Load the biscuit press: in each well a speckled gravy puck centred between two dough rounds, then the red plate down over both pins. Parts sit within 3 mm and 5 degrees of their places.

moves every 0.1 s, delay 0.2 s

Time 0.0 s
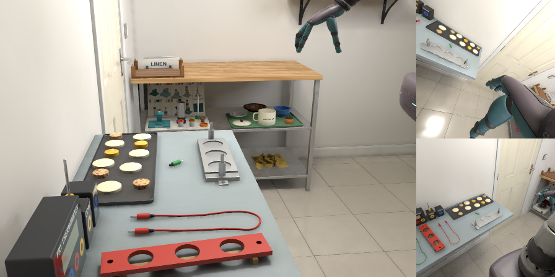C520 R588539571500600500402500518096t515488623i521606624m504606625r487607622l472604602e642435504

hold
B502497502
B507491506
R500500500 B515481512
B523471517
B530462523
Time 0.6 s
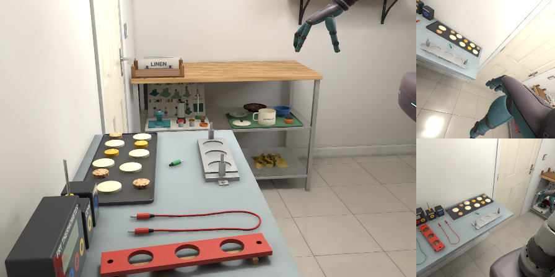C520 R586539572500600500401500517096t515488623i521606624m504606625r487607622l472604602e641435506

B535456527
B539452531
B541449532
B542447533
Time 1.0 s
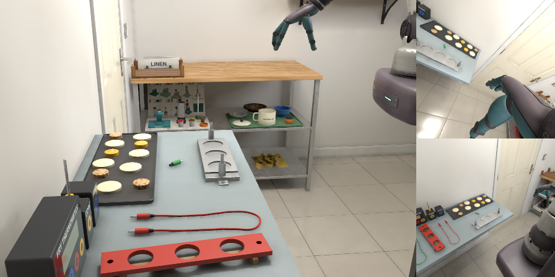C520 R569539585500600500400500510096t515488623i521606624m504606625r487607622l472604602e630435521

B542448533
B541450532
B537454529
B532460525
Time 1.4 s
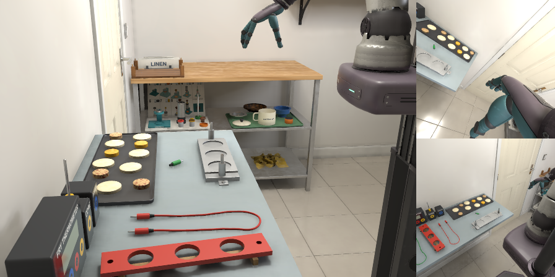C520 R545540601500600500400500500096t515488623i521606624m504606625r487607622l472604602e613435543

B526467521
B519476516
B512485510
hold
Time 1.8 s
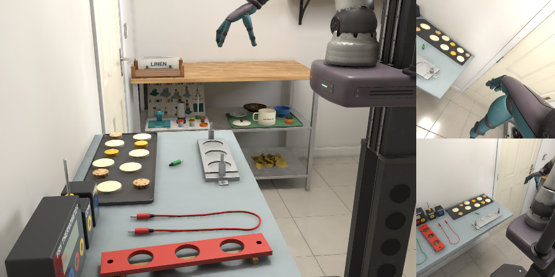C520 R526540611500600500400500493096t515488623i521606624m504606625r487607622l472604602e597435558

hold
hold
hold
hold
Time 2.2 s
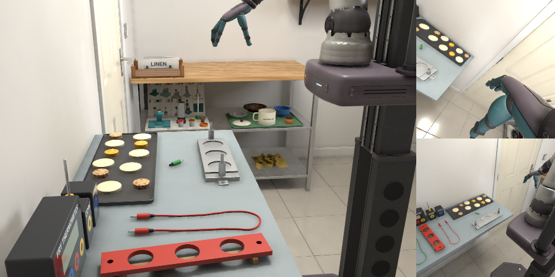C520 R524539612500600500400500492096t515488623i521606624m504606625r487607622l472604602e593435561

hold
hold
hold
hold
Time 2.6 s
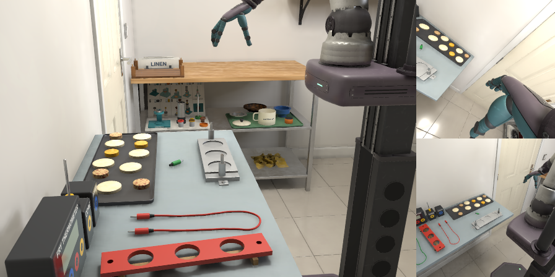C520 R524539612500600500400500492096t515488623i521606624m504606625r487607622l472604602e593435562

Rr500498500
Ri501500500m501500500r500475500l501490505
Ri502500500m502500500r501445484l504460505
Ri502500500r502442458l507438483
Rr502464448l506450456
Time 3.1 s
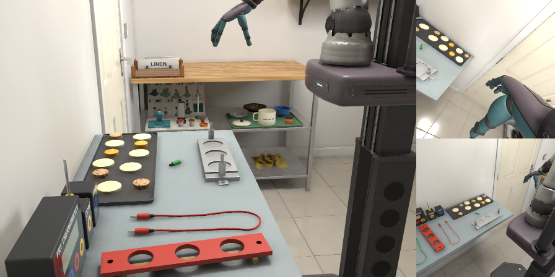C520 R524539612500600500400500492096t515488623i522605624m505606625r487589622l473597606e593435562

Rr501489463l503478457
Rr501499485l500499478
Rr501500496l500500494
R500500499t500506501i500491501m500493500r500500499l500500496
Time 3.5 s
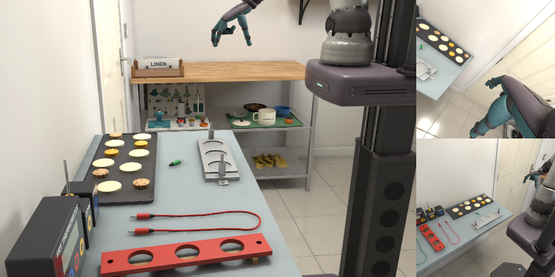C520 R524539612500600500400500492096t515488623i523606624m506606625r490540568l479538565e593435562

R496502497500498500500t500512501i500485501m500488500
R491506492500496500500t500514501i501487500m500488500
R482512486500494500500t500513500i501490500m500488500
R474517480500492500500t500506500i500495500m500495500
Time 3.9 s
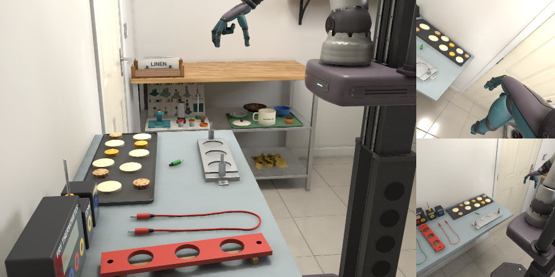C520 R523540611500600500400500491083t515497624i523593626m506597625r490540566l478539560e593435562

R464522474500490500500t500504500m501495500
R458526469500489500500t500504500i500498500m500499500l501500499
R455529466500489500500t500509500i500496500m500497500r500500498l501501498
R454529465500489501500t500502500i500499500r500500499l500500499
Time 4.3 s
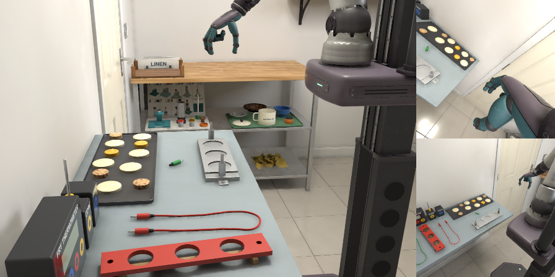C520 R514546604500600500402500481066t515506624i524586625m506589625r490540566l478539560e590437567

R455529465500489501500t500498500i500501500r500500501
R455528466500489501500r500500501l500500501
R455529465500489500500
R455529466501489500500i500501500
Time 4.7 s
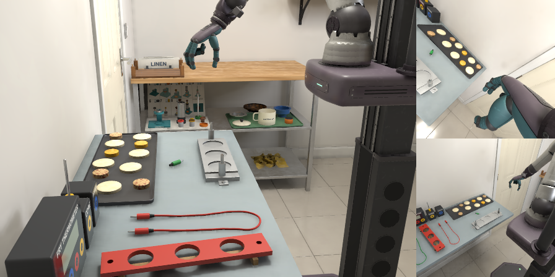C520 R497556593500600499405500468062t515509624i524585625m506586625r490540566l478539559e580442576

R455529465501489501500
R455529466500490501500
R455528465500490501500
R455529466500490501500
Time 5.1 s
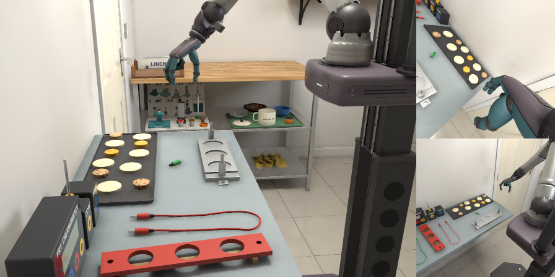C520 R481567581501600500410501456064t515508624i524586625m506586625r490540566l478539560e566450582

R455529466500489501500
R456530466500489501500
R458534468500489500500
R463538471500489500500
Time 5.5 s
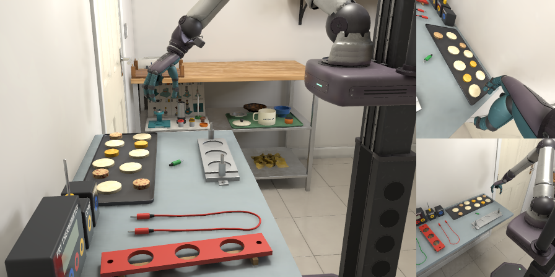C520 R465577569500600500417500445064t515508624i524586625m506586625r490540566l478539560e550461584

R473540478500490501500
R483537486500490501500
R492528494500492501500
R497519497500494501500
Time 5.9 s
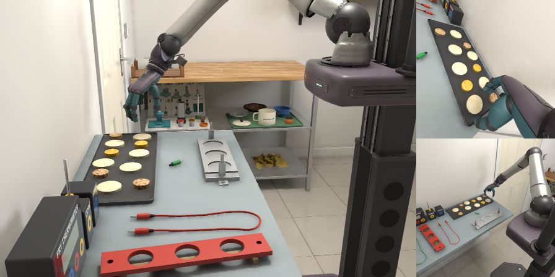C520 R453591560501600500425500434064t515508624i524586625m506586625r490540566l478539560e535475581

hold
hold
R502500500
hold
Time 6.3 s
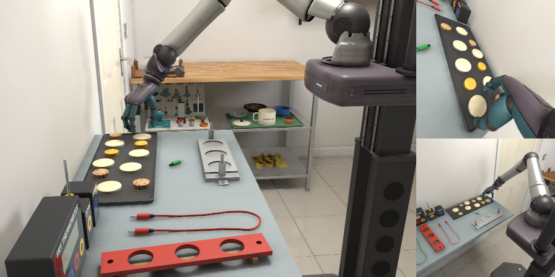C520 R451597559500600500429500429064t515508624i524586625m506586625r490540566l478539560e531483583

hold
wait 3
R502498499
hold
hold
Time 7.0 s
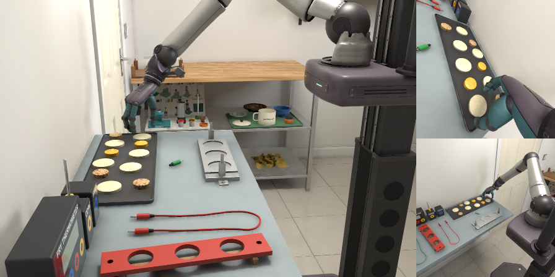C520 R451597559500600500429500429064t515508624i524586625m506586625r490540566l478539560e531484583

hold
R501500500
R500504501
R499509501
R498516501
R499520500e491516498
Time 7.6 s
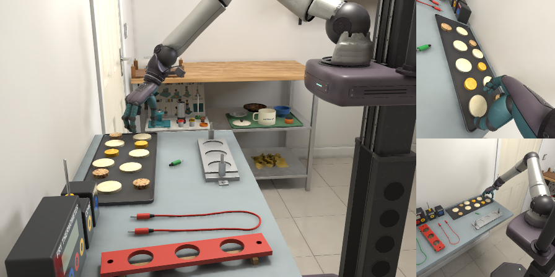C520 R451597559500600500429500429064t515508624i524586625m506586625r490540566l478539560e531484583

R500518500e492514498
R501512500e495510499
R501505500e497506500
Re499503501
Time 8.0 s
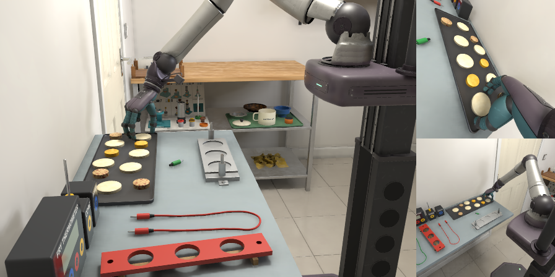C520 R451604559500600500429500429064t515508624i524586625m506586625r490540566l478539560e529488583

hold
hold
hold
Rt500505500i500495500m500495500
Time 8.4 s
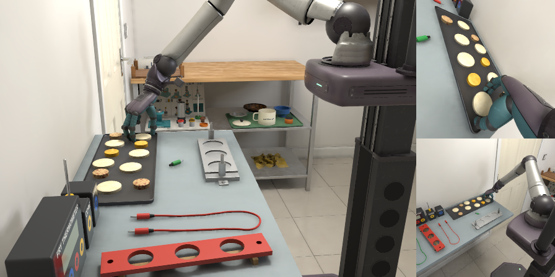C520 R451605559500600500429500429064t515508624i524586625m506586625r490540566l478539560e529489584

hold
Rt500505500i500495500m500495500
Rt500505500i500495500m500495500
Ri500495500m500495500
Rt500499500i500495500m500495500
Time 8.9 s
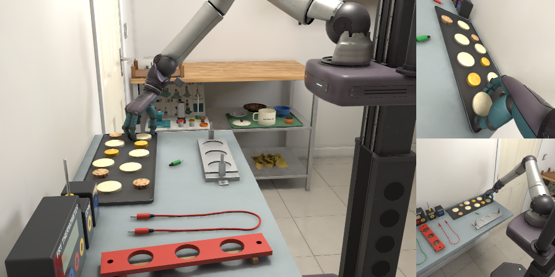C520 R451605559500600500429500429056t515511624i524582625m506582625r490540566l478539560e529489584

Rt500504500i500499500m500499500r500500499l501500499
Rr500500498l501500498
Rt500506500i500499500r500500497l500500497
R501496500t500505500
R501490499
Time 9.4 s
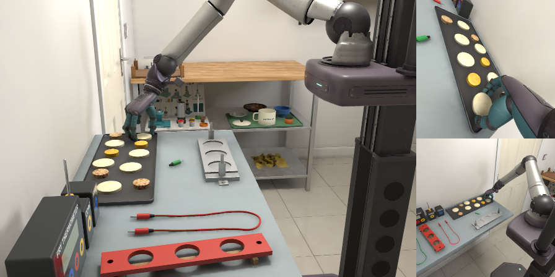C520 R451605559500600500429500429053t515511624i524580626m506580625r490540565l479539558e529489584

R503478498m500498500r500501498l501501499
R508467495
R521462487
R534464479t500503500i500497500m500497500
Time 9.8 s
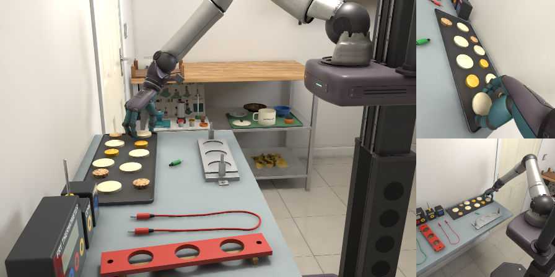C520 R451601559500600500429500429051t515513625i524579626m506580625r490541562l479540556e529487583

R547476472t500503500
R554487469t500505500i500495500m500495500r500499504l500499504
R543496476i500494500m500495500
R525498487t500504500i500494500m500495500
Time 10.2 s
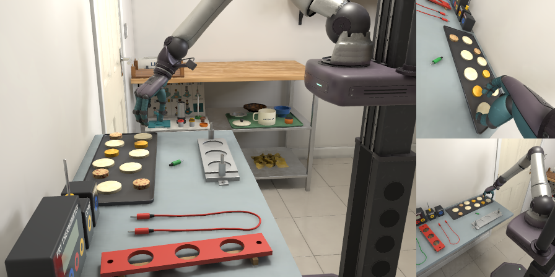C520 R463590552499600500429500429044t515517625i524576626m506576625r490541562l479540556e537474583

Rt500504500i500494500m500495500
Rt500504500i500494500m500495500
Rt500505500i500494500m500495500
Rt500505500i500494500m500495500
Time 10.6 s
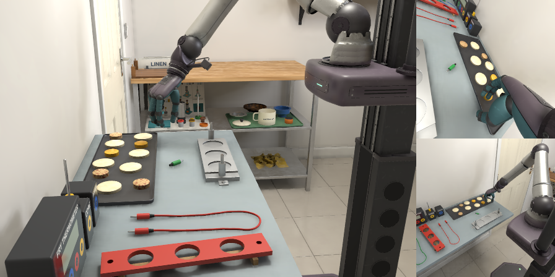C520 R471589547500600500429500429031t515522625i524568626m506569625r490540566l479539560e542469585

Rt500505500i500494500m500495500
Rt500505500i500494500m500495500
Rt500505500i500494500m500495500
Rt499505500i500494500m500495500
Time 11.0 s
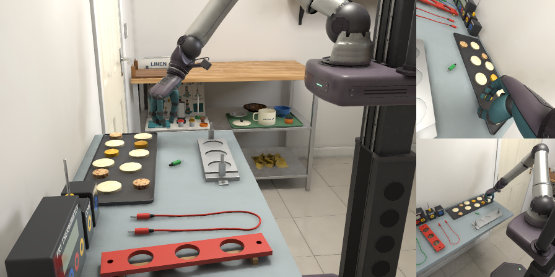C520 R471589547500600500429500429018t515528625i524560626m506563625r490540566l479539560e542469584

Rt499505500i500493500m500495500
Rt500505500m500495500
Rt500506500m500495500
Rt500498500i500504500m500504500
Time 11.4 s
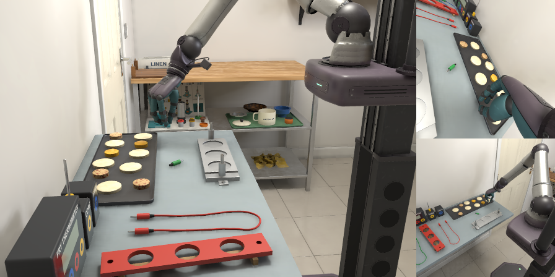C520 R471589547500600500429500429006t515534625i524553626m506557626r490540566l479539560e542469584

R501504500t500485500i500516500m500518500
R499508502t500472500i500529501m500527500
R490512508t500475500i501528500
R478512515i499519498m500515499
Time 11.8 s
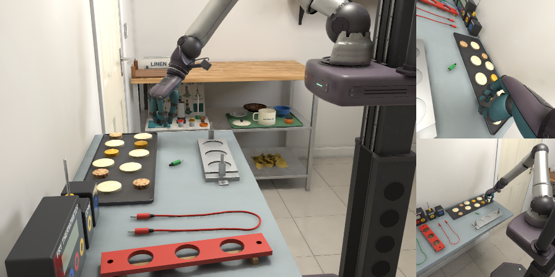C520 R471590547500600500429500429020t515528625i524561626m506566626r490540566l479539560e542470585

R466510522t500494499i499509498
R458507527m500504500
R460508527i500501500
R467512523
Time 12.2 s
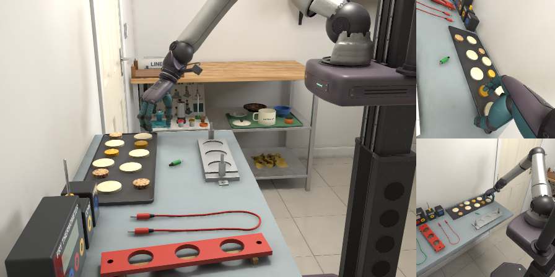C520 R463594552500600500429500429062t515508625i524586625m506585625r490540566l479539560e538475585

R479514515
R490513508
R497508502
hold
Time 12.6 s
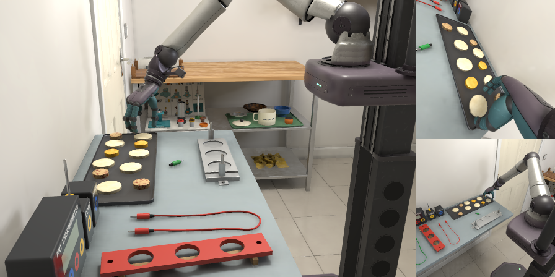C520 R451598560500600500429500429063t515508624i524586625m506586625r490540566l479539560e532484584

hold
hold
R501502499
R501506499
R501511499
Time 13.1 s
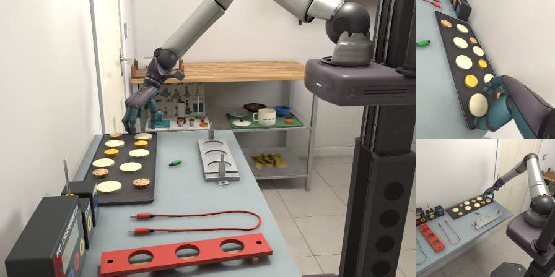C520 R451600560500600500429500429063t515508624i524586625m506586625r490540566l479539560e531486584

R501514499
R502511499
R502507500
R501503500
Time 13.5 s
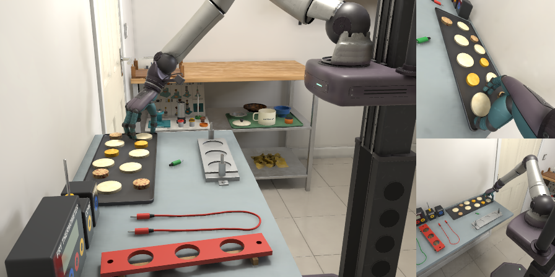C520 R451604560500600500429500429063t515508624i524586625m506586625r490540566l479539560e530488584

R501501500
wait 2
Rt500506500i500494500m500495500
hold
Rt500506500i500495500
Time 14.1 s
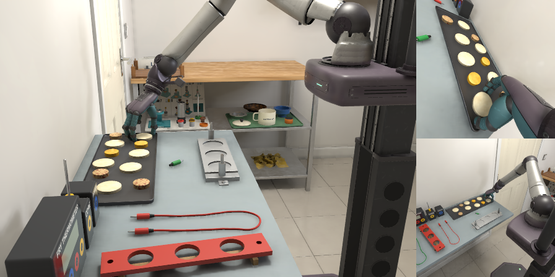C520 R451605559500600500429499429063t515508624i524586625m506586625r490540566l479539560e529490585

Rt500505500i500495500m500495500
Rt500505500i500495500m500495500
Rt500500501i500501500m500495500
Rt500503500i500499500m500499500
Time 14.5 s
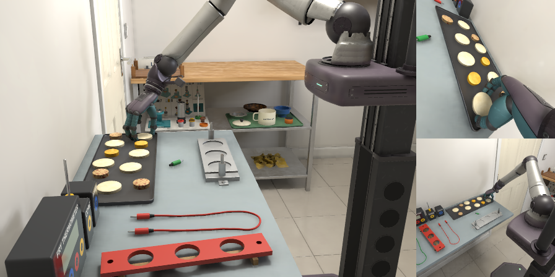C520 R451605560500600500429500429054t515511624i524579625m506580625r490540566l479539560e529490585

Rt500504500r500501498l500500498
hold
Rt500505500i500498500r500500497l500500497
Rr500500498
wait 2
R501496500
R502490500
R504478498
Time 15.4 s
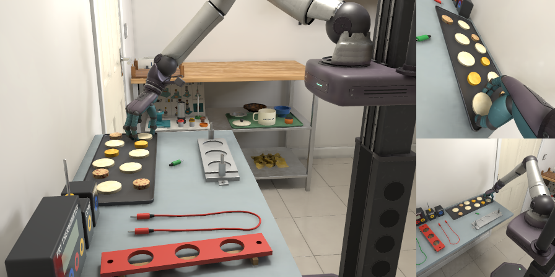C520 R451605560500600500429500429052t515512625i524579625m506580625r490540562l478539556e529490585

R508467495
R520463487
R534465479i499497500m500498500r500501499l501501499
R546476471
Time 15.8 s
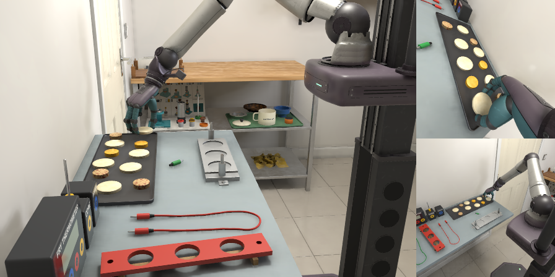C520 R452597559500600500429500429051t515513625i524579625m506580625r490540562l478539556e531485584

R553486468e524470502
R557495469e524478507
R560498473
R562500478
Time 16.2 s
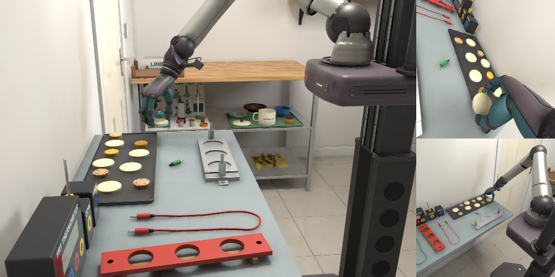C520 R468590549499600500429500429051t515513625i523578625m506579625r490541561l479540556e540472584

R563500482
R564503486
R562508488
R551517491
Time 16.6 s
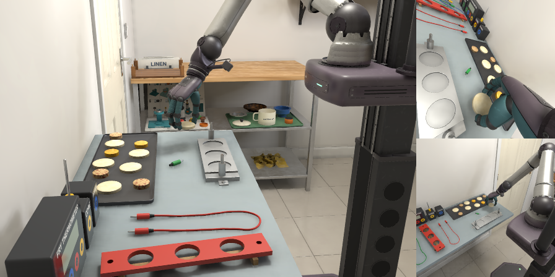C520 R489590542500600500429500430050t515513625i523578625m506579625r490541561l479540556e550467591

R536524494
R519524497
R509519498
R503511499
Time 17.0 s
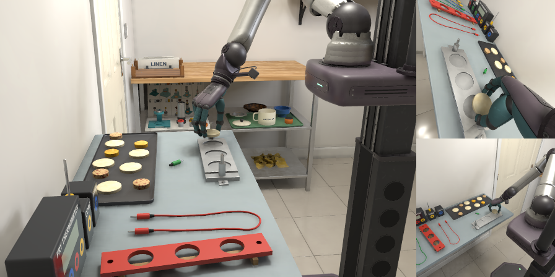C520 R505596539500600500429500429050t515513625i523578625m506579625r490541561l479540556e557474602

hold
hold
hold
R501502499
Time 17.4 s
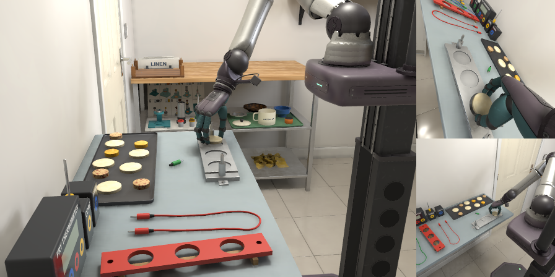C520 R506600538500600500429500429050t515513625i523578625m506579625r490541561l479540556e557480606

R501504499
R501505499
R500505499
hold
R501501500
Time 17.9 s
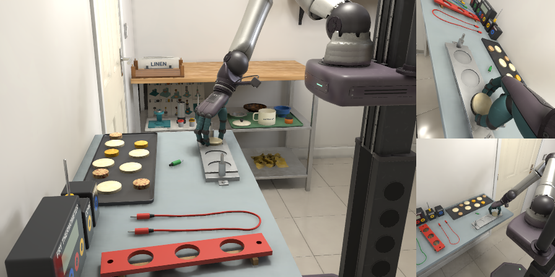C520 R506601538500600500429500429050t515513625i523578625m506579625r490541561l479540556e556481606

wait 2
Rt500502500i500499500
Rt500499500i500499500m500499500
Rt500497500i500502500m500502500
Rt500495500i500505500m500505500
Rt500493500i500509500m500508500r500500501l500500501
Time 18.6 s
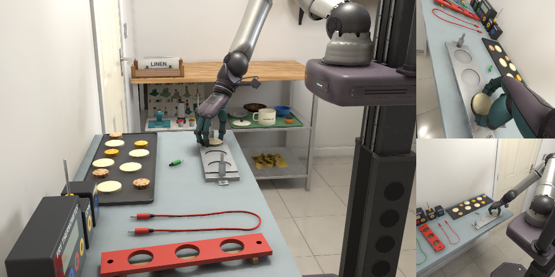C520 R506602538500600500429500429050t515513625i523578625m506579625r490541561l479540556e556482606

Rt500493500i500509500m500508500r500500502l500500502
Ri500507500m500506500
Rt500499500m500505500r500500502l500500502
R500497499t500502500i500499500m500502500r500499503l500499502
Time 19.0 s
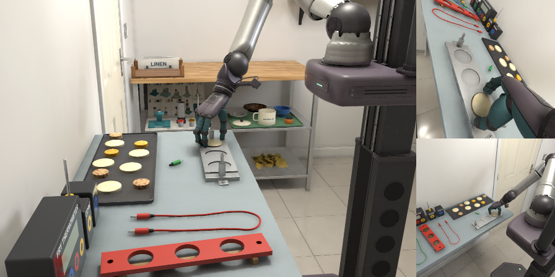C520 R506602538500600500429500429066t515506625i523587626m506586625r490541563l479540557e556482606

R498492498t500504500m500498500r500499501l500499501
R489488496m500496500r500500499l500500499
R475487493r500500497l500500498
R459489489i500499500m500499500r500500501l500500501
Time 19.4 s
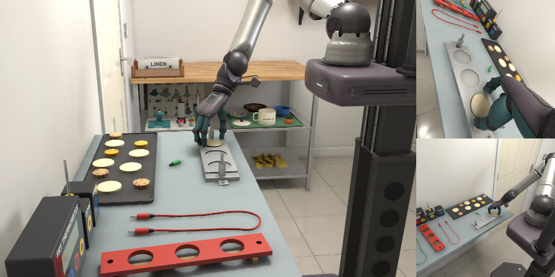C520 R506600538500600500429500429065t515507625i523587626m506587625r490540565l479539559e556481606

R446493485t500499500m500501500
R438495482
R435498481
R434498481e459499446
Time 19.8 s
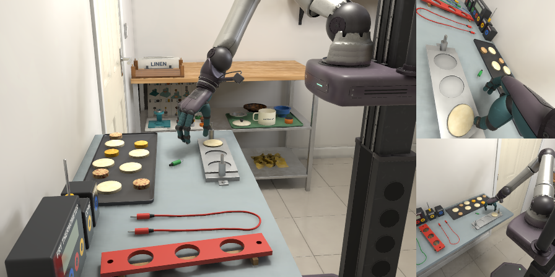C520 R491597534500600500429500429063t515508625i523587626m506586625r490540565l478539559e548476596

R434499481
R438500482
R446503485
R460505489
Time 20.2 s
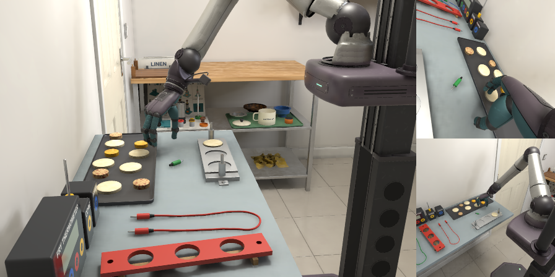C520 R468597528500600500429500429064t515508625i523586626m506586625r490541566l478539559e533475578

R475507494
R488507497
hold
hold
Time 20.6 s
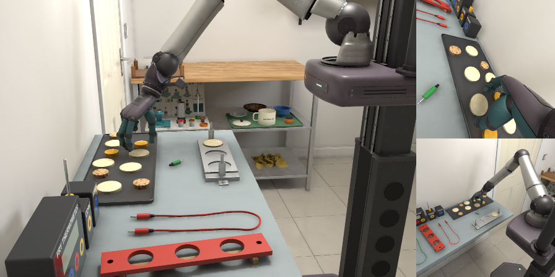C520 R454599524500600500429500429064t515508625i523586626m506586625r490541566l478539559e525479566

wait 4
R501499501
hold
hold
R501502501
R501506500
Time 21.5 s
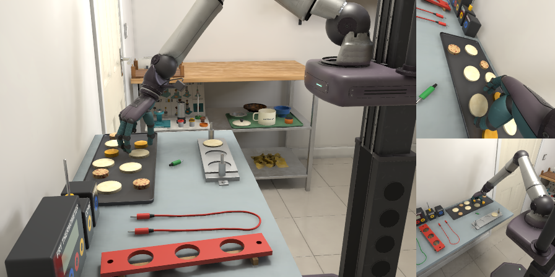C520 R453600524500600500429500429064t515508625i523586626m506586625r490541566l478539559e524481566

R501511500
R501513500
R501511501
R501507501
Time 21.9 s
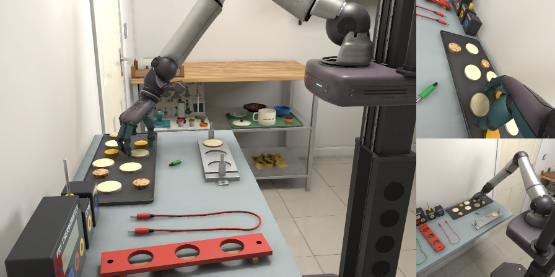C520 R453602524500600500429500429064t515508625i523586626m506586625r490541566l478539559e523482566

R501503500
hold
hold
Rt500504500i501496500m500495500
hold
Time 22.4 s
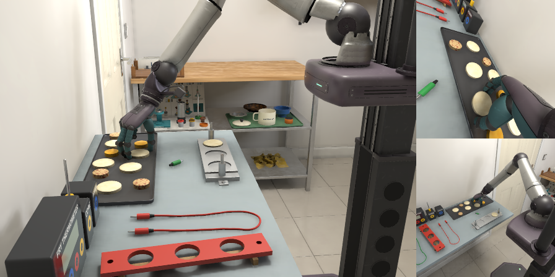C520 R453605524500600500429500429064t515507625i523586626m506586625r490541566l478539559e523485567

Ri500495500m500495500
Rt500504500i500495500m500495500
Ri500495500m500495500
Rt500504500i500495500m500495500
Rt500499500i500495500m500501500
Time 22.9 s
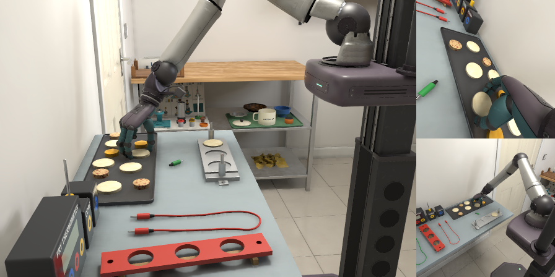C520 R453605524500600500429500429056t515510625i524582626m506580625r490541566l478539559e523485567

Ri500495500
Rt500502500i500499500m500499500
Rt501505500m500497500r500500499l501500499
R502499501r500500497l501500498
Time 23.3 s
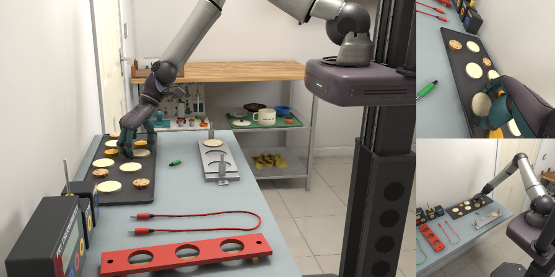C520 R453605524500600500429500429055t515509625i524578626m506579625r490541566l478539559e523485567

R502495500i499498500l500500497
R507489499m500498500
R517483498t500504500r500500499
R531482497
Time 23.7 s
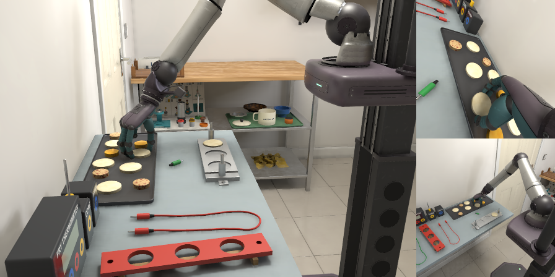C520 R453604524500600500429500429053t515511625i524578626m506578625r490540563l479539557e523485567

R545486496
R554491496
R558496495
R559498494
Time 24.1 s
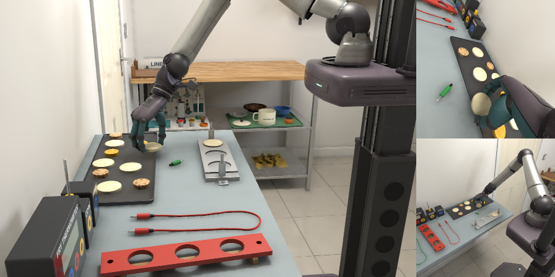C520 R464599523500600500429500429052t515511625i523578626m506578626r490540562l478539556e528478571

R560499494
R560499494t499504499i500497499m500497499r500501499l501501499
R560500494e521511535
R555500495e519514532
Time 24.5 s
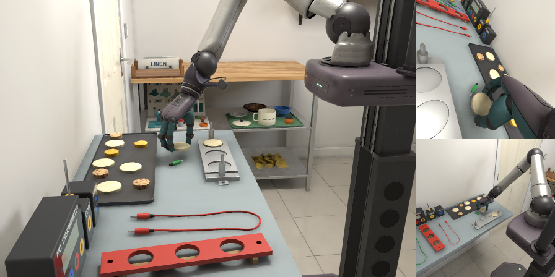C520 R485598521500600500429500430051t515511625i523578626m506577626r490540562l478539556e535477584

R549501495e516515528
R538501496e511513520
R526502497
R515502498
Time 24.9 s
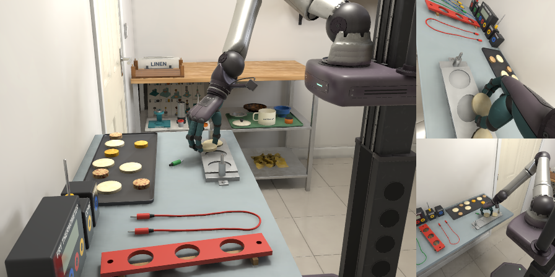C520 R503599519500600500429500429050t514511624i524577625m506577625r491541561l479540555e542481595

hold
hold
hold
R500503500
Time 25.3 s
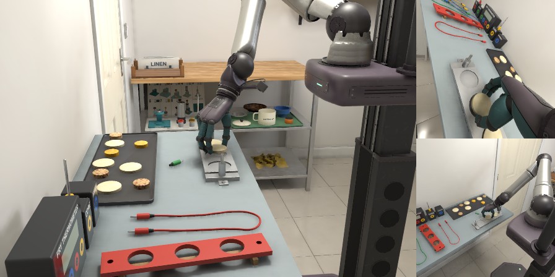C520 R508599518500600500429500429050t514512624i524577625m506576625r491541561l479540555e544484599

R499506499
R498507499
R499506499
hold
hold
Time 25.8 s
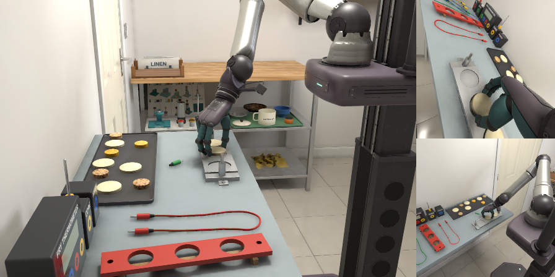C520 R507601518500600500429500429050t514512624i524577625m506576625r491541561l479540555e543486599

hold
Rt500502500i500499500m500499500
Rt500499500i500499500m500499500
Rt500498500i500502500m500502500
Rt500496500i500505500m500505500
Rt500494500i500510500m500510500r500500501l500500501
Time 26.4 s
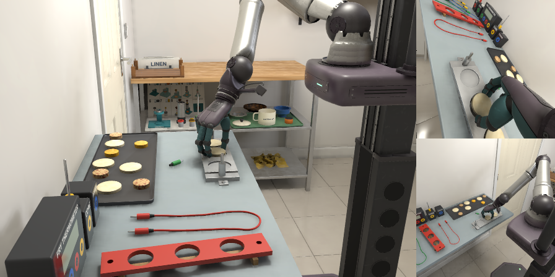C520 R507602518500600500429500429050t514511624i524577625m506576625r491541561l479540555e543487599

Rt501496500i500510500m500511500r500500502l500500502
Rt501496500i500508500m500509500l500499503
Rt501496500i500502500m500506500r499500502
Rt502495501i500499501m500503501r499500502
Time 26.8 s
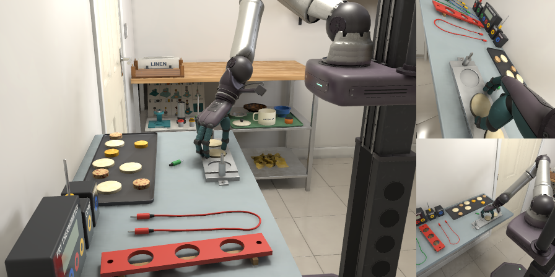C520 R507602518500600500429500429063t514509624i524587625m506586625r491541563l479540557e543487599

Rt501497501l500500501
R500498500m501500501r500499501
R498493498t500502500r500499501
R491489493t500504500m500499500r500500499l500500499
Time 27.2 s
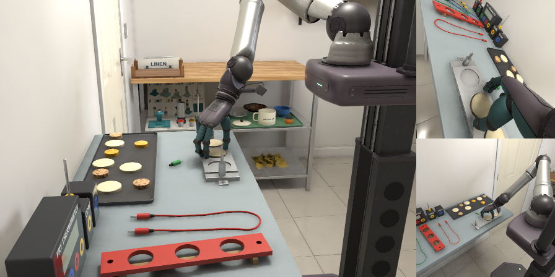C520 R507602518500600500429500429069t515504625i524587626m506590625r490541565l479539559e543487599

R480486484r500500498l500500498
R467489474m500498500r500500497l501500498
R455492465t499500500i500501500m500499500r500500502l501500501e469485451
R448496460t500502500i500500499m500498500r500500501l500500501e466489442
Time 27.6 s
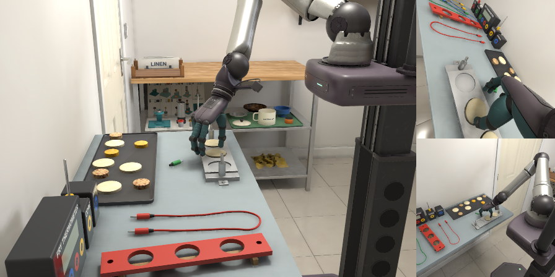C520 R503598515500600500429500429065t515508625i524587626m506589625r490540564l478539558e541483595

R446498458t500500499i500501500m500499500r500500502l500500502e468490437
R446499459t500502500i500499500m500498500r500500499l500500499e472491432
R446499459t500498500m500499500r500500501l500500501e476491426
R445498459
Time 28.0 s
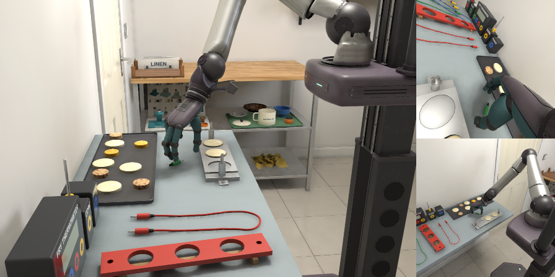C520 R485597502500600500429500429063t515509624i524587626m506587625r490540565l478539559e530478576

R445498458e487495411
R445499458e492502408
R445498457e496512409
R449499460
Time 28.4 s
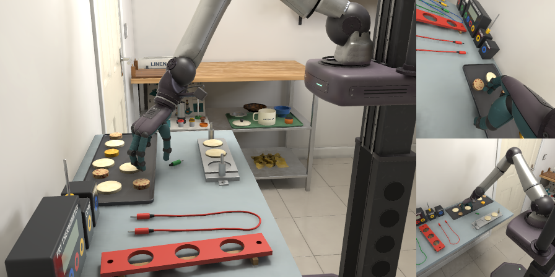C520 R466598488501600500429501429064t515507625i524586626m506586625r490540566l478539560e523475549

R456502466
R467504475
R479507485
R490507493
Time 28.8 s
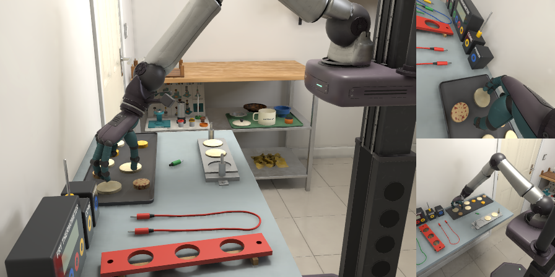C520 R448598474500600500429500429064t515507625i524586626m506586625r490540566l478539560e522481520

hold
hold
hold
hold
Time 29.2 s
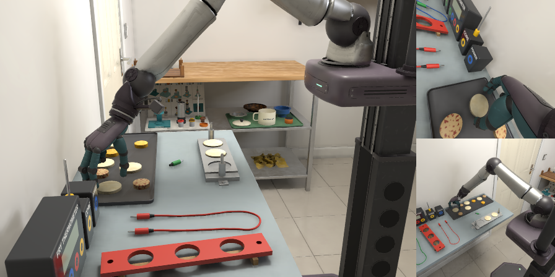C520 R444600470500600500429500429064t515507625i524586626m506586625r490540566l478539560e521486514

hold
hold
R501499502
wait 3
R501505502
R500511502
R500514502
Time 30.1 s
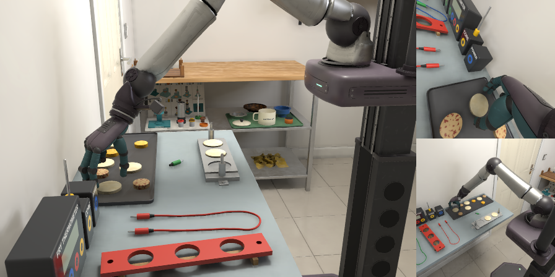C520 R444600471500600500429500429064t515507625i524586626m506586625r490540566l478539560e521487515

R500511501
hold
hold
R502500501
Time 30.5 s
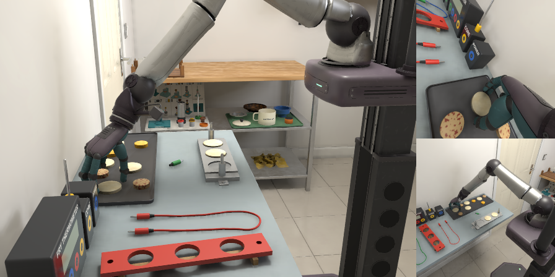C520 R444604471500600500429500429064t515507625i524586626m506586625r490540566l478539560e519490515

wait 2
Rt500504500i500496500m500495500
hold
Ri500496500m500495500
Rt500504500i500495500m500495500
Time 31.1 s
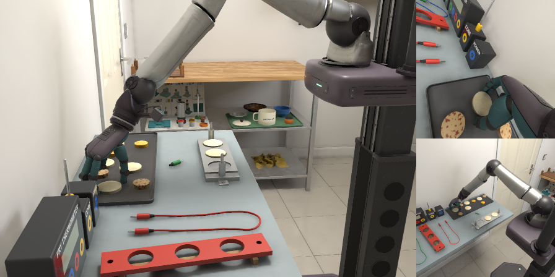C520 R444605471500600500429500429063t515508625i524585626m506586625r490540566l478539560e519490516

Rt500504500m500495500
Rt500504500i500495500m500495500
Rt500499500i500495500m500501500
Rt500502500i500499500m500499500
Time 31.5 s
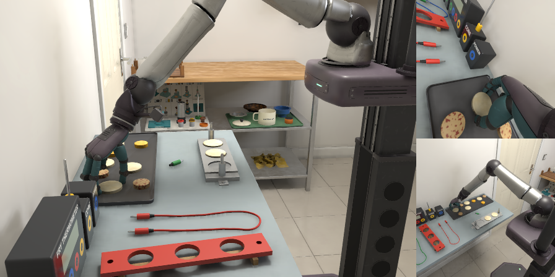C520 R444605471500600500429500429054t515511625i524580626m506579625r490540566l478539560e519490516

Rt500504500r500500498l501500498
Rt500505500m500498500r500500497
R501498501i500499500l501500497
R501493501m500497500r500501498
R506486503i500498499m500497499
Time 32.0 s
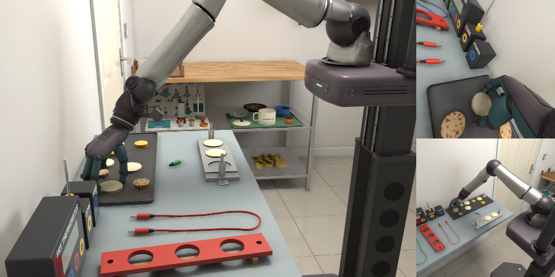C520 R444605471500600500429500429053t515511625i524579626m506579625r490540564l479539558e519490516

R516478507i500497499
R530478514
R544483521
R555490525
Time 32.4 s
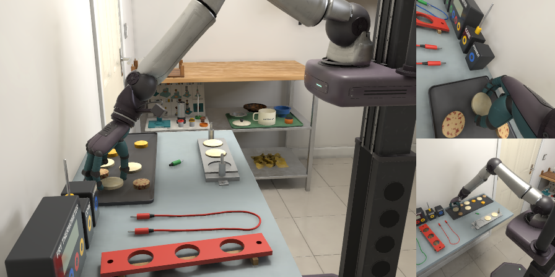C520 R446601471500600500429500429052t515511625i524579625m506578625r490541562l479539556e520486517

R561495526
R562498526500499499500
R562499526e504504579
R562499525
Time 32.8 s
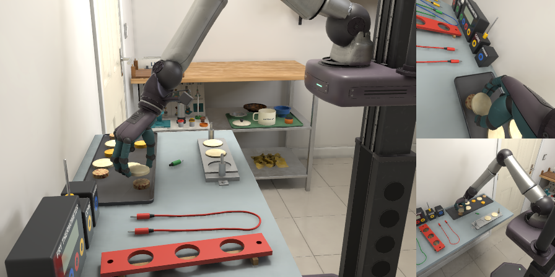C520 R462597479499600500429500430051t515512625i524578625m506578625r490541562l479539556e522476535

R562499525t501504499r500500499
R562498525
R561499525
R558501524e515514548
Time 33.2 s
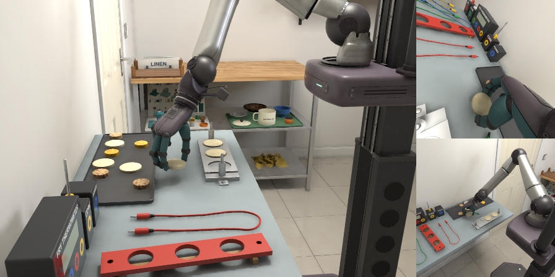C520 R484597488500600500430500429051t515512625i524578625m506578625r490541562l479539556e524478562

R550503521
R539504516
R525506510
R514506505500500500500
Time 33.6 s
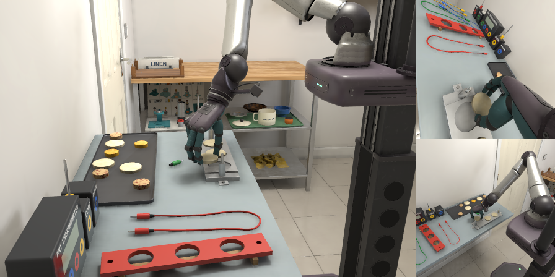C520 R504597496500600500430500429050t516513624i524578625m506578625r490541562l479539556e530483580

hold
hold
hold
hold
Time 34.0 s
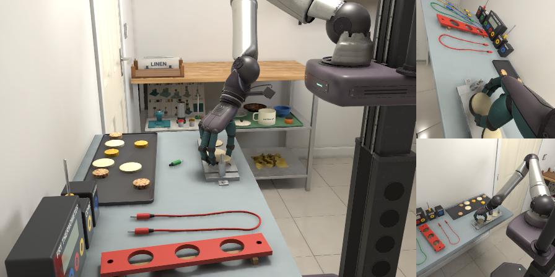C520 R510599499500600500430500429050t516513624i524578625m506578625r490541562l479539556e531487585

Rt499503500m500497500l500501499
hold
R501500500
hold
hold
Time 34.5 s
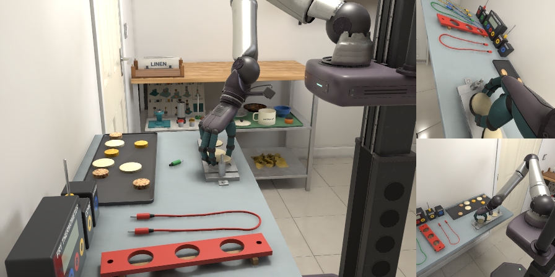C520 R510599499500600500430500429050t515513624i524578625m506577625r490541561l479540555e531487585

R500503499
R499505499
R499507499
R500506500
R501504500
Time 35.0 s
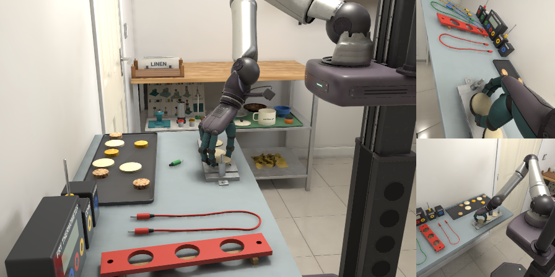C520 R510600498500600500430500429049t515513624i524578625m506577625r490541561l479540555e530488584

Rt500504500i500498500
hold
hold
Rt500502500i500499500m500499500
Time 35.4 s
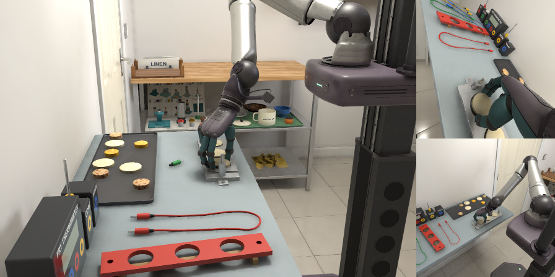C520 R509602498500600500430500429049t515513624i524577625m506577625r490541561l479540555e529490585

Rt500499500i500501500m500500501
Rt500498500i500503500m500502500
Rt500496500i500505500m500505500
Rt500495500i500506500m500509500r500500501l500500501
Rt500494500i500506500m500510500r500500502l500500502
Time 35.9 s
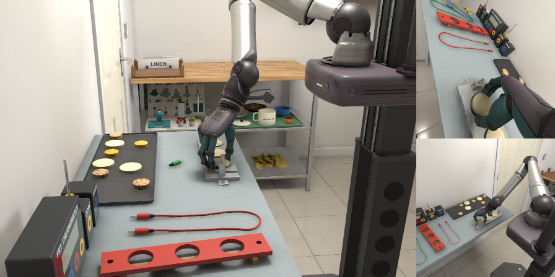C520 R509602498500600500430500429051t515512624i524578625m506577625r490541561l479540555e529490585

Rt500494500i500505500m500508500r500499503
Rt501493500i500504501m500506501r500499503l500500502
Rr500500502
Rt502493500m500502501r500500502
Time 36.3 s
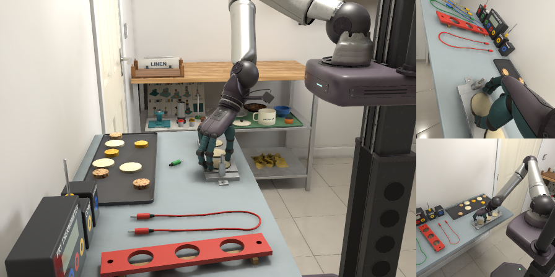C520 R509602498500600500430500429060t514510624i524585625m506586625r490541563l478540557e529490585

R501498500500499500500t501497500r500500501l500499501
R499493499500498500500t500503500m500499500
R490490495500495500500i500499499
R478487489500492500500t499503500i500498500m500497500l501500501
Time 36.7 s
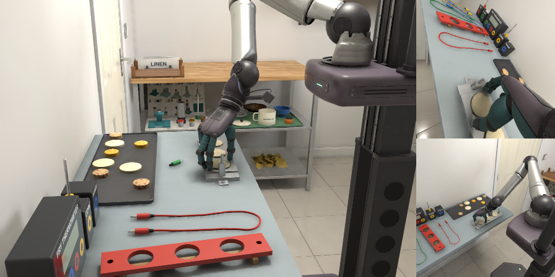C520 R509602498500600500430500429069t516504624i524587626m506589625r490540566l478540558e529490585

R464489482500489500500i500498500
R452492476500488500500t500501500i500499500m500498500
R445495472500487500500
R442497470500487500500
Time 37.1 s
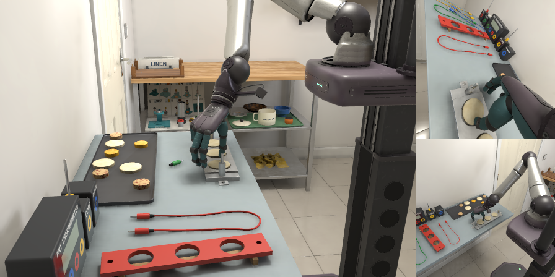C520 R503598495500600500436500423064t515507624i524586626m506586625r490540566l479539560e529482578

R442498470500487500500
R442498470500488500500e488500431
R445499473500488500500e488509439
R452501476500488501500e488517451
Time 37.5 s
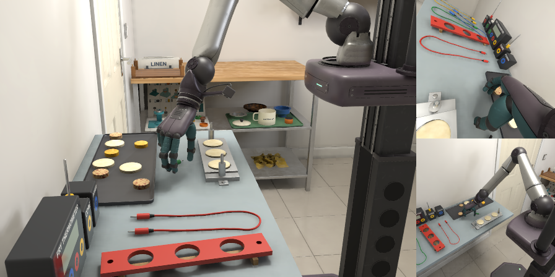C520 R483597485500600500449500414063t515508624i524585625m506586625r490540566l479539560e524475555

R464504482500489501500
R478506489500492501500
R489506496499495500500
hold
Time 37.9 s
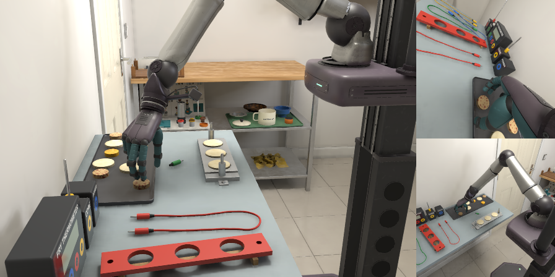C520 R465598476500600500462501408063t515508624i524585625m506586625r490540566l479539560e520479536

R499501501
R500499501500500501500
hold
hold
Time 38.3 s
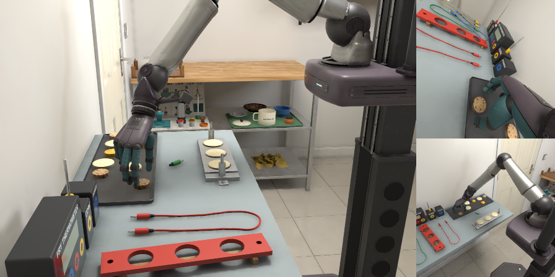C520 R462600475501600500466500406063t515508624i524585625m506586625r490540566l479539560e519483535

R501506501t500505500i500495500m500495500
R501511501
R501513501t500505500i500495500m500495500
R501510500t500504500i500496500m500496500
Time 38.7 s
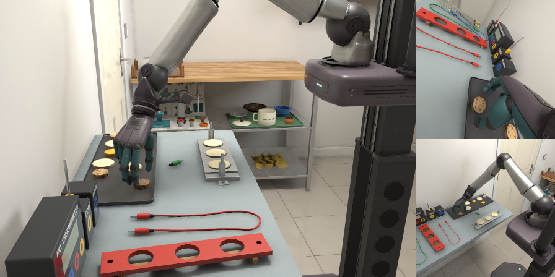C520 R462600475500600500466500406060t515509624i524584625m506584625r490540566l479539560e518483535

Ri500498500m500498500r500500499l500500499
Rt500502500i500499500m500498500r499500500l500499500
R501500501t500503500i500498500m500498500r500500499l500500499
Rt500499500i500499500m500499500r500500501l500500501
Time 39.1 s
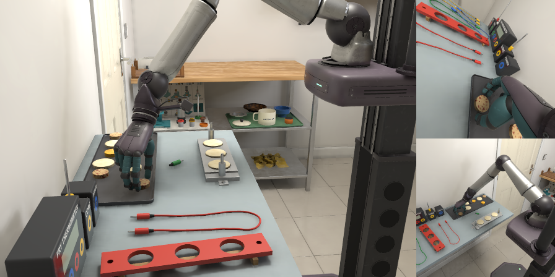C520 R462604475500600500466500406049t515514624i524578625m506579625r490540566l479539560e517486535

Rt499500500
Rt500504500i500495500m500495500
hold
Rt500505500i500495500m500495500
Rt500504500i500495500m500495500l500500499
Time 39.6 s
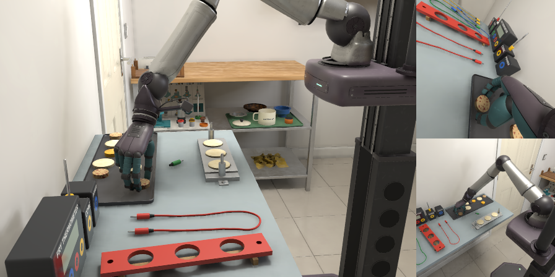C520 R462604475500600500466500406042t515517624i524575625m506575625r490540567l479539560e517487535

Rt500504500i500495500m500495500
Rt500499500i500497500m500498500
Rt500505499m500499499r500500499
Rt500507499m500498499r500500497l501500497
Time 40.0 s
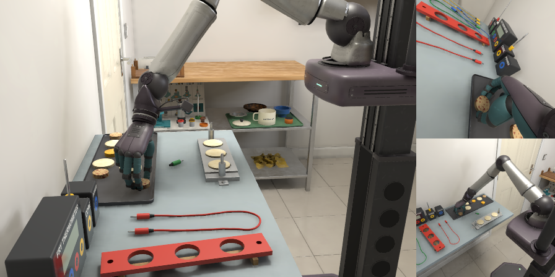C520 R462604475500600500466500406035t515520625i524570626m506570626r490540567l478539559e517487535

R501498501t501509499i499497499m500497499
R501495501500501500500t501507499r500500497
R502490502500502500500r500500497l500500498
R509484505500504500500r500500497l500501498
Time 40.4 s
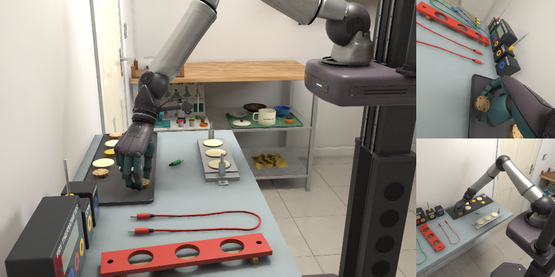C520 R462604475500600500466500406034t515521624i524570626m506570625r490540564l479539557e517487535

R519480510500506500500
R532481517500507500500
R543486523500507500500r500501498l500501499
R550493526500507500500
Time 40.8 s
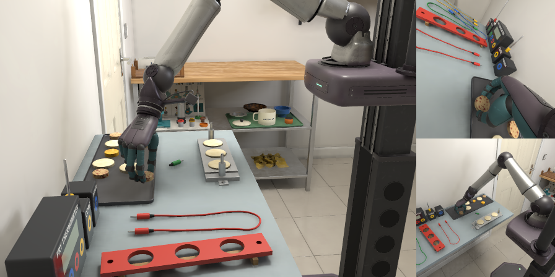C520 R466599476500600500461500408034t515521624i523570625m506570625r490540561l479540555e519482537

R552497527500507500500
R552499527500507500500
R552499527500507500500
R552499527500507499500
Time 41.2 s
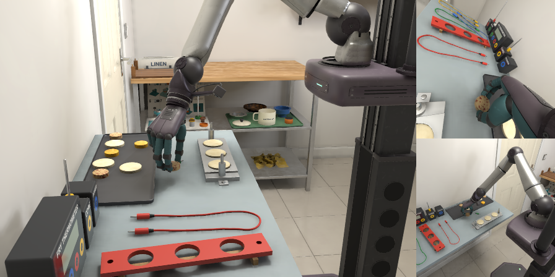C520 R482597485500600500453500412034t515521624i523570625m506570625r490541559l478541554e524475551

R552500526500508499500e515516559
R546500524500508500500e515519553
R540501520500507500500
R528501514500505500500
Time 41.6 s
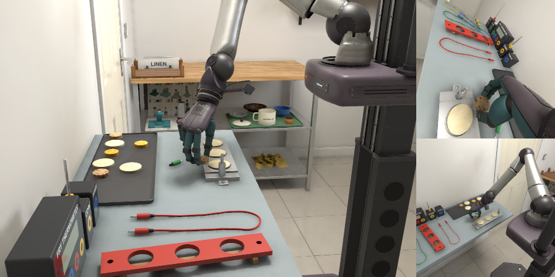C520 R500597494500600500445500416034t515521624i523570625m506570625r490541559l478541554e528477571

R518502508500504500500
R509502504
hold
hold
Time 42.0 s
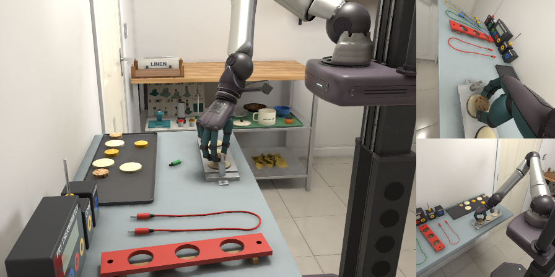C520 R509597499500600500440500420034t515521624i523570625m506570625r490541559l478541554e532483584

hold
R501503499
R500505498
R500507498
R500506499
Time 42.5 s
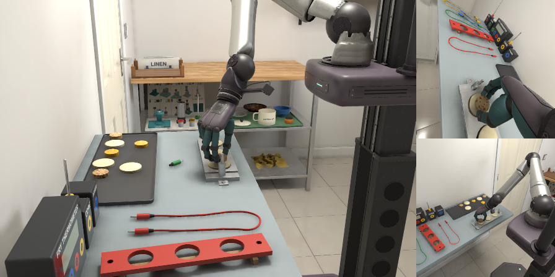C520 R510598499500600500439500421034t515521624i523570625m506570625r490541559l478541554e532484585

hold
hold
hold
Rt500505499r500501500
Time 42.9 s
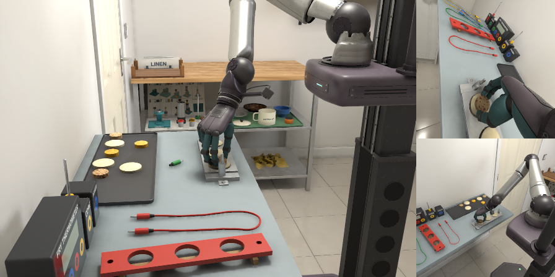C520 R510600498500600500439500420034t515521624i523570625m506570625r490541559l478541554e531487585

Rt500502500i500499500m500499500r500501500
Rt500499500i500501500m500501500r500499500
Rt500497500i500503500m500503500r500499500
Rt500495500i500505500m500505500
Rt500494500i500507500m500507500r500500502l500500502
Rt500497500i500505500
hold
R501499500t500501500r500500502l500500502
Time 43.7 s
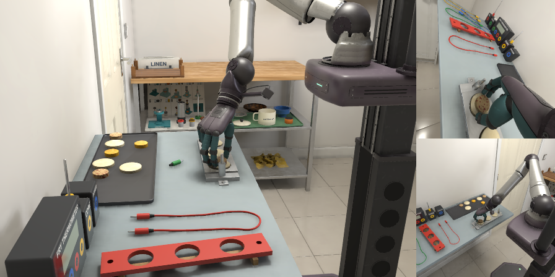C520 R510600498500600500439500420046t515515624i524577626m506577626r490541560l478541555e531487585

R500494500500499500500
R497489500r500500502
R485484498500497500500r500500502l500499501
R470484497500496500500r500500502
R453487494500494500500r500500502
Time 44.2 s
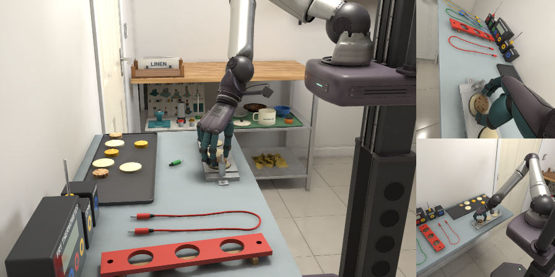C520 R509599498500600500440500420047t515516624i524578626m506578625r490541563l478541557e531484584

R441491493499494500500l501499502
R434495492499494500500
R432497493500495500500
R432498493500495500500e484499442
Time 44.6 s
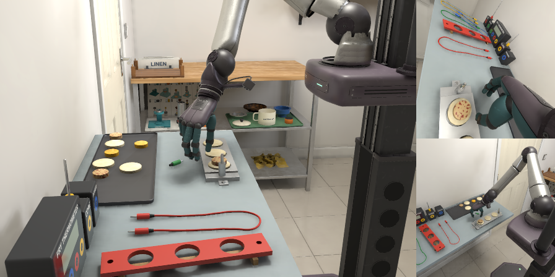C520 R495594497500600500445500417047t515516624i524578626m506578625r490540565l478540558e531474572

R432498492500495500500e483508446
R433498492500494501500e482518454
R433498493500494501500e480527461
R433500494500495501500
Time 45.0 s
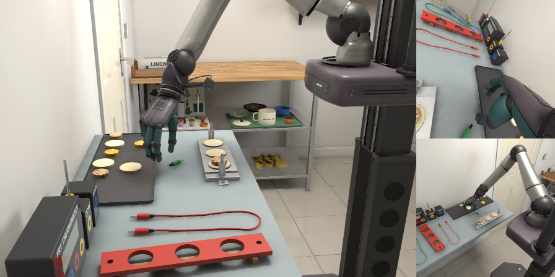C520 R471594494501600500450500413047t515516624i524578626m506578625r490540566l479539560e525472552

R434502494500495501500
R442507494500495501500
R453511495500495501500
R470513498500496501500
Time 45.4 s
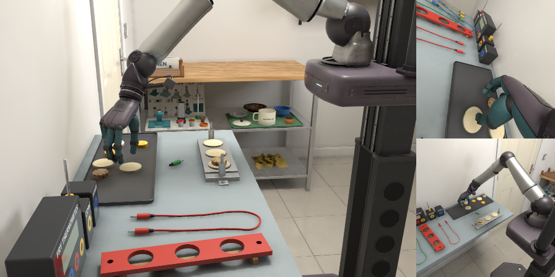C520 R448594491501600500456500410047t515516624i524578626m506578625r490540566l479539560e518483540

R485512500500497501500
R496508501
hold
hold
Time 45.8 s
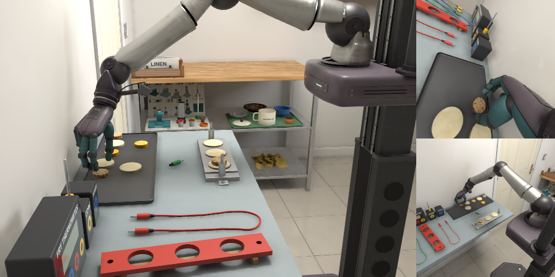C520 R435599490501600500461500408047t515516624i524578626m506578625r490540566l479539560e513497535

hold
R500506501
R500511501
R500514500
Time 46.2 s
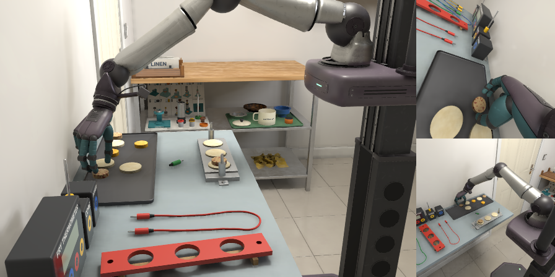C520 R434600490500600500462500408047t515516624i524578626m506578625r490540566l479539560e513499535

R500510500
hold
hold
R501499501
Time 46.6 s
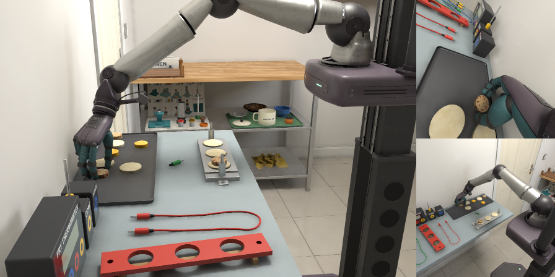C520 R434604490500600500462500408047t515516624i524578626m506578625r490540566l479539560e512502535

hold
hold
hold
hold
R502498501
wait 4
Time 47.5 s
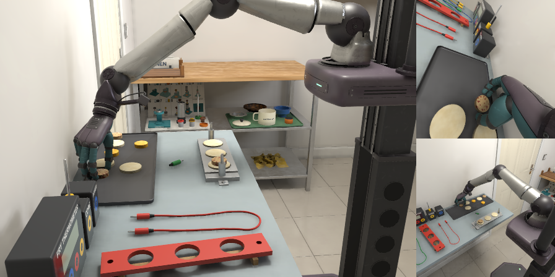C520 R434604490500600500462500408047t515516624i524578626m506578625r490540566l479539560e512502535

Rt500505500i500495500m500495500
hold
Rt500505500i500495500m500495500
Rt500504500i500494500m500495500
Rt500504500i500494500m500495500
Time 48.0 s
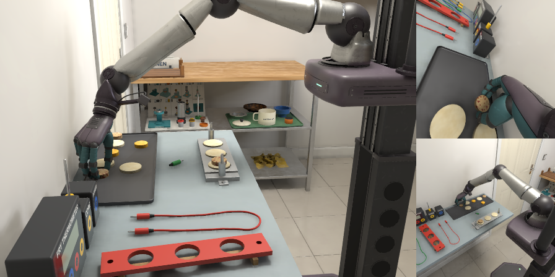C520 R434604490500600500462500408039t515520625i524574626m506574625r490540566l479539560e512502535

Rt500499500i500499500m500495500
Rt500503499i500498499m500499499
Rt501507499i500497499m500499499r500500498l500500498
R501497501t501508499r500500497
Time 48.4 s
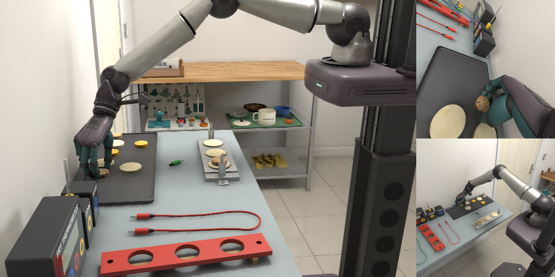C520 R434604490500600500462500408035t515520625i524570626m506570626r490540566l479539560e512502535

R501493501m500498499l501500497
R507487503i499496499r500500497
R516481507t500506499m500497499r500500497l500500498
R530480512l500500498
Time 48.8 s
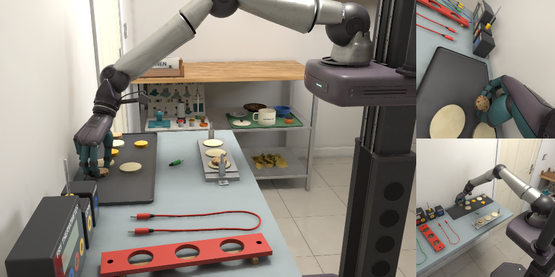C520 R434603490500600500462500408033t515522624i524570625m506570625r491540563l479539557e512502535

R543483518
R553490522r499501499l500501499e516458527
R557495524e517463530
R559498524
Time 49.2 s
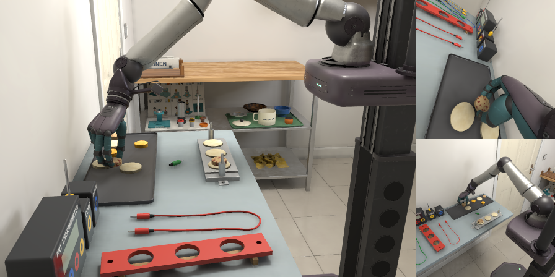C520 R445597494500600500462500408033t515522624i524570625m506570625r491540560l479539555e516490540

R559499523
R559499523
R559499523
R559499523
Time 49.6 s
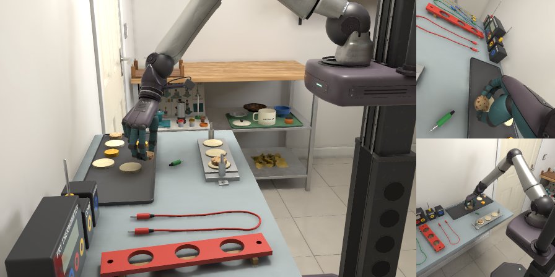C520 R465597502499600500462500408033t515522624i524570625m506570625r490541560l478540554e522478552

R559499523
R559500523
R558500523
R555500522
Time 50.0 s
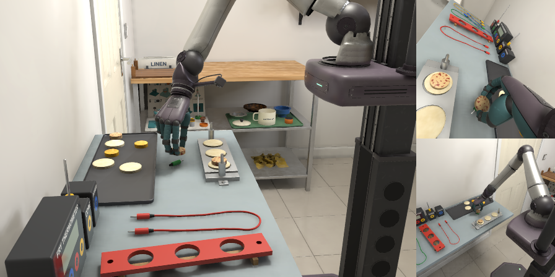C520 R485596510499600500462500408033t515522624i524570625m506570625r490541560l478540554e530472567

R549501519
R538501514
R526502509
R514502505
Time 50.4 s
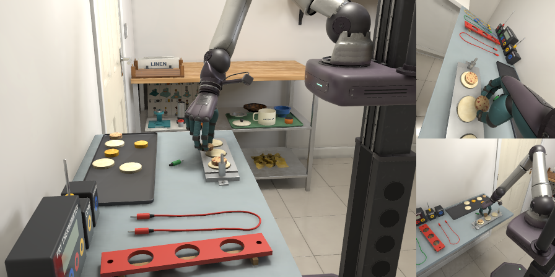C520 R503597517500600500462500408033t515522624i524570625m506570625r490541560l478540554e539472583

R507502502
hold
hold
hold
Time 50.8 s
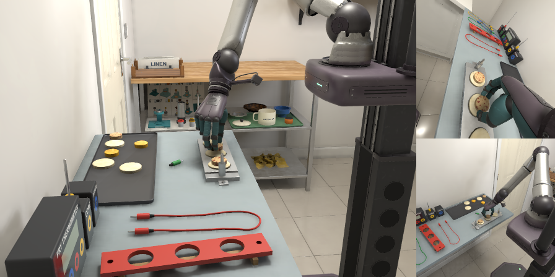C520 R508597519500600500462500408033t515522624i524570625m506570625r490541560l478540554e542473588

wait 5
R500503499
R500505498
R501506498
R501505499
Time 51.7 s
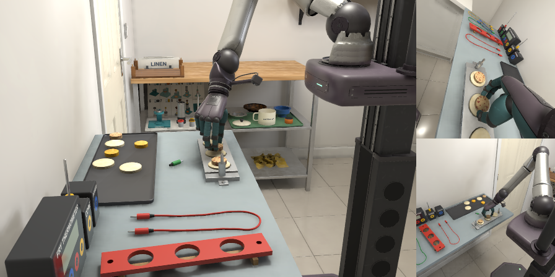C520 R508598519500600500462500408033t515522624i524570625m506570625r490541560l478540554e542474588

R501503499
hold
hold
Rt501505499i500498500m500499500r500501499l500500499
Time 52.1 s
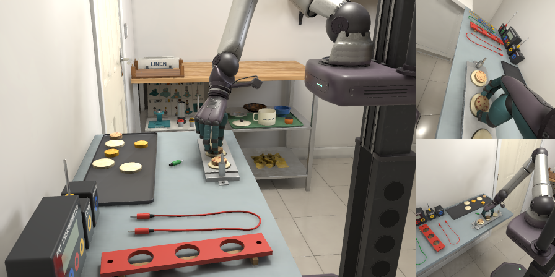C520 R508600518500600500462500408033t515522624i524570625m506570625r490541560l478540554e540476589

Rt500502500i500499500r500500499l500500499
Rt500499500i500501500m500501500r500499500l500500501
Rt500497500i500503500m500503500r500500501l500500501
Rt500495500i500505500m500505500
Rt500494500i500506500m500506500r500500502l500500502
Rt500497500r500500503
Rr500501503
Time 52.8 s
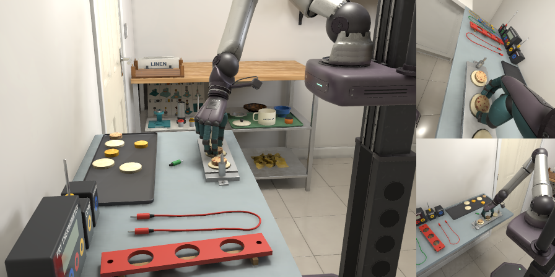C520 R508600518500600500462500408040t515519624i524573625m506573625r490541560l478540555e540476589

R501499500i500501500r500500502l501500502
R499495501500501500500r500500502
R495490503500503500500
R484486510500506500500r500500502l500500501e505484491
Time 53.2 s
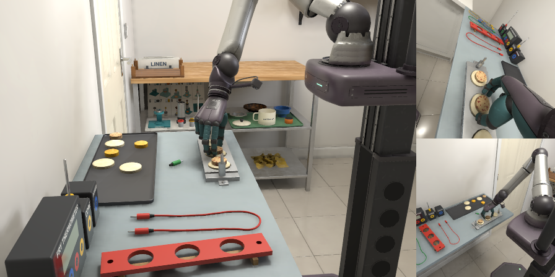C520 R508600518500600500462500408047t515515624i524577625m506578625r490541563l478540557e540476589

R471487517500509500500e503483487
R457490525500511500500r500499501l500499501e498486483
R447495529500512500500r500499501e493492481
R442497532500512500500e488498481
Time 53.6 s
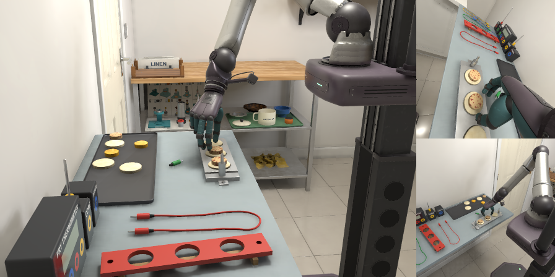C520 R503596521500600500456500410047t515515624i524577625m506578625r490541565l478540558e542472587

R440498533500512500500e485503482
R440499534500511501500e483506483
R440499534500511501500e481510483
R440499533500511501500e480514483
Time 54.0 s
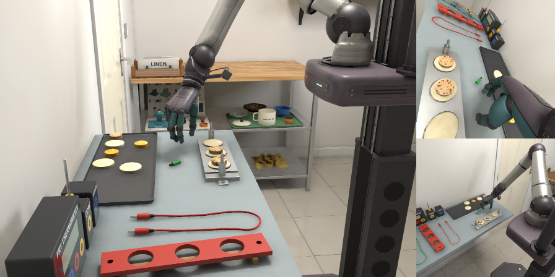C520 R484595531501600500444500417047t515515624i524578625m506578625r490540566l478539559e538470580

R440499533500512500500e480517484
R440500533500512500500e479521485
R441500533501512500500e478524485
R441500533501511501500e477528485
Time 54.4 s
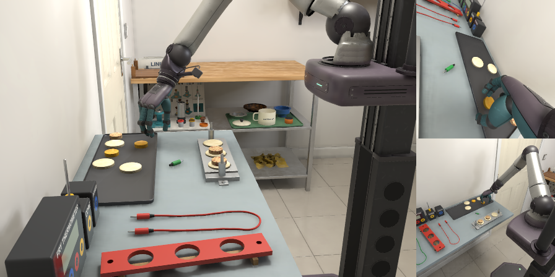C520 R462595543500600499433500426047t515515624i524578625m506578625r490540566l478539559e532474574

R442501532501511501500
R448504529500511501500
R457507524500511501500
R472510516500510501500
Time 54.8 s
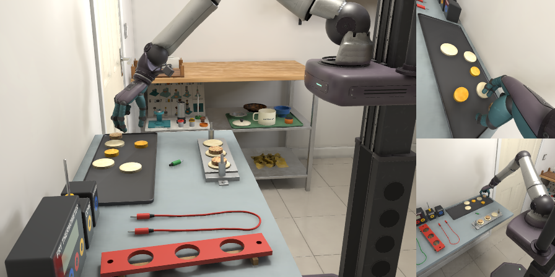C520 R441595555501600500424500435047t515515624i524578625m506578625r490540566l478539559e524483569

R485510509500507501500
R495508503
hold
R501501500501501500500
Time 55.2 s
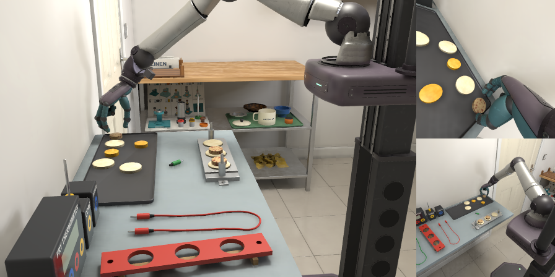C520 R429599561501600499417500445047t515515624i524578625m506578625r490540566l478539559e519493567

hold
hold
hold
R501505500
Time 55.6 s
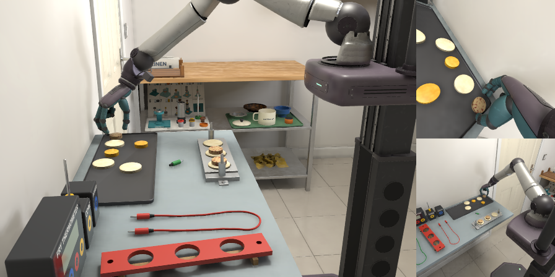C520 R429600561500600500416500446047t515515624i524578625m506578625r490540566l478539559e519494566

R501511500
R502513500
R501510500
hold
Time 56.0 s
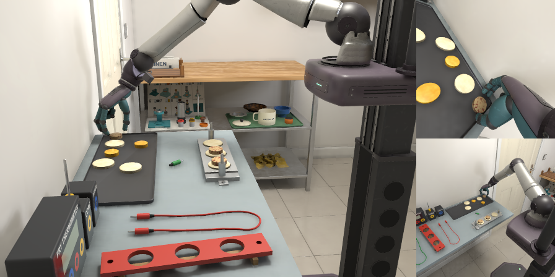C520 R429601561501600500416501446047t515515624i524578625m506578625r490540566l478539559e518495566

R501502500
hold
hold
Rt500505500i500495500m500495500
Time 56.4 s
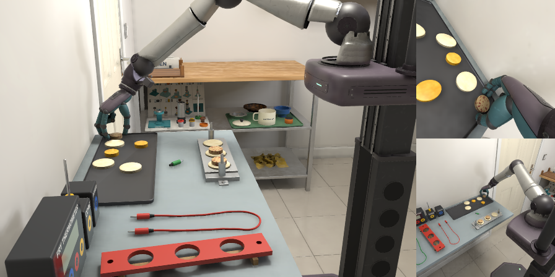C520 R429604562500600500416501446047t515515624i524578625m506578625r490540566l478539559e518497567

hold
Rt500505500i500495500m500495500
Rt500505500i500495500m500495500
Rt500504500i500495500m500495500
Rt500499500i500498500m500498500
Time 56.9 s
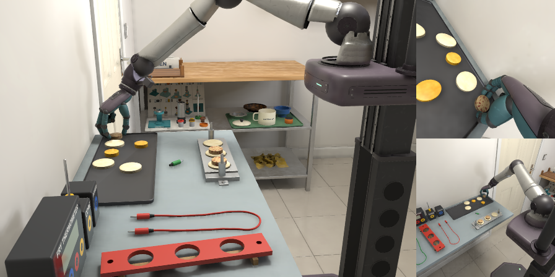C520 R429604562500600500416500446038t515520625i524573625m506573625r490540566l478539559e518497567

Rt501505499m500499499r500500499l501500500
Rt501507498i499498499m500499499r500500497l501500498
R502497500t501509498i499497499m500497499
R502492500t500507499r500500497l501500497
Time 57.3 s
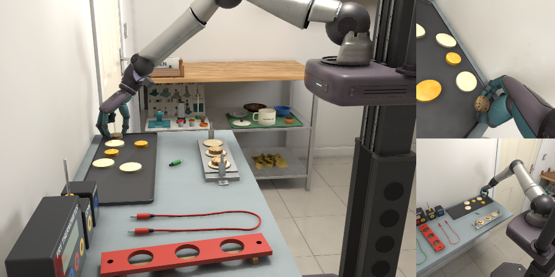C520 R429604562500600500416500446034t515521624i524570626m506571625r490540566l479539559e518497567

R507486498t500506499i500496499r500500497
R517481495r500500497l500500498
R531481491r500501498l500501498
R546484487
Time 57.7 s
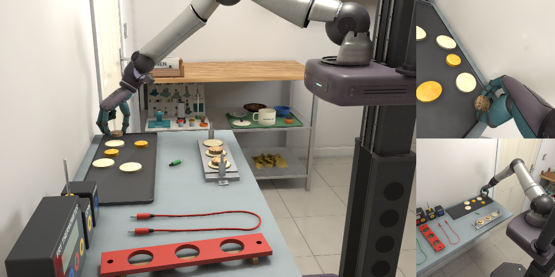C520 R430602561500600500416500446033t515522624i524570625m506570625r490540562l479539556e519495567

R556490484
R561495482r500501499e528467522
R561498482e529474526
R562499482e530481530
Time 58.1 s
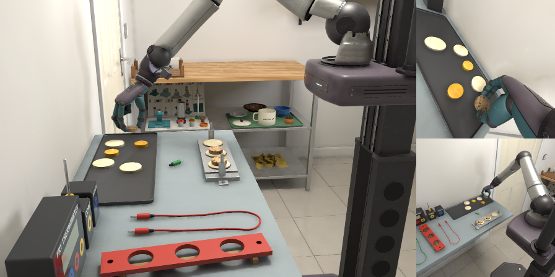C520 R445597557500600500416500446033t515522624i524570625m506570625r490541560l479540554e526482571

R562499482e532488536
R562500482e534495541
R562500482
R562500482
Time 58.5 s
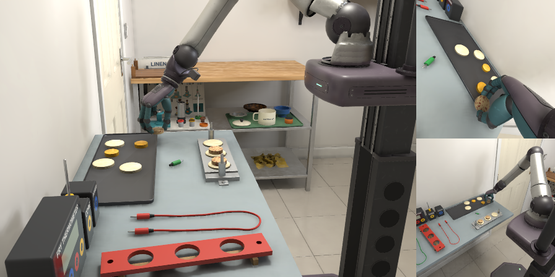C520 R466597551500600500416500446033t515522624i524570625m506570625r490541560l479540554e536474582

R562500481e538516547
R561500481e538522546
R558500483e535524541
R550500485e529521531
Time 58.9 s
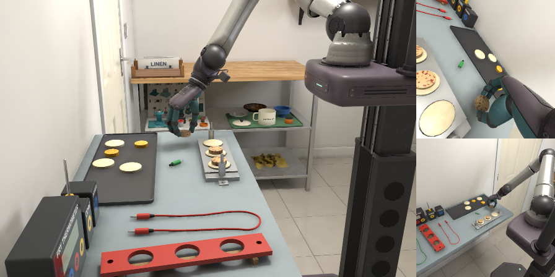C520 R487597544500600500416500446033t515522624i524570625m506570625r490541560l479540554e549476598

R539501488e521517522
R526502491e513513514
R516502495e507508507
R507501498499500500500e503504503
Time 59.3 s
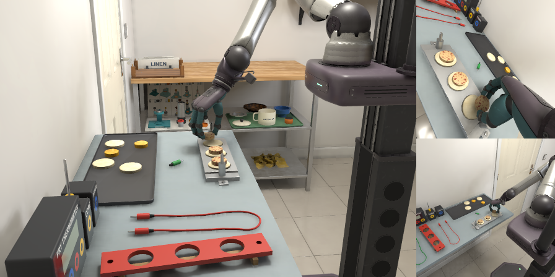C520 R504597539500600500416500446033t515522624i524570625m506570625r490541560l479540554e560484610

Re501501501
hold
hold
hold
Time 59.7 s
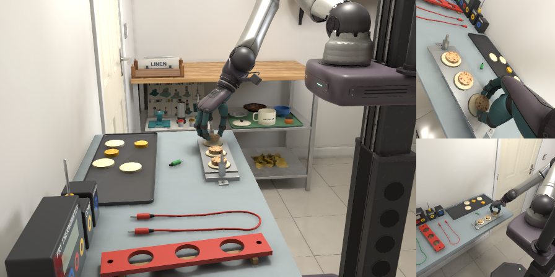C520 R506597539500600500416500446033t515522624i524570625m506570625r490541560l479540554e562487612

R501503499
R500506499
R500507499
R500506499
hold
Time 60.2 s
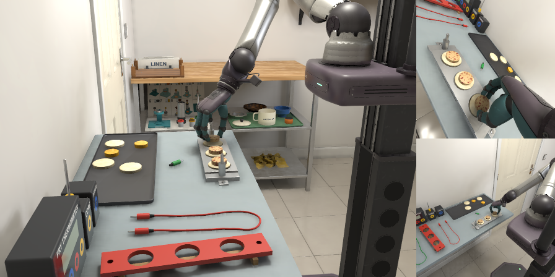C520 R506599538500600499416500446033t515522624i524570625m506570625r490541560l479540554e562488613

hold
R501500500
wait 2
Rt500503500i500498500m500498500
R501499500t499500500i500499500m500499500
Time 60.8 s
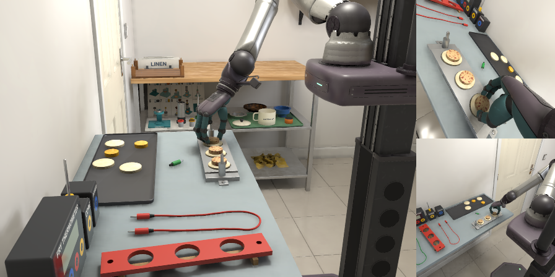C520 R506600538500600499416500446034t515522624i524570625m506570625r490541560l479540554e561490613

R501498500t500498500i500502500m500502500
Rt500496500i500505500m500505500
R501498499t501490500i500511500m500512500r500500502l500500501
R501497499t500488500i500514500m500514500l500500502
R500494499501498500500r499500503
R496491499501497500500t500495500l500500502
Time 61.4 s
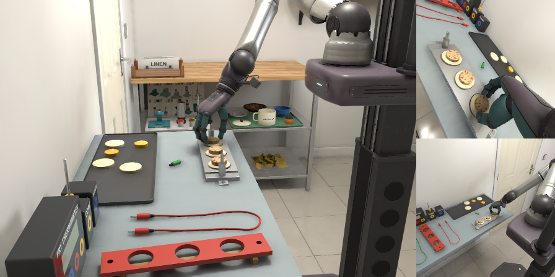C520 R506600538500600499416500446045t515517624i524576625m506576625r490541560l479540554e561489613

R485487499500494500500r500500502
R470485497500492500500r500500502l500500502
R453487495500490500500r500500502
R441491494500490500500
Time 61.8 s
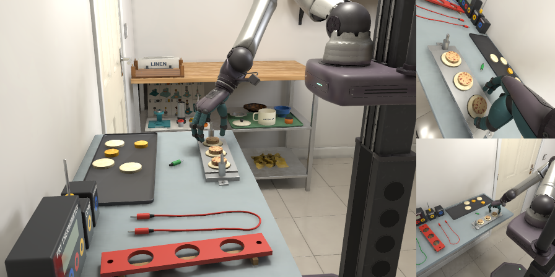C520 R504597538500600500417500444064t515507624i524586625m506586625r490541563l478540557e559484610

R434495494500490501500r500499501l500499501
R432497496500490501500r500499501
R432498499500490501500e457498439
R432498503500490500500l501500501e461508446
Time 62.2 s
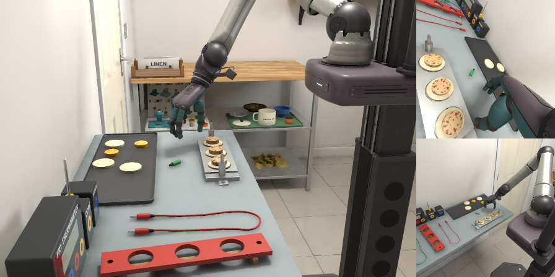C520 R486594537501600500425500434064t515507624i524586625m506586625r490541565l478540558e545471590

R433498507500490500500e464518457
R434499511500490500500e467529469
R434500514500490501500e468538477
R436503516500490501500
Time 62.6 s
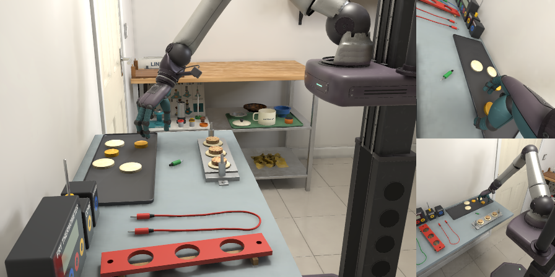C520 R462594537501600500433500425064t515507624i524586625m506586625r490540566l479539560e531473571

R443508514500490501500
R455513512501490501500
R472515508501492501500
R487513504500494501500
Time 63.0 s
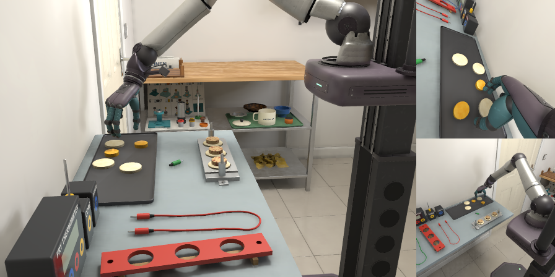C520 R439595542501600499443500418064t515507624i524586625m506586625r490540566l479539560e520488564

R497508502
hold
hold
hold
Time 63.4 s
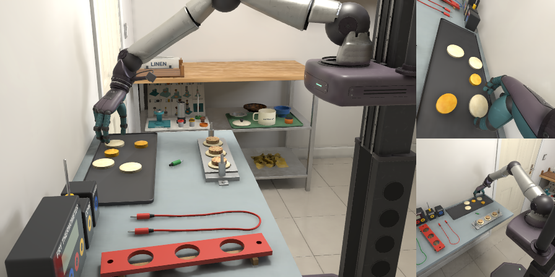C520 R432600544500600500450500413064t515507624i524586625m506586625r490540566l479539560e516500563

R500502500
R500505500
R500510500
R501512500
R501511500
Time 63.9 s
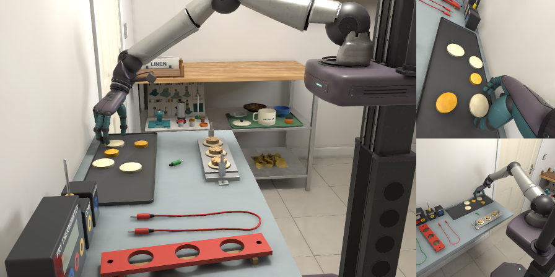C520 R432601544500600500450500413064t515507624i524586625m506586625r490540566l479539560e516501563

R501507500
hold
hold
hold
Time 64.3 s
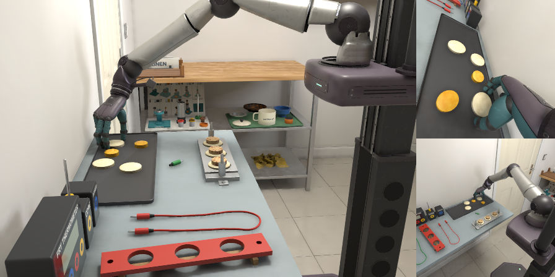C520 R431605544500600500450500413064t515507624i524586625m506586625r490540566l479539560e515504563

Rt500505500i500495500m500495500
hold
Rt500505500i500495500m500495500
Rt500505500i500495500m500495500
Ri500495500m500495500
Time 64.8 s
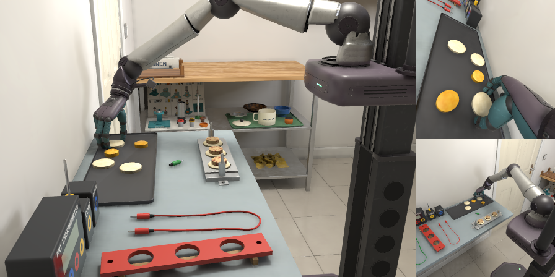C520 R431605544500600500450500413058t515509624i524583625m506583625r490540566l479539560e515504563

Rt500499500i499500500m500495500
Rt500502500i499499500m501500500
Rt500504500r500500498l500500498
R502498501t500505500i500498500r500500497
R502494500m500499500l500500497
R504484500m499498500r500501498
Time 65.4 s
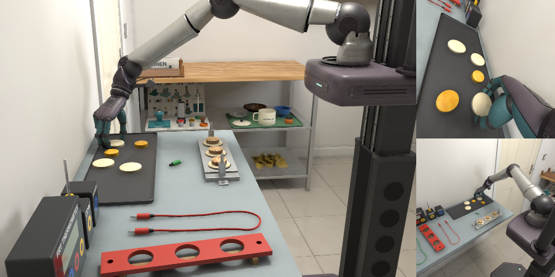C520 R431605544500600500450500413054t515510624i523580625m507579625r490540565l479539559e515504563

R507472498
R519466496
R535467492
R549475488
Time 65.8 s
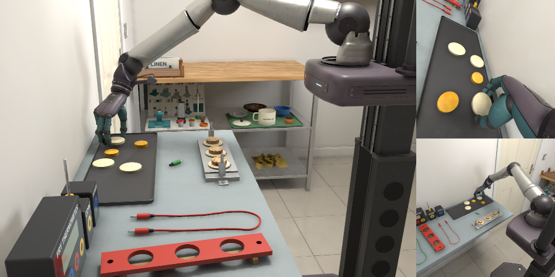C520 R432601544500600500450500413053t515512625i524579625m506579625r490541562l478539556e516500564

R558484486
R562493486e525458509
R564498488
R565499490t500504500i500497500m500498500r500500499
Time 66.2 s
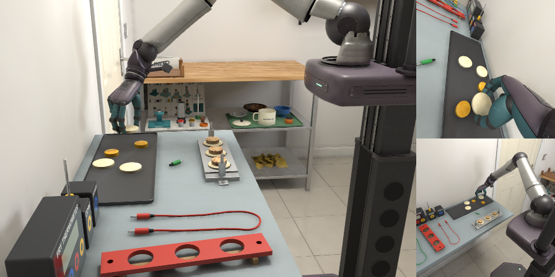C520 R446592540500600500450499413052t515512625i524579625m506579625r490541562l478539556e524482567

R565500494
R565499497
R565500500
R565500502
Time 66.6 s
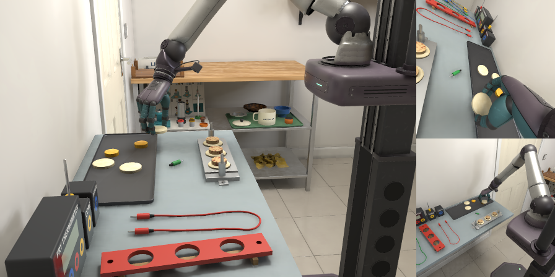C520 R468591537499600500450500413051t515512625i524578626m506579625r490541562l478539556e533470572

R565501504
R560503505e530493528
R553505505
R539508504
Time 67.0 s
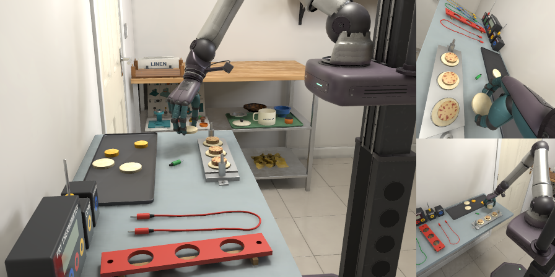C520 R490591537500600500450500413051t515512625i524578626m506578625r490541562l478539556e544465582

R524510502
R512508501
R505505500
hold
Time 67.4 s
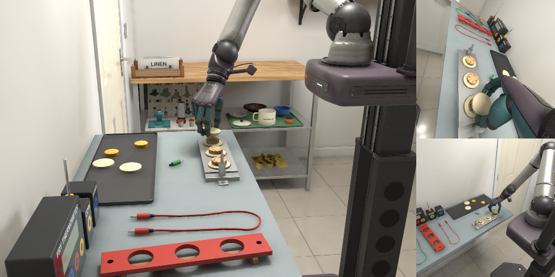C520 R505594539500600500450500413050t515513625i524578626m506578625r490541562l478539556e552466591

hold
hold
R500502498
R499504497
R499506497
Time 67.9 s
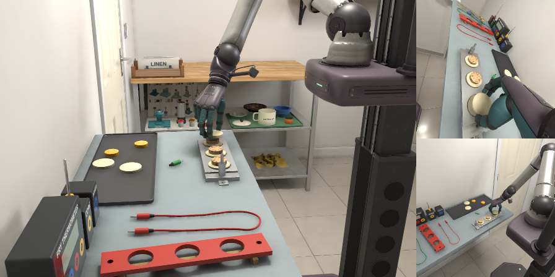C520 R506595539500600500450500413050t515513625i524578626m506578625r490541562l478539556e552468593

R500505498
hold
hold
Rt501504500i500497500m500498500
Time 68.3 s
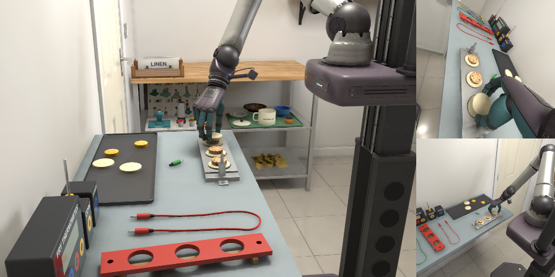C520 R506597538500600500450500413050t515513625i524578626m506578625r490541562l478539556e550470593

hold
R501500500
Rt500503500i500498500
Rt500501500i500499500m500499500
Rt500499500i500501500m500501500
Rt500497500i500504500m500504500
Rt500495500i500506500m500506500
Rt500493500i500508500m500508500r500500502l500500502
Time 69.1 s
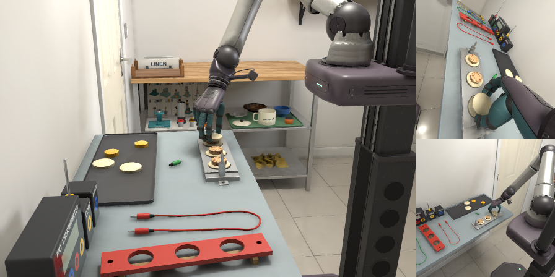C520 R506597538500600500450500413051t515512625i524578626m506578626r490541562l478539556e550470594

Rt500497500m500505500
Rr500499503
R501499500r500500502l501500502
R500494499500499500500r500500502
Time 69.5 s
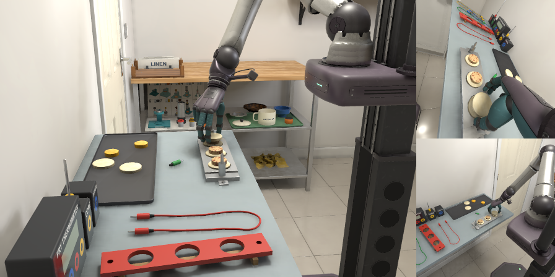C520 R506597538500600500450500413065t515507625i524587626m506586626r490541564l478539558e550470594

R498489498500498500500
R487484493501496500500
R475483488500495500500
R459486482500494500500
R449491478500494500500
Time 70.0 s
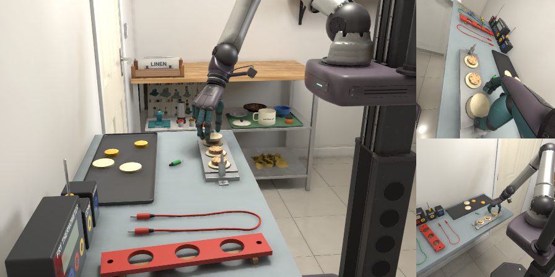C520 R505595537500600500452500412064t515507625i524587626m506586626r490541566l479539560e550467590

R443496475500493500500e464506457
R442498474500493500500e464512458
R442499474500493501500e466516460
R442499474500494501500e468521464
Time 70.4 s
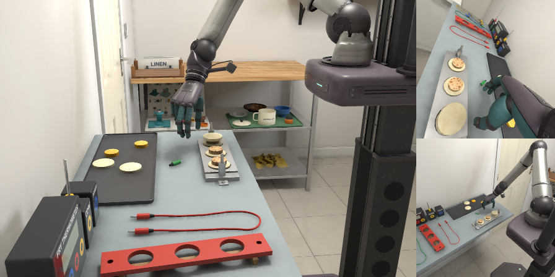C520 R488591530501600500459500409064t515507625i524587626m506586626r490541566l479539560e540465576

R442499474500494501500
R441499474500494501500
R442499474500494501500
R442500475500494500500
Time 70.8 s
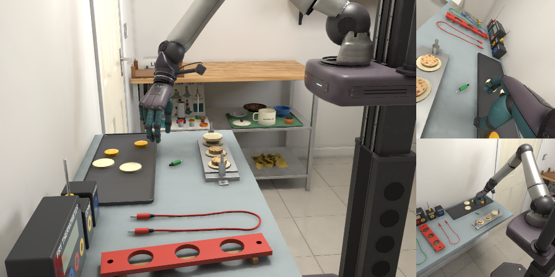C520 R468591521500600500466500406064t515507625i524587626m506586626r490541566l479539560e528472563

R442502475500493500500
R443506476500493501500
R453514480500494501500
R465520485500494501500
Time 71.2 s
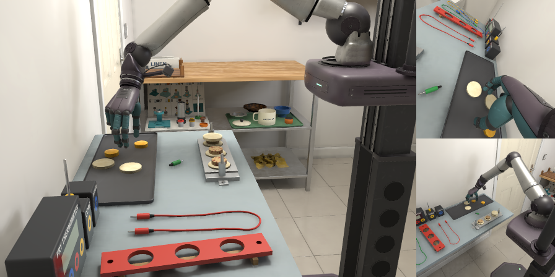C520 R447591512501600500474500403064t515507625i524587626m506586626r490541566l479539560e519485552

R480520492500495501500
R491516497
R498509500
R501503501500499501500
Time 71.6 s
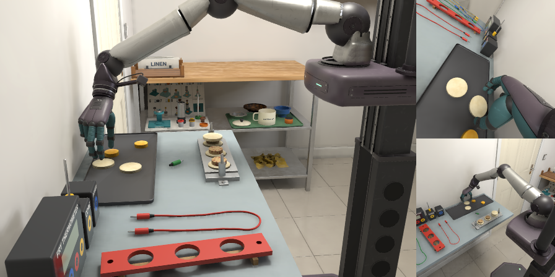C520 R433597506501600500482500402064t515507625i524587626m506586626r490541566l479539560e512505544

hold
hold
hold
hold
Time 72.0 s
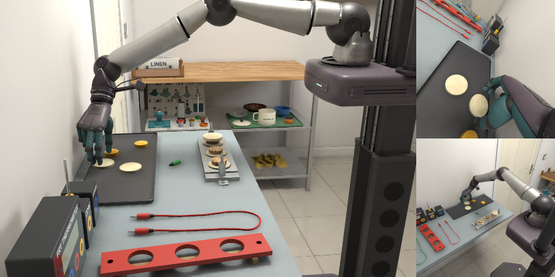C520 R432600506500600500483500401064t515507625i524587626m506586626r490541566l479539560e511508544

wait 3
R501502501
R501505501
R501510501
R501513501
R501512500
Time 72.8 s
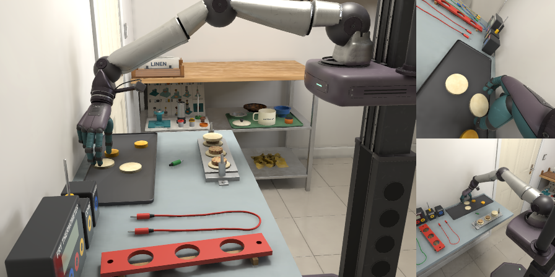C520 R432601506500600500483500401064t515507625i524587626m506586626r490541566l479539560e511509544

R501508500
hold
hold
R502500501
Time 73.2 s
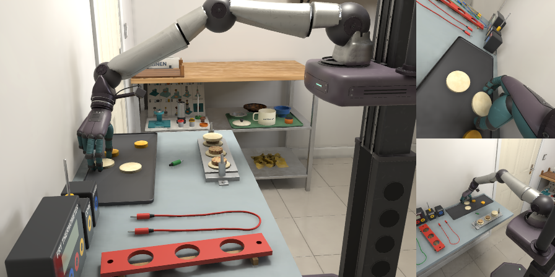C520 R432605506500600500483500401064t515507625i524587626m506586626r490541566l479539560e511512543

hold
Rm500501500
Rt500504500i500496500m500495500
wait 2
Rt500503500i500496500m500495500
Rt500503500i500496500m500495500
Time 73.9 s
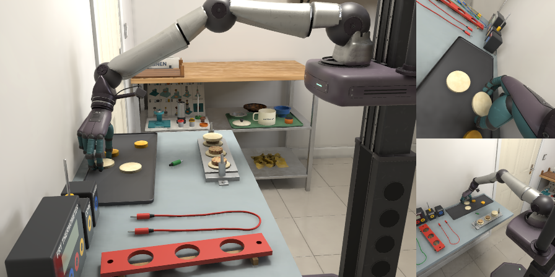C520 R432605506500600500483500401058t515510625i524583626m506583625r490541566l479539560e511512543

Rt500503500i500496500m500495500
Rt500499500i500495500m501500500
Ri500494500
Rt500503499i500499499m500498499
Rt500505499r500500498l500500498
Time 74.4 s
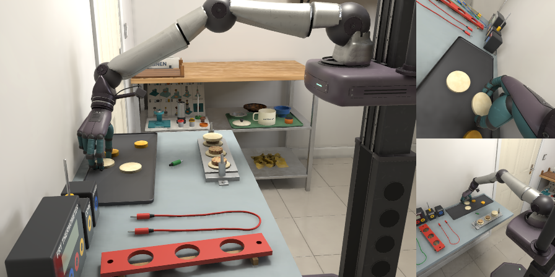C520 R432605506500600500483500401054t515511625i524580626m506579626r490541566l479539560e511512543

R501499501t500506500i499500500m500497500r500500497
R501495500i499498500r500500497l500500497
R503490500500501500500t500504500
R508480501r500500499
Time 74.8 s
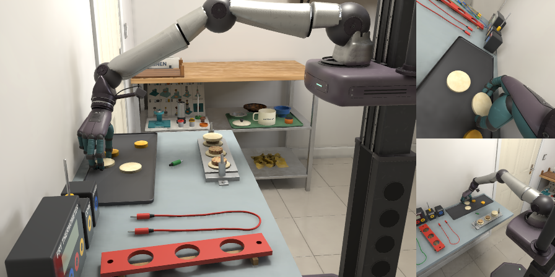C520 R432605506500600500483500401053t515511624i524579625m506579625r490541564l479539558e511512543

R516472503500502500500
R532472506
R547477509500502500500e517440518
R558486510e521443519
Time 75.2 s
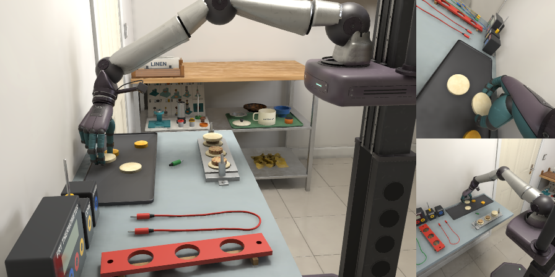C520 R434600506500600500482500402051t515512624i523579625m506578626r490541562l479539556e512505545

R562493511500502500500
R563498510
R563499510500501499500
R563499510500501499500t500504500i500498500m500497499r500501499l500501499
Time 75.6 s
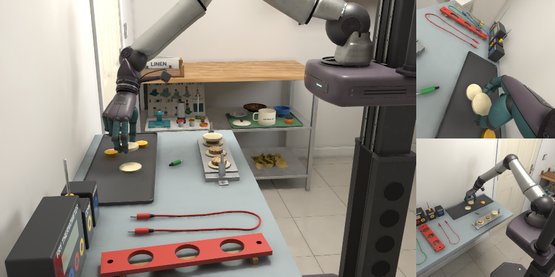C520 R451594509499600500480500402051t515512624i523578625m507578626r490540562l479539556e519484552

R563500510500502499500
R563500510
R563500511
R563499511500501500500e523484528
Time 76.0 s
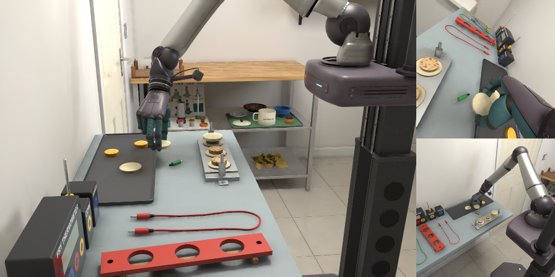C520 R473594513500600500478500402050t515512624i523578625m507577625r490541561l478540556e527473561

R561500510500502500500e523487528
R555500509
R547501508
R534502506500501499500
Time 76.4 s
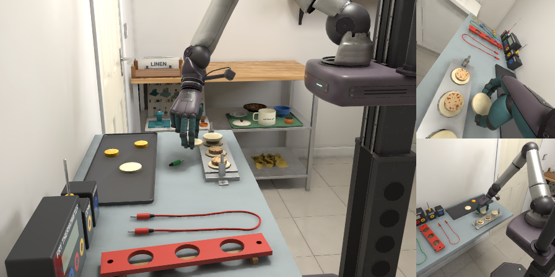C520 R494594516499600500476500403050t515513624i523578625m507577625r490541561l478540555e535467571

R522502503
R511502501
hold
hold
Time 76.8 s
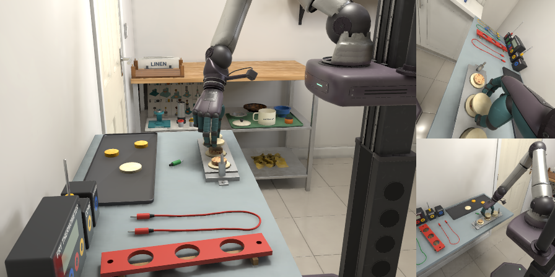C520 R507595519500600500475500403049t515513624i523578625m507577625r490541561l478540555e540467579

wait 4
R500500500
hold
hold
hold
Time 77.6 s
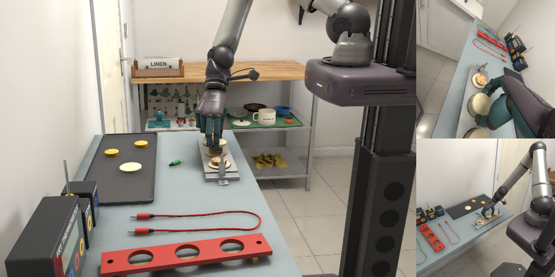C520 R508595519500600500475500403049t515513624i523578625m507577625r490541561l478540555e541467579

R501502499
R500505498
R500506498
R500505499
R501503500
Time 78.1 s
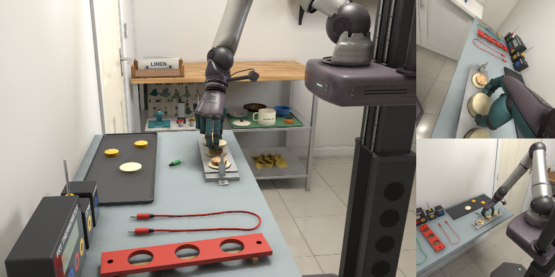C520 R508596518500600500474500403049t515513624i523578625m507577625r490541561l478540555e540468580

hold
hold
hold
Rt500502500m500499500
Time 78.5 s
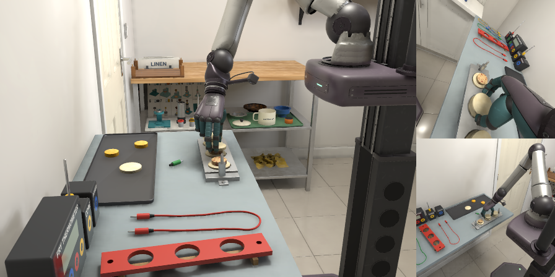C520 R508597518500600500475500403049t515513624i523578625m507577625r490541561l478540555e539470580

Rt500499500i500500501m500500501
Rt500498500i500502500m500502500
Rt500496500i500505500m500504500
Rt500494500i500508500m500508500r500500501l500500501
Rt500496500i500506500m500507500r500500502l500499502
Rr500499503l501499503
Rr500499503
R500497500500501501500l500500502
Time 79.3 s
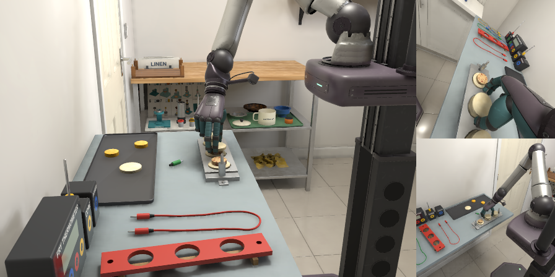C520 R508597518500600500475500403062t515507625i524585626m507585625r490541562l478540556e539470580

R499492500500502501500r500500502l500500501
R492486497500504500500
R480483493500507500500
R464484487500509500500
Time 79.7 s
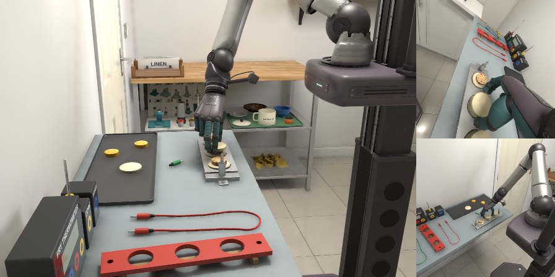C520 R508597518500600500474500404064t515507624i524586626m507586625r490540565l479539559e539469581

R451489483500509500500
R442493480500509500500e479501461
R439497479500509500500e476506459
R438498479500510501500e476510459
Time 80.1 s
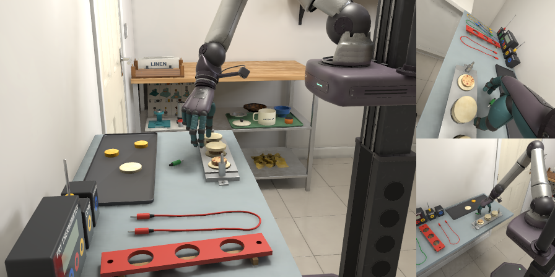C520 R497592515500600500465501406064t515507624i524586626m507586625r490540566l479539559e538465573

R438499479500510501500e477513460
R438500479499510501500e477517460
R438503479500510501500
R445510482500510501500
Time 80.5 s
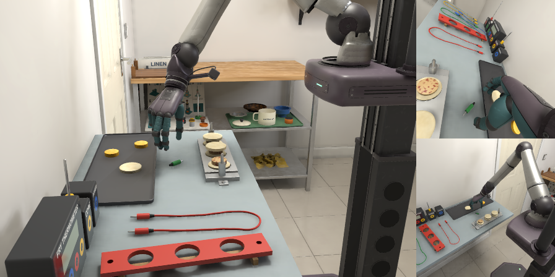C520 R475591507501600500454501411064t515507624i524586626m507586625r490540566l479539559e530468559

R456518485500510501500
R471522491500508501500
R485520496500506501500
R495513500500504501500
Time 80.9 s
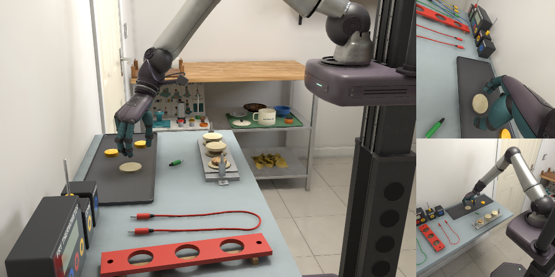C520 R455594500500600500444500417064t515507624i524586626m507586625r490540566l479539559e522476546

R500506501
hold
hold
hold
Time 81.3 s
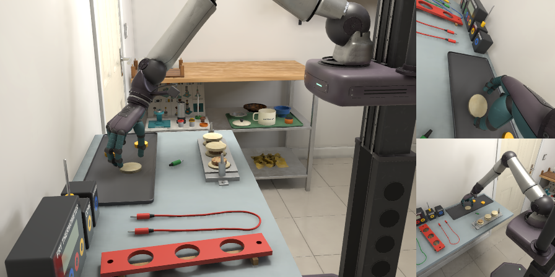C520 R451600499500600500440500420064t515507624i524586626m507586625r490540566l479539559e519481544

R501502501
R501506501
R501511501
R502513500
R502511500
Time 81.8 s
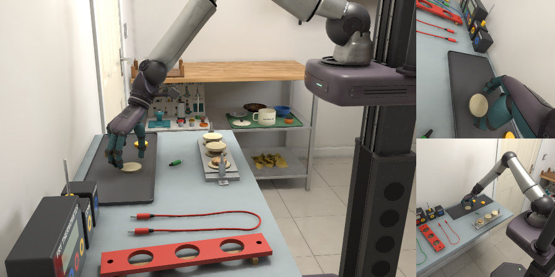C520 R451601499500600500439500420064t515507624i524586626m507586625r490540566l479539559e519482545

R501507500
hold
R501501501
hold
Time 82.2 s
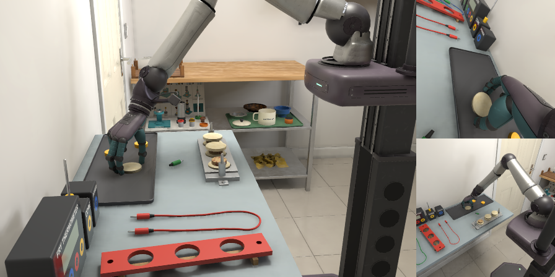C520 R451605499500600500439500420064t515507624i524586626m507586625r490540566l479539559e518485546

Ri500501500
hold
Rt500505500i500496500m500495500
hold
Rm500495500
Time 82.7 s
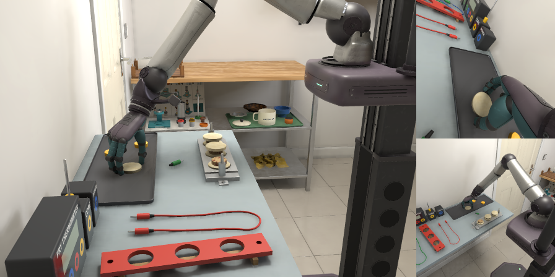C520 R451605499500600500440500420064t515507624i524586626m507586625r490540566l479539559e518485546

Rt500505500i500496500m500495500
Ri500495500m500495500
Rt500499500m499500500
Rt500499500i500495500m500501500
Ri500495500
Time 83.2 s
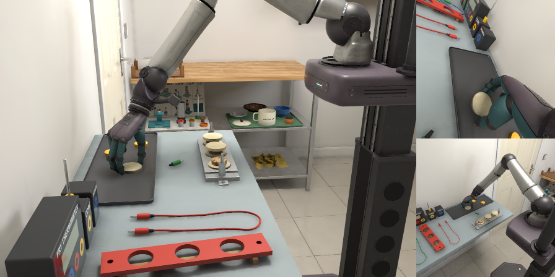C520 R451605499500600500439500420054t515511625i524580626m507580625r490540566l479539559e518485546

Ri500495500
Rt500504500i500499500m500498500r500500499
R502500501t500505500r500500498l500500498
R502496501t500505500i500499500r500500497
R503490501i500498500m500498500l500500498
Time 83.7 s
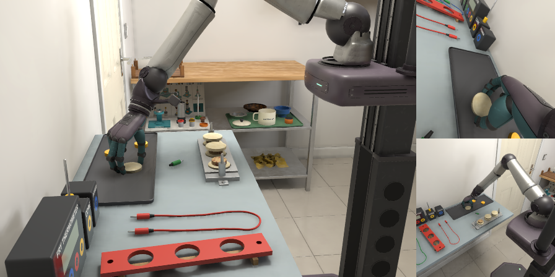C520 R451605499499600500439500420054t515510625i524579626m507580625r490540566l479539559e518485546

R509480500i500497500r500501498l500500498
R518472500t501504500
R535473500r499500499
R550479501
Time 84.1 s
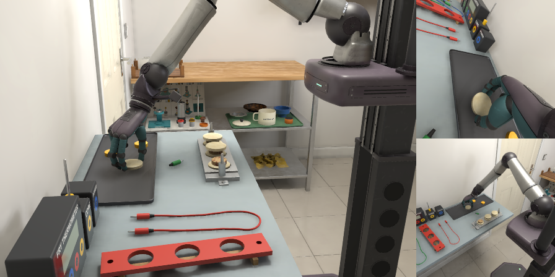C520 R453601499500600500440500420052t515511625i524578626m506579625r490541563l478539556e519483546

R561488501
R565494501
R567499500
R567500500
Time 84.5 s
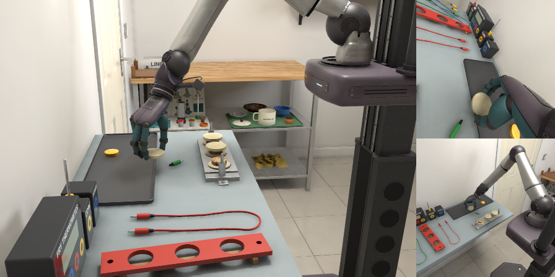C520 R469594499499600500439500421052t515512625i524578626m507579625r490541562l478539556e525473554

R567500500e513517554
R565499500i499497499m500498499r500500499l501501500e513521550
R558499500e511522542
R549500500
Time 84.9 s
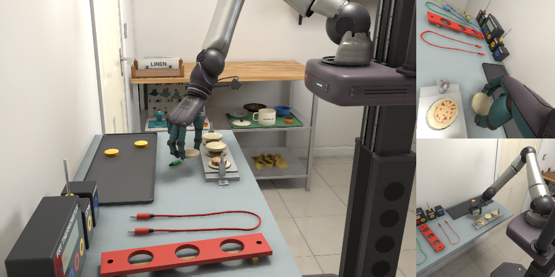C520 R492594499499600500439500420051t515512625i524578626m507579625r490541562l478539556e530475573

R535502499t500505500m500499500
R523503499
R512502500
hold
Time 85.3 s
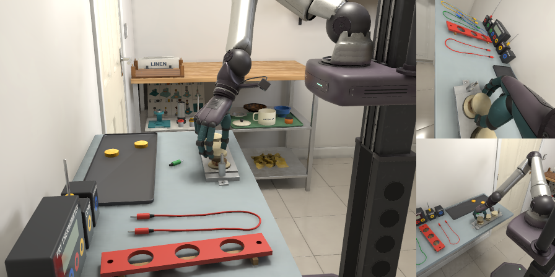C520 R508595499499600500439500420050t515512625i523577625m506578625r490541561l479540556e534482585

hold
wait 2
R500502499
R499505498t499503499m500498500
R499507498
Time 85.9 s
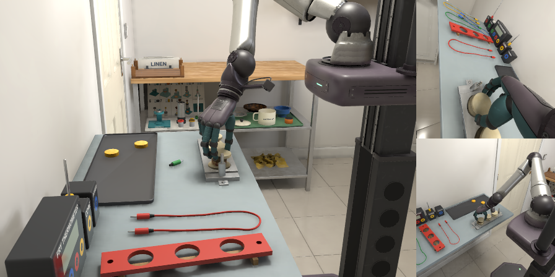C520 R510595499500600500439500420050t515513625i523577625m507578625r490541561l479540556e534483587

R499506499
hold
hold
hold
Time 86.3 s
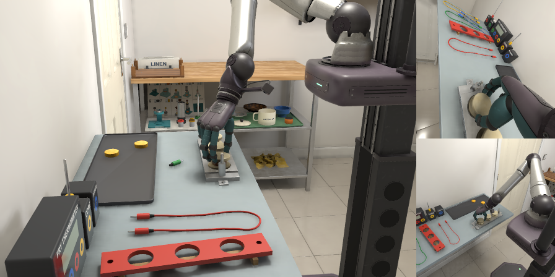C520 R510597498500600500440500420049t514513624i523577625m506577625r490541561l479540556e532486587

Rm500499500
Rt500501500i500499500m500499500
Rt500499500i500501500m500501500
Rt500496500i500504500m500504500
Rt500495500i500506500m500506500
Rt500492500i500509500m500510500r500500502l500500502
Rt501495500i500507500
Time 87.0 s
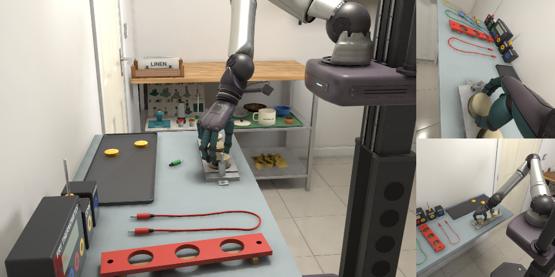C520 R509598498500600500439500420054t514510624i523580625m507580625r490541561l479540556e532486587

Rt501498500r500499503
Rm500501500r500500502l500500501
Rr500500502l500500501
hold
R501495500500499500500i500501500
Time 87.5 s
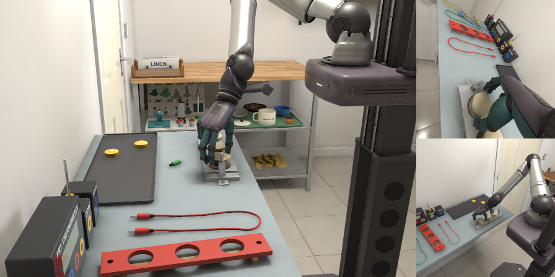C520 R509598498500600500439500420068t515505624i523588625m507588625r490540565l478540558e532486587

R501489498500497500500l501499501
R498480490500493500500
R495476479500489500500
R489478464500487500500
R486484451500487500500
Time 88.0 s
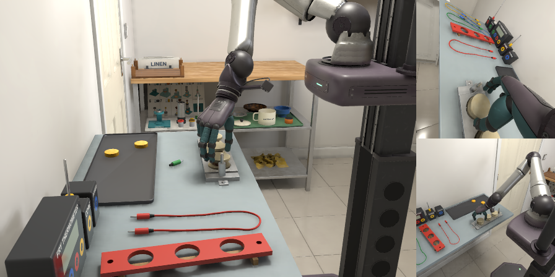C520 R509595497500600500442500418068t515505624i523588625m507588625r490540566l479539559e533481584

R483490443500487500500
R483495440500487500500
R483497439500487500500
R484498439499487500500e499493419
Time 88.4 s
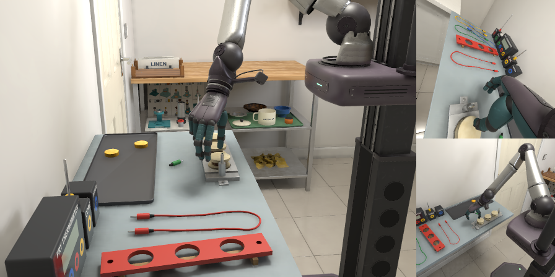C520 R505589483500600500455500410068t515505624i523588625m507588625r490540566l479539559e530469562

R485499439499487500500
R487499439499487501500
R490499439500487501500
R492499439500487501500
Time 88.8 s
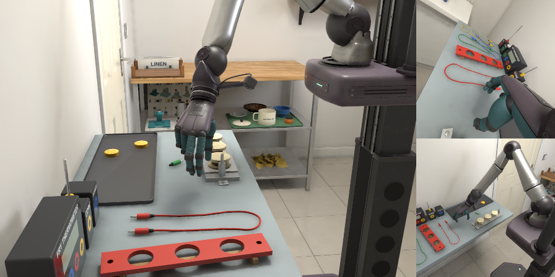C520 R498588461501600500470500405068t515505624i523588625m507588625r490540566l479539559e529465534

R495499439500487500500
R496499438500487500500
R498499438500487500500
R498500438500487501500e508530452
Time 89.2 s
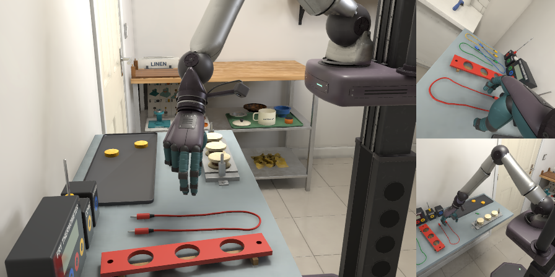C520 R495588439500600500486500401068t515505624i523588625m507588625r490540566l479539559e532469512

R499503439499487501500e507536454
R499508442499487501500
R499517453499487500500
R499524467500488500500
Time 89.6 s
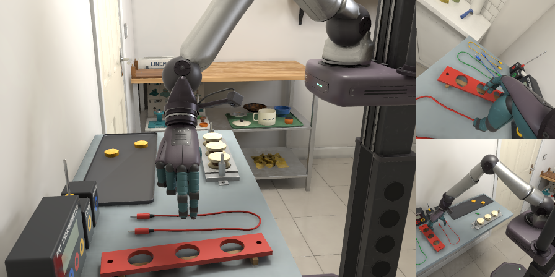C520 R493589417500600501502501400068t515505624i523588625m507588625r490540566l479539559e534479495

R499523483500490500500
R500517493499493500500
R501509499
hold
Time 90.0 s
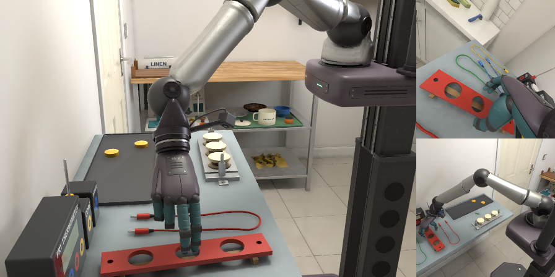C520 R493596404500600501516501401068t515505624i523588625m507588625r490540566l479539559e534495485

hold
R501498501500500501500
hold
hold
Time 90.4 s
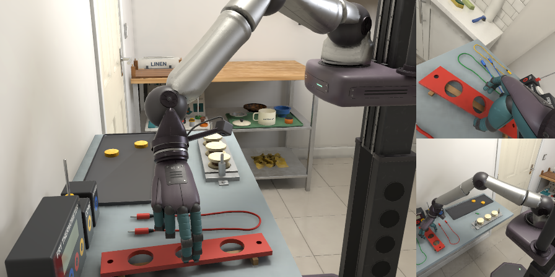C520 R493599403500600500520500402068t515505624i523588625m507588625r490540566l479539559e533498485

hold
hold
R501499502
R501498502
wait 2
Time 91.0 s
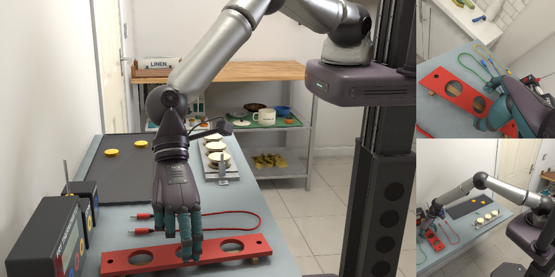C520 R493598403500600500520500402068t515505624i523588625m507588625r490540566l479539559e533498485

hold
R501502501
R501506501
R501512501
R501514501
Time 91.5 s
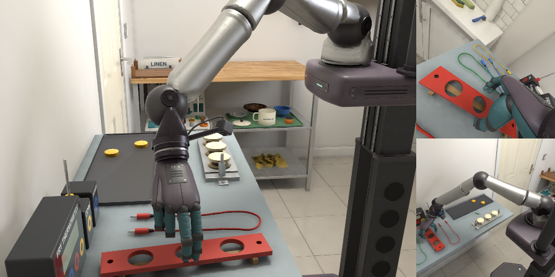C520 R493599403500600500520500402068t515505624i523588625m507588625r490540566l479539559e533497485

R501513501
R500508501
hold
hold
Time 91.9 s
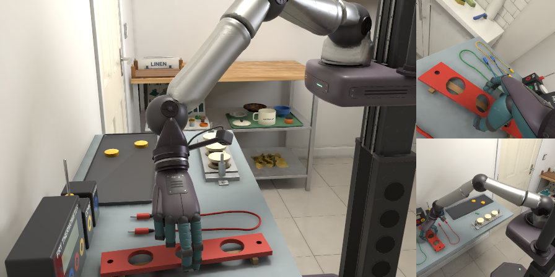C520 R493603403500600500520500402068t515505624i523588625m507588625r490540566l479539559e533501484

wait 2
Rt500506500i500494500m500495500
hold
Rt500506500i500494500m500495500
Rt500505500i500495500m500495500
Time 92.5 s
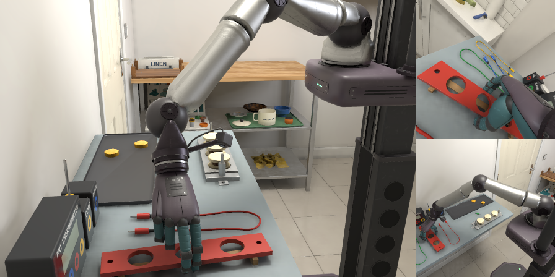C520 R493604403500600500520500402062t515508624i523585625m507586625r490540566l479539559e532502484

Rt500505500i500495500m500495500
Rt500501500i501500500m500499500
Rt500510500i500497500m500497499r500500499l500500499
Rt501519498i499492499m500493498r500500497l500500497
Rt502524496i499488499m499489498
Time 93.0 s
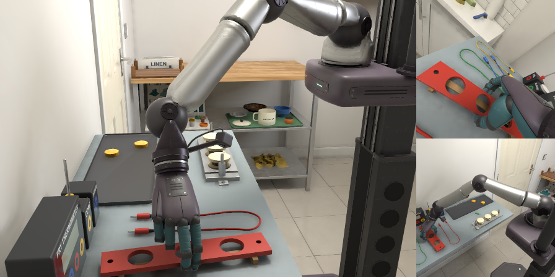C520 R493604403500600500520500402056t515511624i524582625m507582625r490540566l479539559e532502484

Rr500500497l501501497
R502497501500501500500t502524496i499487499m499487498r500500497
R502492501500504500500l501501498
R502483502500509500500r500500497l500500498
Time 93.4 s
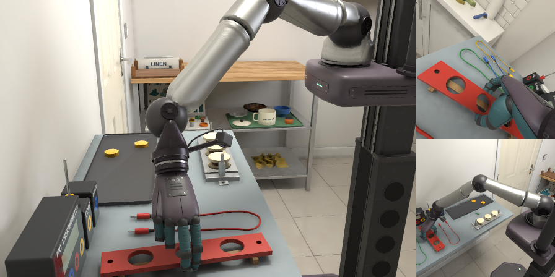C520 R493604403500600500520500402053t515514624i524581625m506581625r490540562l479540556e532502484

R501473503500515500500
R502464510500519500500m500488497r500501497l500500498
R504457521500521500500
R506459536500522500500
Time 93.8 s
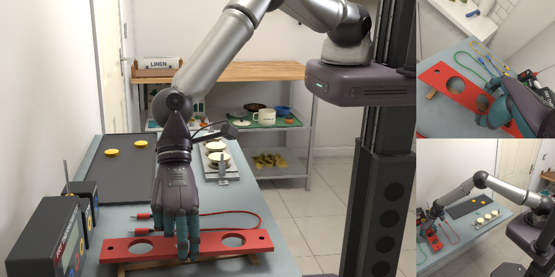C520 R493598403500600500508500400052t515513624i523581625m506581626r490540559l479540553e534496485

R507469551500522500500r500501499l500501499e512444530
R508482561500522500500e506453536
R509492566500521500500e500462542
R510497567500521500500t501524495r500501499l500501499
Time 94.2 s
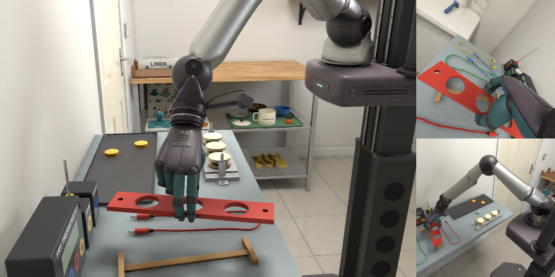C520 R494586416500600500481500402052t515513624i524581625m506581625r490541557l478541552e538476492

R510499567500521500500
R510499567500521500500
R510499568501521499500
R510500568501522499500
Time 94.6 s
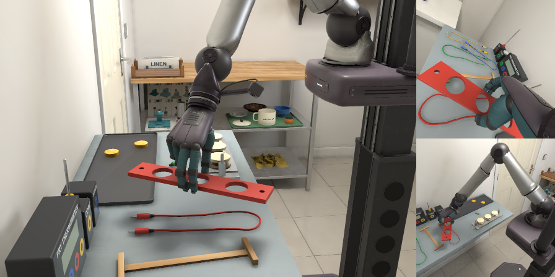C520 R497585439500600499457499410052t515513624i523581625m506581625r490542556l478542551e536465510

R510499567500522500500
R510499567500522500500
R510499567500521500500e502500557
R510499566500521500500e507498551
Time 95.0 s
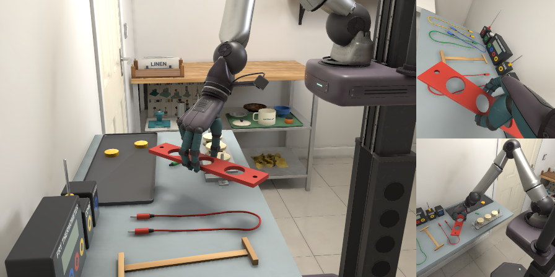C520 R500585462500600500435500424052t515513624i523581625m506581625r490542556l478542551e531463534

R510500566500521500500e510498548
R510500567500522500500e514496544
R510500567501522500500e517495541
R509500565501522499500
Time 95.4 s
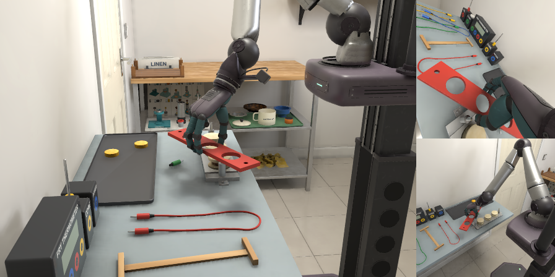C520 R503585485500600500418500443052t515513624i524581625m506581625r490542556l478542551e533462553

R509500562500521500500
R508501555500521500500
R507503546500521500500
R505504534501519500500e504503512
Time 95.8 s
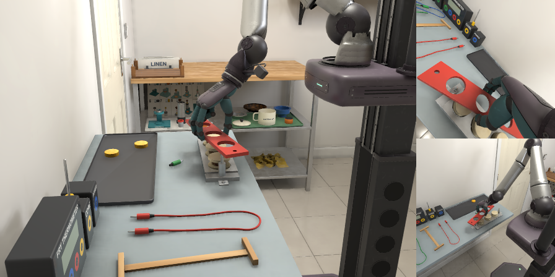C520 R506585507500600500406500467052t515513624i523581625m506581625r490542556l478542551e539461567

R503506521501515500500
R503505511501510500500
hold
R502501501500502500500
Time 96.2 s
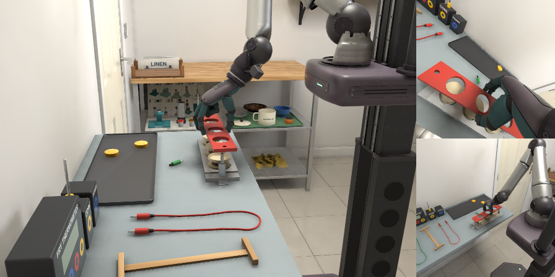C520 R508587518500600500401500488052t515513624i523581625m506581625r490542556l478542551e542461573

R501500500
hold
hold
hold
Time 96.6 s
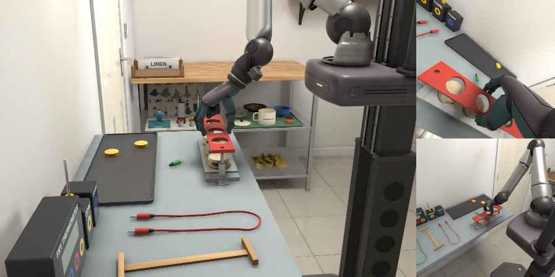C520 R508587519500600500400500491052t515513624i524581625m506581625r490542556l478542551e540463573

hold
R501499499
hold
hold
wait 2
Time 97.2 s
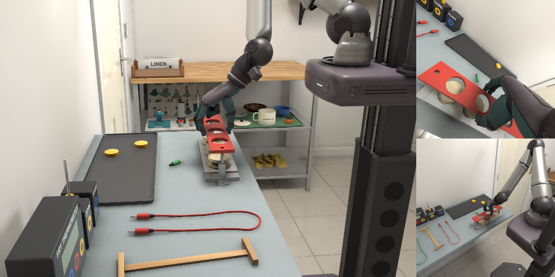C520 R508587518500600500400500491052t515513624i524581625m506581625r490542556l478542551e540463573

R501502501
R501504502499500500500
R501505502
R501504502
R501504501
R501504501
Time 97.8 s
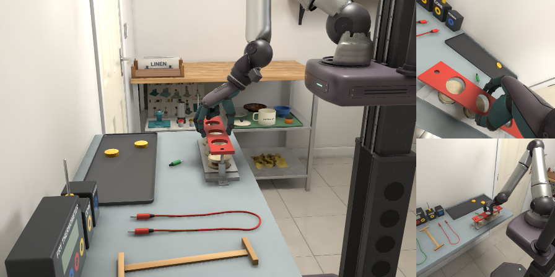C520 R508589519500600499400500491052t515513624i524581625m506581625r490542556l478542551e539464574

R501505500
R501506501
Rt500524496i499487498r499501500
hold
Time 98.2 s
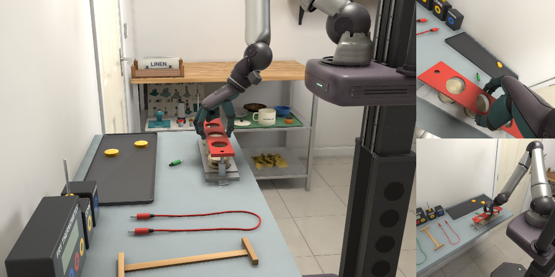C520 R508590519500600499400500491052t515513624i523581625m506581625r490542556l478542551e538466575

R501500500
hold
hold
R501502500
R501504500
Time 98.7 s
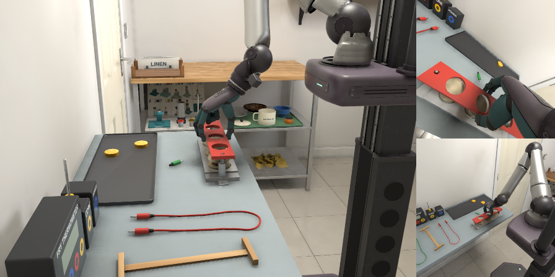C520 R508592519500600499400500491052t515513624i523580625m506580625r489543556l478542551e537468575

R501507500
R501508500
R501508500
R501506501
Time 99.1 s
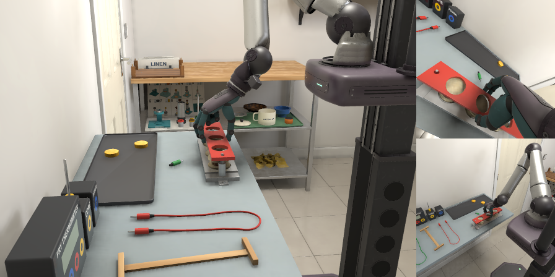C520 R508593519500600499400500491052t515513624i523580625m506580625r489543556l478542551e536469575

hold
R501501501
hold
hold
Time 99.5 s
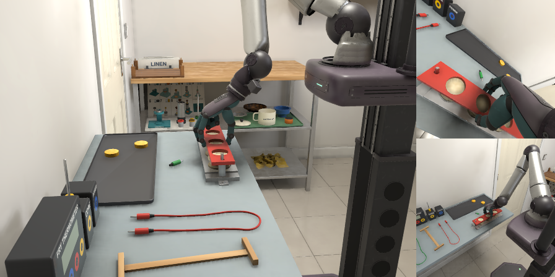C520 R508596519500600499400500491052t515513624i523580625m506580625r489543556l478542551e534472576

Rt500513499i499494500m500494499
Rt501500500i500500501m500499500
Rt500498500i500502500m500502500
Rt500496500i500504500m500504500
Rt500490500i500510500m500510500r500499502l500499501
R501500500r500500504l501498505
Rt500495500i500504500m500505500r500499504l500499503
Rt500499500l501499505
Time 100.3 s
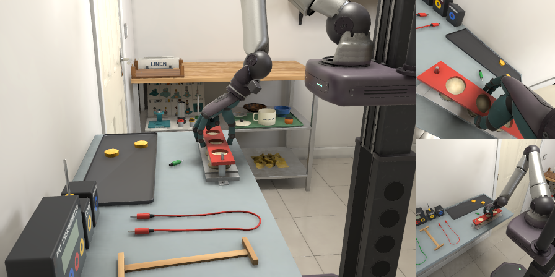C520 R508596519500600499400500491064t515507624i523586626m506586625r490543557l478542551e534472576

R501497500t500501500r501497504l501499504
R501492500
R502483500r500498503l500499502e513483499
R503471501r500500502
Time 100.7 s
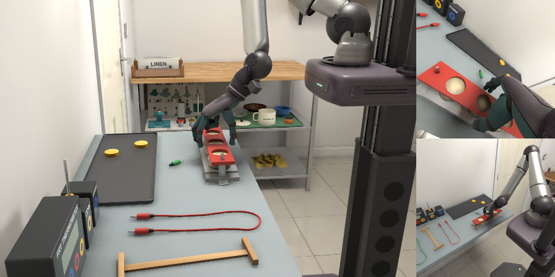C520 R508596519500600499400500491074t515502624i523590626m506591625r490541562l478540557e534472576

R505461501l500500501
R508455501r500501501
R510458501r500501501
R510468501e539464486
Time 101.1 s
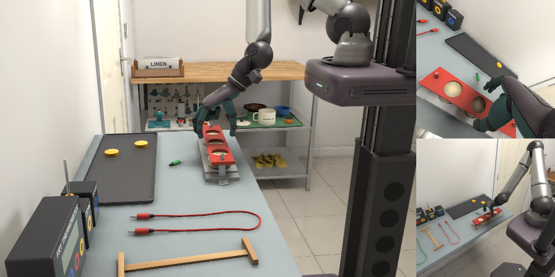C520 R509588519500600499400500491073t515502624i523590626m506591625r490540565l478539559e541463574

R508480501
hold
R502496501
hold
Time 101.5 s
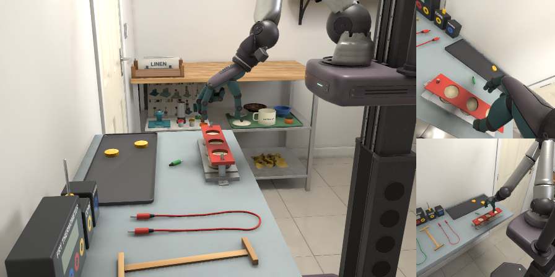C520 R512576519500600499400500491073t515503624i523590626m506591625r490540566l478539559e555449569

hold
hold
hold
hold
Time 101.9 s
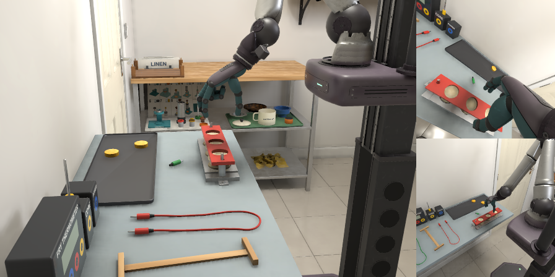C520 R512575519500600499400500491073t515503624i523590626m506591625r490540566l478539559e556448568

hold
hold
hold
hold
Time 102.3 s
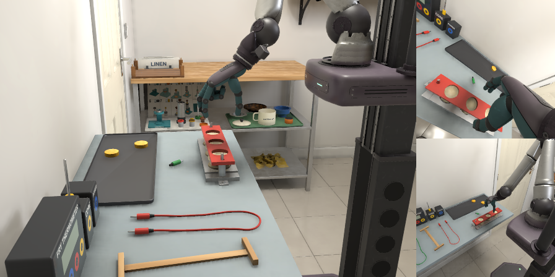C520 R512575519500600499400500491073t515503624i523590626m506591625r490540566l478539559e556448568

hold
hold
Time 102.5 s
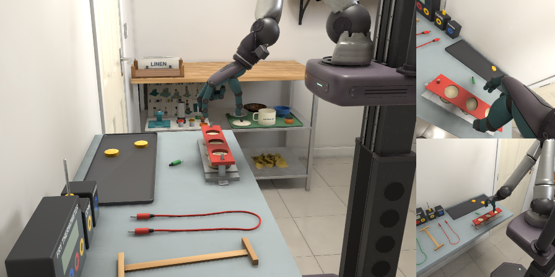C520 R512575519500600499400500491073t515503624i523590626m506591625r490540566l478539559e556448568

hold
hold
hold
hold
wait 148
done
